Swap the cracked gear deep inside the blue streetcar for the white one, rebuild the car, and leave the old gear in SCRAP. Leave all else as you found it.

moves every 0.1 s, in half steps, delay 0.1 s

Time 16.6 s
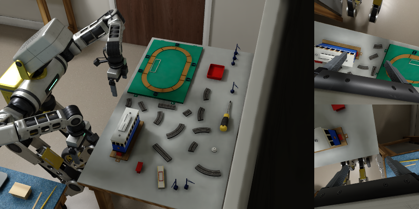C548 R415797458500600500471500404110e350734427 L446787540500600500529500596110e438745610

hold
R500494500 L500494500
R500482500e500482500 L500482500e500482500
R500466500e500464500 L500466500e500464500
R500454500e500456500 L500454500e500456500
R500450500e499456502 L500450500e498456499
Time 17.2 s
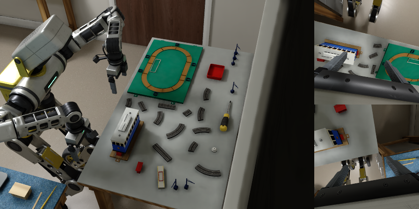C548 R415790458500600500471500404110e350727427 L446780540500600500529500596110e438739610

R500456500e499458502 L500456500e500458500
R500460500e500460500 L500460500e500460500
R500468500e501462498 L500468500e502462501
R500482500e502472496 L500482500e502474501
hold
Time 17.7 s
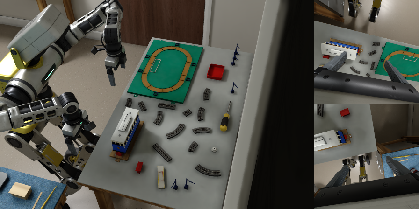C548 R415780458500600500471500404110e350717427 L446770540500600500529500596110e438728610

hold
hold
hold
hold
B500500505
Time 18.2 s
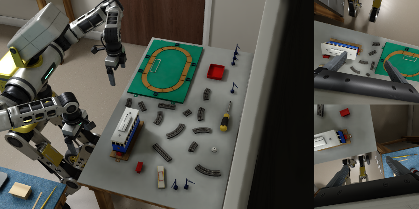C548 R415781458500600500471500404110e350717427 L446771540500600500529500596110e438728610

B500500516
B500500532
L501500503 B500500546
R501500503 B500500557
B500500565
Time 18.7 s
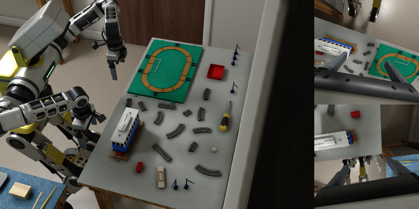C548 R426781468500600500484500401110e366717429 L445770553500600500515500599110e428728622

R502500501 L499500502 B500500568
B500500567
B500500562
B500500554
B500500542
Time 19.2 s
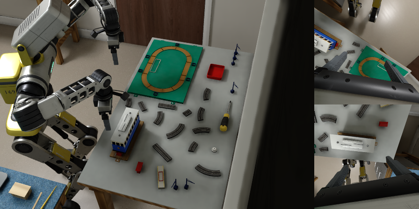C548 R442781491500600500509500400110e394717437 L440771578500600500491500600110e406728641

L501498498 B500500527
R499500497 B501500512
L500500496 B507500502
R499500497 B520500498
B535500498
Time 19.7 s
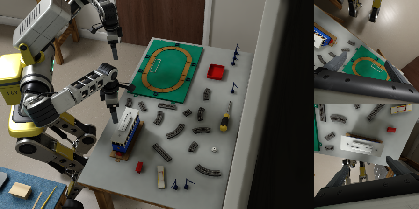C548 R447780495501600500514500401110e402717440 L441770582501600500486500599110e405728644

B547500499
L504502502 B554500500
B556500499
B552500499
B543500499
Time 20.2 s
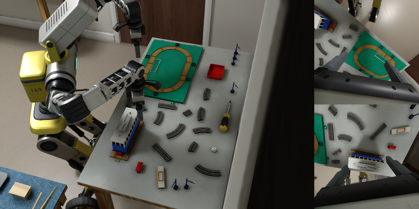C548 R476781499500600500513500401110e430717444 L470771586500600500486500599110e434728647

B530500500
B515500500
B503500497
B498500489
B498500479
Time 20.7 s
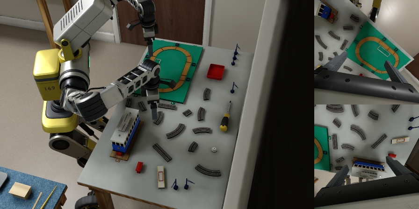C548 R483780499500600500512500401110e437717444 L479770586500600500488500599110e443728648

B500500468
L501500498 B501500458
B501500449
R498500499 L501500498 B500500441
B500500435
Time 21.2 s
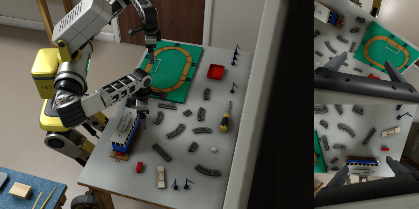C548 R473780483500600500494500400110e418717437 L484770569500600500505500600110e459728636

R499500497 B500500430
B500500426
B500500424
B500500423
B500500423
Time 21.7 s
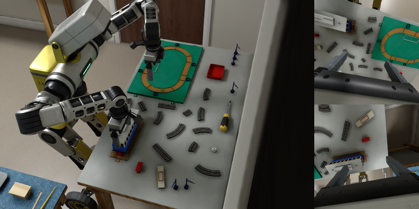C548 R450781460500600500466500406110e384717432 L485770540500600500533500594110e481728611

B500500425
B500500429
B500500435
B500500441
B500500448
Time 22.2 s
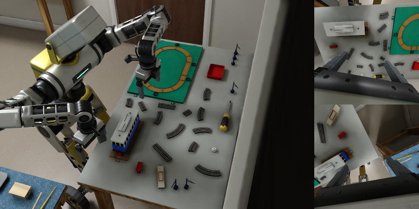C548 R425781446500600500443500418110e354717436 L480770514500600500557500582110e494728583

B500500457
R502500501 B500500467
B500500477
B500500487
R502500501 L501500503
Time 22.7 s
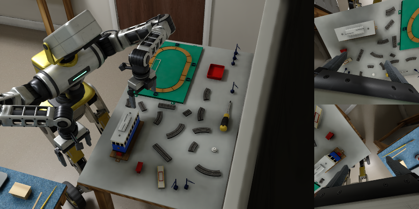C548 R413781442500600500434500425110e341717440 L475770503500600500566500575110e497728571

hold
hold
hold
hold
L516504504500490500500
L536510510498478499493
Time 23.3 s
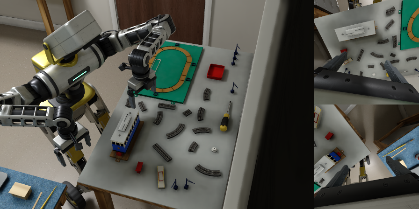C548 R413781442500600500434500425110e341717440 L475770504500600500565500576110e498729572

L557518517498464499500
L575524522498452499493
L592528527496440500500
L607530530494434499493
L612534532496430498500e507520542
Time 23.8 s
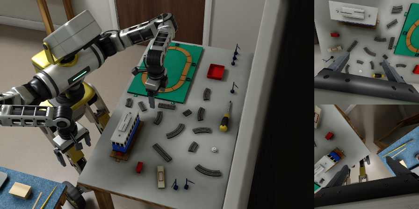C548 R413781442500600500434500425110e341717440 L495777509501600497526502596089e501735583

L612534532496430498493e504516534
L610532531496430498500e504518527
L609534533496430498493e504518518
L612534532496430498500
L612534532495430497493
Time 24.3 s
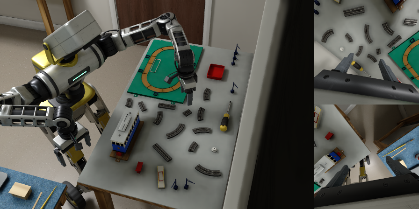C548 R413781442500600500434500425110e341717440 L526786519504600496460506591075e502740589

L612534532495430497500
L612534532496430498494
L608532531496430498500
L600536529496434498493
L573556521497454496500
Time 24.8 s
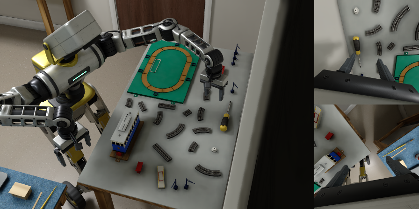C548 R413781442500600500434500425110e341717440 L557795528508600496411509545055e504746582

L543574509499474497497
L520566501
L505546498498498499500
L499522497
L498508499
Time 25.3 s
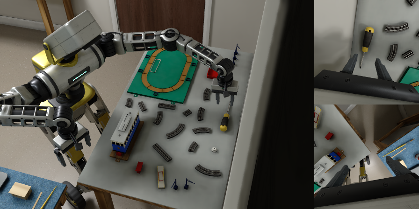C548 R413781442500600500434500425110e341717441 L566811530510599497405510528052e505753579

hold
hold
hold
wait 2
L500480500
L500460500
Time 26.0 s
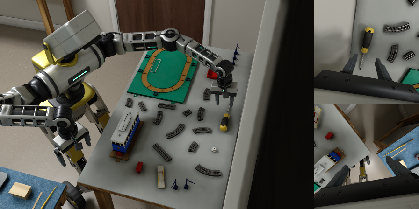C548 R413781442500600500434500425110e341717441 L566810530510599497405510529052e505752579

L493438501
L484426505
L459442517e494462549
L438470526
L442490524
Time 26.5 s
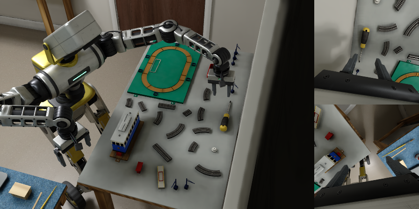C548 R413781442500600500434500425110e341717440 L557795534510599496405511529052e503744589

L458498516
L478502507
hold
hold
hold
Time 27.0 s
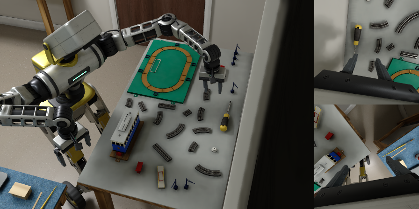C548 R413781442500600500434500425110e341717441 L552795536510599496405511529052e503744595

hold
B500500495
B500500481
L498500499 B500500464
R498500499 L497500496 B500500453
R498500499 B500500452
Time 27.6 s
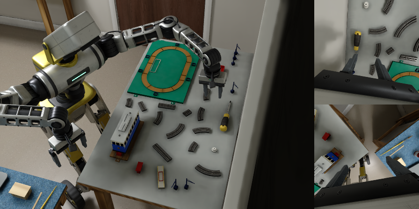C548 R405780440500600500428500430110e331717445 L550795523509599496407510536052e506744583

B500500463
B500500482
R502500501 L503500504
hold
hold
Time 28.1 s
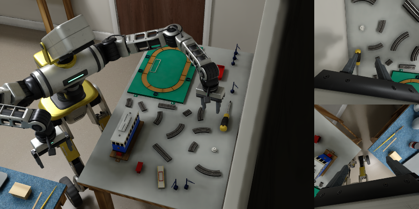C548 R395781439500600500422500437110e324717449 L547795508509599495411510544052e509744575

hold
L510504510500498500500
L524512524501496503503
L536520539503492504500
L548524550503490504504
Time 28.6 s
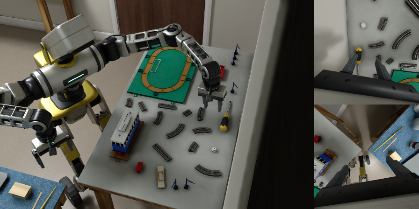C548 R395781439500600500422500437110e324717449 L550797512508600496410509542055e509745576

L558528561502488505500
L563532565502486505500
L555536559503488504500
L542538545504492502494
L522536523502496501500
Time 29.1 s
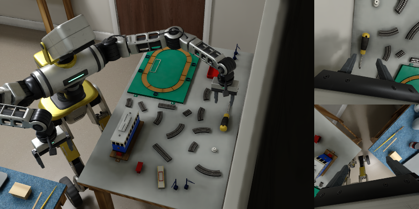C548 R395781439500600500422500437110e324717449 L565805528504600498405504532058e510751577

L506532506
L500518500
hold
hold
hold
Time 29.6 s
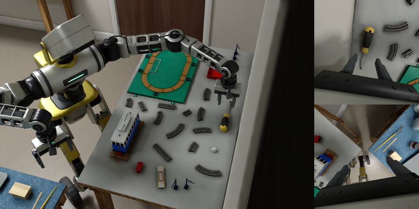C548 R395781439500600500422500437110e324717449 L567811530504600499405504531052e510753577

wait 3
L508516498
L516536495500498500494
L512550495
L505558498500500500490
L502560501
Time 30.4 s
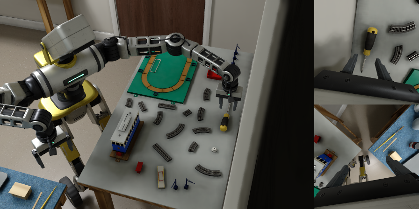C548 R395781439500600500422500437110e324717449 L569819529503600499405503530052e510757572

L500556500
L498548499
L500536500
L502518501
L500506500
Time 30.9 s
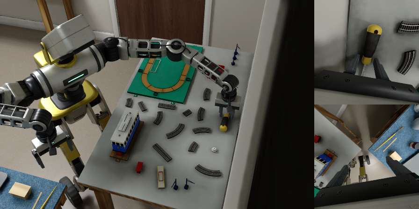C548 R395781439500600500422500437110e324717449 L570832529503600499405503530042e510762571

hold
L500500500500500500480
hold
hold
hold
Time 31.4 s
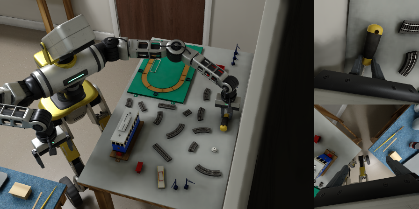C548 R395781439500600500422500437110e324717449 L570832529503600499405503530026e510762571

L500498500500500500495
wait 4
R496498498500504500500
R492498494498508499500
R485496490499512497500
R480494487499518497500
R475492482499524497500e474504511
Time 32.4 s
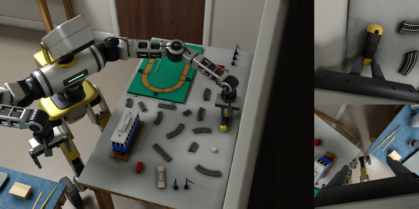C548 R392780437502600499417501445110e320718450 L570832529503600499405503530026e510762571

R470494480500528496500e467506514
R466494479501534494500e462512516
R461494479501538494500e458516516
R458496480501540494500e456520515
R458500482504544493500e455526517
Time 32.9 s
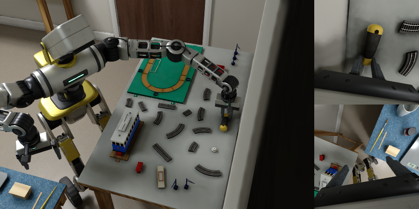C548 R382778431507600499403507475110e310722454 L570832529503600499405503530026e510762571

R457504484507546490500e453534516
R459506487508548489500e453540516
R464510490510548490500e458546511
R469516495515548490500e464552508
R476522498517546489500e468556505
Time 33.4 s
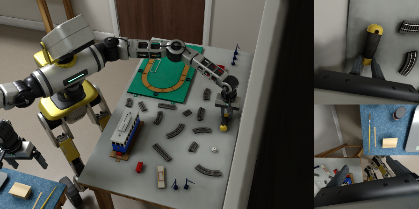C548 R372780428518598503404517522110e297734458 L570832529503600499405503530026e510762571

R485526503517544489500e474562502
R496528507521542491500e482566495
R508528511524540490500e491564491
R519528515524536493500e500566484
R528526520523532494500e508564477 L500500500
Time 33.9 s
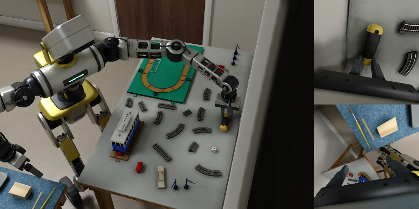C548 R372788430531594514422516561110e293752456 L569832529503600499405503530026e510762571

R538526522524528497500e518566475
R546520524523524499500e530560466
R551516527521520502500e538548463
R556512530518516505500e548536460
R557506533516514508500e550528461
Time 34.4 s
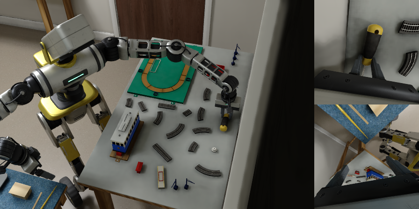C548 R385793438534590526437501578110e302767447 L569832529503600499405503530026e510763571

R557502533512512511500e555520461
R553500533509510514500e559506461
R550498534504510514500e562498465
R547494532500510516500e558492468
R541494529498508517500e559482470
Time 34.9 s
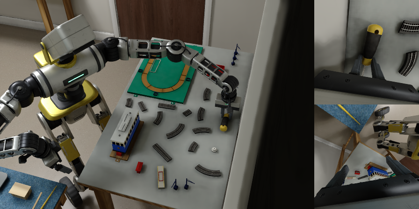C548 R400793447525593529447488584110e319769437 L570832529503600499405503530026e510762571

R536492526493508517500e559476475 Le501494498
R531492523489510517500e554472479
R525494520487510516500e550468483
R520494518487510516500e546466486
R518492514486510513500e540462492
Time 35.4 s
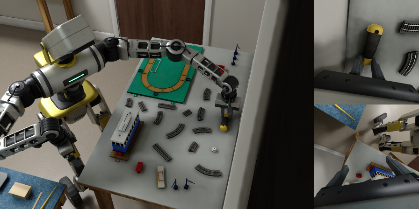C548 R408791453511598518457489589110e334760431 L570832529503600499405503530026e510761570

R513494509486508513500e537462495
R510494507487508511500e533466497
R509494505486508509500e528470499
R507496504487506507500e525476500
R504496502490506506500e518482500
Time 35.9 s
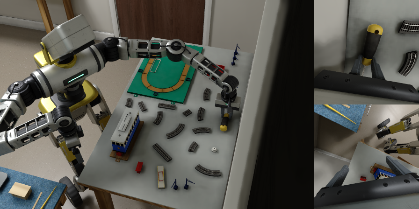C548 R411790455502600504465497594110e343752430 L570832529503600499405503530026e510762570

R502496501494504503500
R502498501495502502500
R500498500497502501500
R500500500
hold
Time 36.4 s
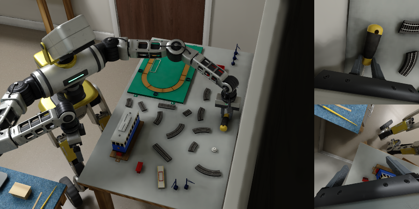C548 R411789455500600500467500595110e345750430 L570832529503600499405503530026e510762570

hold
hold
R510488510500500500497
R522474523500500500493 L500496500
R530466532 L497480501
R534464534500500500496 L490460502
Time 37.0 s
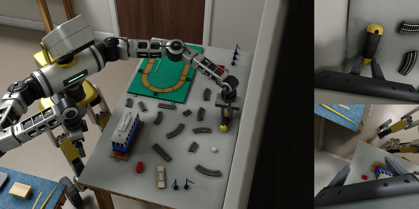C548 R415785459500600500467500595103e351747431 L569831529503600499405503530026e510761571

R534462534e544462510 L481434501497502501500
R534462534500500500496e539448516 L471416498494504506500
R533462536e540452519 L455412492485508515500
R535462537500500500496e542464518 L440416481478514524500
R536462535e544470519 L429420476473518529500
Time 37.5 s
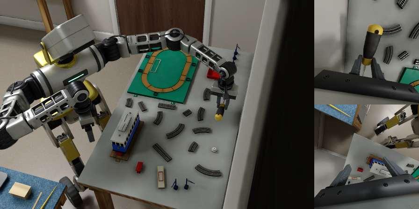C548 R425774469500600500467500595091e363735435 L559809527493599488407498536026e510752582

R534464534500500500496 L424420473471520530500
R534464534e539468525 L421422474471520530500
R534462534501500498496e530454532 L419426473470520531500
R534462534e530456534 L412432474470522531500
R536462535500500500496 L406438473468522530500
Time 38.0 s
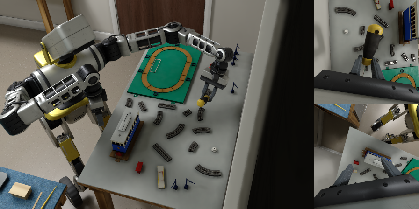C548 R434763479500600500468500595083e374725443 L537789520463586466418486556026e508751590

R536462535 L403446473471520530500
R533462536500498500496 L400456474471518530500
R531464535e528464542 L394464473471518530500
R534464534501500498496e525460547 L394470473473518529500
R536462535e530470546 L395476476474518527500
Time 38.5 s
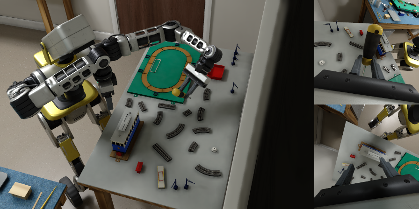C548 R444753489500600500467500594071e383716454 L509777513436562455434484573026e506754598

R534462534500500500496 L396478474472518528500
R534462534 L395476476472518528500
R534464534500500500496e526472557 L395476476474516527500
R536464535e523472562 L395476476474516527500
R534462534499500497497 L396476479474516527500
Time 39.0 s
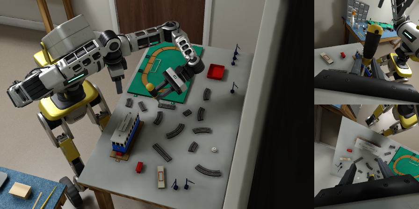C548 R454742498500600500467500594063e392710469 L480770507416532456451490587026e506758600

R530468529 L402478480474516527500
R524476524500500500500 L409480479475516525500
R513486514e511494531 L429484485481512519500e509502475
R504498505e499494511 L453488491489508512500
R500516500e494496494 L476494494494504506500
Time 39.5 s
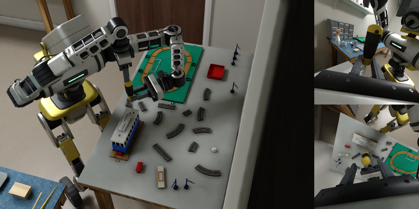C548 R459737504500600500467500594060e396708479 L458765503407507464464499593026e508760595

R501534498e492500485
R501550498
R500560500
R498562499
R500560500
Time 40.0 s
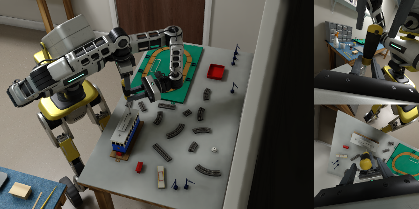C548 R459751503500600500467500594060e395711472 L457765502407506464464500593026e508760594

R500550500
R500538500
R499520502
R500506500
R500500500
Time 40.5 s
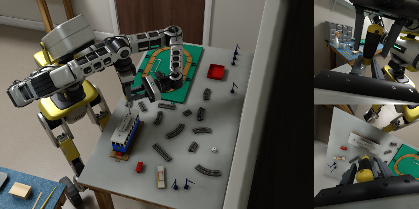C548 R459759503500600500467500594060e396713469 L457765502407506464464500593026e508760594

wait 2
B500500505
B500500519
B500500536
R501500503 B500500544
L501500503 B500500540
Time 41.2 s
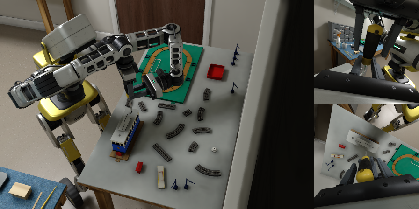C548 R462759509500600500460500592060e403713471 L461765508410506457457500590026e503760605

B500500524
hold
R499500497 L499500497
hold
hold
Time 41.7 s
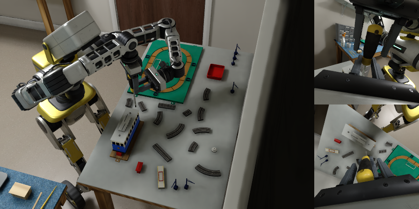C548 R464759514500600500455500589060e406713471 L463766512413506452452500588026e500760610

hold
R500500500500500500460
R500500500500500500460
R500500500500500500460
R498500504500500500467
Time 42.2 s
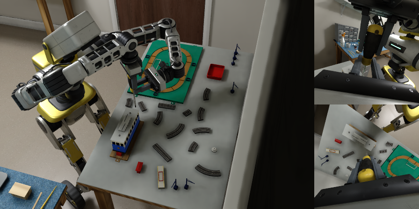C548 R464759513500600500455500589033e406713471 L463766513412506452452500588026e500760610

hold
hold
L501500498502498501526
hold
L501500498500500500500
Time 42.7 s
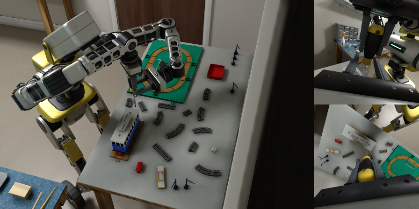C548 R464759514500600500455500589033e406713471 L463765513413506452452499588052e500760610

hold
L507500504
L520498513
L536498522
L549498526
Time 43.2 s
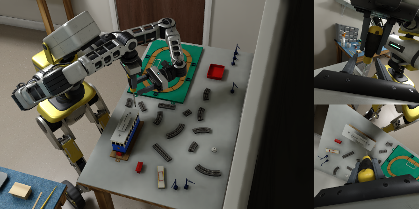C548 R464759514500600500455500589033e406713472 L467765515412506452452500588052e500760612

R497500501 L549496526
R492502502 L536496522
R486502504500520500500 L523498512
R484502505500556500500
R482502504500580500500 L502500501
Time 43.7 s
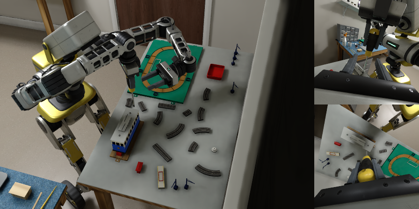C548 R461760515500600500473500596033e404711471 L476765520413506452452500588052e499760614

R482502504500586500500
R484502505500588500500
R486502506500588500500e483482507
R488502505502568501500e490492502
R495500502502532501500e496498498
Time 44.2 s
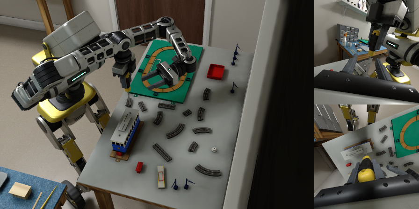C548 R457761516500600500549500587033e399706473 L476765520412506452452500588052e499760614

hold
hold
hold
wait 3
R500516500
R499532497
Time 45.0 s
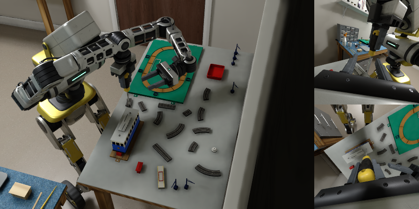C548 R457762516500600500551500586033e400706472 L476764520412506452452500588052e499760614

R499540497
R498540499
R498534499
R500524500500492500500
R500512500500454500500
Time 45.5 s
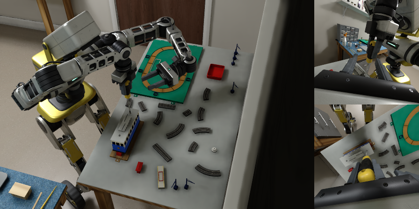C548 R457771516500600500549500587033e401709470 L476764520412506452452500588052e499760614

R500506500500414500500
R501506498500396500500
R501506498500392500500
R501506498500392500500e515530481
R501506498500392500500
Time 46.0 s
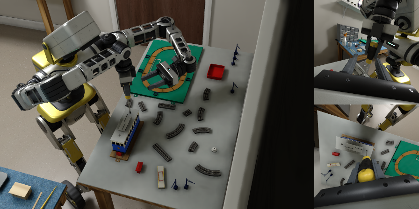C548 R457771516500600500460500592033e405716465 L476764520412506452452500588052e499760614

R502506496500392500500
R504506497500392500500
R504506497500392500500
R503506499500392500500
R503506499501392498500e511526492
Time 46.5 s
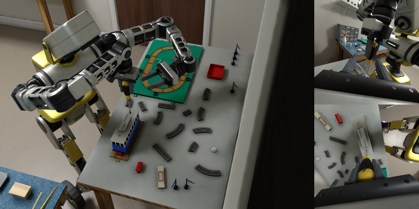C548 R457771515499600500401499514033e410725462 L476765520412506452452500588052e499760614

R503506499501392498500
R503506499501392498500
R502506501500392500500
R502506501501392498500
R502506501501392498500e501504498
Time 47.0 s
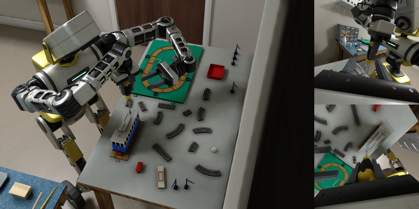C548 R457771515500600500436500423033e413732461 L476764520412506452452500588052e499760614

R502506501501392498500
R502506501500392500500e503508499
R502506501500392500500e498498499
R500506500501392498500
R500506500501392498500
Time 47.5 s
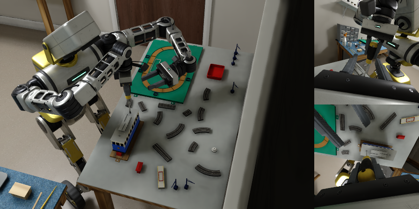C548 R457771516500600500533500405033e413732461 L476764520412506452452500588052e499760614

R502506501500398500500
R502506501500436500500
hold
hold
hold
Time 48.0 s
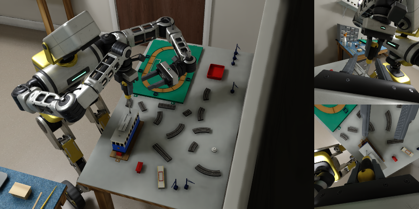C548 R457771516500600500573500431033e415735461 L476764520412506452452500588052e499760614

R500498500
R498490499500508500500
R499488497500548500500e492478502
R501494498500594500500e487470502
R500498500500614500500
R500498500500616500500
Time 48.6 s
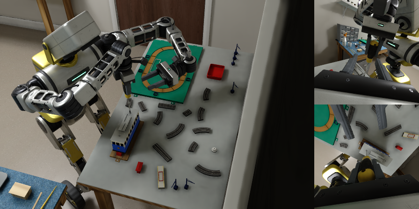C548 R457770516500600500522500402033e412730461 L476764520412506452452500588052e499760614

R500500500500616500500
R500500500500618500500e485470503
R498500499500618500500
R498498499500616500500
R500500500500616500500e481468510
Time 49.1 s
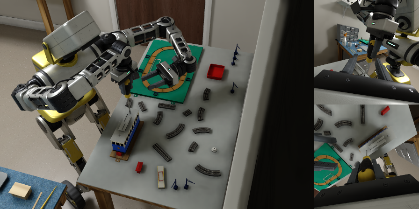C548 R457770515500600500422499437033e409723463 L476764520412506452452500588052e499760614

R500500500500618500500
R500498500500618500500
R500498500500618500500
R500500500500616500500e481464519
R500500500500616500500
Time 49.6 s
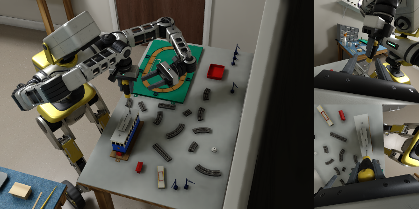C548 R457770515500600500410500543033e404713467 L476764520412506452452500588052e499760614

R500498500500618500500
R500500500500618500500
R499500502498616499500e478464533
R499500502498616499500e484474526
R500500500500616500500e496492507
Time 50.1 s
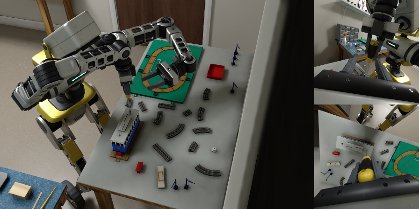C548 R457770516500600500500500600033e399705474 L476764520412506452452500588052e499760614

R501500498502616501500e501500498
R500498500500618500500e500502500
R499498502500618500500e500502500
R500500500500618500500e502500501
R500500500500618500500e502500501
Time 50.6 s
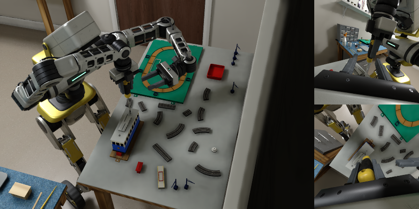C548 R457770516500600500590500543033e399705474 L476764520412506452452500588052e499760614

R500500500499616502500e502502501
R500500500502616501500e502500501
R500500500500618500500e500498500
R500500500500610500500e500500500
R500500500500568500500
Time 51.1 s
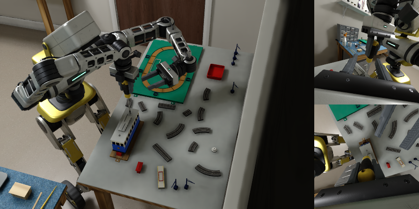C548 R457770516500600500580500440033e399705474 L476765520412506452452500588052e499760614

R500500500
R500500500
R500500500500500500500
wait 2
R500508500
R500514500500492500500
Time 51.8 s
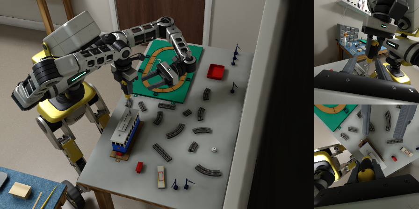C548 R457770516500600500573500432033e399705474 L476764520412506452452500588052e499760614

R500512500500450500500
R500506500500406500500
R500506500500386500500
R500506500500382500500
R500506500500380500500
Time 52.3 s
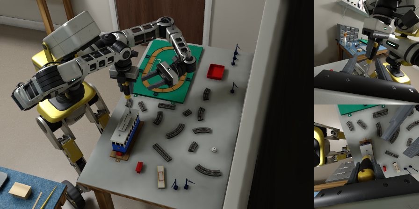C548 R457771516500600500600500495033e403711468 L476765520412506452452500588052e499760614

R500506500500380500500
R501506498502382501500
R501506498502382501500
R500508500500382500500
R500508500500382500500
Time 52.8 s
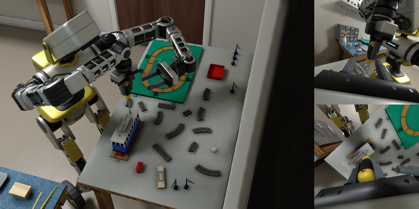C548 R457771516500600500548500588033e408721463 L476765520412506452452500588052e499760614

R501508498500380500500
R501508498502380501500
R501508498500382500500e513528493
R500508500500382500500e512526495
R502508501500380500500
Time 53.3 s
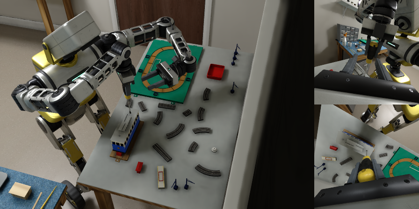C548 R457771515500600500442500581033e411729461 L476764520412506452452500588052e499760614

R502508501500380500500e511524497
R502508501500382500500e503506499
R500508500500382500500e504508500
R500508500500380500500e501504498
R501508498500380500500e501504498
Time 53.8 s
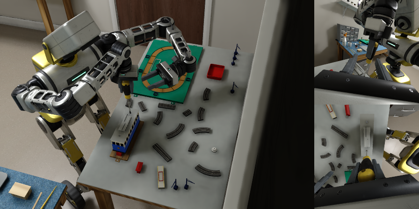C548 R457771516500600500401500483033e412731461 L476764520412506452452500588052e499760614

R502508501500382500500e500500500
R502508501500382500500e503506499
R502508501500380500500e500500500
R502508501500380500500e501504498
R500508500500382500500e508518498
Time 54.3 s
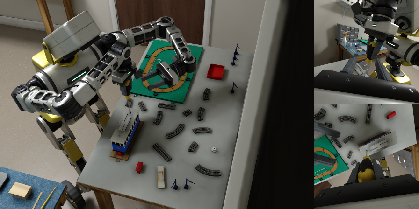C548 R457771516500600500473500404033e412731461 L476765520412506452452500588052e499760614

R500508500500382500500e511526497
R500508500500380500500e512528499
R502508501500388500500e512526502
R502508501500432500500
R500508500500476500500
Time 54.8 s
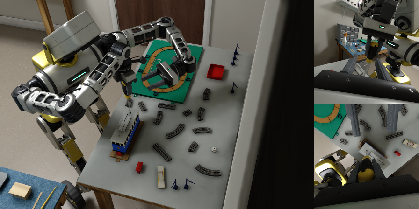C548 R457771516500600500570500428033e415736461 L476764520412506452452500588052e499760614

hold
hold
R502498501
R502490501500508500500
R500488500500550500500
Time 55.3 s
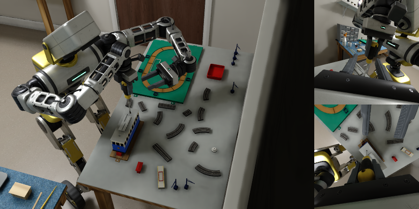C548 R457771516500600500572500431033e415736461 L476765520412506452452500588052e499760614

R498494499500594500500e479456500
R500500500500612500500
R500498500500616500500e482462504
R501500498502618501500
R501500498502618501500
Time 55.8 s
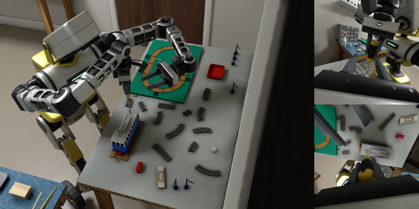C548 R457769516500600500489500401033e410726462 L476764520412506452452500588052e499760614

R500500500500616500500e484468509
R500498500500616500500
R500498500500616500500
R500500500500618500500
R500500500500618500500
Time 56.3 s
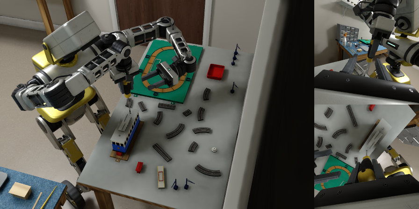C548 R457770515500600500406500467033e406718465 L476764520412506452452500588052e499760614

R498500499500616500500
R498500499500616500500
R500500500500618500500
R499498502500618500500e481464526
R499498502500616500500
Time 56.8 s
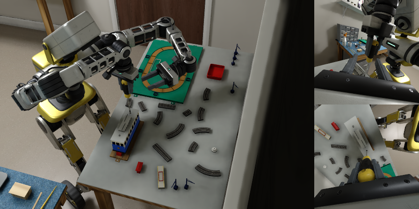C548 R457770515500600500430500571033e401709470 L476764520412506452452500588052e499760614

R499500502500616500500
R500500500500618500500e491484518
R500500500500618500500e497496505
R500500500500616500500e498496504
R500500500500616500500e500496504
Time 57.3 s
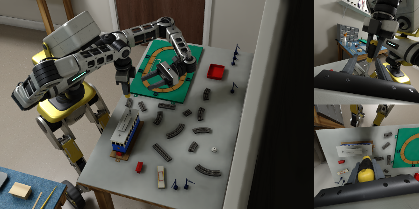C548 R457770516500600500533500594033e399705474 L476765520412506452452500588052e499760614

R500500500500618500500e501500503
R500500500500618500500e503502499
R500498500500616500500e503502499
R500498500502616501500e499500502
R500500500502618501500e499500502
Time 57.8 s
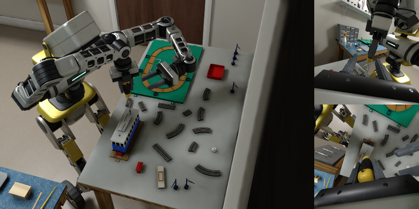C548 R457769516500600500599500512033e399705474 L476765520412506452452500588052e499760614

R500500500500618500500e502500501
R500502500499610502500e503502499
R500510500500568500500
R500516500500514500500
R500510500500454500500
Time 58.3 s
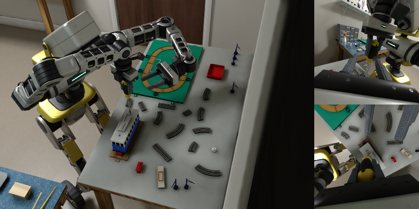C548 R457771516500600500574500433033e399705474 L476765520412506452452500588052e499760614

R500506500500406500500
R500506500502384501500
R500506500502380501500
R500506500500380500500
R500506500500380500500
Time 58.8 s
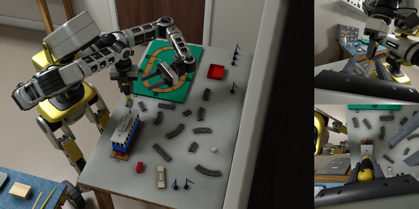C548 R457771516500600500599500517033e404714467 L476765520412506452452500588052e499760614

R501506498502382501500
R501506498502382501500
R500506500500380500500
R500506500500380500500e514530487
R500508500500380500500
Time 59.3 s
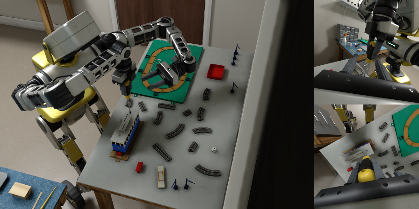C548 R457771516500600499528501596033e408722463 L476764520412506452452500588052e499760614

R501508498502380501500
R501508498502380501500
R500508500500380500500
R500508500500380500500
R500508500500380500500e510520498
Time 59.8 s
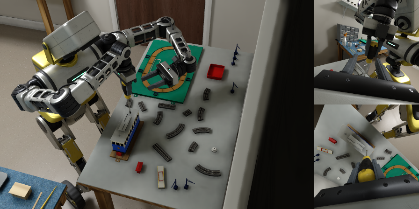C548 R457771516500600500425501566033e412731461 L476764520412506452452500588052e499760614

R503508499500380500500e503506499
R502508501500380500500e501504498
R502508501500380500500e500500500
R500508500500380500500e503508499
R500508500500380500500e501504498
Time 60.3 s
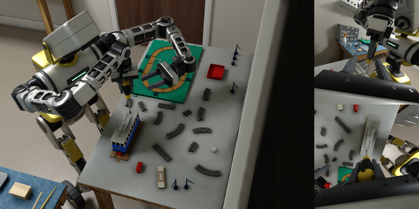C548 R457771516500600500408500461033e412731461 L476765520412506452452500588052e499760614

R502508501500380500500e503506499
R502508501499380502500e502502501
R502508501499380502500e501506498
R500508500500380500500e501506498
R500508500500380500500e499504497
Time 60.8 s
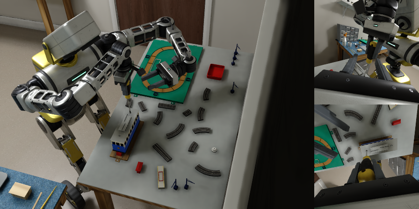C548 R457771516500600500495500400033e413731461 L476765520412506452452500588052e499760614

R500508500500380500500e504510497
R500508500500388500500
R500508500500430500500
hold
hold
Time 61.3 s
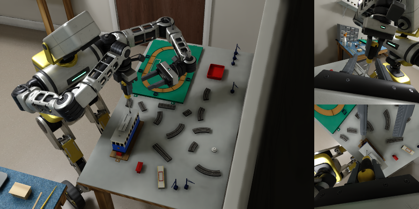C548 R457771516501600500572499431033e414734461 L476764520412506452452500588052e499760614

hold
R503498499
R503490499501506503500
R500488500500548500500 L500500500
R500494500500592500500
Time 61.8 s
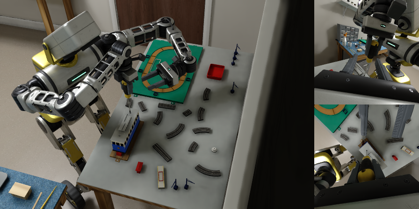C548 R457769516500600500561500420033e413732461 L476765520412506452452500588052e499760614

R500498500500612500500
R501500498500618500500e485468503
R500500500500618500500
R500500500500616500500
R500500500500616500500
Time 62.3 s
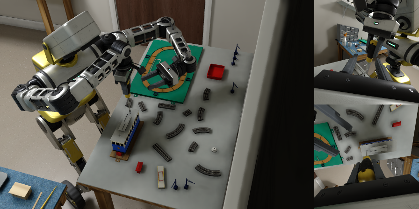C548 R457769516500600500457500410033e410725462 L476764520412506452452500588052e499760614

R500498500500618500500e482466508
R498498499500618500500
R498500499500616500500
R500500500500616500500e481468515
R500500500500618500500
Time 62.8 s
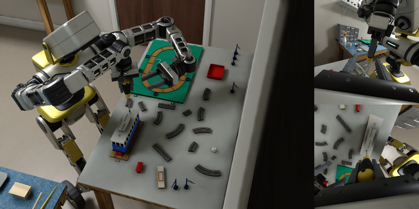C548 R457769515500600500400500500033e405716465 L476765520412506452452500588052e499760614

R499500502500618500500
R500500500500616500500e481464524
R500500500500616500500
R500498500500618500500
R500500500500618500500e486478522
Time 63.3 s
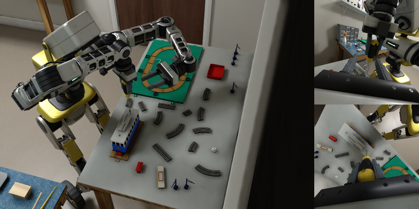C548 R457769516500600500457500590033e400707472 L476765520412506452452500588052e499760614

R500500500500616500500e492486516
R499500502500616500500e496494507
R500500500499618502500e501498503
R500498500499616502500e502500501
R500498500500616500500e501502498
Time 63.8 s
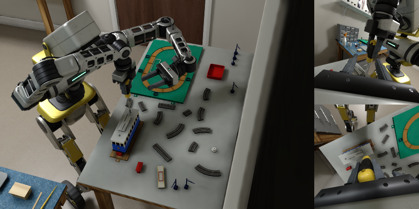C548 R457769516500600500562500578033e399705474 L476764520412506452452500588052e499760614

R500500500500618500500e502504496
R500500500500618500500e501502498
R500500500500618500500e499498502
R500500500500618500500e499498502
R500500500499616502500e502500501
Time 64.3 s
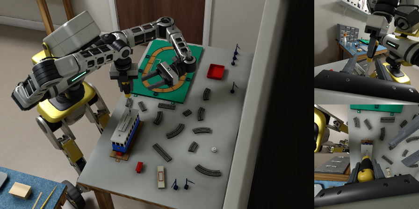C548 R457769516500600500597500477033e399705474 L476765520412506452452500588052e499760614

R500500500499608502500e503502499
R500508500500568500500
R500516500501516498500
R500512500500454500500
R500506500500406500500
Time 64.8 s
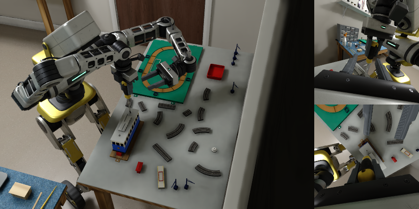C548 R457771516500600500583499444033e400706473 L476764520412506452452500588052e499760614

R500506500500384500500
R500506500500380500500
R500506500500380500500
R501506498502380501500
R501506498502382501500
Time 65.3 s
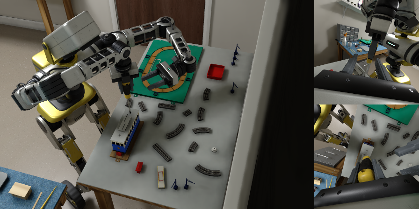C548 R457771516500600500587500549033e405716466 L476765520412506452452500588052e499760614

R500506500500382500500
R500506500500380500500
R500506500500380500500
R501506498502380501500
R501506498502380501500e512530490
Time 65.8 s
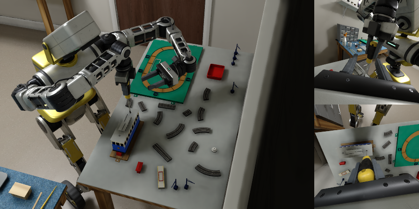C548 R457771516500600500494500600033e410725462 L476765520412506452452500588052e499760614

R500506500500380500500
R500508500500380500500
R500508500500380500500
R500508500500380500500e508516498
R500508500500380500500e503506499
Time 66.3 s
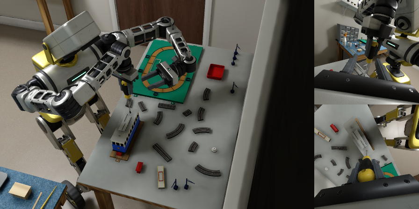C548 R457771516500600500408500538033e412731461 L476764520412506452452500588052e499760614

R500508500500380500500e503506499
R503508499499380502500e502504501
R502508501499380502500e502504501
R500508500500380500500e500500500
R500508500500380500500e504508497
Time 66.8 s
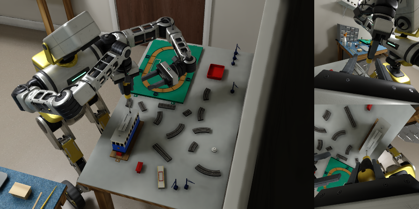C548 R457771516500600500426500433033e412731461 L476765520412506452452500588052e499760614

R500508500500380500500e501502498
R502508501500380500500e503506499
R502508501500380500500e502502501
R502508501500380500500e502502501
R500508500500380500500
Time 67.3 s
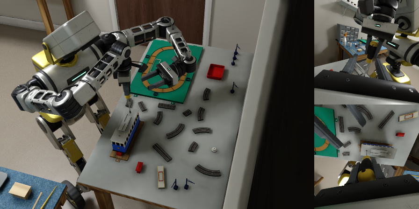C548 R457771516500600500528500404033e412731461 L476765520412506452452500588052e499760614

R500508500500388500500
R500508500500430500500
hold
hold
hold
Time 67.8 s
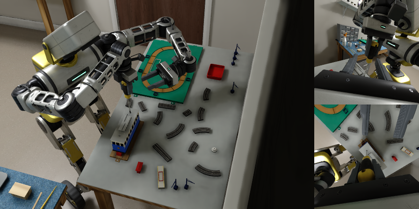C548 R457771516500600500572500431033e414734461 L476765520412506452452500588052e499760614

R500498500
R500490500500506500500
R500488500500546500500
R500494500500588500500
R503498499500606500500e487472502
R501500498502612501500
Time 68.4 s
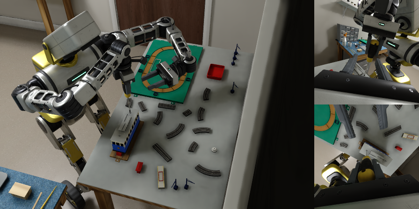C548 R457769516500600499525499403033e412730461 L476764520412506452452500588052e499760614

R500500500502612501500
R500500500500612500500
R500500500500612500500e485468508
R500498500500612500500
R500498500500612500500
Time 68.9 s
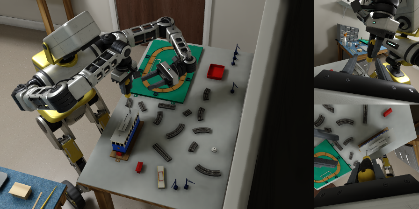C548 R457769515500600500427500432033e408722463 L476765520412506452452500588052e499760614

R500500500500612500500e483468511
R498500499500612500500
R498498499500612500500
R500500500500610500500
R500500500500610500500e482466522
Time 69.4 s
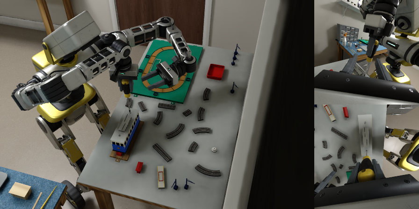C548 R457769515500600500405500531033e404714466 L476765520412506452452500588052e499760614

R500500500500612500500
R499500502500612500500
R499500502500612500500e480468530
R500498500500612500500e485474524
R500498500500610500500e495490509
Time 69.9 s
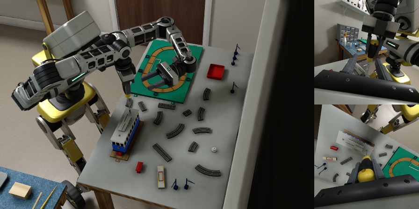C548 R457769516500600500483500598033e399705473 L476764520412506452452500588052e499760614

R500500500500610500500e499500502
R500502500499612502500e500502500
R499502502499604502500e500496504
R500508500500564500500
R500514500500516500500
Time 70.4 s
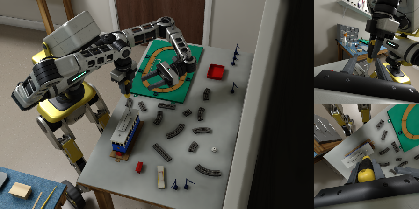C548 R457770516500600500567500574033e399705474 L476764520412506452452500588052e499760614

R500512500500460500500
R500506500500416500500
R498506499502396501500
R499506497502392501500
R500506500500392500500
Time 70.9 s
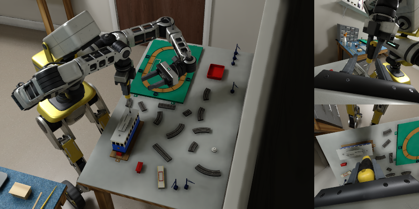C548 R457771516500600500502500600033e402711468 L476765520412506452452500588052e499760614

R500506500500394500500
R501506498502394501500
R501506498502392501500e516532483
R501506498500392500500
R500506500500394500500
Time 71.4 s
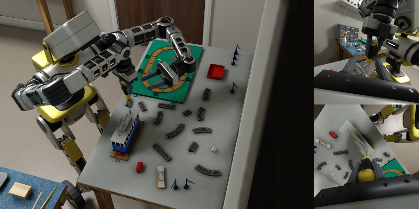C548 R457771516500600500417501556033e407719464 L476765520412506452452500588052e499760614

R500508500500394500500
R501508498500392500500
R501508498499392502500
R503508499499392502500e514526496
R502508501500394500500
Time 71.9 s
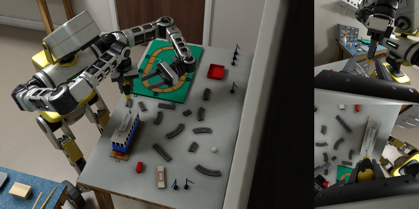C548 R457771516500600500408500460033e411727461 L476765520412506452452500588052e499760614

R500508500500394500500
R500508500500392500500
R500508500499400502500e503506499
R500506500499438502500e496490503
R501508498500476500500
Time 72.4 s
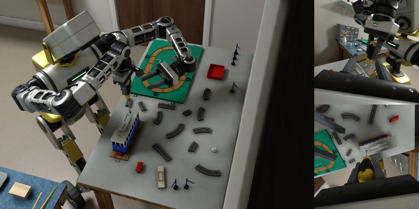C548 R457771516500600500470500405033e412730461 L476765520412506452452500588052e499760614

hold
hold
R502504501
R500500500
R501494498
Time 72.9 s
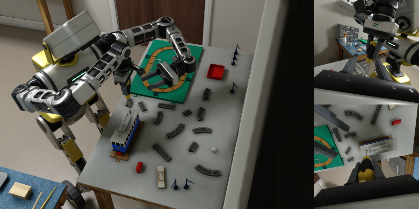C548 R457771516500600500472500404033e412730461 L476765520412506452452500588052e499760614

R501490498
R500482500
R500476500500508500500
R500472496500548500500
R497472489500588500500
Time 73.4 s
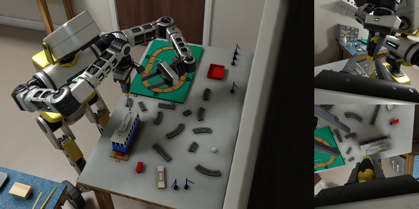C548 R457765515500600500458500409033e411727462 L476765520412506452452500588052e499760614

R492480477500606500500e472464494
R490488468502610501500e465466486
R489494460502612501500
R488498459500612500500
R488498459500610500500
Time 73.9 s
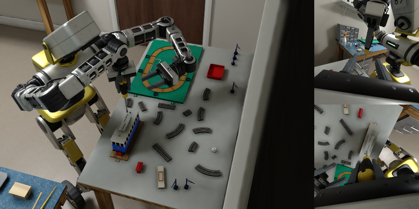C548 R454762506500600500400500491033e402718458 L476765520412506452452500588052e499760614

R488496459500610500500e459472487
R488496459500610500500e458470494
R488496459499610502500e460472494
R488498459499610502500e462474495
R488498459500610500500e462474498
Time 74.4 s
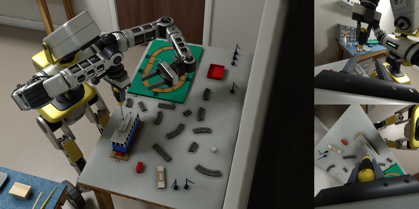C548 R451762495500600500443500582033e391711456 L476764520412506452452500588052e499760614

R488496459500610500500e461476502
R487496461500610500500e463476505
R489498465500612500500e468476510
R492498468500604500500e473476513
R496498482499562502500e486486509
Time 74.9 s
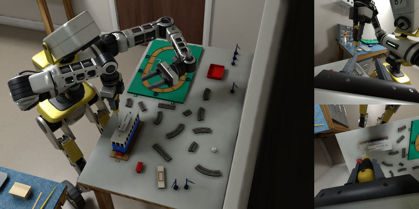C548 R448761485500600501543499590033e381704457 L476764520412506452452500588052e499760614

R498498495499520502500
hold
hold
hold
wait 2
R499516502
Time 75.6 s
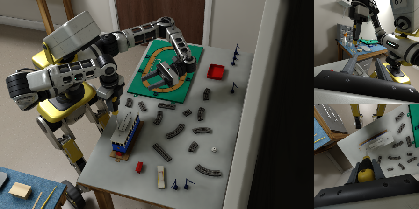C548 R448761484499600500551500586033e381704458 L476765520412506452452500588052e499760614

R499530502
R498540499
R497542501
R497536501
R500524500500492500500
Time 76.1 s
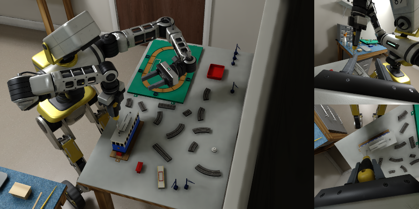C548 R447771484499600500551500586033e382706456 L476765520412506452452500588052e499760614

R500512500501454498500
R500506500500412500500
R500506500500394500500e510530473
R500506500502390501500
R500506500502388501500
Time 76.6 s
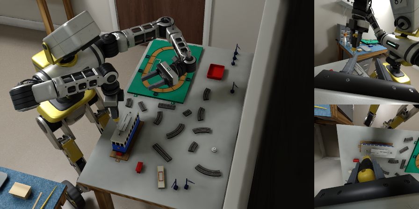C548 R447771484500600499478501598033e384712450 L476765520412506452452500588052e499760614

R501506498502388501500e510532478
R501506498502390501500
R500506500502390501500
R500506500502388501500
R500508500503388499500e508530484
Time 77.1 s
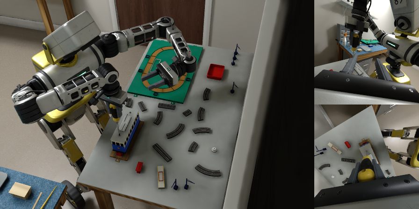C548 R447771484500600499404500529033e387721445 L476765520412506452452500588052e499760614

R500508500502390501500e508526486
R500508500500390500500e510530485
R500508500502388501500e512532486
R500508500502388501500e511532488
R500508500502390501500e510530490
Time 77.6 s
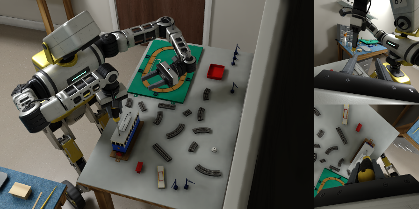C548 R447771484500600500427500432033e390728442 L476765520412506452452500588052e499760614

R500508500500390500500e511530492
R500508500500388500500e511530492
R500508500502388501500e512526495
R500508500500390500500
R500508500500396500500
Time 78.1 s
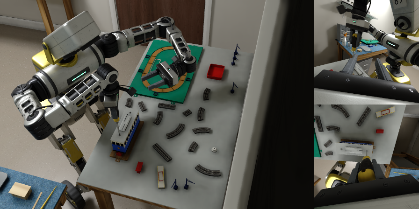C548 R447771484501600500522500403033e393734440 L476765520412506452452500588052e499760614

R500508500499434502500
hold
hold
hold
R500498500
R500490500502508501500
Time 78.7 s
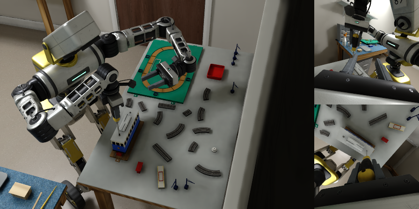C548 R447771484500600500549500413033e394736440 L476765520412506452452500588052e499760614

R500488500502548501500
R501492498500594500500
R501498498500614500500e486470504
R500500500500616500500
R497500501500616500500
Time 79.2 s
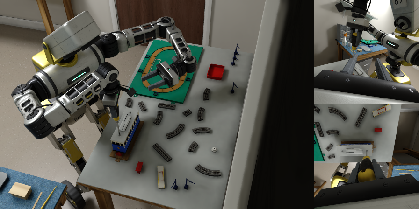C548 R448770484500600500470500405033e392730441 L476764520412506452452500588052e499760614

R500500500500618500500e486472509
R500498500500618500500
R500498500500616500500
R500500500500616500500e485470510
R500500500500618500500
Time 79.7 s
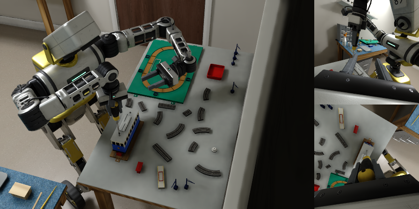C548 R447770484500600500401500485033e388723444 L476764520412506452452500588052e499760614

R498500499500618500500
R498500499500618500500e485468515
R500500500500616500500
R501498503500616500500
R499500502500618500500e487466525
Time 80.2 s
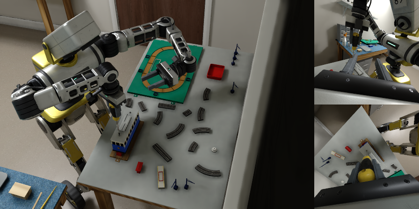C548 R447770484500600500444500583033e385715448 L476765520412506452452500588052e499760614

R500500500500618500500
R500498500500616500500
R500498500500616500500e488466532
R500500500500616500500
R499500502500618500500
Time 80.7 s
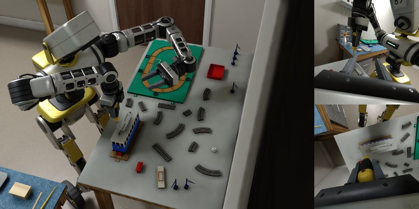C548 R447770484500600500550500586033e381705456 L476765520412506452452500588052e499760614

R500500500500618500500e491466543
R500500500499616502500
R502498501499616502500e495474538
R502498501500616500500e498486521
R500500500500616500500e497494510
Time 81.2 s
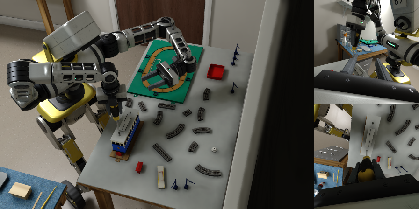C548 R448770484500600500600500492033e380698466 L476764520412506452452500588052e499760614

R498500499500618500500e499496506
R500500500500618500500
R500500500499608502500
R500500500499566502500
R502500501500524500500
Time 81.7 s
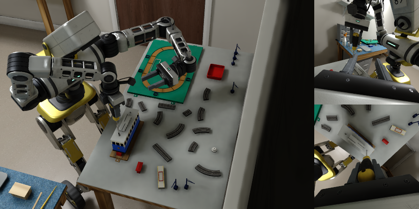C548 R447770484500600500551500414033e379695473 L476765520412506452452500588052e499760614

hold
R500500500
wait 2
R498500499
R499502497
R501508498
R500514500500492500500
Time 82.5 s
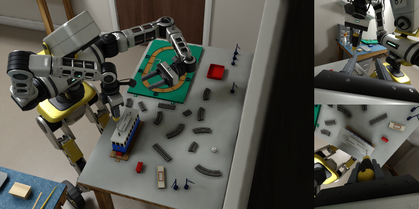C548 R447770484500600500549500413033e380695473 L476765520412506452452500588052e499760614

R500510500500450500500
R498506499500404500500
R498506499500386500500
R498506499500382500500
R500506500500382500500
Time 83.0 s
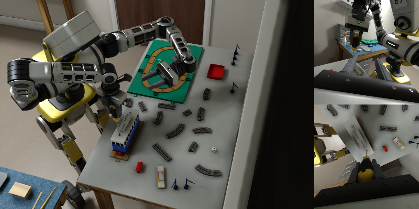C548 R447771484500600500594500465033e380701462 L476765520412506452452500588052e499760614

R501506498500382500500
R501506498500380500500
R499506497500380500500
R499506497500382500500e510534469
R499506497500382500500
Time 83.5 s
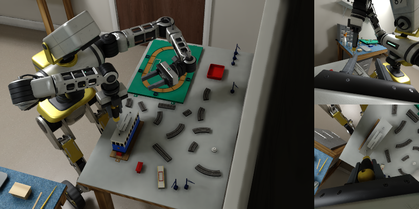C548 R447771484500600500572500570033e383710452 L476765520412506452452500588052e499760614

R500506500500382500500
R501506498500382500500e510532476
R501506498500380500500
R501506498500380500500
R501506498500382500500
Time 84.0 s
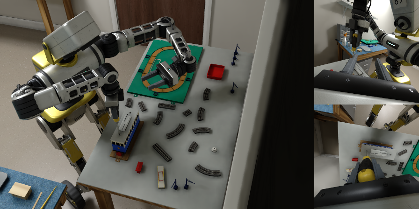C548 R447771484500600499468500595033e387719446 L476764520412506452452500588052e499760614

R501506498500382500500e509532482
R501508498500382500500
R501508498500380500500
R501508498500380500500e509530487
R501508498500382500500e507526490
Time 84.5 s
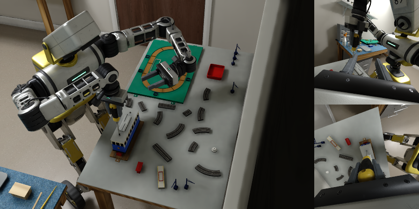C548 R447771484500600500401500513033e390727442 L476765520412506452452500588052e499760614

R501508498500382500500e510530490
R501508498500382500500e512532490
R500508500500380500500e510526494
R500508500500380500500e503508499
R500508500500382500500e504506500
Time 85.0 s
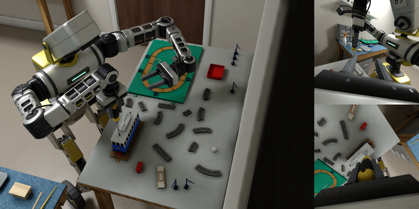C548 R447771484500600500446500416033e392732441 L476765520412506452452500588052e499760614

R500508500500382500500e509520496
R500508500500380500500e512528495
R500508500500388500500e511526497
R500508500500432500500
R500508500500476500500
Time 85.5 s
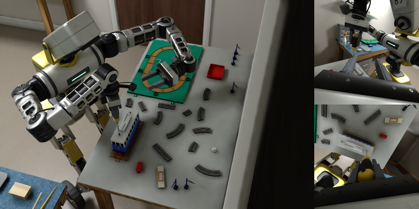C548 R447771484500600500545500411033e394737440 L476765520412506452452500588052e499760614

hold
hold
R501498498
R501490498499508502500
R500488500499548502500
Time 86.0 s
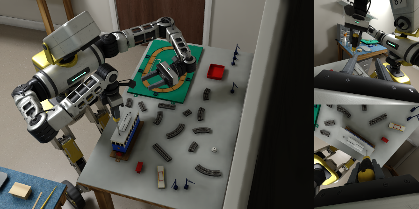C548 R447771484500600500548500412033e394736440 L476765520412506452452500588052e499760614

R499494502500592500500e486464506
R500498500500614500500e476450507
R501498498500618500500
R500500500500618500500e485470508
R500500500500616500500
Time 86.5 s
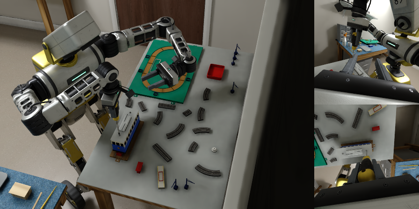C548 R448769484500600500459500409033e390727442 L476765520412506452452500588052e499760614

R500498500500616500500e485470510
R500500500500618500500
R500500500500618500500
R500500500500616500500e485470515
R499498502500616500500
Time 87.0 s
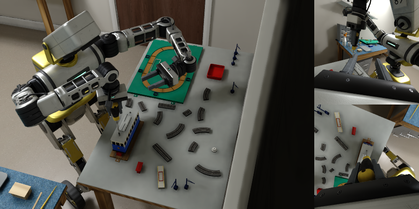C548 R447770484499600500400499497033e386719446 L476765520412506452452500588052e499760614

R499498502500618500500
R498500499500618500500
R498500499498616499500
R500500500500616500500
R501500503500616500500
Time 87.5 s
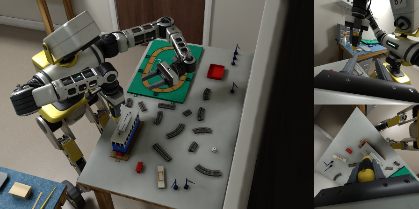C548 R447770484500600500454500589033e383711451 L476765520412506452452500588052e499760614

R500500500500618500500e490464531
R500500500500618500500
R500498500500616500500
R500500500500616500500e491468543
R502500501500618500500
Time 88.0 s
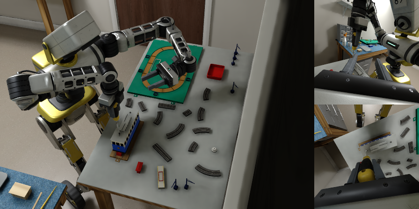C548 R447770484500600500560500580033e380702460 L476765520412506452452500588052e499760614

R500498500499618502500
R500498500500616500500e498484524
R500500500500616500500e499496506
R500500500500616500500e501498503
R500500500500618500500e501494512
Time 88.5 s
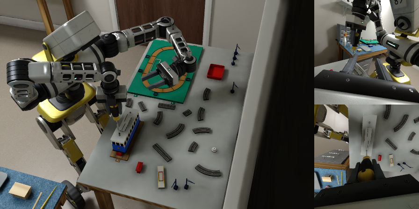C548 R447770484500600500598500481033e380698466 L476765520412506452452500588052e499760614

R500500500500618500500
R500500500500608500500
R500508500500566500500
R500516500500514500500
R500512500500454500500
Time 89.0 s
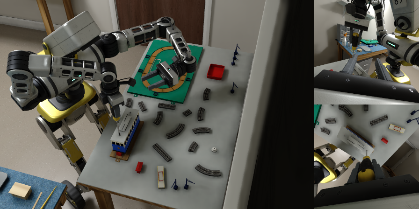C548 R447771484500600500550500414033e379695473 L476765520412506452452500588052e499760614

R500506500500406500500
R500506500502384501500
R498506499502380501500
R498506499500380500500
R498506499500380500500
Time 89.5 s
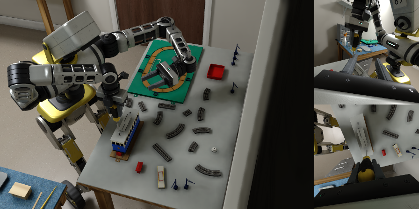C548 R447771484500600500599500487033e381702460 L476765520412506452452500588052e499760614

R501506498502380501500
R501506498502380501500e510534464
R498506499500380500500
R498506499500380500500
R499506497500380500500
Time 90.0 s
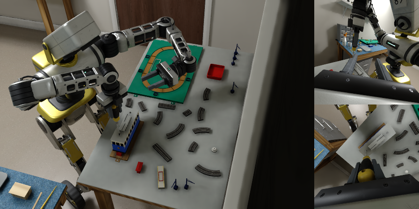C548 R447771484500600499555500584033e384711451 L476765520412506452452500588052e499760614

R499506497502382501500e510534473
R499506497500382500500
R501506498500380500500
R501506498500380500500e510526485
R501506498500380500500
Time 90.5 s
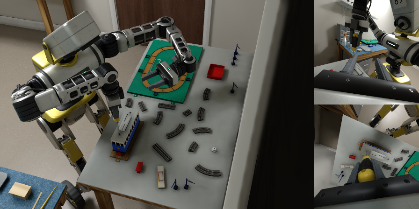C548 R447771484500600500449500586033e387719445 L476765520412506452452500588052e499760614

R501506498500380500500e510528485
R501508498500380500500
R501508498500380500500
R501508498500380500500e511532488
R501508498502380501500e510530490
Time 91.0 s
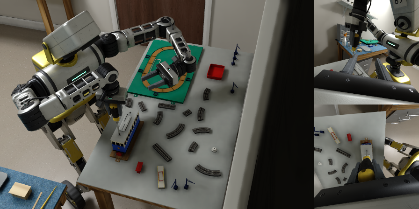C548 R447771484500600499400500491033e390727442 L476765520412506452452500588052e499760614

R501508498500380500500e510530490
R500508500500380500500e512532490
R501508498500380500500e511530492
R501508498500380500500e504510497
R501508498500382500500e501508498
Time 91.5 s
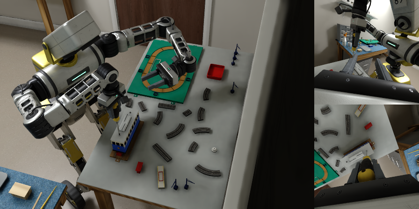C548 R447771484500600500465500406033e392732441 L476765520412506452452500588052e499760614

R500508500500382500500e506518497
R500508500500388500500
R500508500500428500500
hold
hold
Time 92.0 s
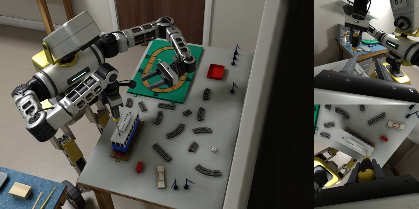C548 R447771484500600500548500413033e393736440 L476764520412506452452500588052e499760614

R501508498
R501506498
R501498498
R500490500500506500500
R500488500500548500500
R500494500500594500500
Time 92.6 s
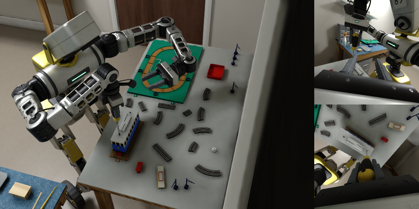C548 R447770484500600500542500409033e393734441 L476765520412506452452500588052e499760614

R501498498500614500500e486472504
R501498498500616500500
R498500499500616500500
R498500499500618500500e485472508
R500500500500618500500
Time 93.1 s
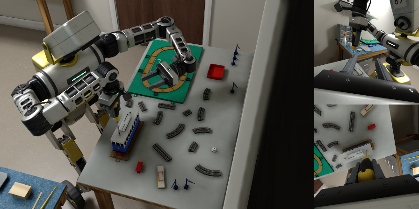C548 R447769484500600500440500420033e390727442 L476765520412506452452500588052e499760614

R500498500500616500500e485470510
R500498500500616500500
R500500500500618500500
R500500500500618500500e485468515
R499500502500616500500
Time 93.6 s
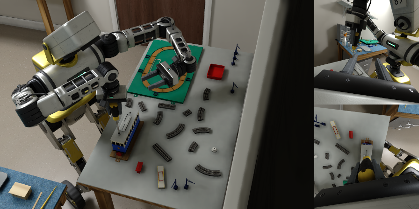C548 R447769484499600500402499519033e386719446 L476765520412506452452500588052e499760614

R499498502500616500500
R500500500500618500500e486466522
R500500500500618500500
R499500502498616499500
R500500500498616499500e487466529
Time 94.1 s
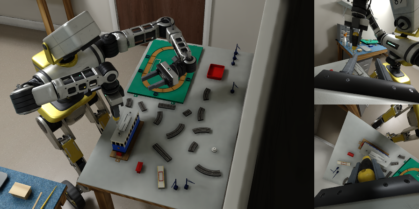C548 R447769484500600500475500597033e383710452 L476765520412506452452500588052e499760614

R500498500500616500500
R500498500500618500500
R500500500500618500500e490466540
R500500500500616500500
R500498500500616500500
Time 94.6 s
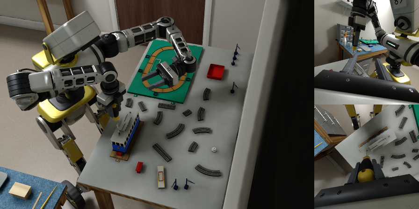C548 R447769484500600500576500565033e380701462 L476765520412506452452500588052e499760614

R502500501500616500500e497478535
R502500501500618500500e500488518
R500498500500618500500e501498503
R498500499500616500500e499494511
R500500500500616500500
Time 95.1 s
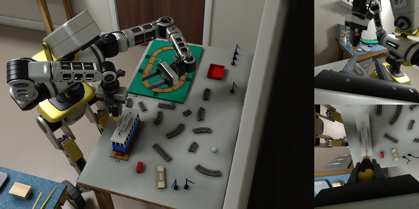C548 R447769484500600500591500459033e379697467 L476765520412506452452500588052e499760614

R500500500500608500500
R500508500500568500500
R500516500502516501500
R500512500502454501500
R500506500500404500500
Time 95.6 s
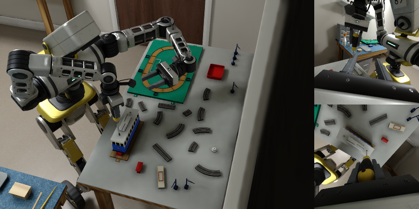C548 R448771484500600500555500417033e380695471 L476764520412506452452500588052e499760614

R500506500500384500500
R500506500500380500500
R498506499500380500500
R498506499502380501500
R499506497502380501500e509534462
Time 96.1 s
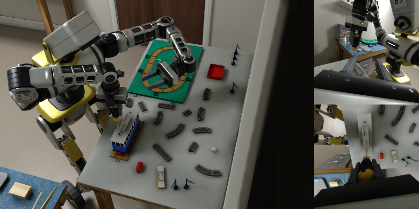C548 R447771484500600499600500509033e381704458 L476765520412506452452500588052e499760614

R499506497502380501500
R498506499500380500500
R498506499500380500500
R501506498500380500500
R501506498502382501500e511534474
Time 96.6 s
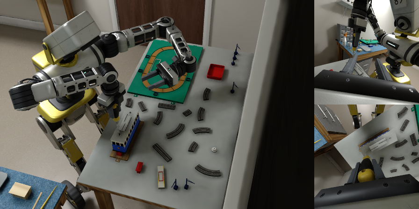C548 R447771484500600499535500594033e384713449 L476765520412506452452500588052e499760614

R499506497502382501500
R498506499500380500500
R501506498500380500500e508526484
R501506498500380500500
R501506498500380500500e510528485
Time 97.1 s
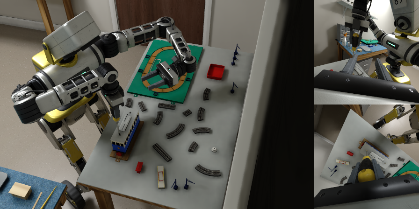C548 R447771484500600500431500572033e387721445 L476764520412506452452500588052e499760614

R501506498500380500500
R501506498502380501500
R501508498502380501500e511532488
R501508498500380500500e510528490
R500508500500380500500e510530490
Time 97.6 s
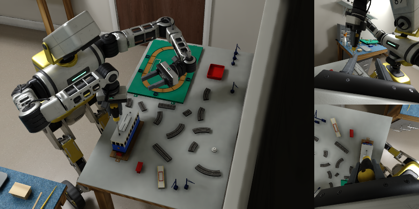C548 R447771484500600500405500469033e390728442 L476765520412506452452500588052e499760614

R501508498500380500500e512532490
R501508498500380500500e511530492
R501508498500382500500e504510497
R501508498500382500500e502510496
R500508500500380500500e507520495
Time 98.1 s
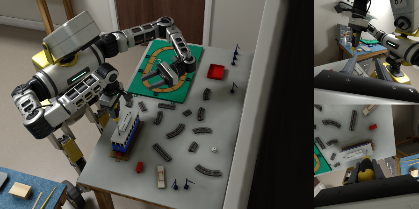C548 R447771484500600500486500401033e392733441 L476765520412506452452500588052e499760614

R500508500500388500500e509524496
R500508500500430500500
R501508498500474500500
hold
hold
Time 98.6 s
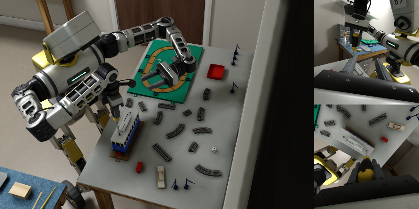C548 R447771484500600500549500413033e393735440 L476764520412506452452500588052e499760614

R501498498
R501490498500506500500
R500488500500546500500
R500494500500590500500
R501498498500608500500e488474505
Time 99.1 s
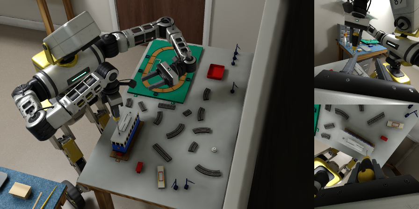C548 R447769484500600500526500403033e393733441 L476765520412506452452500588052e499760614

R501498498500612500500
R498500499500612500500
R500500500500612500500e486472506
R500500500500612500500
R499498502500612500500
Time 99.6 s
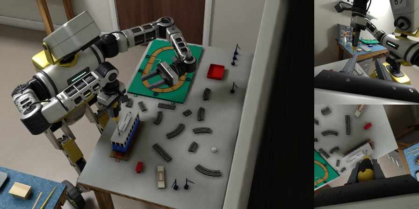C548 R448769484500600500428500431033e389725443 L476764520412506452452500588052e499760614

R498500499500610500500e485472510
R500500500500612500500
R500498500500612500500
R500500500500612500500e485470515
R500500500500612500500
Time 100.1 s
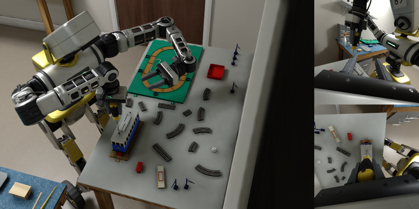C548 R447769484500600500405500530033e386718446 L476765520412506452452500588052e499760614

R499500502500610500500
R499500502500610500500e486468522
R500500500500612500500
R500498500498612499500
R500498500500612500500
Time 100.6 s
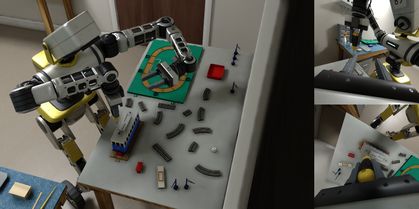C548 R447769484500600500480500598033e383709452 L476765520412506452452500588052e499760614

R499500502500612500500e489466533
R500500500500612500500
R500498500500612500500
R500500500500604500500e493470539
R500508500500564500500
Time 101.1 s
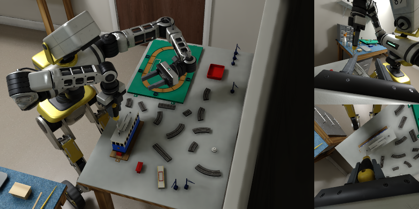C548 R447769484500600500576500564033e380701462 L476765520412506452452500588052e499760614

R499516502500512500500
R500512500500454500500
R500506500500408500500
R501506498500388500500
R501506498500384500500e511534463
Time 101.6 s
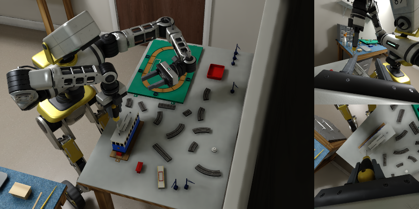C548 R447771484500600500556500583033e382705457 L476765520412506452452500588052e499760614

R501506498500384500500
R501506498500384500500
R499506497502384501500e509534471
R499506497502384501500
R501506498500384500500
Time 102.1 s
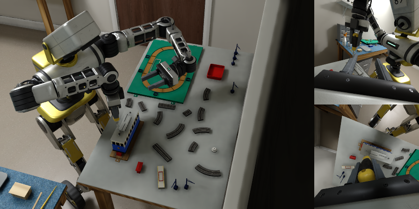C548 R447771484500600500453500588033e384714449 L476765520412506452452500588052e499760614

R501506498500384500500e512534477
R501506498500384500500
R501506498500382500500
R501506498502382501500e511532483
R501506498502384501500
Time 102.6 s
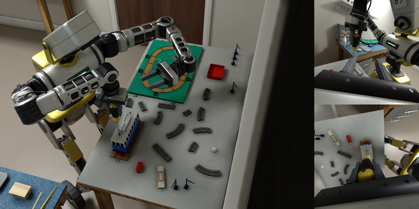C548 R447771484500600499400500498033e388722444 L476765520412506452452500588052e499760614

R500506500500384500500
R500506500500384500500e511530488
R501506498500384500500
R501506498500392500500
R501506498500432500500
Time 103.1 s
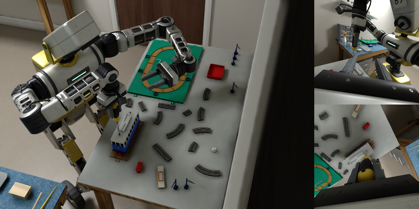C548 R447771484500600500454500411033e391730441 L476765520412506452452500588052e499760614

hold
R500506500500494500500
hold
hold
R501502498 L496506495507496495500
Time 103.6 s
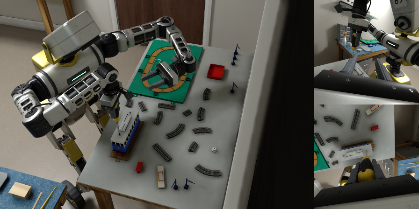C548 R447771484500600500473500404033e391731441 L476765520412506452452500588052e499760614

R501498498 L490514490516492488500
R500494500 L482524483524488481500
R500488500500500500500 L477530479529484475500
R498476499 L474536477537482470500
R495464497500502500500 L472540476540480467497
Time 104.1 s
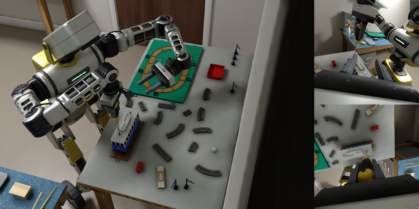C548 R448769484500600500473500404033e391730442 L472770516421531447442491581052e498757615

R479464484500516500500e474478498 L470540475540478467500e506468480
R460474465500534500500e446472487 L471538478540478467500e510458469
R440490450500548500500e423482475 L473538479543478466500
R428500444500558500500 L475538480543478466500
R426506440500560500500 L475536480541476465500
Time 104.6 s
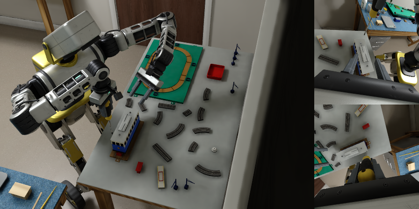C548 R437763476500600500446500416033e375725437 L464781509448572454423484562049e501746604

R424508439499560502500 L474536481541476465500
R423510441499562502500e407516480 L474534484542478468500
R425512442500562500500e406518486 L474532484542478468500
R427514441500560500500e407524491 L474532484540478467500
R426516440500560500500e411530498 L475534487538478468500
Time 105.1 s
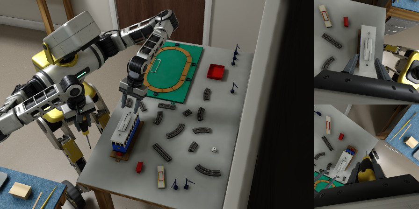C548 R416765459501600500408500460033e349731431 L457791504483597482408492539049e498726574

R427518441502560501500e413536501 L481548490528484477500
R429518442499558502500 L488560493518492487500
R436516450499552502500 L496554498508496493500e489506458
R444512456500544500500 L500540500e495506479
R458510468500532500500 L499520502
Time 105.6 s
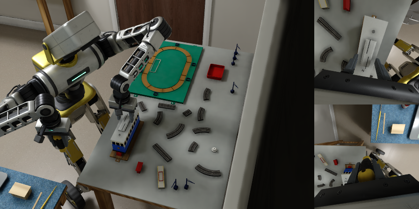C548 R397770443500600500401500513033e328741433 L453804502501600500404500528049e492723557

R475508480499522502500
R488504489499512502500
L500500500
hold
hold
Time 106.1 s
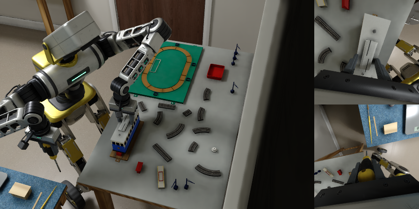C548 R392772439500600500404500527033e325744434 L453806502500600500404500528049e492724557

hold
L500500500500500500477
hold
hold
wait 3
L500488500500500500506
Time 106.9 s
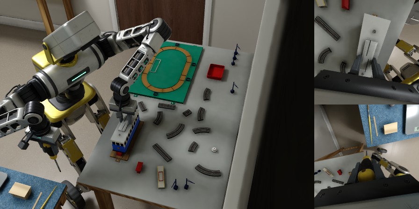C548 R392772439500600500404500527033e325743434 L453806502500600500404500528029e492724557

L498474499
L493456496
L482448491
L455470474
L430498458
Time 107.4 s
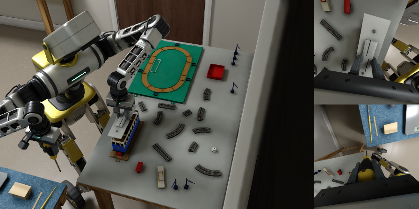C548 R392771440500600500404500527033e325743434 L448796500500600500404500528029e489720555

L417512451e448492420
L417514451e444496422
L421522453e444506427
L427534459
L448558470
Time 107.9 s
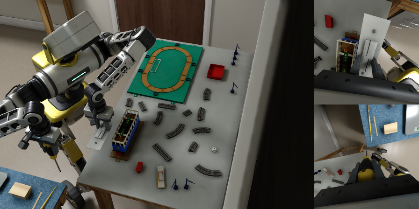C548 R392772439500600500404500527033e325744434 L426802487501600500404500528029e474721533

L473580483
L489592494
L498590499
L502576501
L502558501
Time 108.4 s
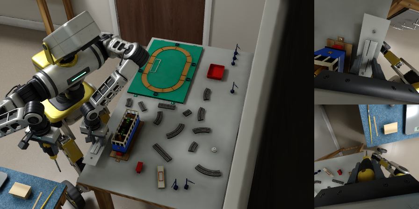C548 R392772439500600500404500527033e325743434 L422825484500600500404500528029e469732523

L500538500
L500524500500500500507
hold
L502502501
hold
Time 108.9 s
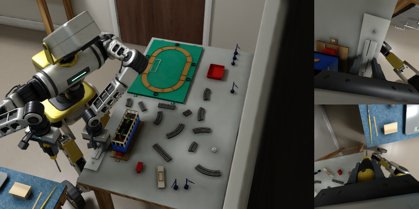C548 R392772439500600500404500527033e325743434 L422832484500600500404500528029e469735521

hold
hold
L500500500500500500519
hold
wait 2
L500488500
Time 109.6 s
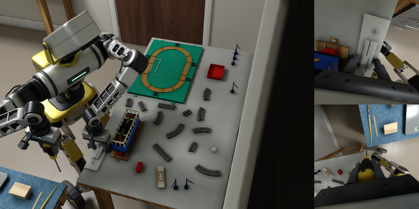C548 R392772439500600500404500527033e325743434 L422832484500600500404500528048e469735521

L500470500
L500446500
L500422500e506456526
L502406501e507450533
L505400503
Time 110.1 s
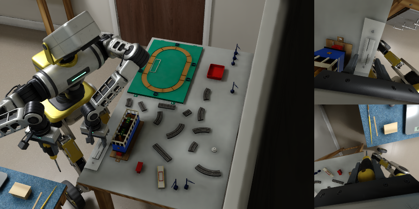C548 R392772439500600500404500527033e325743434 L422817484500600500404500528048e470726527

L525412513502500501509
L553438528
L577466539500500500509
L587486544
L589504545500500500509
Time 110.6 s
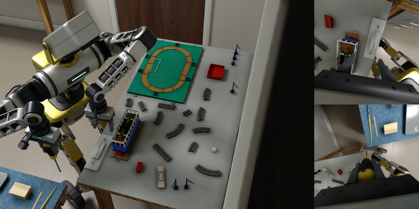C548 R392772439500600500404500527033e325744434 L436800491500600500404500528067e483720544

L586520546e550512568
L565544535e537518545
L532570517501502498500e519528503
L511574506e509530480
L502556501
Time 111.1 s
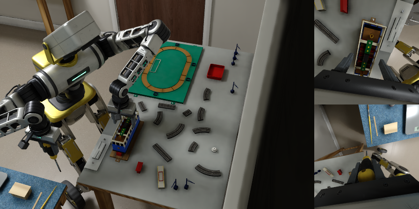C548 R392772439500600500404500527033e325743434 L452811500500600500404500529076e492726552

L500532500
L498514499
hold
hold
hold
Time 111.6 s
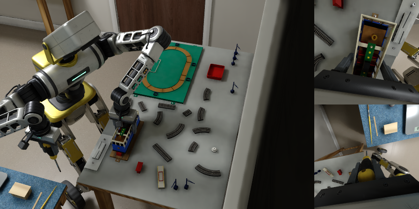C548 R392772439500600500404500527033e325743434 L452817500500600500404500529076e492728550

L500498500500500500479
hold
hold
hold
hold
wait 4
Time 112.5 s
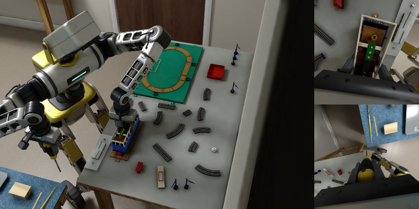C548 R392772439500600500404500527033e325743434 L452817500500600500404500529058e492728550

hold
L500482500500500500506
L500460500
L500438500
L500422500
L500412500
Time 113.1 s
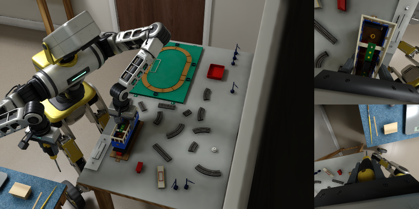C548 R392772439500600500404500527033e325743434 L452807500500600500404500529058e491723555

L506414497500498500500e490468531
L534440487500490500500e498482526
L566470474502484501500e508502515
L587494465502480501500e513516505
L592508463500478500500e514522499
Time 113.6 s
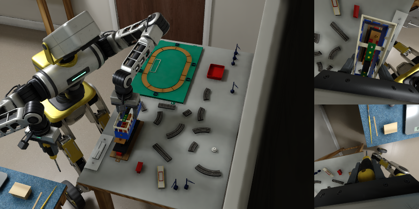C548 R392772439500600500404500527033e325743434 L462791496500600500402500521058e492721560

L592514463498476499500e513522493
L593514461498476499500
L593514461499478497500
L592514463501478498500
L592512463500476500500
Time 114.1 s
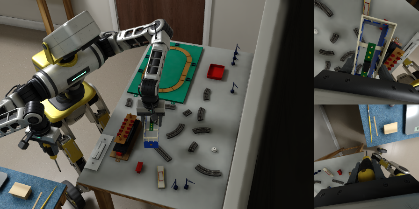C548 R392772439500600500404500527033e325743434 L488794485500600500400500499058e494728555

L592514463498476499500
L588524463499478497500
L579538467499480497500
L555564477498486499500
L529586488
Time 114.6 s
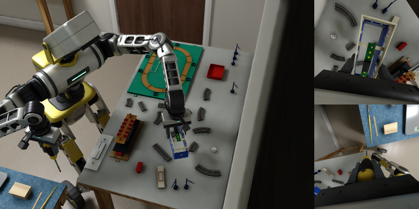C548 R392772439500600500404500527033e325743434 L512802476500600500402500478058e494740545

L510594494501498498500
L502586496e499538486
L498564499e499526493
L498542499e499518497
L498522499
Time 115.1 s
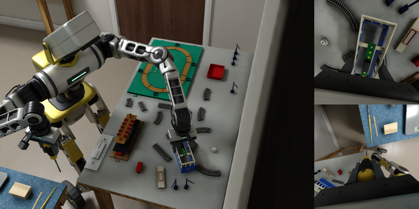C548 R392772439500600500404500527033e325743434 L514824475500600500403500476058e494750542

L500506500
hold
hold
hold
L500500500500500500518
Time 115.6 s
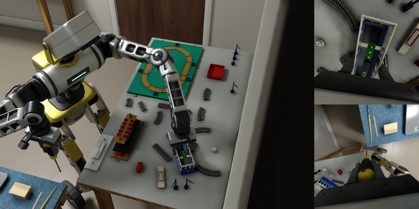C548 R392772439500600500404500527033e325743434 L514825475500600500403500476058e494750541

hold
hold
hold
L500496500
L500482500
L500462500
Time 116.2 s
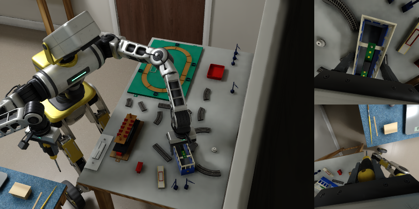C548 R392772439500600500404500527033e325743434 L514824475500600500403500476076e494749542

L497436501
L492420502499502502500
L471422512499508502500
L448438525500512500497
L428464532500518500500
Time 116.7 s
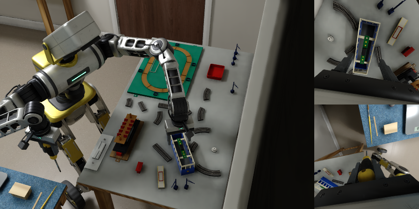C548 R392772439500600500404500527033e325743434 L508805478500600500402500481074e495738548

L417488537500522500500
L410500541502522501500e502468535
L410500541502522501497e498470529
L410500541502522501500e497474523
L410500541499522502500
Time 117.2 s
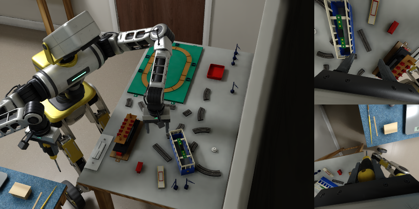C548 R392772439500600500404500527033e325743434 L483804489501600500400501503070e495729557

L410500541499522502500
L410500541502522501497
L411500539502524501500
L414506538502522501500
L435526529500516500500
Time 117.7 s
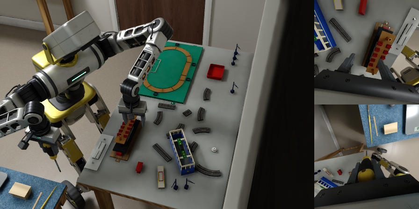C548 R392772439500600500404500527033e325743434 L459804500500600500403500524067e493724558

L458544519500510500500e494504477
L479548509501506503500e498510478
L494538503
L500520500
hold
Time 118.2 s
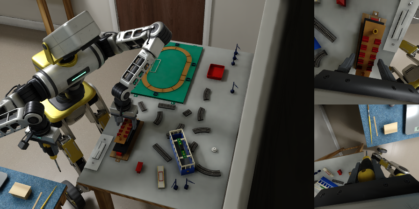C548 R392772439500600500404500527033e325743434 L453814502500600500404500529067e493727553

hold
L500500500
hold
hold
L500500500500500500478
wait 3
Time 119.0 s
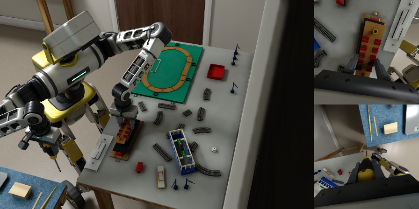C548 R392772439500600500404500527033e325743434 L453814502500600500404500529047e493727553

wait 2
L500482500500500500496
L500462500
L500440500
L500432496500504500500
L500448470500522500500
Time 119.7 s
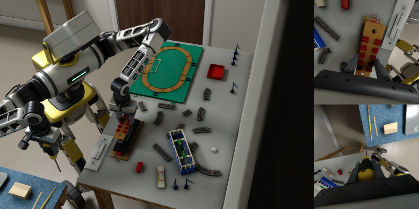C548 R392772439500600500404500527033e325743434 L453802502500600500405500530047e492722558

L500474445500542500500
L498496431500552500500
L498508427500556500500
L499512425500558500500
L498512424498558499500e476528442
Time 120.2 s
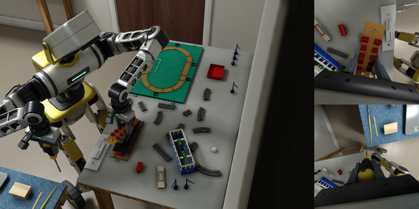C548 R392772439500600500404500527033e325743434 L453800484500600501430499571047e489729544

L498512424498558499500e473526445
L498510427498560499500
L499510425498560499500
L499512425500558500500
L499512425500558500500
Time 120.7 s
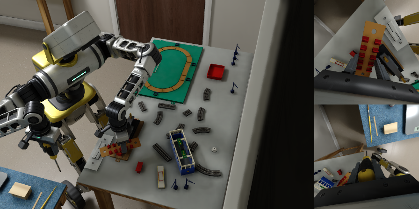C548 R392772439500600500404500527033e325743434 L452803463500600501478499598047e480738528

L498512427497558501500
L498522427497556501500
L499538434498552499500
L499566454498536499500
L502586479498516499500
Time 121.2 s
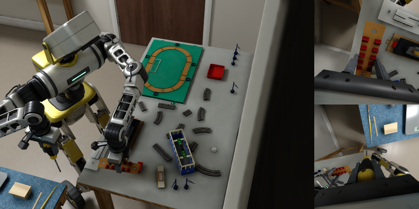C548 R392772439500600500404500527033e325743434 L452813445500600501526500597047e466751515

L502590492498506499500
L501584498
L500564500
L500542500500500500507
L500520500
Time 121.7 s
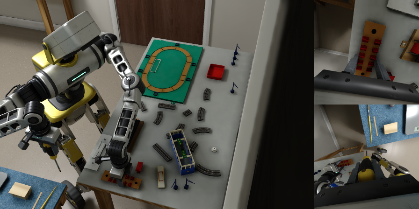C548 R392772439500600500404500527033e325743434 L452833444500600500529500596047e464763514

hold
L500500500
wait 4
L500500500500500500519
hold
hold
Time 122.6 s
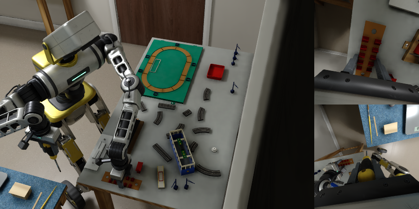C548 R392772439500600500404500527033e325743434 L452834444500600500529500596066e464763513

hold
L500488500
L500470500
L500444500
L502420501
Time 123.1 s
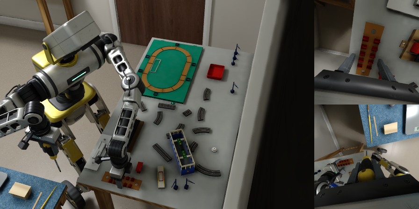C548 R392772439500600500404500527033e325743434 L452827444500600500529500596066e465759514

L502406505500496500500
L500402513500490500500
L499420531500476500496e529440527
L502454556500456500500e548446542
L503482574502444501500e559456552
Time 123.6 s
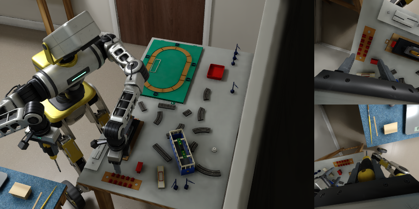C548 R392772439500600500404500527033e325744434 L452805451501600500509500600062e472744520

L501494580502440501496
L501500580500438500500
L502502581500438500496
L502500581502438501500
L502500581502438501497
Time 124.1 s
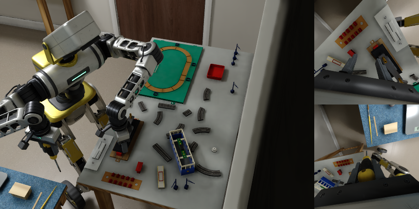C548 R392772439500600500404500527033e325743434 L453804474500600500453501588054e486734536

L501502580502438501500
L501502580502438501496e520468556
L501500580500438500500
L501498580500438500496
L502514569502448501500
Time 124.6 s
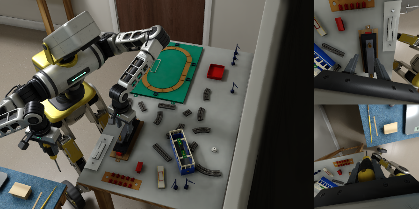C548 R392772439500600500404500527033e325744434 L453804496500600499412501547043e492726552

L501542548502462501500
L501554528502478501500
L501548512500492500500
L501530503
L500514500
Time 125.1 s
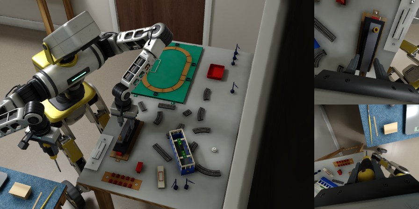C548 R392772439500600500404500527033e325743434 L453816503500600500404500529043e494729554

hold
hold
hold
L500498500500500500478
hold
L500500500
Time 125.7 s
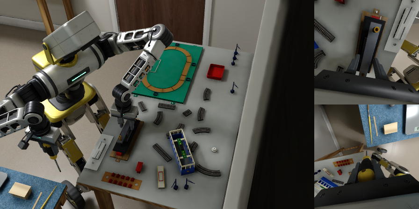C548 R392772439500600500404500527033e325744434 L453816503500600500404500529023e494729554

hold
hold
L500500500500500500497
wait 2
L500480500500500500506
L500460500e494476515
L498442499
L503432495
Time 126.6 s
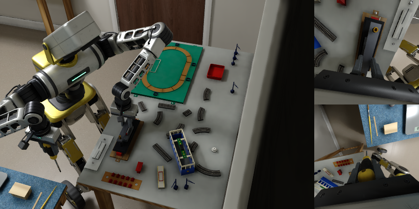C548 R392772439500600500404500527033e325743434 L453810503500600500404500529024e493725556

L519438476500508500500
L538454454500516500500
L554482436500522500500
L562508426500526500500
L558538434500524500500
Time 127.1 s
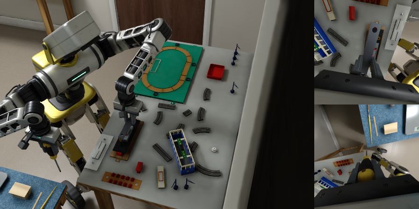C548 R392772439500600500404500527033e325743434 L463799492500600500409500542024e493728554

L547562446498518499500e501542460
L526584468498510499500e502542467
L508596489e503546472
L501598498e505548478
L500590500e502544479
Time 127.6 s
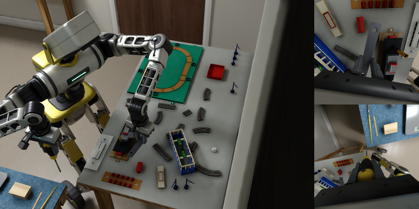C548 R392772439500600500404500527033e325743434 L471820482500600500414500552024e494740545

L497570501
L499546502
L500520500
L500504500
hold
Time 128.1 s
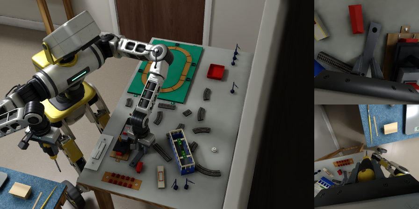C548 R392772439500600500404500527033e325743434 L471834482500600500414500552024e494746542

hold
L500500500500502500518
hold
L500500500500500500500
hold
L499488502
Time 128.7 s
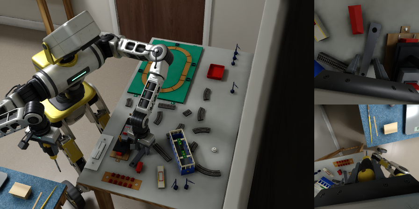C548 R392772439500600500404500527033e325743434 L471834482500600500415500552042e494746542

L499468502
L500442500
L500418500
L495404504500498500503
L486402513500494500500
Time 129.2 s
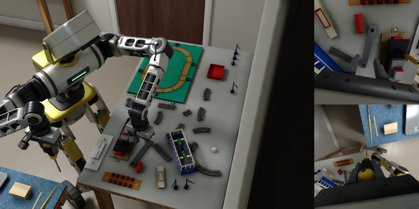C548 R392772439500600500404500527033e325743434 L470816483500600499414500552045e494737547

L467422532502488501504
L442456553502478501500e491452529
L431492565500472500505
L431520565500472500500
L449548550502480501500
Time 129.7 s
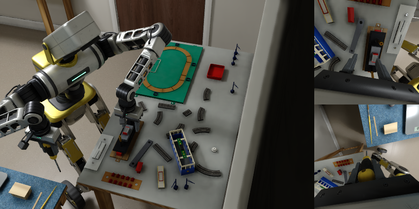C548 R392772439500600500404500527033e325744434 L456807497500600499406500533054e492726553

L473574524502490501500
L492578507
L499560502
L500534500
Le497500494
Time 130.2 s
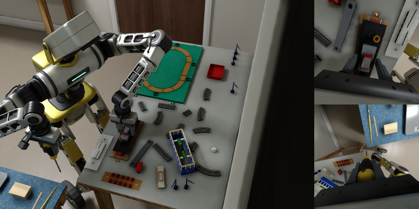C548 R392772439500600500404500527033e325743434 L452823500500600500404500529054e493733548

L501502498
hold
hold
hold
L500500500500500500479
hold
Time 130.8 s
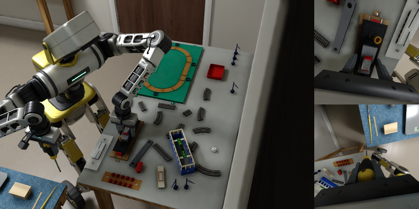C548 R392772439500600500404500527033e325743434 L452824500500600500404500529054e493732547

hold
hold
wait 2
L500480500500500500496
L500460500
L499438502
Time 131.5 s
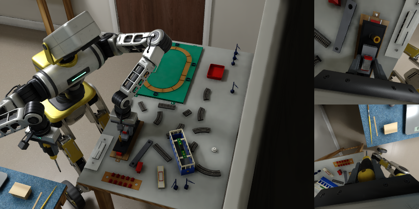C548 R392772439500600500404500527033e325743434 L452819500500600500404500529035e493730549

L499424502
L499414502
L494414506
L472442528e487464525
L448478554e485466519
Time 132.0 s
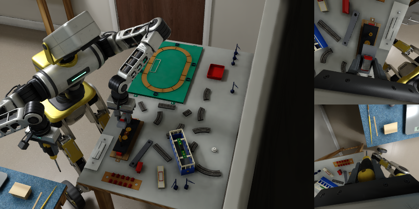C548 R392772439500600500404500527033e325744434 L449799503500600500404500529035e491721557

L436500570
L436516570500498500500
L444542558
L459566544
L478586524
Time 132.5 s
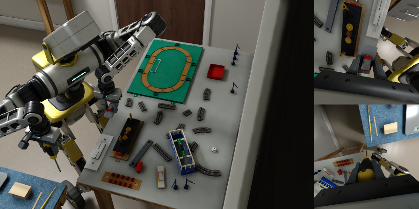C548 R392772439500600500404500527033e325743434 L434807519500600500404501528035e486717554

L492594507
L500592500e488540437
L500584500e489540444
L500564500e492536460
L500540500
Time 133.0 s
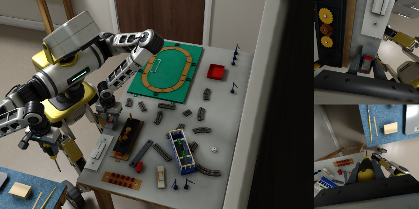C548 R392772439500600500404500527033e325744434 L433831520500600500404500528035e484728538

L500518500
hold
L500500500
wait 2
L500500500500500500519
hold
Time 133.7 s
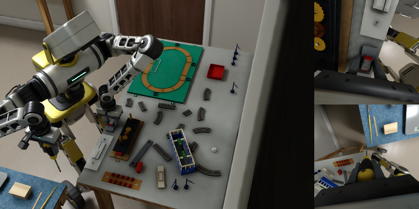C548 R392772439500600500404500527033e325744434 L433833520500600500404500528038e484730537

hold
hold
L500488500
L500468500
L500442500
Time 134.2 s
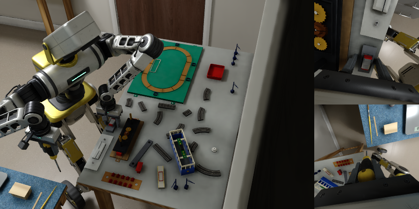C548 R392772439500600500404500527033e325744434 L433830520500600500404500528054e484727539

L500418500
L506406492500500500496
L518404483
L535426464502500501496
L556460442e517506527
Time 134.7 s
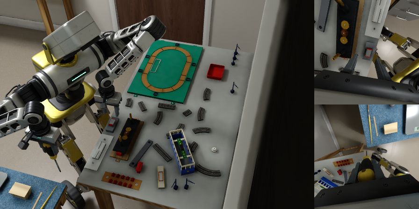C548 R392772439500600500404500527033e325744434 L437806516500600500404500528046e488718555

L568492428500502500496
L569514426
L555542443501500498496
L529572470
L510578490498500499496
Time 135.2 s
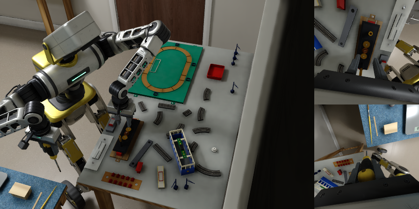C548 R392772439500600500404500527033e325744434 L452814500500600501404500529038e492727551

L501560498
L500536500500500500496e498512483
L500516500
hold
hold
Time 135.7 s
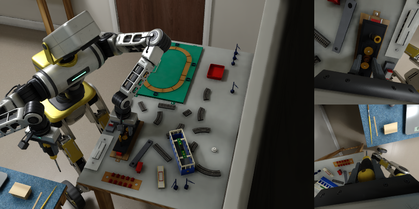C548 R392772439500600500404500527033e325743434 L452823500500600500404500529030e492731547

hold
hold
hold
hold
L500500500500500500480
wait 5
L500480500
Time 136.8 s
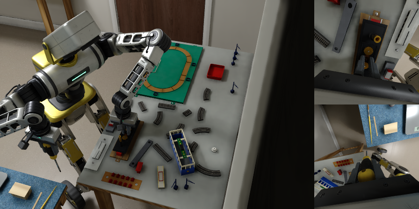C548 R392772439500600500404500527033e325743434 L452823500500600500404500529013e492731547

L499456502
L501428503
L508416511500498500500
L528434537500494500500
L548462567500490500500
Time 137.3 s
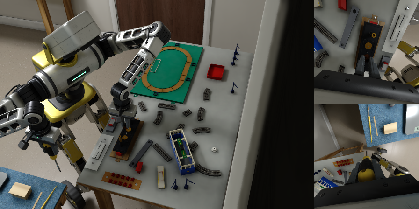C548 R392772439500600500404500527033e325743434 L454807502500600500404500528013e493723559

L560484582500488500500e525498611
L563496586500488500500e520508615
L563500586502488501500e517522618
L565502587503488499500e511536619
L565502587501488498500e507560624
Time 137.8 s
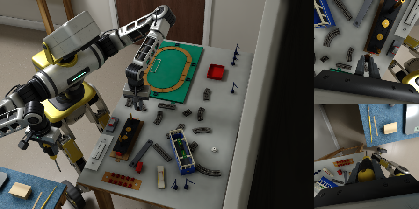C548 R392772439500600500404500527033e325743434 L470803525499600499401499517013e498728592

L563502586501488498500e499582624
L564502588503488499500e485586617
L565502587503488499500
L565502587501486498500
L567502588501486498500
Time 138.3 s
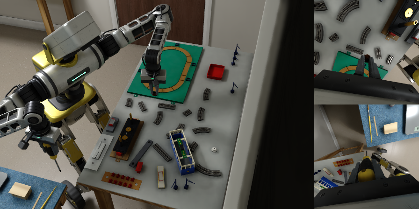C548 R392772439500600500404500527033e325743434 L488803549500600499400500505013e492751624

L567502588503488499500
L566502585503488499500
L568502584503488499500
L573502584503488499500
L578504580501486498500
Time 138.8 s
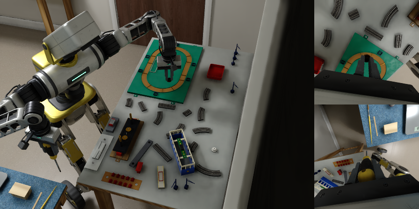C548 R392772439500600500404500527033e325743434 L506804572500600500400500494013e479768638

L580506575501486498500
L585506570503488499500
L590506566503490499500
L593508559501490498500
L596510553501488498500
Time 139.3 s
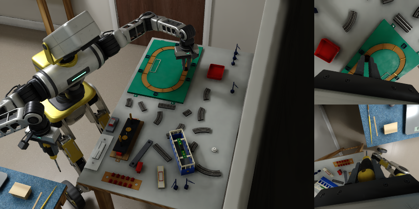C548 R392772439500600500404500527033e325743434 L528806591499600499402499482013e478768639

L598510550503488499500
L599510548503490499500
L597510547501490498500
L590510543502490496500
L572508531502492496500
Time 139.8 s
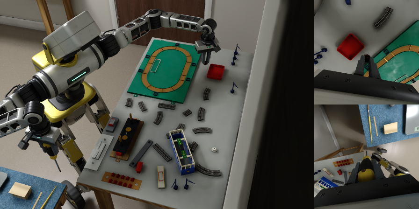C548 R392772439500600500404500527032e325743434 L554809605499600499404498472013e488758630

L552504521
L528500511501498498500
L510500503501498498500
hold
hold
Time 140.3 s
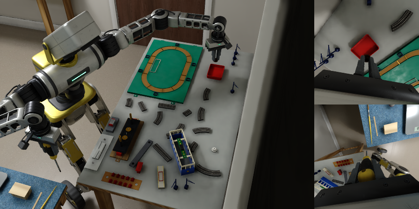C548 R392772439500600500404500527032e325743434 L563810609500600500405500469013e492756624

hold
L500514500
L499530497
L497550496
L498562495
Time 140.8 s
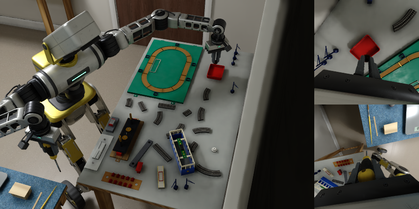C548 R392772439500600500404500527032e325743434 L563816608500600500405500469013e492757624

L497566496
L498560499
L500546500
L500530500
L500514500
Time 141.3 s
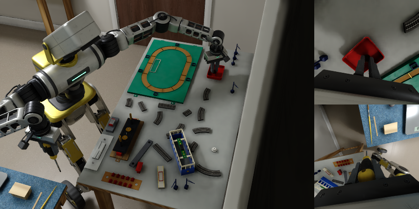C548 R392772439500600500404500527032e325743434 L562830608500600500405500469013e493759623

L500504500
hold
hold
L500500500500500500517
hold
hold
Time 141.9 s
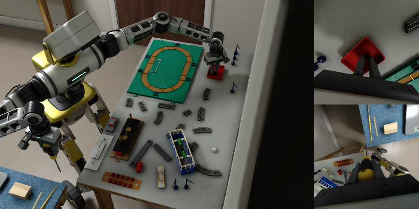C548 R392772439500600500404500527032e325743434 L562831608500600500405500469030e493759623

hold
L500496500
L500480500
L498460499
L491436491
L480424482498500499500
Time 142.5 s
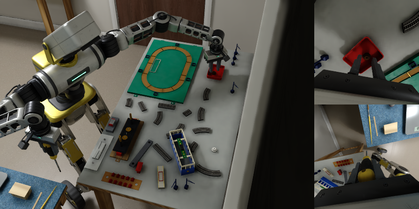C548 R392772439500600500404500527032e325743434 L562825608500600500405500469030e492758625

L457444461496502500500
L435472443496504500500
L427488429494504499500
L427492425494504499503
L438496417493504501500
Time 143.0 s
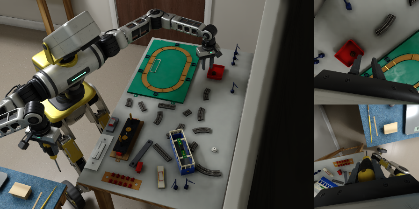C548 R392772439500600500404500527032e325743434 L547814594502600496404501471030e484761634

L450496407493502501500
L467496401493502501500
L482496398493504501500
Re500500500 L496498396494504499500e541470449
L506498395494504499500
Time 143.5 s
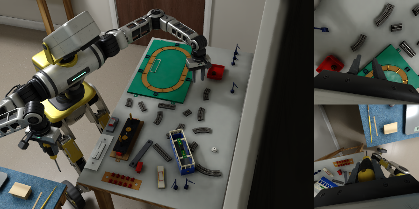C548 R392772439500600500404500527032e325743434 L537812567502599490403499474033e491757626

L513496396494502499500
L510500396494502499500
L510498396492504498500
L510496396494504499500
L512496397494502499500e525482418
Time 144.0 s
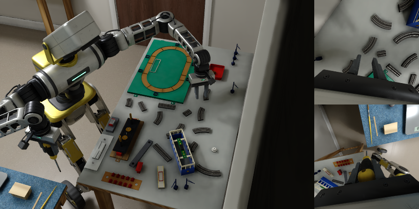C548 R392772439500600500404500527032e325743434 L540812538503599484403499477033e502751605

L512496397495502497500e520484416
L512496397495504497500e516490411
L511498395494504499500e510498408
L510498396494502499500e504500407
L510498396493502496500
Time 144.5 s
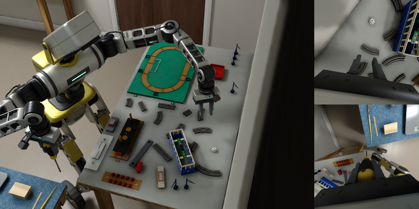C548 R392772439500600500404500527032e325743434 L543811509503598480402499480033e506748580

L512498397493504496500
L511504402
L518530424496502498500
L522556450
L519558476498500499500
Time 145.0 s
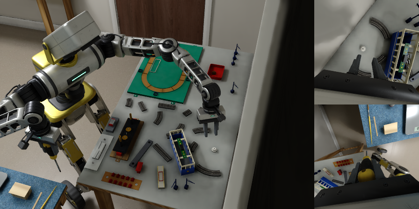C548 R392772439500600500404500527032e325743434 L547815484504597475402500482033e501756554

L514544491
L510522498
hold
hold
hold
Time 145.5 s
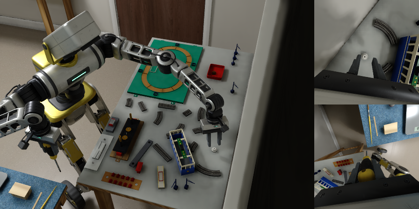C548 R392772439500600500404500527032e325744434 L549823482504597475402500482033e500761549

hold
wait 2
L504520500500500500493
L506538501500500500491
L504544500
L503534499
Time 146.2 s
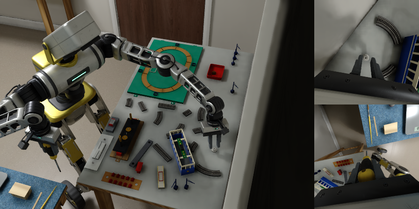C548 R392772439500600500404500527032e325744434 L551829482504597475402500482024e498765547

L501520498
hold
hold
L500500500500500500487
hold
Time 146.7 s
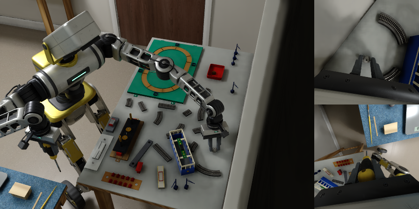C548 R392772439500600500404500527032e325744434 L551832482505597475402500482022e497767546

hold
hold
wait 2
L500480500
L500454500
L502426501
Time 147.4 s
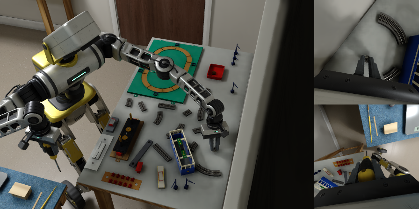C548 R392772439500600500404500527032e325744434 L551829482504597475402500482013e498764547

L499408502
L490400502
L479406505500498500500
L458436507500496500500
L438470510500494500500
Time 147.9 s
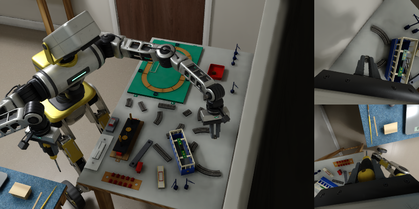C548 R392772439500600500404500527032e325744434 L547804483505597475402500481013e501749556

L424488514499492502500
L410496516499490502500e506464560
L398500518500490500500
L393500518502490501500
L395500519501490503500
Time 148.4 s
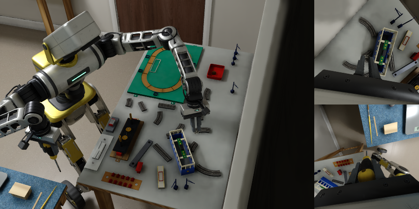C548 R392772439500600500404500527032e325744434 L524802487508596475404501473013e503740571

L395502519501490503500
L392502520502490501500
L395500519500490500500
L395500519499490502500
L395500519501490503500e489472487
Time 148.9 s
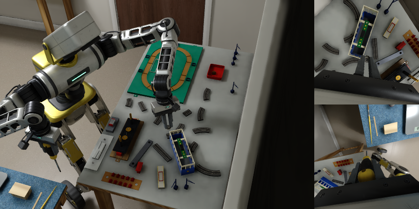C548 R392772439500600500404500527032e325744434 L494802492510596476407501463013e502734575

L395500519502488501500e485468476
L396500517500488500500e483470468
L398502518499490502500e480470462
L397504520501490503500
L405516517502490501500
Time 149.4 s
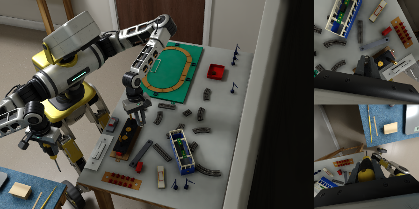C548 R392772439500600500404500527032e325743434 L465802497512596477411500454013e496725565

L434548510500492500500
L463570505
L485564503501498503500
L496544503
L500522500
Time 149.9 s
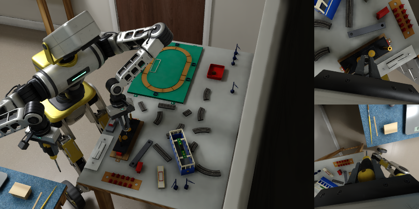C548 R392772439500600500404500527032e325743434 L452816499513597478414500450013e494730553

hold
hold
hold
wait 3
L502506501
L503514499e497502494
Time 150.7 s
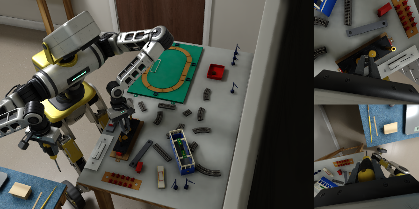C548 R392772439500600500404500527032e325743434 L453818499513597478414500450013e495731553

L501516498
L498514499
L499516502
L500518500
L500510500
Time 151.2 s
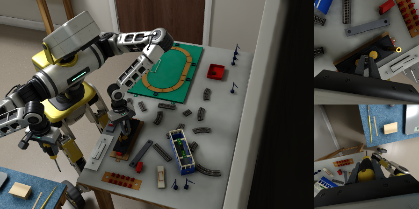C548 R392772439500600500404500527032e325744434 L453822499513597478414500450013e494733551

hold
hold
L500500500500500500509
hold
hold
hold
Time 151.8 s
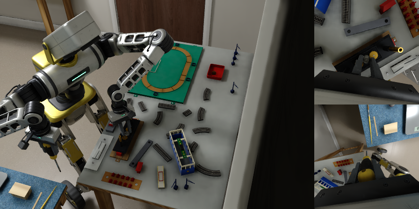C548 R392772439500600500404500527032e325744434 L453822499513597478414500450022e494733551

L500490500
L500472500
L500446500
L500422500
L494424508503508499506
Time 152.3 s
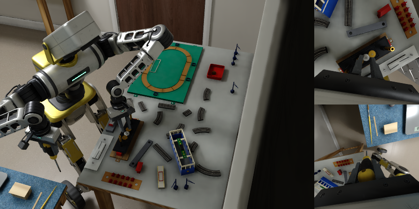C548 R392772439500600500404500527032e325744434 L453811499513597478414500450022e494727556

L480450521509524500500e494472524
L466476534512540502512e497486514
L458494545517550502500e500498504
L455504551519556503509e500504496
L452506552519556503500e499506488
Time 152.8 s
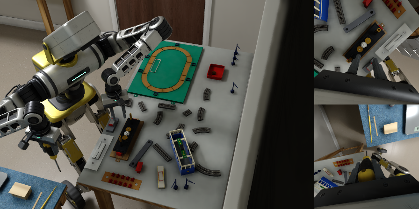C548 R392772439500600500404500527032e325744434 L443804509505599487401503486045e493724559

L453512550519556503508
L456524549519554503500
L466544538515542501500
L482570522507522499500
L494576508502508501500
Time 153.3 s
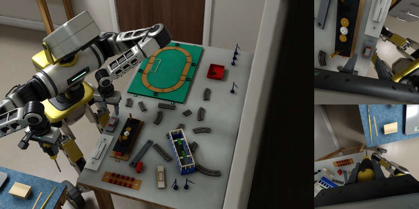C548 R392772439500600500404500527032e325743434 L433814520501600500404501528053e492730549

L499558502
L500534500
L500514500
hold
hold
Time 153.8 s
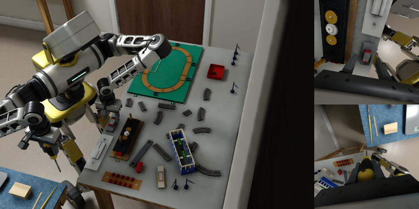C548 R392772439500600500404500527032e325743434 L433823521500600500404500529053e493735545

hold
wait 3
L498520499
L499540497e493520478
L501546498
L500540500
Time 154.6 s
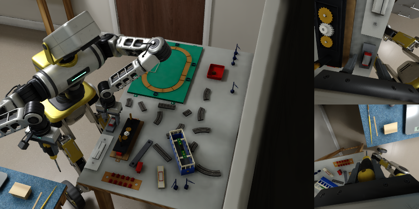C548 R392772439500600500404500527032e325744434 L433830520500600500404500529053e492739542

L500524500
hold
L500500500
L499500502500500500479
hold
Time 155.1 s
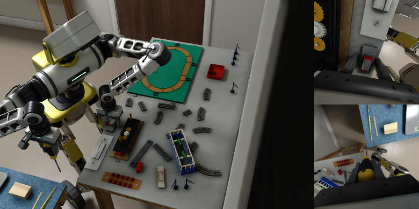C548 R392772439500600500404500527032e325744434 L433833520500600500404500529044e492741541

L500500500
hold
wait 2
L500480500500500500506
L500456500
L500430500
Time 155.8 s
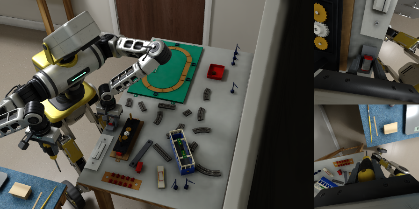C548 R392772439500600500404500527032e325744434 L433829520500600500404500529035e492738543

L500412500
L500402500
L505402496e497446548
L522416476
L543436453
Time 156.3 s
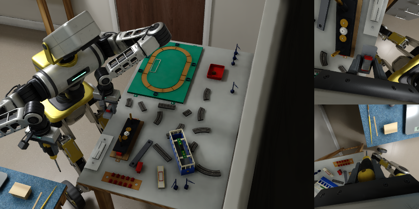C548 R392771439500600500404500527032e325743434 L435803518500600499404500529035e493725555

L559466436
L565492428
L561522433
L550546445
L530570469
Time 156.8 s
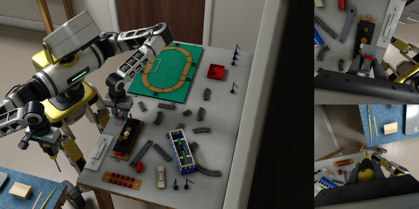C548 R392772439500600500404500527032e325743434 L451804501499600500404499529035e496731555

L510584490e505536478
L500572500e500528479
L497550501500502500507
L497524501
hold
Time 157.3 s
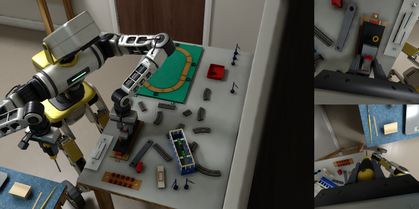C548 R392772439500600500404500527032e325744434 L452820500499600500404499529035e496739550

hold
hold
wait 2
L502508501498498499506
L502516501
L500520500
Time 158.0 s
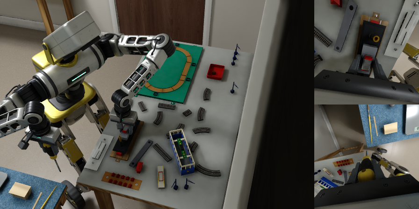C548 R392772439500600500404500527032e325744434 L452821500500600499404500529035e497740550

L500518500
hold
L500504500
hold
L500502500500500500500
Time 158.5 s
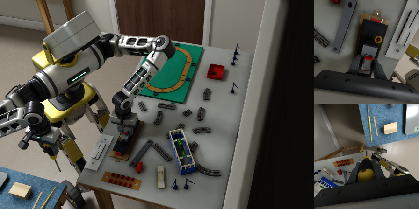C548 R392772439500600500404500527032e325744434 L452824500500600500404500529035e497741549

L500502500500500500519
hold
hold
hold
L500496500
L500482500
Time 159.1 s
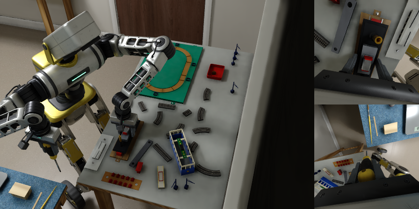C548 R392772439500600500404500527032e325744434 L452824500500600500404500529054e497741549

L500464500
L501444498
L506428494500502500496
L522430480500508500500
L540444463500516500496
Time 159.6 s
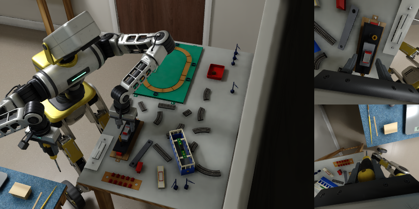C548 R392772439500600500404500527032e325744434 L453810499500600500405500530050e496734554

L557472449500522500500
L563498441500524500496e497514480
L560528443500522500500
L550550454500518500500
L530568473500512500500
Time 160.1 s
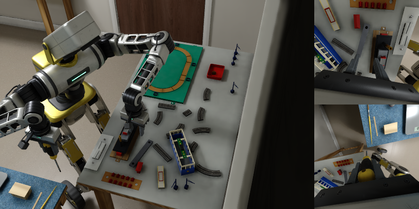C548 R392772439500600500404500527032e325744434 L469808484499600500412499548042e496740549

L510574490
L501560498
L500540500
L499520502
hold
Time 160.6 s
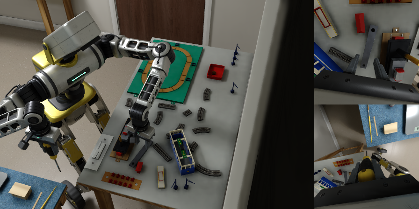C548 R392772439500600500404500527032e325744434 L471824482499600500414499551042e497747546

L500500500
hold
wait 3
L497522501
L496542500500502500500
L498546499
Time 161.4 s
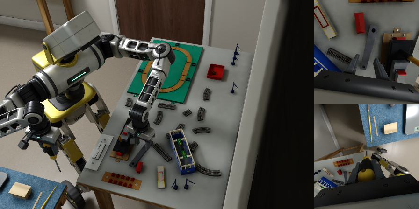C548 R392772439500600500404500527032e325744434 L471827482500600500414499551042e497750545

L500538500
L500524500
hold
hold
L500500500500500500478
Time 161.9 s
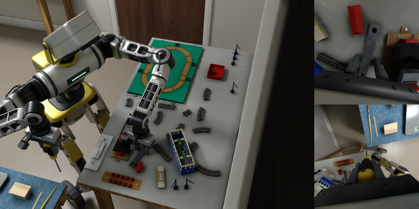C548 R392772439500600500404500527032e325744434 L471834482499600500415500552042e497753544

hold
hold
hold
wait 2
L500480500
L500458500
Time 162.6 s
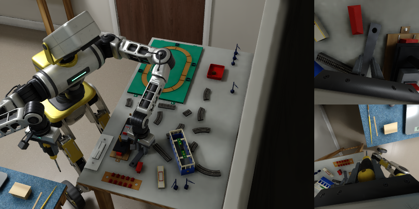C548 R392772439500600500404500527032e325744434 L471834482499600500415499552024e497752545

L500432500e499458511
L500412500
L500402500
L495402504500498500500
L482414522500492500500
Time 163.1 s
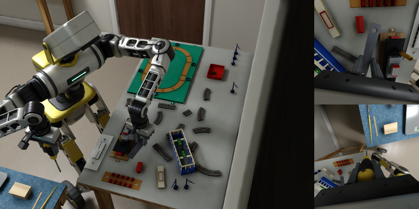C548 R392772439500600500404500527032e325744434 L471812482500600500415500552024e496740549

L464430542501486498500
L448460559501480498500
L440488570500476500500e502470535
L441508568499476502500e501478528
L450520560501478503500e500488516
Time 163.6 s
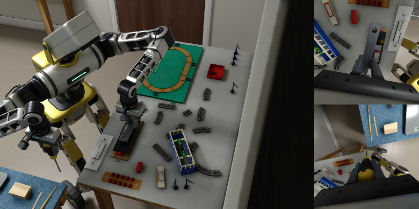C548 R392772439500600500404500527032e325744434 L458800497501600500407501537024e496731557

L470530536502488501500
L489534512
L498522499
L501506498
hold
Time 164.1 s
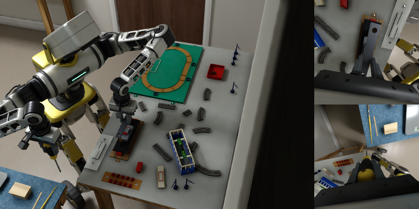C548 R392772439500600500404500527032e325743434 L453807503500600500404500530024e496732557

hold
L502508501
L502514501500498500500
L502510501
hold
hold
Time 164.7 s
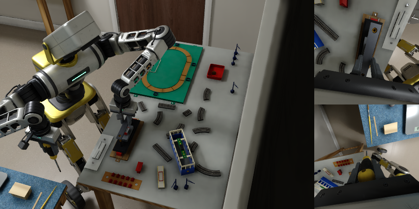C548 R392772439500600500404500527032e325744434 L453809503500600500404500529024e497733556

L500514500
L500530500
L500534500
L500530500
L500530500
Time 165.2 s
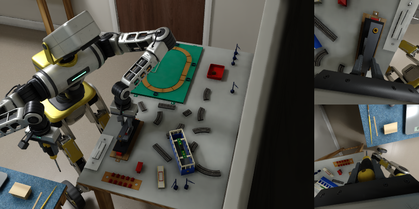C548 R392771440500600500404500527032e325743434 L453812503500600500404500529024e497735555

L499526502502500501518
hold
hold
hold
L500496500
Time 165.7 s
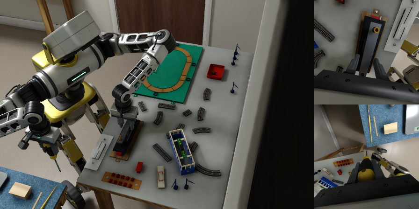C548 R392772439500600500404500527032e325744434 L453816503500600500404500529042e497737554

L500480500
L502460496498502499500
L500446482500514500503
L499444463500528500505
L499468443500544500500
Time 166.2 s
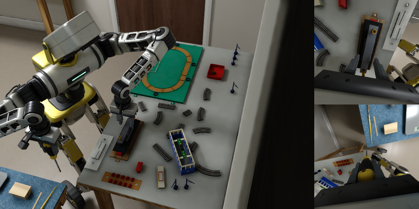C548 R392772439500600500404500527032e325743434 L453807500500600500407500536047e496733554

L498494427500556500504
L498504422500560500500
L499504420500560500504e472518442
L499504420498562499500
L499506420498562499503
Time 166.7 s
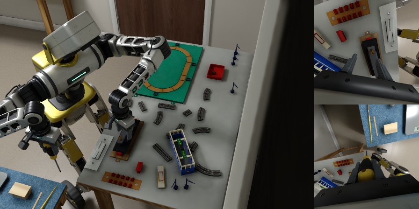C548 R392772439500600500404500527032e325744434 L453805480500600500438500578055e489738539

L499506420500562500500
L499506420500562500504
L497504421498560499500
L498506422498560499503
L499512420497562501500
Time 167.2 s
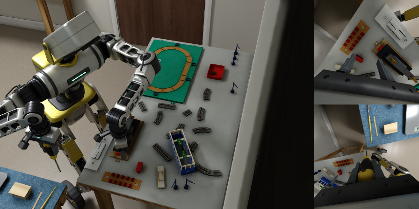C548 R392772439500600500404500527032e325744434 L452806458500600501492499600065e477746523

L501524426497558501500
L501552451498538499500
L502576476499518497500
L500570491498506499500
L501550498
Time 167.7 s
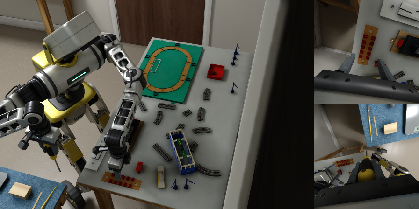C548 R392772439500600500404500527032e325744434 L452819444500600501528499596065e466758514

L500526500
L500508500500500500500
hold
hold
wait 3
L500520500
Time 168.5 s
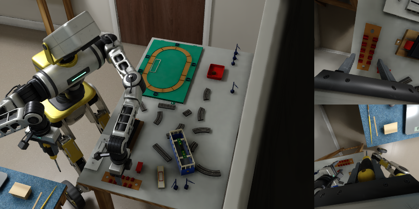C548 R392772439500600500404500527032e325744434 L452824444500600500528500596065e466759514

L500540500
L500546500
L498540499
L500522500
L500506500
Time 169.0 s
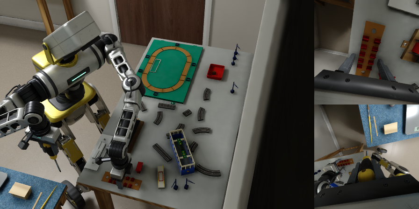C548 R392772439500600500404500527032e325744434 L452834444500600500528500596065e464765514

L500500500
L500500500500502500480
hold
L500500500500500500500
hold
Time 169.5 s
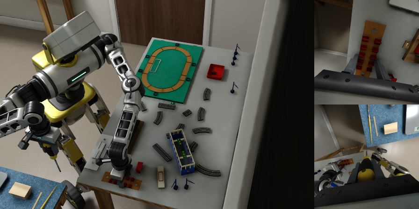C548 R392772439500600500404500527032e325744434 L452834444500600500529500596047e464765514

hold
L500500500500500500497
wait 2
L500480500500500500496
L500456500
L500432500
L499414502
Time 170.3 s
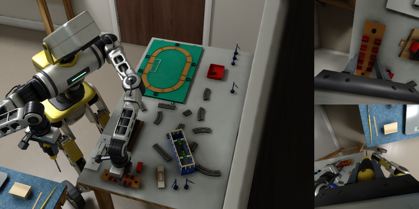C548 R392772439500600500404500527032e325744434 L452825444500600500529500596047e466760514

L500402504500498500500
L501402512500492500500
L501424532500474500500
L501450557502456501500e551450541
L503474572502446501500
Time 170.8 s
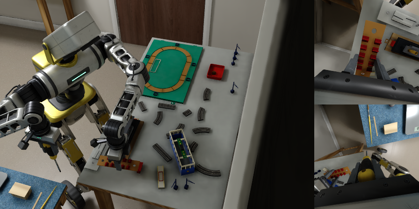C548 R392772439500600500404500527032e325744434 L452803451500600500510500599047e473745520

L502490578502440501500
L501498580502440501500
L502498578500440500500
L502498578500438500500
L502496578502438501500
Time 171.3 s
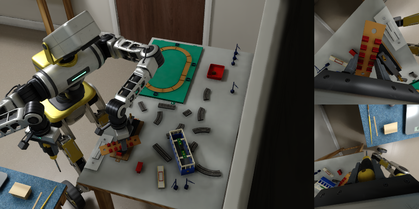C548 R392772439500600500404500527032e325743434 L453801473500600499454501589047e487738536

L502496578502440501500
L502496578502440501500
L502496578502438501500e521472559
L501498575500440500500
L501506571500446500500
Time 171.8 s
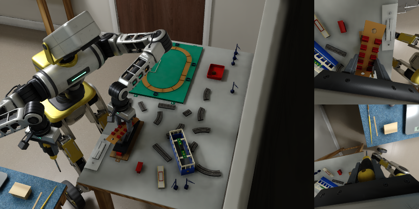C548 R392772439500600500404500527032e325744434 L453800494500600500413500549047e494731552

L500514559502454501500
L500528534502472501500
L502534510500492500507
L500524500
hold
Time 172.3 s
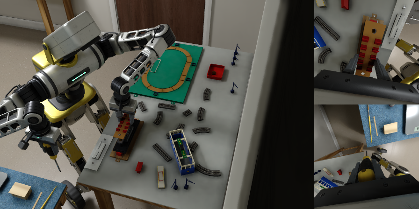C548 R392772439500600500404500527032e325744434 L453806503500600500404500529047e497732557

hold
hold
L501508498
L501516498
hold
hold
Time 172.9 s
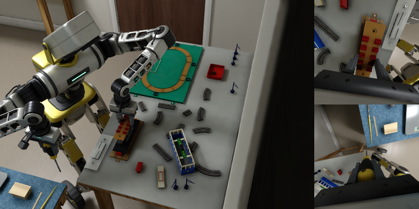C548 R392772439500600500404500527032e325744434 L453809502500600500404500530047e497733556

hold
L502512501
L502524501
L499526502
L500528500
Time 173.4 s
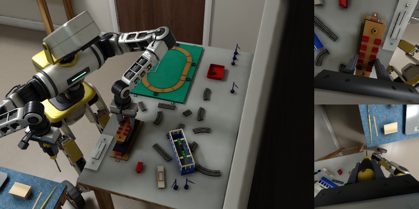C548 R392771440500600500404500527032e325743434 L453810502500600500404500530047e497734556

L499530502
L499528502502500501518
hold
hold
hold
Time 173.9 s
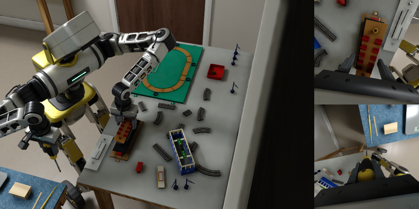C548 R392772439500600500404500527032e325744434 L453814502499600500404499529066e498736555

L500494500
L501478498
L505460498500498500500e494474511
L529454488500492500500
L557460474500486500503
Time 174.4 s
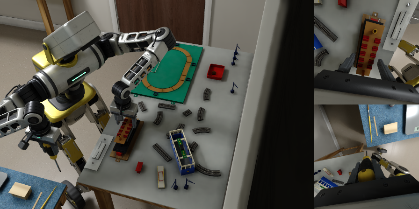C548 R392771439500600500404500527032e325743434 L454808502500600500404500528066e497732557

L579480463500480500500
L592498459500476500500
L597508459501476498500
L598508457501476498504
L596506456500476500500
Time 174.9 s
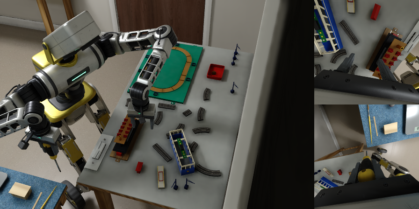C548 R392772439500600500404500527032e325743434 L478805491500600500400500508073e499736558

L596508456498476499500
L596508456499474497500e492514468
L595508458501474498503
L592508459498478499500
L582514460498480499500
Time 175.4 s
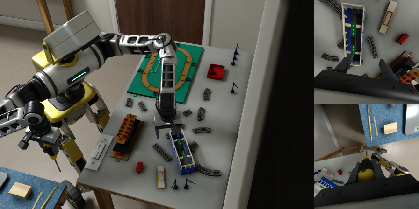C548 R392772439500600500404500527032e325744434 L505807480499600501401500484076e497743549

L552526475499486497500
L519534490
L504524497
hold
L498502499500500500500
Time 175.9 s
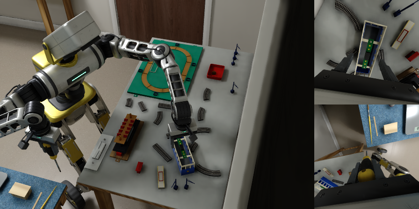C548 R392772439500600500404500527032e325744434 L514813475500600500403500476076e496748544

hold
hold
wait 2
L498512499
L498528499
L498544499
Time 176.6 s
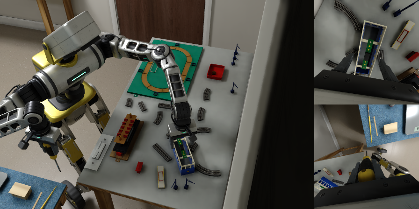C548 R392772439500600500404500527032e325744434 L514815475500600500403500476076e496749544

L500548500
L500542500
L500530500
L500516500
hold
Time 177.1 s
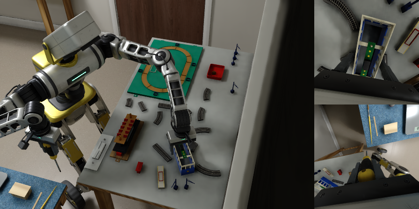C548 R392772439500600500404500527032e325744434 L514826475500600500403500476076e496754543

hold
L500500500500500500479
hold
hold
hold
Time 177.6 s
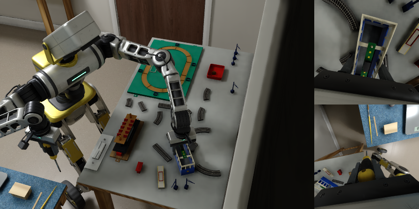C548 R392772439500600500404500527032e325744434 L514826475500600500403500476058e496754543

hold
L500500500500500500497
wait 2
L500478500500500500506
L500454500
L500428500
L497410501
L495398502500502500500
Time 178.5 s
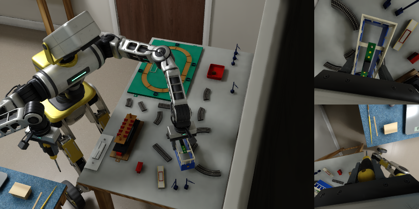C548 R392772439500600500404500527032e325744434 L514811475500600500403500476058e496747545

L486402506500504500500
L455426517500512500500e499448527
L425454530500518500500e505452541
L410476538502522501500
L404490540501524503500
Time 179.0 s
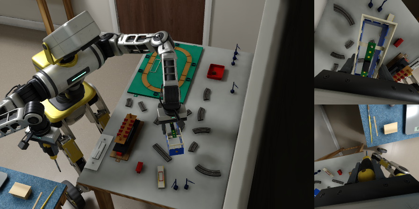C548 R392772439500600500404500527032e325744434 L499793481501600500401501489058e496734553

L402496539501526503500
L401496540500526500500
L400496539500524500500
L401496538501524503500e494480508
L402496539501524503500
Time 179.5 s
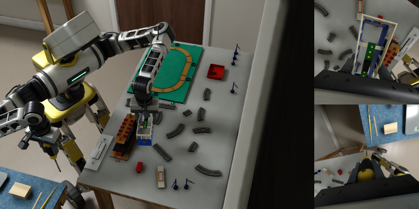C548 R392772439500600500404500527032e325744434 L472792492500600500401500513058e496729559

L402500539500524500500
L417516533500522500500
L435536524502516501500
L463544514501508503500
L488540505
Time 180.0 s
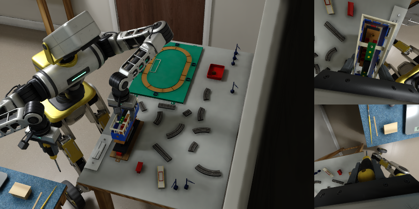C548 R392772439500600500404500527032e325744434 L452798500500600500404500529058e495728556

L500524500
hold
hold
hold
L500514500
L500530500e499504493
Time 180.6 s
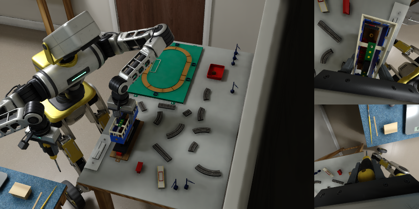C548 R392772439500600500404500527032e325744434 L452802500500600500404500529058e495731555

L500540500e501512489
L500544500e504518488
L500544500
L500540500
L500532500
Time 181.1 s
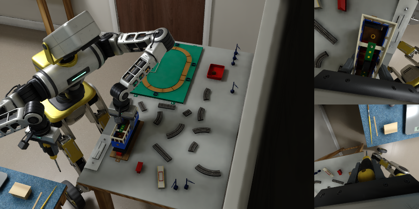C548 R392772439500600500404500527032e325743434 L452813500500600500404500529058e496735552

L500520500
L500510500
L500504500
hold
hold
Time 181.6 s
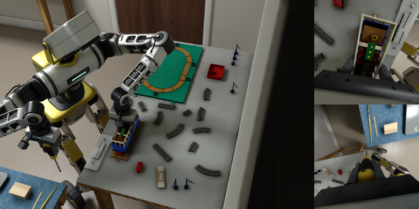C548 R392772439500600500404500527032e325743434 L452817500500600500404500529058e496736551

L500500500500500500518
hold
hold
hold
L500490500
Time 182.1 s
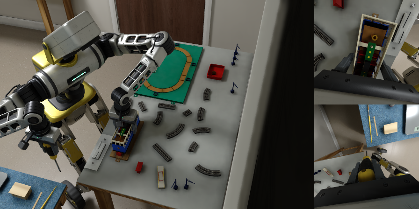C548 R392772439500600500404500527032e325743434 L452817500500600500404500529076e496736551

L500472500
L494454494
L482438488500500500497
L462444473
L439474456500500500496
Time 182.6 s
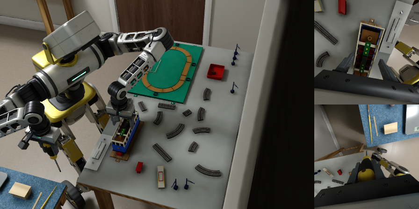C548 R392772439500600500404500527032e325743434 L448805497500600500404500529073e493731550

L425498444e447490424
L420506442500500500496
L420506442
L422506442500500500496
L433522451
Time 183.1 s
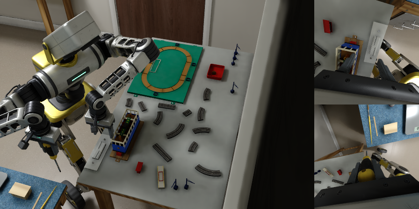C548 R392772439500600500404500527032e325743434 L426805481501600500404500529061e476731529

L454548467499500502496
L477560483
L492550494497500501496
L498532499
L500514500500500500496
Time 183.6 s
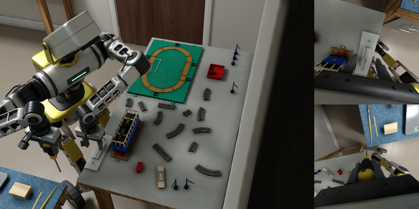C548 R392772439500600500404500527032e325744434 L420818476500600500404500529053e471738521

hold
hold
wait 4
L505510516
L511524531
L513540539
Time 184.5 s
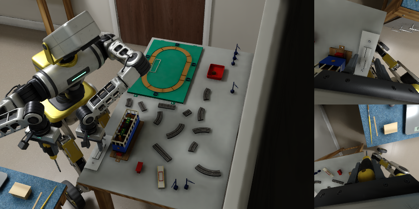C548 R392772439500600500404500527032e325744434 L420819478500600500404500529049e472738522

L513552539
L507550524
L502540508
L500522500
hold
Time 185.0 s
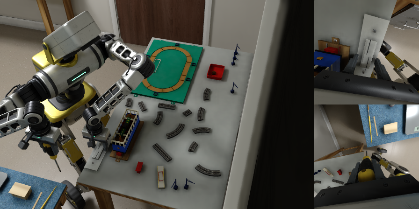C548 R392772439500600500404500527032e325744434 L423831485500600500404500529049e474743522

hold
L500500500500502500478
hold
hold
hold
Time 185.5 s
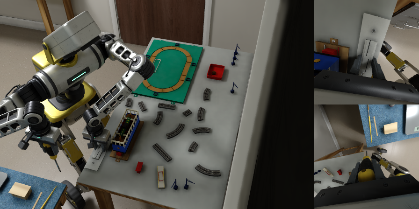C548 R392772439500600500404500527032e325744434 L423832484500600500405500530029e474743522

hold
hold
L498496504500498500496
L497494505
L496494507
L496496507
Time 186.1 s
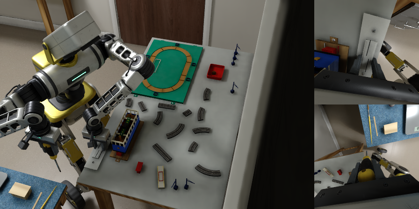C548 R392772439500600500404500527032e325744434 L422831486500600500404500529029e475742522

L496494507
L496488507
L497476505
L498462504
L498438504
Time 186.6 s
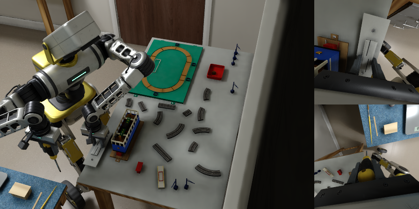C548 R392772439500600500404500527032e325744434 L421825487500600500404500529029e475739524

L498418504
L497410505e500450525
L501408507
L518416514
L541430522
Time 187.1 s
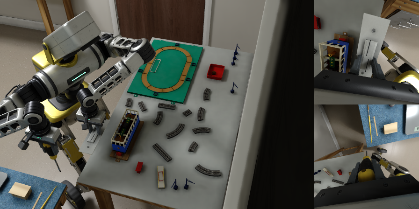C548 R392772439500600500404500527032e325744434 L422802489500600500404500529029e477727532

L564460529
L581486534
L588498538
L588500538
L580510533
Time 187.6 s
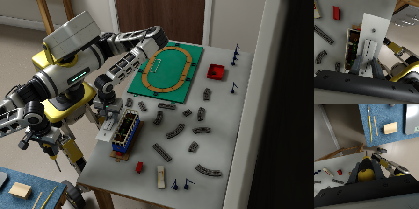C548 R392772439500600500404500527032e325744434 L444796499499600500404500529029e492727551

L566520529
L539528516e517512527
L512532504
L498520499
L498506499
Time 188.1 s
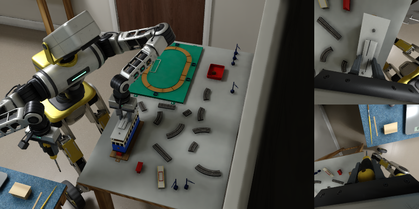C548 R392772439500600500404500527032e325743434 L453803503500600500404500529029e497731558

L500500500
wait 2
L500502500
L499504502
L499506502
L500506500
L498504499
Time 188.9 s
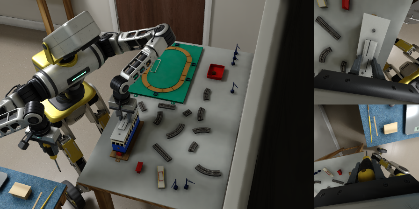C548 R392772439500600500404500527032e325743434 L453804503500600500404500529029e497732557

hold
L498500499
L498500499
L499500497
L502500496
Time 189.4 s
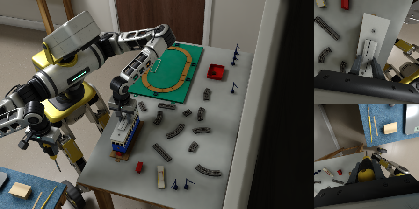C548 R392772439500600500404500527032e325743434 L452805502500600500404500529029e497732557

L504500497
L505500498
L504500502
L503500504
L500498504
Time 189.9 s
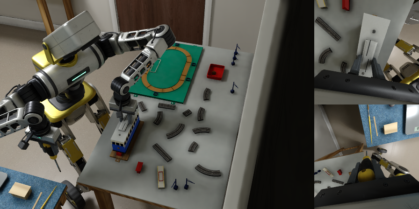C548 R392772439500600500404500527032e325743434 L453805502500600500404500529030e497732557

L498498504
L496500503
L496500500
L499500497
L502502496
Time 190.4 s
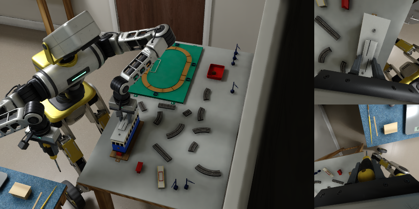C548 R392772439500600500404500527032e325743434 L453805503500600500404500529029e497732557

L501504498
L500504500
L500504500
L500504500
hold
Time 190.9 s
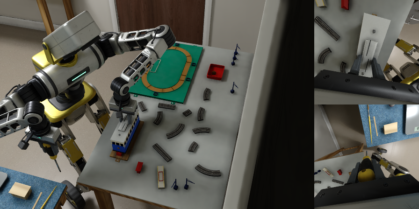C548 R392772439500600500404500527032e325743434 L453806502500600500404500529029e497733557

hold
R500496500 L500502500500502500519
R500490500 L500498500
R500488500 L500480500500500500500
R504490502 L502458501497500501500
R514490512 L507442504488506510500
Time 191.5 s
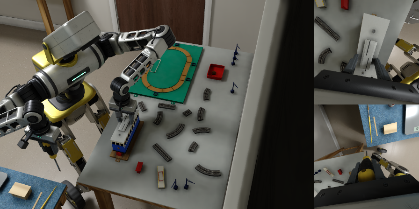C548 R392770439500600500404500527032e326743434 L453803502500600500404500530048e497731558

R528488524500504500500 L515436510476512519500
R549484540500528500500 L524446515466518530500
R564480550500554500500e560446498 L528460515459522535500
R572478556500566500500 L530464516455524537500
R573476559500568500500 L528464520455524537503
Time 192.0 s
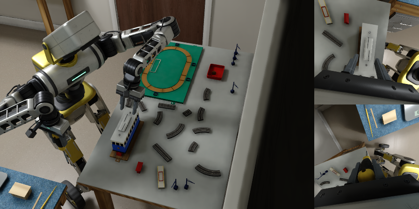C548 R404766449499600500415500553032e340731433 L459788505474593473412489545048e504742589

R572478561501568498500 L528462520455524537500e490560604
R574478560501568498500 L530460520455524537500
R574478560500570500500 L530458520455524537500
R574480560500570500500e574444540 L531460523455524537500
R574488560501568498500e571448545 L530458525453524536500
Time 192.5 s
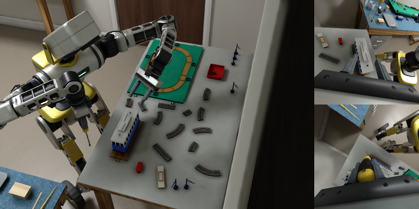C548 R425760466499600500465500594032e361716440 L467777511437559450430485570051e500757612

R574496560501568498500e572458548 L530456525453524536500
R572502556500568500500 L530460525459522535500
R567506554500568500500 L528462524462520532500
R550506542499568497500 L519470519469516524500
R533504527499562497500 L512480511480510516500
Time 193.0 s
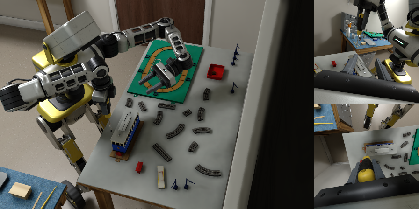C548 R444759482499600500529500596032e379707453 L475766518415514450449496586051e499763614

R517502511500538500500 L506490506491506509500
R505500503500514500500
hold
hold
hold
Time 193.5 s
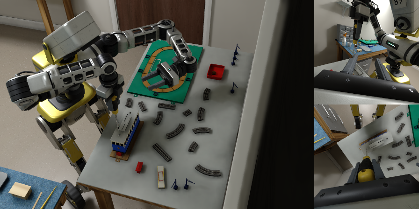C548 R447760484500600500551500586032e381705456 L476764519412506453452499588051e499764613

R500500500
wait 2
R500514500
R500530500
R500540500
R500542500e505506496
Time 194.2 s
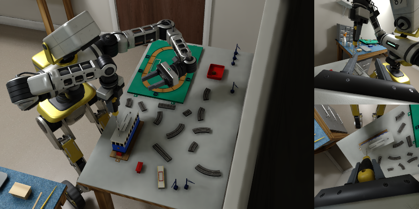C548 R447764484500600500551500586032e382707454 L476765519412506453452499588051e499764613

R498536499
R499524502500506500500
R500512500502546501500
R502508501502586501500
R502508501500604500500e493472535
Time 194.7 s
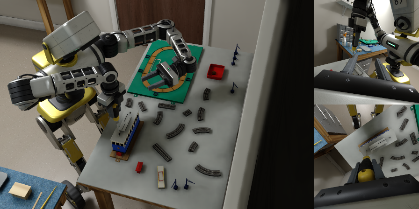C548 R447770484500600500570500571032e382705456 L476764519412506453452499588051e499763613

R502508501500606500500e494468540
R502508501500606500500e494470540
R502508501500608500500e497480530
R501508498500608500500e498488521
R501508498500608500500e501494512
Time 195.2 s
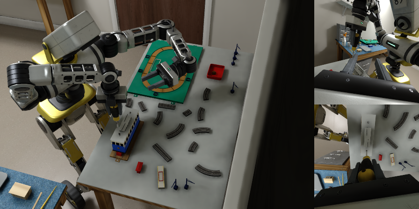C548 R447770484500600499598500479032e380699465 L476765519412506453452499588051e499764613

R501508498500608500500e500490518
R501508498500600500500
R500508500500564500500
hold
hold
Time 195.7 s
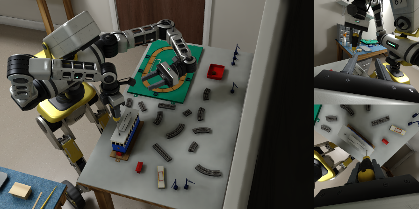C548 R448770484500600500554500416032e379696470 L476765520412506453452499588051e499763613

hold
R500498500
R500490500500492500500
R500488500500450500500
R502494501500406500500
R500498500500388500500
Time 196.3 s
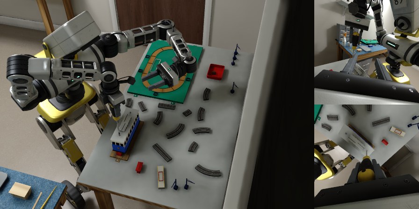C548 R447769484500600500574500433032e380698466 L476765519412506453452499588051e499764613

R500500500500384500500
R499500502500384500500
R500500500500384500500
R498500499500384500500e508528468
R499500502500384500500
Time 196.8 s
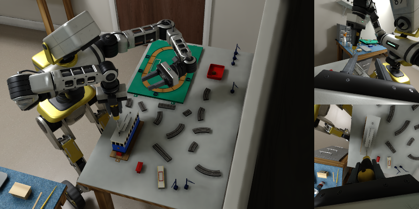C548 R448769484500600500593500536032e382707454 L476765519412506453452499588051e499763613

R499498502500382500500
R498500499500382500500
R499500497500384500500e510530478
R500500500500384500500
R500500500500384500500
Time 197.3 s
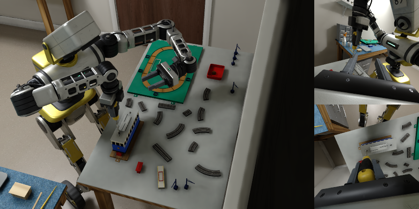C548 R447769484500600500508500600032e385716447 L476765519412506453452499588051e499763613

R500500500500382500500
R500500500500382500500e510528485
R501500498500384500500
R501500498500384500500
R500500500502382501500
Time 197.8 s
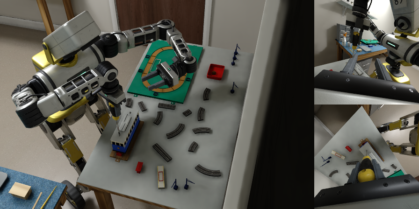C548 R447769484500600500414500550032e389725443 L476765519412506453452499588051e499763613

R500500500500382500500e511524492
R500500500500384500500
R500500500500384500500e511520497
R503500499500382500500e504504500
R502498501500382500500e502500501
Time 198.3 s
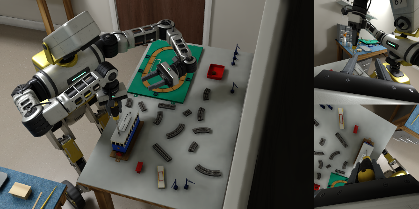C548 R447769484500600500417500444032e391730441 L476765519412506453452499588051e499764613

R499498502500382500500e500500500
R500500500500382500500e503506499
R502500501500384500500
R501500503500384500500
R500500500498390499500e511520497
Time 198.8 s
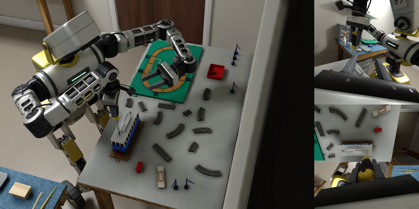C548 R448769484500600500514500401032e393734441 L476765519412506453452499588051e499764613

R500502500498432499500
R500502500500478500500
hold
R500500500500500500500
hold
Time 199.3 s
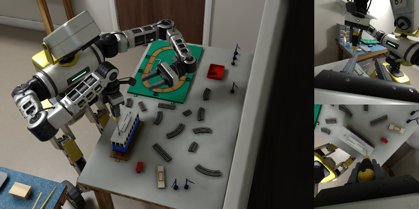C548 R448769484500600500553500415032e394735441 L476765519412506453452499588051e499763613

hold
R500506500
R499514502500508500500
R500512500500550500500
R501506498500594500500
R501506498502614501500e486478501
R498506499500618500500
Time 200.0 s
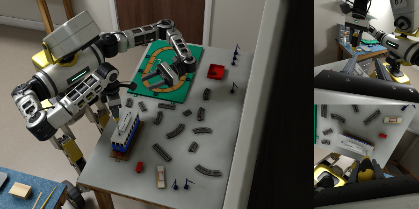C548 R448770484500600500509500400032e392733441 L476765519412506453452499588051e499763613

R498506499500618500500
R500506500500618500500e487474507
R500506500502618501500
R500506500500618500500
R500506500500620500500e487470511
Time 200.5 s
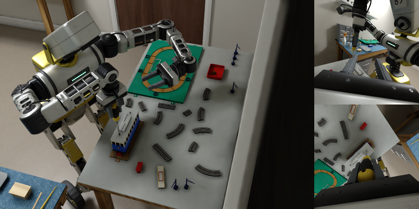C548 R447770484500600500414500449032e389726443 L476765519412506453452499588051e499764613

R500506500500620500500
R499504502500618500500
R499504502500618500500e487468516
R499504502502618501500
R499506502502618501500e487466520
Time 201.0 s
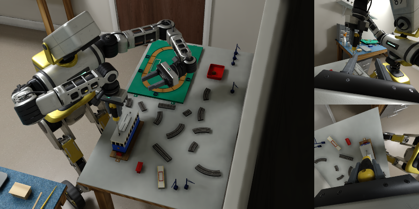C548 R447770484500600500417500555032e385717447 L476764519412506453452499588051e499764613

R499506502502618501500
R499504502500618500500
R501504503500618500500
R501504503502618501500e492464532
R502504501502618501500
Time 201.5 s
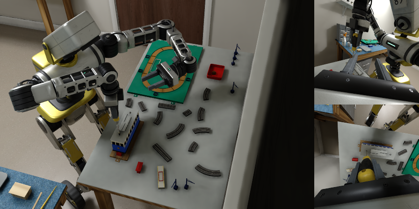C548 R447771484500600500514500599032e382708454 L476765519412506453452499588051e499763613

R501504503500618500500
R501504503500618500500
R502504501500618500500e492468545
R500504500502618501500
R500502500500618500500e496480532
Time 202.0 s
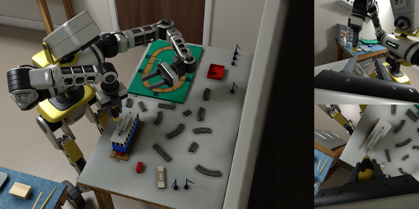C548 R447771484500600500595500530032e380699465 L476765519412506453452499588051e499764613

R502502501500618500500e501492512
R500502500502616501500
R500504500502616501500
R500502500499610502500
R500502500499568502500
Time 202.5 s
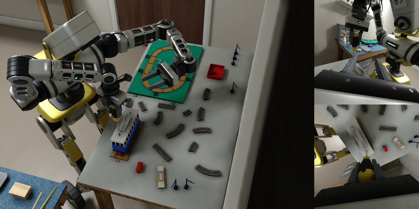C548 R448771484500600500569500428032e380695473 L476764519412506453452499588051e499763613

R500502500500522500500
hold
hold
R500496500
R500488500500492500500
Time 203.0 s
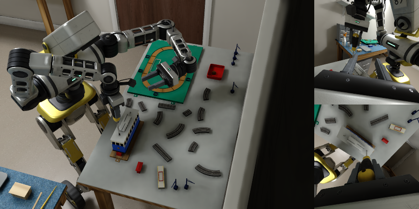C548 R448771484500600500553500415032e379694475 L476765519412506453452499588051e499763613

R499488502500450500500e498514465
R500496500500404500500e504532432
R501500498502386501500
R500498500500384500500
R501498503501384498500
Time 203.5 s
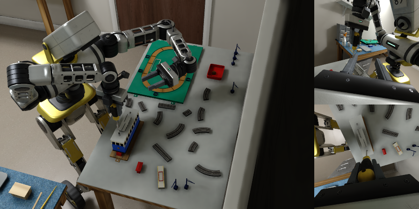C548 R447769484500600500598500482032e380701461 L476765519412506453452499588051e499763613

R499500502500384500500
R499500497500384500500
R500500500500384500500
R500500500500384500500e510530473
R500500500500382500500
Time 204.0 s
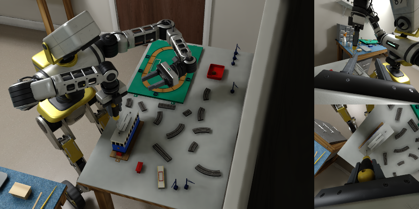C548 R447769484500600500560500580032e383710451 L476765519412506453452499588051e499763613

R498500499500382500500
R498500499501384498500
R500500500500384500500e508522486
R500500500500384500500e506516492
R500500500500382500500
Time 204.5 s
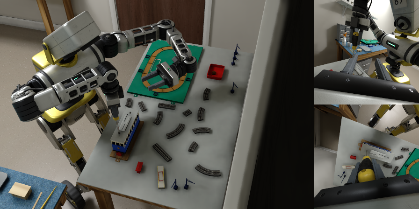C548 R447769484500600500454500589032e386718446 L476765519412506453452499588051e499764613

R501500498500382500500
R501500498500384500500e512528486
R500500500500384500500
R500500500500382500500
R500500500500382500500e513526493
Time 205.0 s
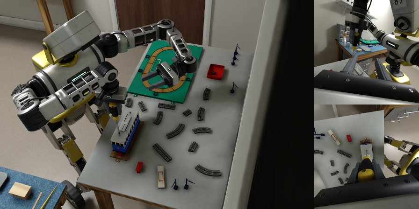C548 R447769484500600500400500496032e390727442 L476765519412506453452499588051e499763613

R500500500500384500500
R502498501500384500500
R502500501500382500500e508514498
R502500501500382500500e499492502
R500498500498382499500e499494502
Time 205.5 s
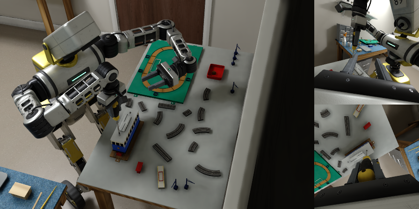C548 R448769484500600500460500408032e392731441 L476764519412506453452499588051e499763613

R500500500500382500500
R500502500500384500500
R502500501500392500500e511520497
R499500502500432500500
R499500502500476500500
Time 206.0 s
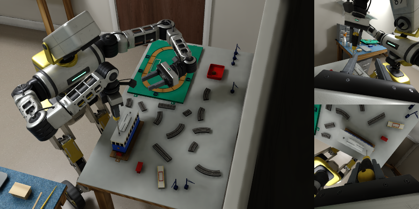C548 R448769484500600500552500415032e394735440 L476764519412506453452499588051e499763613

R500500500
hold
R500500500
hold
R500502500
R500508500
R501514498500508500500
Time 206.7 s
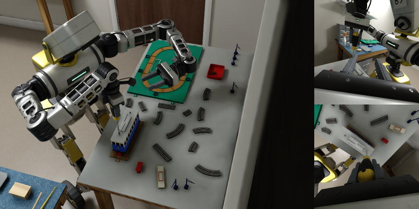C548 R448770484500600500553500415032e394736440 L476765519412506453452499588051e499763613

R501510498500550500500
R500504500500594500500
R500504500500614500500e486476504
R498504499500618500500
R498504499500618500500
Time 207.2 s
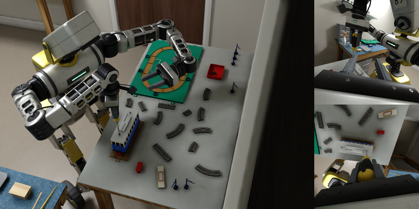C548 R448771484500600500486500401032e391731441 L476765519412506453452499588051e499764613

R500504500500618500500e488474505
R500504500500618500500
R500504500500618500500e488470510
R500504500502618501500
R500504500502618501500
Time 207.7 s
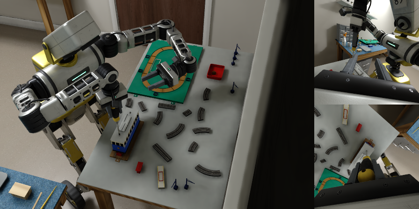C548 R447771484500600500405500469032e388724443 L476765519412506453452499588051e499763613

R500504500500618500500e485470515
R499504502500618500500
R499504502500618500500
R499504502500618500500e489466521
R499504502500618500500
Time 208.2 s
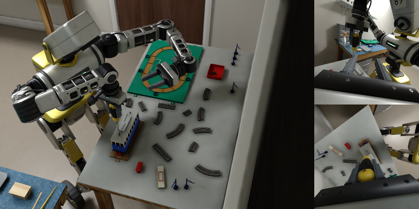C548 R447771484500600500431500573032e385715448 L476765519412506453452499588051e499764613

R499504502500618500500
R502504501500618500500e489466528
R502504501502618501500
R502504501500616500500
R501504503500616500500e493464539
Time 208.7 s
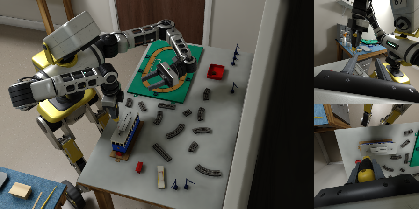C548 R447771484500600500536500593032e382707455 L476765519412506453452499588051e499764613

R502504501500618500500
R502504501500618500500
R502504501500618500500
R502504501500616500500e497478535
R500504500500616500500e500488518
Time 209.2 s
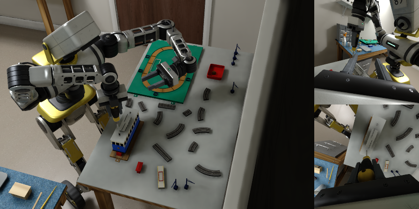C548 R447771484500600500600500508032e380698466 L476765519412506453452499588051e499764613

R500504500500618500500
R500504500500618500500e500482538
R500504500499608502500
R501504498500566500500
R500504500500524500500
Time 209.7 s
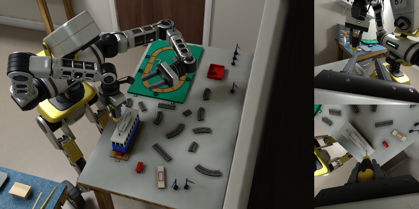C548 R448771484500600500557500418032e379694474 L476765519412506453452499588051e499764613

hold
hold
R500496500
R500488500500490500500
R500488500500448500500e499514468
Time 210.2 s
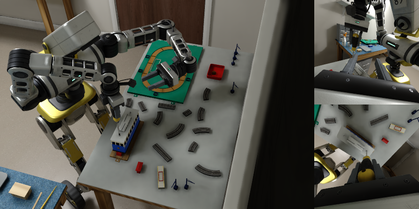C548 R448770484500600500554500416032e379694474 L476765519412506453452499588051e499764613

R500496500500404500500e505530435
R500500500500388500500
R500500500500384500500
R499500502500384500500
R500500500500384500500
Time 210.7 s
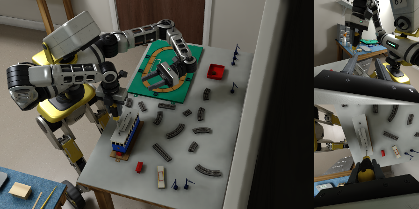C548 R447769484500600500600500493032e381703459 L476765519412506453452499588051e499763613

R500500500500384500500
R500498500500384500500
R498500499500384500500e508530472
R498500499500382500500
R500500500500382500500
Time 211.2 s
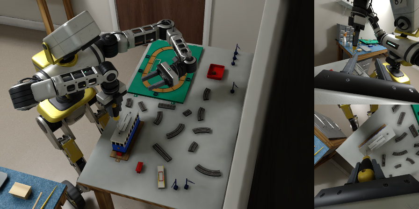C548 R447769484500600500550500586032e384712450 L476765519412506453452499588051e499763613

R500500500500384500500
R500500500500384500500e508526484
R500500500500382500500e506518489
R500500500500382500500
R500500500500384500500
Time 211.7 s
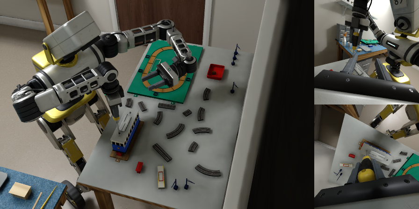C548 R447769484500600500444500583032e387720445 L476765519412506453452499588051e499764613

R499500497500384500500e511526488
R501500498500382500500
R500500500500382500500
R500500500500384500500
R500500500500384500500e512522495
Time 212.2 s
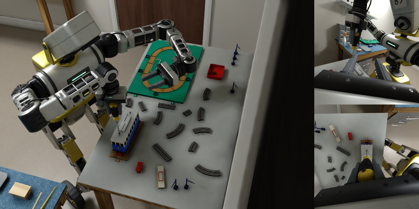C548 R447769484500600500401500485032e390728442 L476765519412506453452499588051e499763613

R502500501500382500500
R502498501500382500500e510516498
R500500500500384500500e501496503
R500500500498384499500e499496502
R499500502498382499500
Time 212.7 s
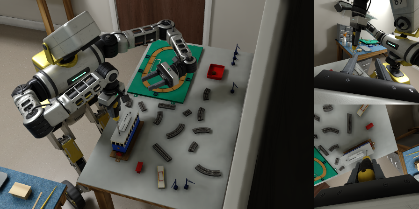C548 R448769484500600500470500405032e391731441 L476765519412506453452499588051e499764613

R501500503500382500500
R502500501500390500500e513520498
R500508500500432500500
R500516500500486500500
R501512498500546500500
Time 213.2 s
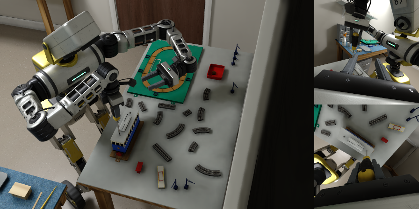C548 R448771484500600500552500415032e394736440 L476765519412506453452499588051e499763613

R501504498500594500500
R500504500500616500500e486474504
R498504499500620500500
R498504499500618500500
R500504500499618502500e489472508
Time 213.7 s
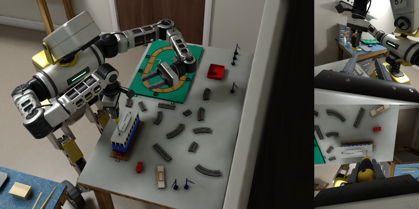C548 R447771484501600500465500406032e391730441 L476765519412506453452499588051e499764613

R500504500501620503500
R498504499500620500500
R498504499500620500500e485470510
R500504500500620500500
R499504502500618500500
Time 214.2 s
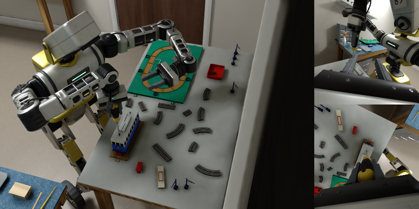C548 R447771484500600500400500492032e388722444 L476765519412506453452499588051e499764613

R499504502500618500500
R499504502500620500500
R500504500500620500500
R500504500500618500500
R500504500500618500500e489468521
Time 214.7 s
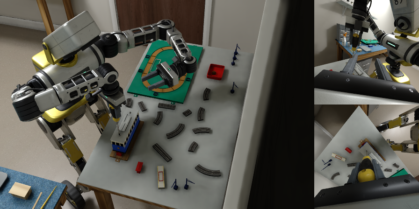C548 R447771484500600500449500586032e385715448 L476765519412506453452499588051e499764613

R501504503500618500500
R501504503500620500500
R502504501500620500500e489466533
R502504501500618500500
R502504501500618500500
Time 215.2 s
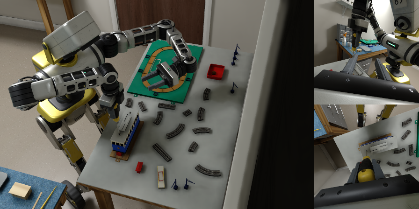C548 R447771484500600500555500583032e382706456 L476765519412506453452499588051e499764613

R500504500500618500500e492464541
R500504500500620500500
R502504501500620500500
R502504501499618502500e499486527
R501504498500618500500
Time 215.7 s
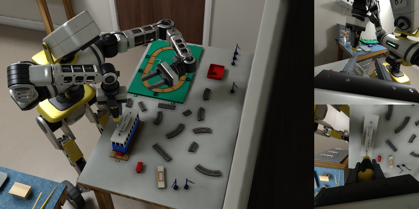C548 R448771484500600500599500486032e380698466 L476765519412506453452499588051e499764613

R501504498500618500500
R500504500500610500500
R500504500499568502500
R500504500500524500500
hold
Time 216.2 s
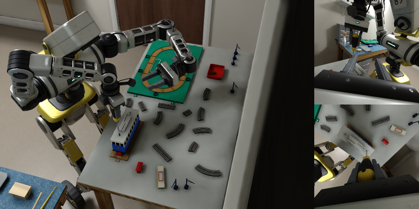C548 R448771484500600500554500416032e380694474 L476765519412506453452499588051e499764613

hold
R500496500
R500488500500492500500
R500488500500450500500
R500496500500406500500e506530438
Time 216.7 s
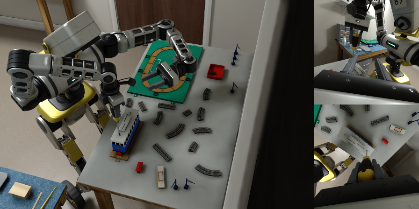C548 R448770484500600500567500425032e379695472 L476765519412506453452499588051e499764613

R500500500500386500500e509542423
R500500500500384500500
R499498502500384500500
R500498500500384500500
R500500500500384500500
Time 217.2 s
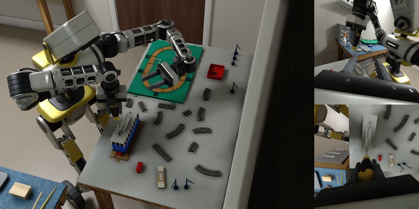C548 R447769484500600500597500526032e382705456 L476765519412506453452499588051e499763613

R500500500500384500500
R500500500500384500500e508530472
R498500499500384500500
R497500501500382500500
R500500500502382501500e510532478
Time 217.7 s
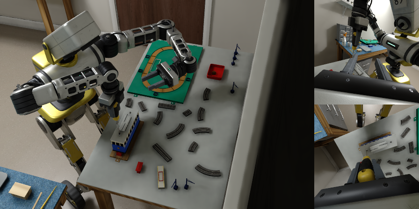C548 R447769484500600499519501598032e385715448 L476765519412506453452499588051e499764613

R500500500502384501500e508522486
R500500500500384500500
R500500500500382500500e509524487
R501500498500382500500
R501500498501384498500
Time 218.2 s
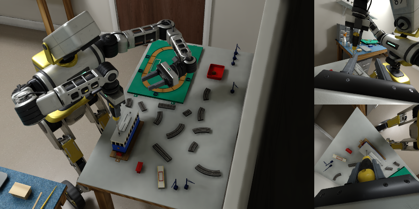C548 R447769484500600500420500559032e388722444 L476765519412506453452499588051e499764613

R500500500500384500500
R500500500500382500500e512526490
R500500500500382500500
R500500500500384500500
R500500500500384500500e512522495
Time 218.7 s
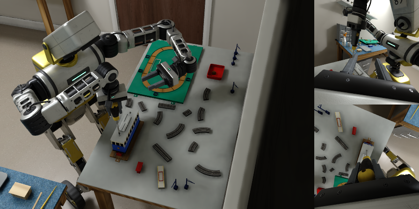C548 R447770484500600500411500454032e391730441 L476765519412506453452499588051e499763613

R502500501500382500500e507510499
R502500501500382500500e501496503
R500500500500382500500e501498503
R500498500498382499500
R500500500498384499500
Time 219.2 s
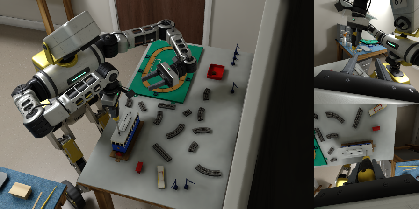C548 R448769484500600500504500400032e392733441 L476765519412506453452499588051e499764613

R502502501500392500500
R502508501500432500500e506516497
R500516500500484500500e499504497
R498512499500544500500e494494499
R499504497500590500500e490482502
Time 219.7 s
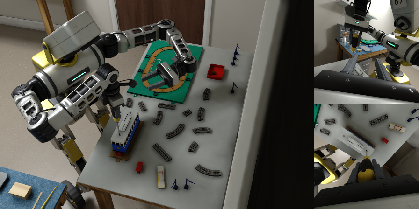C548 R448771484500600500540500408032e393736440 L476765519412506453452499588051e499764613

R500504500499608502500
R500504500499612502500
R498504499500614500500
R498504499500614500500e486474504
R498504499500612500500
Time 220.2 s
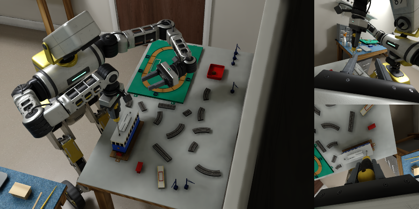C548 R448771484500600500441500419032e391729441 L476765519412506453452499588051e499763613

R500504500500614500500
R500504500502614501500e488474510
R500504500500612500500
R499504502500612500500
R499504502500612500500e486472513
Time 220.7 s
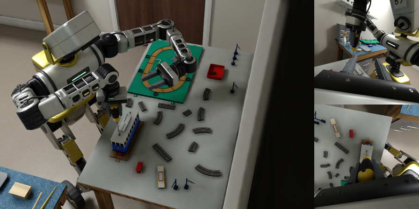C548 R447771484500600500401500513032e388722444 L476765519412506453452499588051e499764613

R499504502500612500500
R499504502500614500500 L500500500
R499504502500614500500
R502504501500612500500
R502504501500612500500
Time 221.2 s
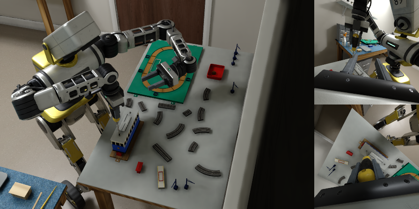C548 R447771484500600500463500593032e385715448 L476765519412506453452499588051e499764613

R502504501500612500500
R502504501500612500500e489466526
R502504501498614499500
R501504503498614499500
R500504500500612500500
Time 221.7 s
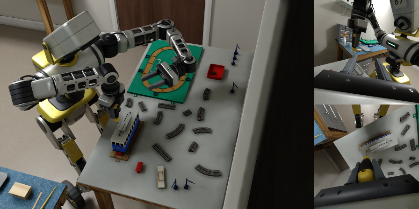C548 R447771484500600500564500577032e382706455 L476765519412506453452499588051e499764613

R501504498500612500500
R502504501500604500500e494468540
R502504501498566499500
R500504500
R501504498500504500500
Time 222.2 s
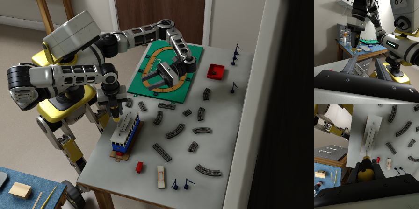C548 R447771484500600500599500516032e381700462 L476765519412506453452499588051e499763613

hold
R500504500500508500500
R500506500500548500500
R500506500500592500500e499488520
R500506500499610502500e500496509
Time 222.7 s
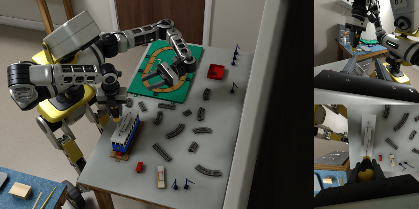C548 R448771484500600500598500480032e380699465 L476765519412506453452499588051e499763613

R501506498499606502500
R501506498500568500500
hold
R500506500
R500506500500502500500
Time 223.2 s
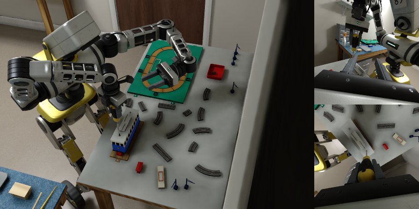C548 R448771484500600500576500435032e380697468 L476765519412506453452499588051e499764613

hold
R500504500
R500496500
R500488500500492500500
R500488500500450500500
R498494499500406500500
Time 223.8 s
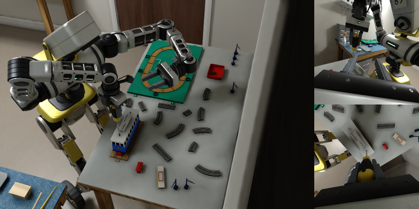C548 R448770484500600500580500441032e380698466 L476765519412506453452499588051e499764613

R500500500500386500500
R499500502500384500500
R499500502500384500500
R500500500500384500500
R501500498500382500500
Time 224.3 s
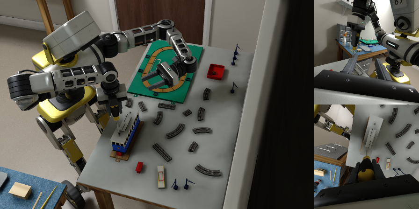C548 R447770484500600500590500543032e383708454 L476765519412506453452499588051e499764613

R498498499500382500500
R498500499500384500500e509528475
R500500500500384500500
R500500500500384500500
R500500500500384500500
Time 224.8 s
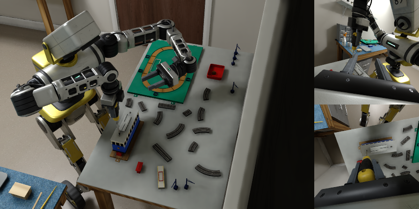C548 R447770484500600500500500600032e386717447 L476765519412506453452499588051e499763613

R500500500502382501500e508530484
R500502500502390501500
R500508500500432500500
R500516500500486500500
R500512500500546500500
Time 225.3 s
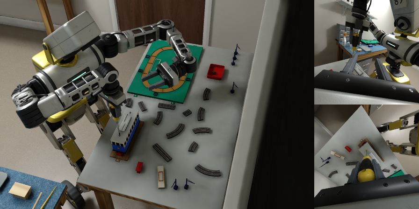C548 R447771484500600500425500566032e388723444 L476765519412506453452499588051e499764613

R499506502500592500500
R499506502500612500500e487468516
R499506502500608500500
R500506500500568500500
R500506500500526500500
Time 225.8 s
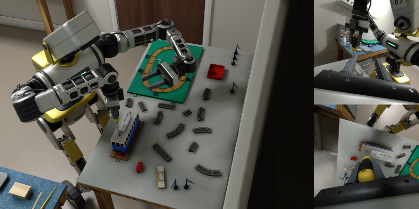C548 R447771484500600500496500600032e385717447 L476765519412506453452499588051e499764613

hold
hold
R500486500
R502466505500504500500
R508446527500516500500
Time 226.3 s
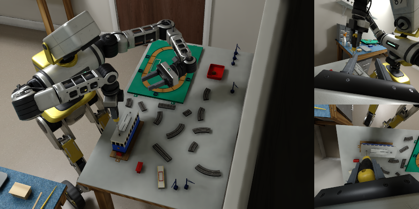C548 R447771484500600500501500600032e385716447 L476765519412506453452499588051e499764613

R513446552500530500500
R524472574500534500500
R529486590500534500500
R529492595500534500500e543474573
R525494588500534500500e537478572
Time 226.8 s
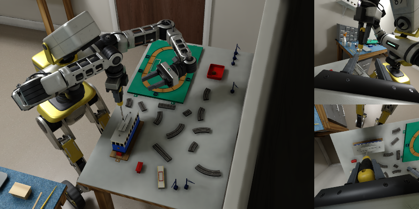C548 R453761502500600500528500596032e395708464 L476765519412506453453499588051e499764613

R521494568500534500500
R514496546500532500500
R507498522503520499500e511502513
hold
R499500497500500500500
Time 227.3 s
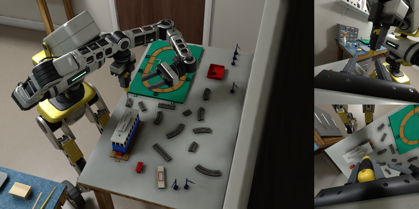C548 R457760516500600500552500585032e399706472 L476765519412506453452499588051e499764613

hold
hold
R500500500
hold
hold
R500514500
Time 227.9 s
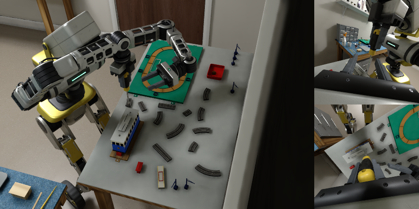C548 R457760516500600500552500586032e399706472 L476765519412506453452499588051e499764613

R500530500
R500540500
R501542498
R501534498
R500524500500508500500
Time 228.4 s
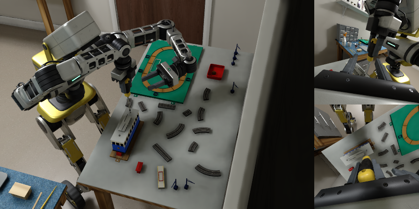C548 R457770516500600500552500586032e401708471 L476765519412506453452499588051e499764613

R500512500500548500500
R499508502500592500500
R499508502500612500500e489480521
R502506501500616500500e497492510
R502506501502616501500e500498504
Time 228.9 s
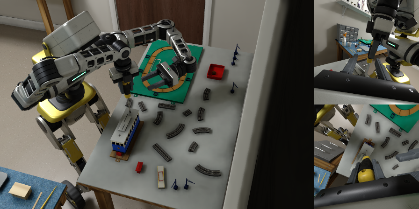C548 R457770516500600500597500523032e399705474 L476765519412506453452499588051e499763613

R502506501502616501500e501500503
R500506500500618500500e502502501
R500506500500610500500e502504496
R500506500502568501500
hold
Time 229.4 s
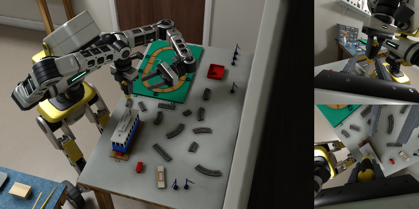C548 R457770516500600500575500434032e399705475 L476765519412506453452499588051e499764613

R500506500
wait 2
R500498500
R500488500500492500500
R500488500500452500500
R500494500500406500500
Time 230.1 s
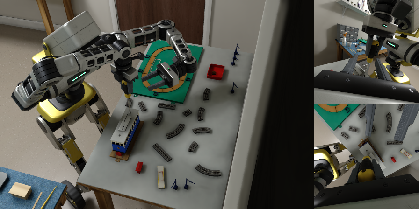C548 R457769516500600500584500446032e399706474 L476765519412506453452499588051e499764613

R500498500500386500500
R500498500500384500500
R500500500500384500500
R500500500500384500500
R500500500500384500500
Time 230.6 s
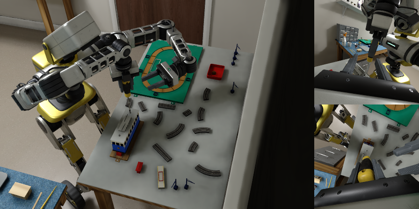C548 R457769516500600500586500551032e405715466 L476765519412506453452499588051e499764613

R498500499500384500500
R498500499500384500500
R498500499500382500500
R500500500500382500500
R500500500500384500500
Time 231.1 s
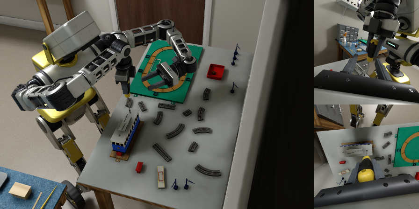C548 R457769515500600500492500600032e409724462 L476765519412506453452499588051e499764613

R500500500500384500500
R500500500500382500500
R500500500500382500500e504510497
R501500498500382500500e499502497
R501500498500384500500e498496499
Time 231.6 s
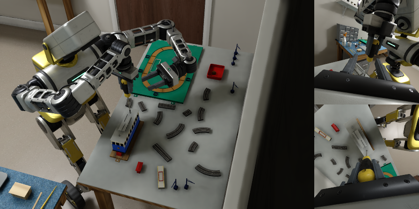C548 R457769515500600500407500536032e412729461 L476765519412506453452499588051e499764613

R500500500500384500500e500500500
R500500500500382500500e498498499
R500500500500382500500e500502500
R502498501500382500500e502502501
R502500501500382500500e502502501
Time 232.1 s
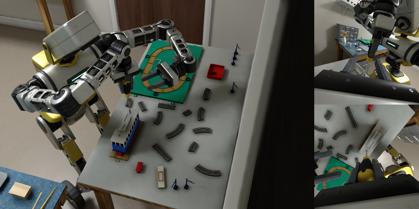C548 R457769515500600500427500432032e412729461 L476765519412506453452499588051e499764613

R500500500500384500500e500500500
R500500500500384500500e500500500
R502498501500382500500
R502500501500382500500
R500500500500382500500e510522498
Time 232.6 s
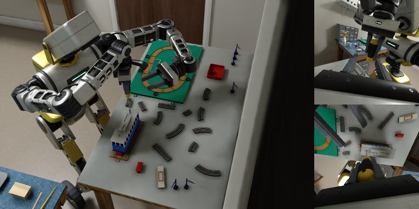C548 R457769516500600500530500405032e413732461 L476765519412506453452499588051e499764613

R500500500500392500500
R499500502498432499500
R499502502
R500500500500496500500
R500500500
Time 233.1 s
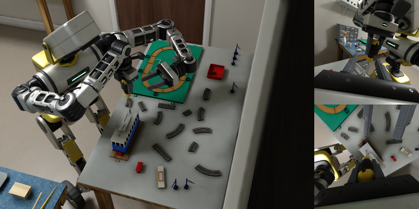C548 R457769516500600500574500433032e415735461 L476765519412506453452499588051e499763613

hold
hold
R500508500
R500514500500508500500
R500510500500550500500
R500506500500594500500
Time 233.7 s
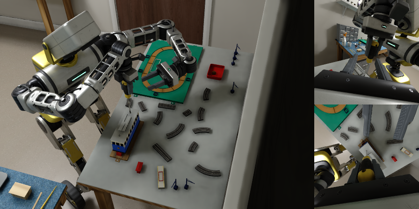C548 R457771516500600500569500427032e414735461 L476765519412506453452499588051e499763613

R500506500500614500500
R501506498500618500500e487474500
R501506498500618500500
R500506500500618500500
R500506500500618500500e485470503
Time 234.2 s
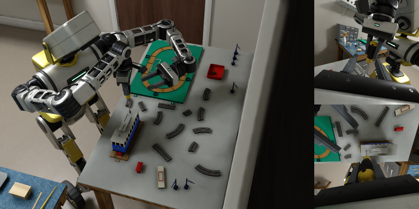C548 R457771515500600500469500405032e411728461 L476765519412506453452499588051e499764613

R500506500500618500500
R500506500500620500500
R500506500500620500500
R499506502500618500500e482466513
R497504501500618500500
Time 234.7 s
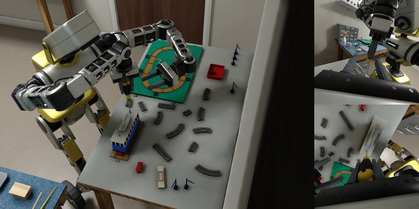C548 R457771515500600500401500487032e407719464 L476765519412506453452499588051e499764613

R499504502500618500500
R499504502500618500500
R499506502500618500500e482464522
R499506502500618500500
R499506502500618500500
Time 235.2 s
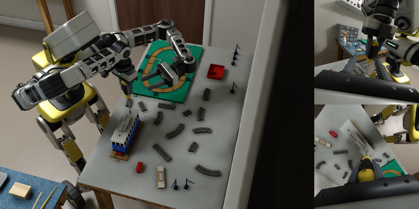C548 R457771516500600500445500584032e402710469 L476764519412506453452499588051e499763613

R501504503500618500500
R501504503500620500500
R502502501500620500500e491484520
R502502501500618500500e497496505
R502502501502618501500e500500500
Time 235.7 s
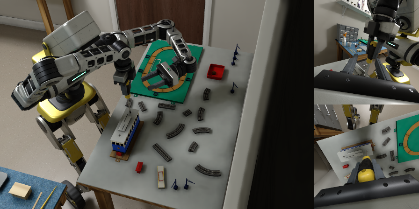C548 R457771516500600499552500585032e399705475 L476765519412506453452499588051e499764613

R500502500500618500500e500502500
R502502501500618500500e501502498
R502502501500618500500e502502496
R500502500500618500500e500500500
R500502500500616500500e499498502
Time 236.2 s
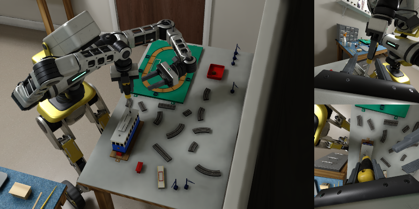C548 R457771516500600500599500490032e399705475 L476765519412506453452499588051e499764613

R501502498500608500500e499498502
R501502498500568500500
R500502500500524500500
hold
hold
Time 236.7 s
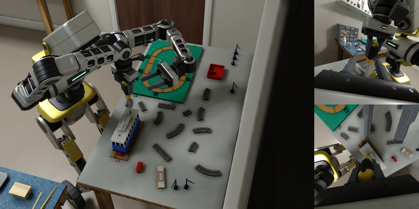C548 R457771516500600500574500432032e399704476 L476765519412506453452499588051e499763613

R500494500e502506492
R500488500500490500500e505510487
R500490500502450501500
R500496500500406500500
R500498500500386500500
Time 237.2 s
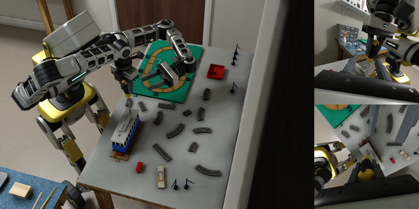C548 R457769516500600500589500454032e401708471 L476765519412506453452499588051e499763613

R499500502500384500500
R500500500501384498500
R500500500501384498500
R498500499500384500500
R498500499500382500500
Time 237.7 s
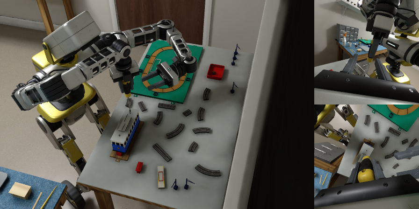C548 R457769516500600500580500560032e406717465 L476765519412506453452499588051e499763613

R500500500500382500500
R500500500500384500500
R500500500500384500500
R498500499500382500500
R498500499500382500500
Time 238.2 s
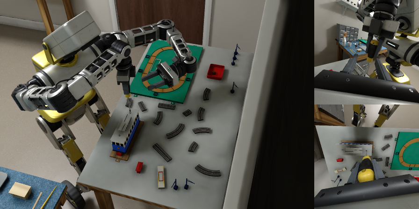C548 R457769516500600500481500598032e410726462 L476765519412506453452499588051e499763613

R500500500500384500500
R500500500500384500500e505514498
R500500500500382500500e499496502
R500498500501382498500e498496499
R501498498501384498500e498496499
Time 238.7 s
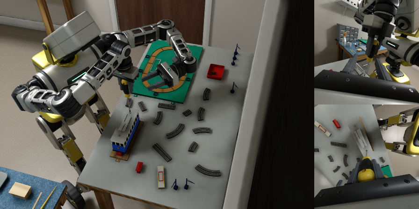C548 R457769516500600500403500525032e412729461 L476765519412506453452499588051e499763613

R501500498500384500500e500500500
R502500501500382500500e501498503
R502500501500382500500e501500503
R500500500500382500500e499498502
R500500500500382500500e502500501
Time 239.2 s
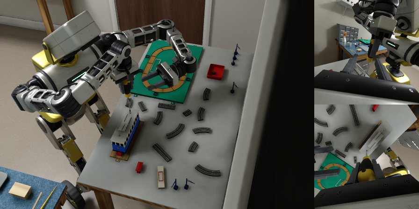C548 R457769515500600500435500424032e412729461 L476765519412506453452499588051e499764613

R502500501498384499500e504502502
R502500501500384500500e502502501
R500500500500382500500
R500500500500382500500e508518498
R499500502500390500500
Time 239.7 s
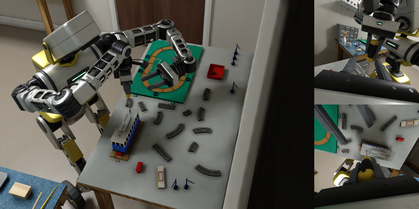C548 R457769516500600500540500408032e413732461 L476765519412506453452499588051e499763613

R499500502500432500500
hold
hold
R500500500500500500500
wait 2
R500508500
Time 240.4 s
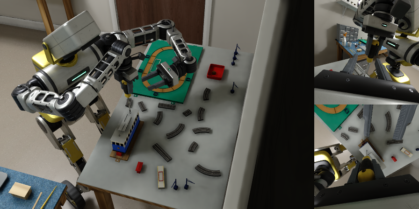C548 R457769516500600500574500432032e414734461 L476765519412506453452499588051e499763613

R501516498500508500500
R501512498500548500500
R501506498500594500500
R501506498500614500500
R501504498500618500500e486472501
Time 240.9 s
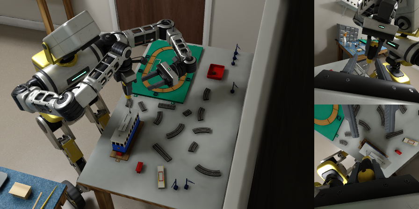C548 R457771515500600500535500406032e413731461 L476765519412506453452499588051e499763613

R500504500500618500500
R500504500500618500500
R500504500500618500500e485468508
R500504500500620500500
R500504500500620500500
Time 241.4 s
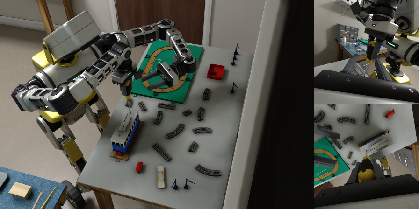C548 R457771515500600500431500428032e409723462 L476765519412506453452499588051e499764613

R500504500500618500500
R500504500500618500500e484466514
R499504502500618500500
R499504502500618500500
R499504502500620500500e481464524
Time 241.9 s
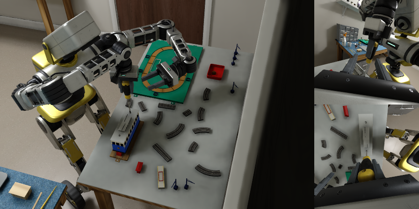C548 R457771515500600500405500531032e404714466 L476765519412506453452499588051e499764613

R499504502500620500500
R499504502500618500500
R501504503500618500500e482466534
R501504503499618502500
R501504503499618502500e493482521
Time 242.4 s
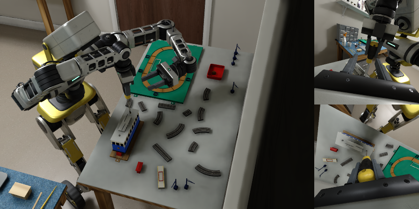C548 R457771515500600500487500599032e399705474 L476765519412506453452499588051e499764613

R502504501500618500500e500496504
R500504500500620500500e500502500
R502504501500620500500e501502498
R502504501500618500500e503502499
R502504501500618500500e503502499
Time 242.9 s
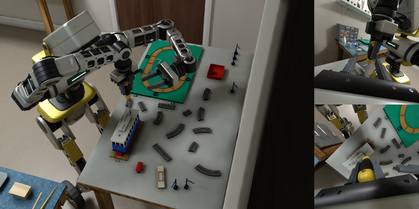C548 R457771516500600500584500555032e399705475 L476764519412506453452499588051e499763613

R503504499500618500500e501500503
R501504498500618500500e501498503
R501504498500620500500e500500500
R500504500500612500500e501502498
R500504500500570500500
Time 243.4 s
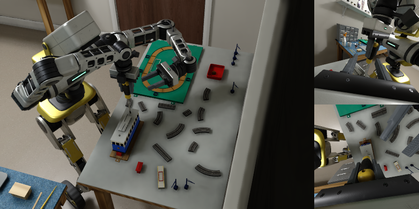C548 R457771516500600500586500449032e399705475 L476765519412506453452499588051e499764613

hold
hold
hold
R502496501e506506494
R502488501500492500500e507510488
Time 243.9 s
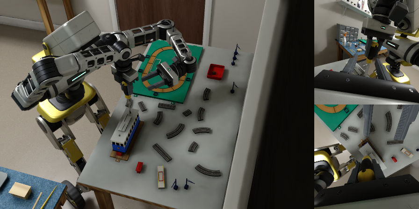C548 R457771516500600500574500433032e399705475 L476765519412506453452499588051e499764613

R500488500500452500500
R498496499500406500500
R500500500500386500500
R499500502500384500500
R499498502500384500500
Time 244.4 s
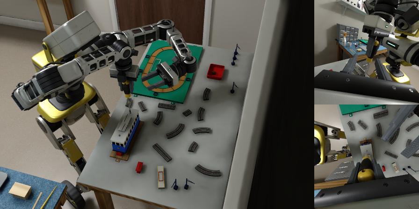C548 R457770516500600500600500497032e403712468 L476765519412506453452499588051e499763613

R500500500500384500500
R500500500501384498500
R498500499501382498500
R498500499500382500500
R500500500500384500500
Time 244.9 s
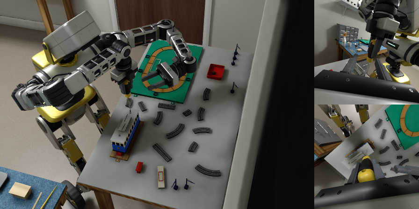C548 R457769516500600500546500589032e408721463 L476765519412506453452499588051e499763613

R500500500500384500500
R498500499500382500500
R500500500500382500500
R500500500500384500500
R501500498500384500500e507514499
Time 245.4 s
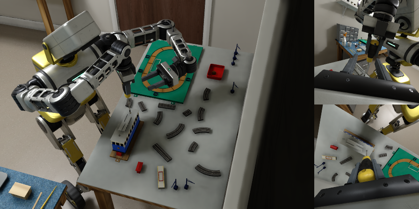C548 R457770515500600500440500580032e412730461 L476765519412506453452499588051e499763613

R501500498500382500500e498498499
R500498500501382498500e498496499
R500500500501382498500e498496499
R500500500500384500500e500500500
R500500500500384500500e499498502
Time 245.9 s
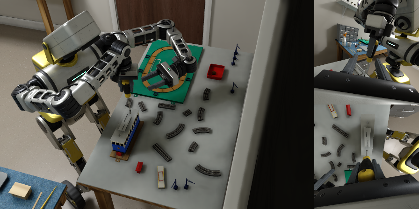C548 R457770515500600500402500481032e412730461 L476765519412506453452499588051e499763613

R502500501500382500500e501500503
R503500499500382500500e499498502
R500500500500382500500e502500501
R500498500498382499500e503504499
R500500500498382499500e501498503
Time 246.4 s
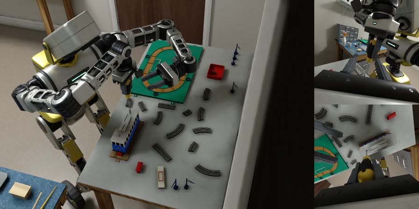C548 R457769515500600500475500403032e412730461 L476764519412506453452499588051e499763613

R501500503500384500500
R501498503500384500500
R500502500500390500500
R500510500500432500500
R500516500500486500500
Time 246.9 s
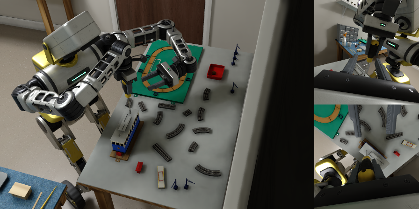C548 R457770516500600500571500429032e414735461 L476765519412506453452499588051e499764613

R500512500500546500500e495492497
R501506498500594500500e489476499
R501506498500614500500
R501506498500618500500
R500506500500620500500
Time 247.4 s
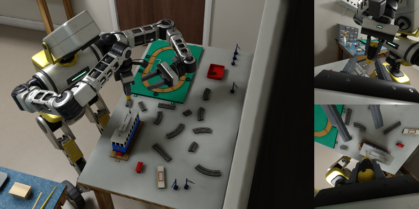C548 R457771515500600500513500401032e412730461 L476765519412506453452499588051e499763613

R500504500500620500500e484470505
R500504500500620500500
R500504500500620500500
R500504500500620500500e485468508
R500504500500620500500
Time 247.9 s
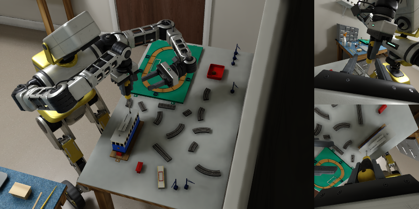C548 R457771515500600500416500445032e408722463 L476765519412506453452499588051e499763613

R500504500500620500500
R500504500500618500500
R499504502500618500500
R499504502500620500500
R499504502500620500500
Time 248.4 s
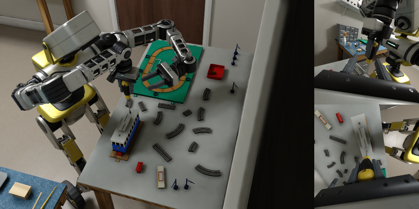C548 R457771515499600500414500551032e404714467 L476765519412506453452499588051e499763613

R499504502500620500500
R501504503500620500500e480464530
R501504503500620500500
R502504501498618499500
R502504501498618499500e492488516
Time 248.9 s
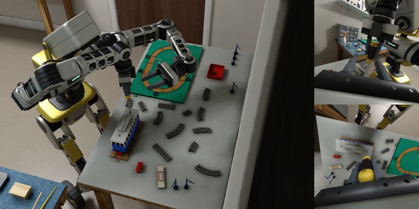C548 R457771516500600500509500600032e399705474 L476765519412506453452499588051e499763613

R502504501500620500500e499500502
R503504499500620500500e500500500
R503504499500620500500e502500501
R503504499500620500500e500500500
R501504498500620500500e500500500
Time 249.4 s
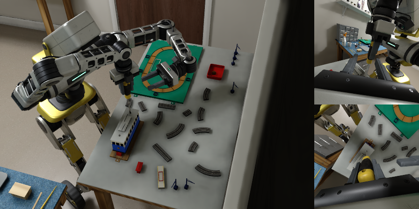C548 R457771516500600500594500535032e399705475 L476765519412506453452499588051e499764613

R501504498498620499500e499500502
R501504498498620499500e501500503
R501504498500610500500e500498504
R501504498500570500500
hold
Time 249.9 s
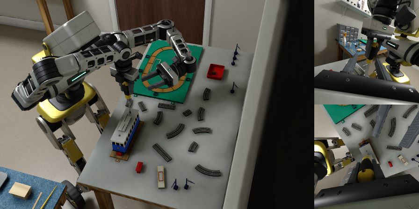C548 R457771516500600500577500437032e398704475 L476765519412506453452499588051e499764613

hold
hold
R500496500e506506494
R500488500500494500500e507510488
R500488500500452500500
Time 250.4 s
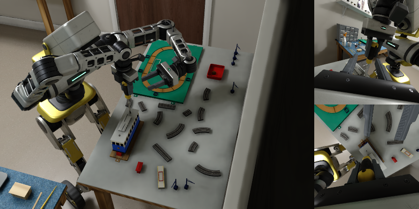C548 R457771516500600500575500434032e399705474 L476765519412506453452499588051e499764613

R500496500500406500500
R500500500500388500500
R500500500500384500500
R500500500500382500500
R500498500500384500500
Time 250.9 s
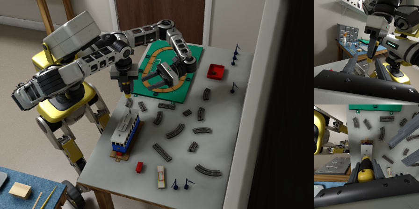C548 R457770516500600500598500519032e404714467 L476765519412506453452499588051e499764613

R498498499500384500500
R498500499500384500500
R500502500500382500500
R500500500500382500500
R500500500500384500500
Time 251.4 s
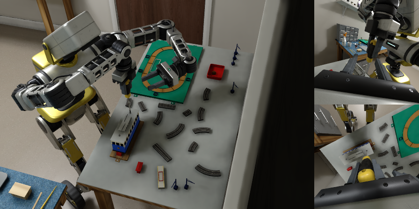C548 R457770516500600500525500597032e409723463 L476765519412506453452499588051e499764613

R498500499501384498500
R498500499500382500500
R500500500500382500500
R500500500500384500500e508516498
R500500500500384500500e503504499
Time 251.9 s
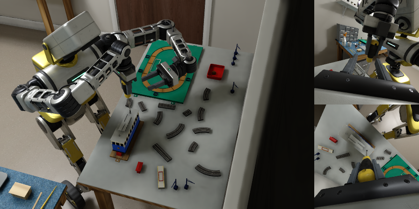C548 R457770515500600500424500565032e412730461 L476765519412506453452499588051e499764613

R500500500500382500500e497494501
R500500500500382500500e499498502
R501500498500382500500e500498500
R503500499500382500500e500500500
R502500501500384500500e499498502
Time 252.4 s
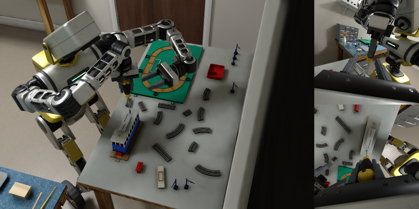C548 R457770515500600500409500459032e412730461 L476764519412506453452499588051e499763613

R500500500500384500500
R500498500500382500500e500498500
R502500501500382500500
R502498501500382500500e499496502
R499500502500382500500e499498502
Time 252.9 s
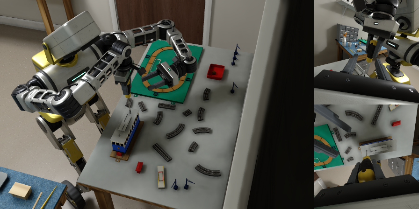C548 R457770515500600500497500400032e412730461 L476765519412506453452499588051e499763613

R499498502501384498500
R500502500500392500500
R500510500498432499500
R500516500500484500500
R500512500500546500500
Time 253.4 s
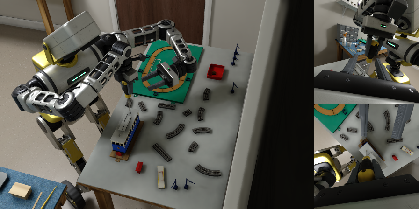C548 R457771516500600500573500432032e414735461 L476765519412506453452499588051e499764613

R501504498500594500500
R501506498500614500500
R501504498500620500500e487472502
R500504500500620500500
R500504500500620500500
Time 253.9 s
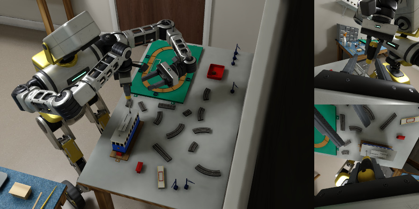C548 R457771515500600500490500400032e411728461 L476765519412506453452499588051e499764613

R500504500500618500500e486468506
R500504500500618500500
R500504500500620500500
R499504502500620500500
R499504502500620500500
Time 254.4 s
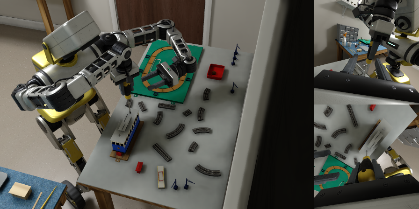C548 R457771515500600500406500465032e407720463 L476765519412506453452499588051e499763613

R499504502500620500500
R500504500500618500500
R500504500500618500500
R499504502500620500500
R501504503500620500500e479464527
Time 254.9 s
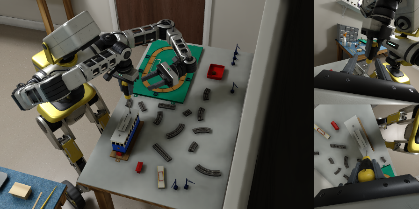C548 R457771515499600500428500569032e403712467 L476765519412506453452499588051e499763613

R501504503498618499500
R501504503498618499500
R502504501500620500500
R502504501500620500500e492484516
R502504501498620499500e498496504
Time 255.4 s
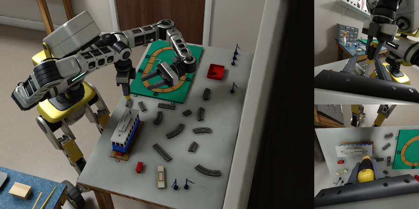C548 R457771516499600500531500595032e399705475 L476765519412506453452499588051e499763613

R502504501498620499500e500500500
R503504499500618500500e500500500
R503504499500610500500e498498504
R501504498498570499500
R500504500498526499500
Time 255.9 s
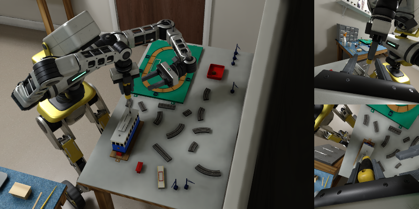C548 R457771516500600500598500521032e399704475 L476765519412506453452499588051e499764613

hold
hold
R501504498500548500500e505504496
R501506498500598500500e504504497
R501506498500614500500e502500501
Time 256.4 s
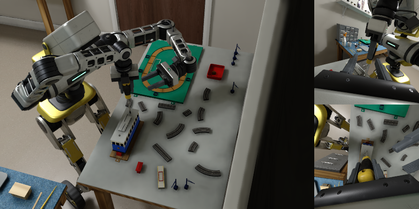C548 R457772516500600500600500491032e399704475 L476764519412506453452499588051e499763613

R501506498500608500500e502502501
R501506498500568500500
hold
hold
hold
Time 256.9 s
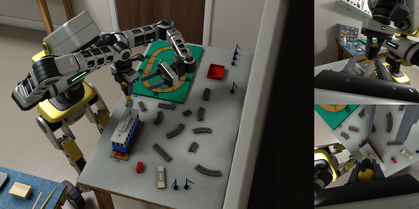C548 R457772516500600500576500435032e398704475 L476765519412506453452499588051e499764613

R500498500499502502500
R500492500499496502500
R500486500498458499500
R499482502500418500500
R500484500500400500500
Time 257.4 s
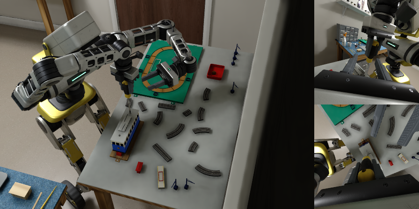C548 R457769516500600500593500462032e400706473 L476765519412506453452499588051e499764613

R501484498500398500500
R502484501500398500500
R504484500500398500500
R505484498500398500500
R508484498500396500500
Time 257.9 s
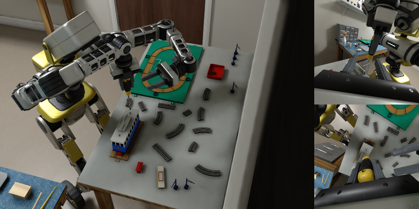C548 R458765515500600500583500556032e404713468 L476765519412506453452499588051e499764613

R511486497500396500500
R514486496500398500500
R516486495500398500500
R518488496500396500500 L498500499
R518488496501396498500 L486502492
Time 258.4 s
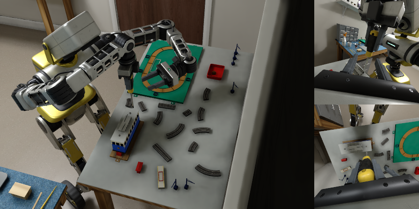C548 R462761514500600500499500600032e410721467 L476765519412506453452499588051e499764613

R516488495501404498500e512512504 L470502484
R509494496500442500500e504500505 L456502476
R503498499500480500500e501496503 L451504474
R500500500 L456504476
L468502483
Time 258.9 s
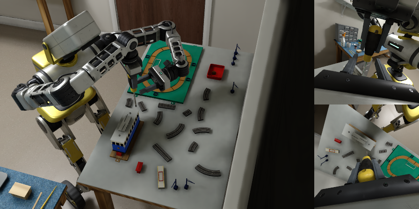C548 R464759514500600500454500589032e411722468 L465765513412506453453499588051e500764610

L484500492
L496500498500500500471
hold
L500500500
hold
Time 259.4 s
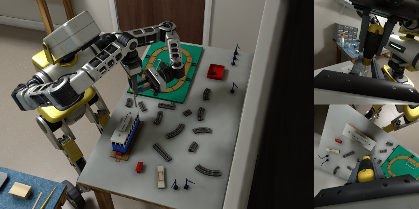C548 R464759513500600499454501589032e411722468 L463766512412506453453499588026e501764610

hold
L501500498500498500495
hold
hold
R500500504502500501528
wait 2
R500500500
R498490499
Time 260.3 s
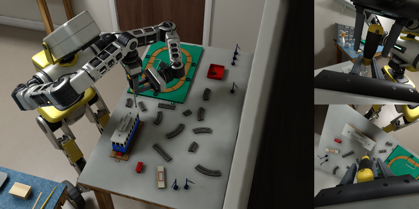C548 R464759514500600500454500589060e411722468 L463766512412506452452499588026e501764610

R498470499e488474514
R500444500e482458529
R500420500e480448542
R491418491e475450534
R476432476e464456512
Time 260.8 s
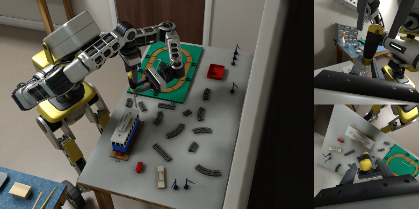C548 R463743513500600500454500589060e406711475 L463766512412506452452499588026e501764610

R463456460e458470480 L511504501502498496500
R452484450 L529506502508496493500
R448504445 L552512505516492488500
R446508444 L576520506521488482500
R448506445e443498449 L592524510526486477500e500478500
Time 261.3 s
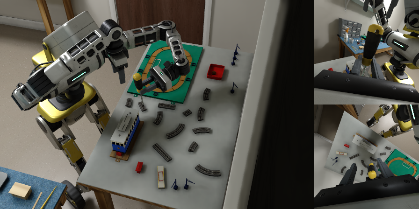C548 R450738500500600500454500589060e393708462 L474768513416519449447495584026e500762611

R448506445e436490459 L598524511529486475500
R446504444e436496459 L601524511529486475500
R446506444 L603526512528484474500
R446506444 L603526512528484474500
R445506446 L602524513529484475500
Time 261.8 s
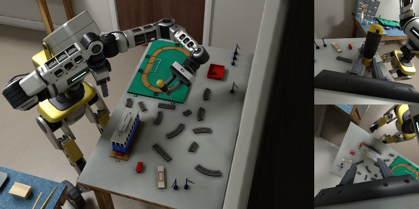C548 R436740484500600500454500589060e376708450 L502775517433552447433488573026e502757607

R446506444 L603526514529484475500
R448506445e435508477 L603530514529484475500
R454504450e436500488 L601536515530484473500
R462502461 L598544516531484471500
R476504476 L596552515531484471500
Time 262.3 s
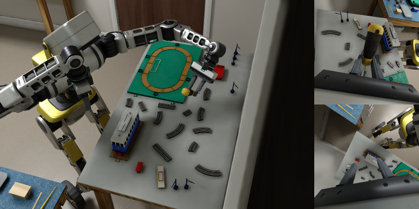C548 R422741470500600501454500589060e360712443 L530784522456579458419487558026e505753596

R491502491 L592562515531484471500
L586568517531482471500
L580574516531482471500
R500500500 L576578515533484472500
L573580516533484472500
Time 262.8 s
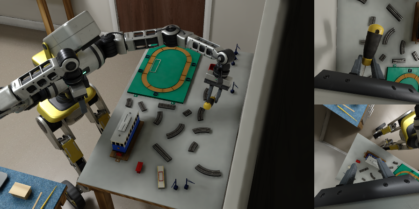C548 R421742469500600500454500589060e359712443 L554803526484597480409494540026e506753583

L568582513528486472500
L560586511525488475500
L546586507518492483500
L528582499509496491500
L514568496
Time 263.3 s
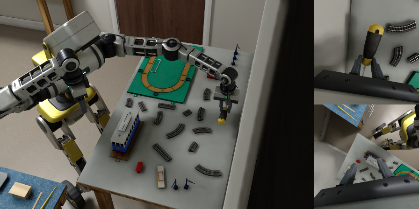C548 R421742469500600500454500589060e359712442 L568825529503600499405503530026e505762568

L504546497
L501526498
hold
L499502497
hold
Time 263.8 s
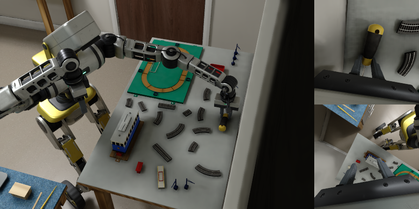C548 R421742469500600500454500589060e359712442 L569832529503600499405504530026e504766565

hold
L500500500500500500516
hold
hold
hold
L500496500
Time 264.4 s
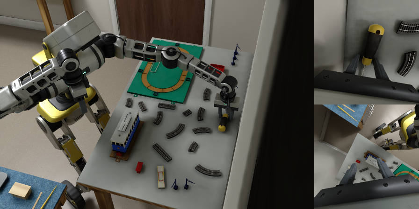C548 R421742469500600500454500589060e359712442 L569832529504600499405504530042e504766565

L500482500
L499464502
L496440500
L495422502
L491412504e503446524
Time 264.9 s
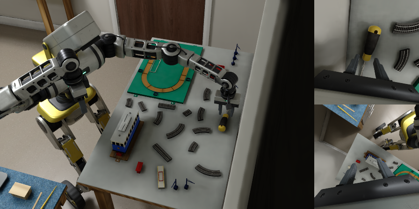C548 R421742469500600500454500589060e359712442 L568822529504600499405504530042e506759569

L486410506500500500515
L467420512
L447436519499500502525
L436450527
L434462526502500501507
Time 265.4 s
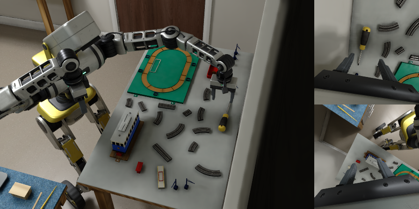C548 R421742469500600500454500589060e359713443 L559801532504600498405504530073e505747586

L446472521
L461480513
L480490508499500502500
hold
hold
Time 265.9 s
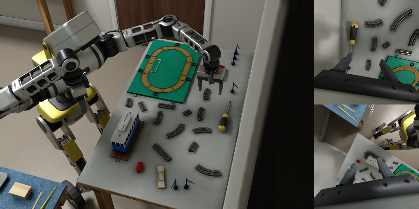C548 R421742469500600500454500589060e359713443 L548795537504600499405504530080e504746595

hold
hold
hold
hold
hold
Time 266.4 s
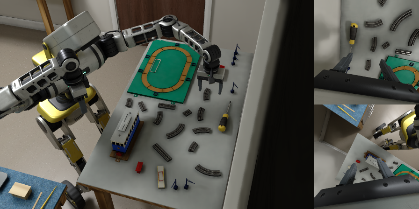C548 R421742469500600500454500589060e359712443 L548795537503600499405504530080e504746595

hold
hold
hold
hold
hold
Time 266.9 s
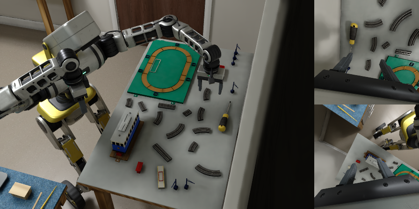C548 R421742469500600500454500589060e359712443 L548795537503600499405503530080e504746595

done
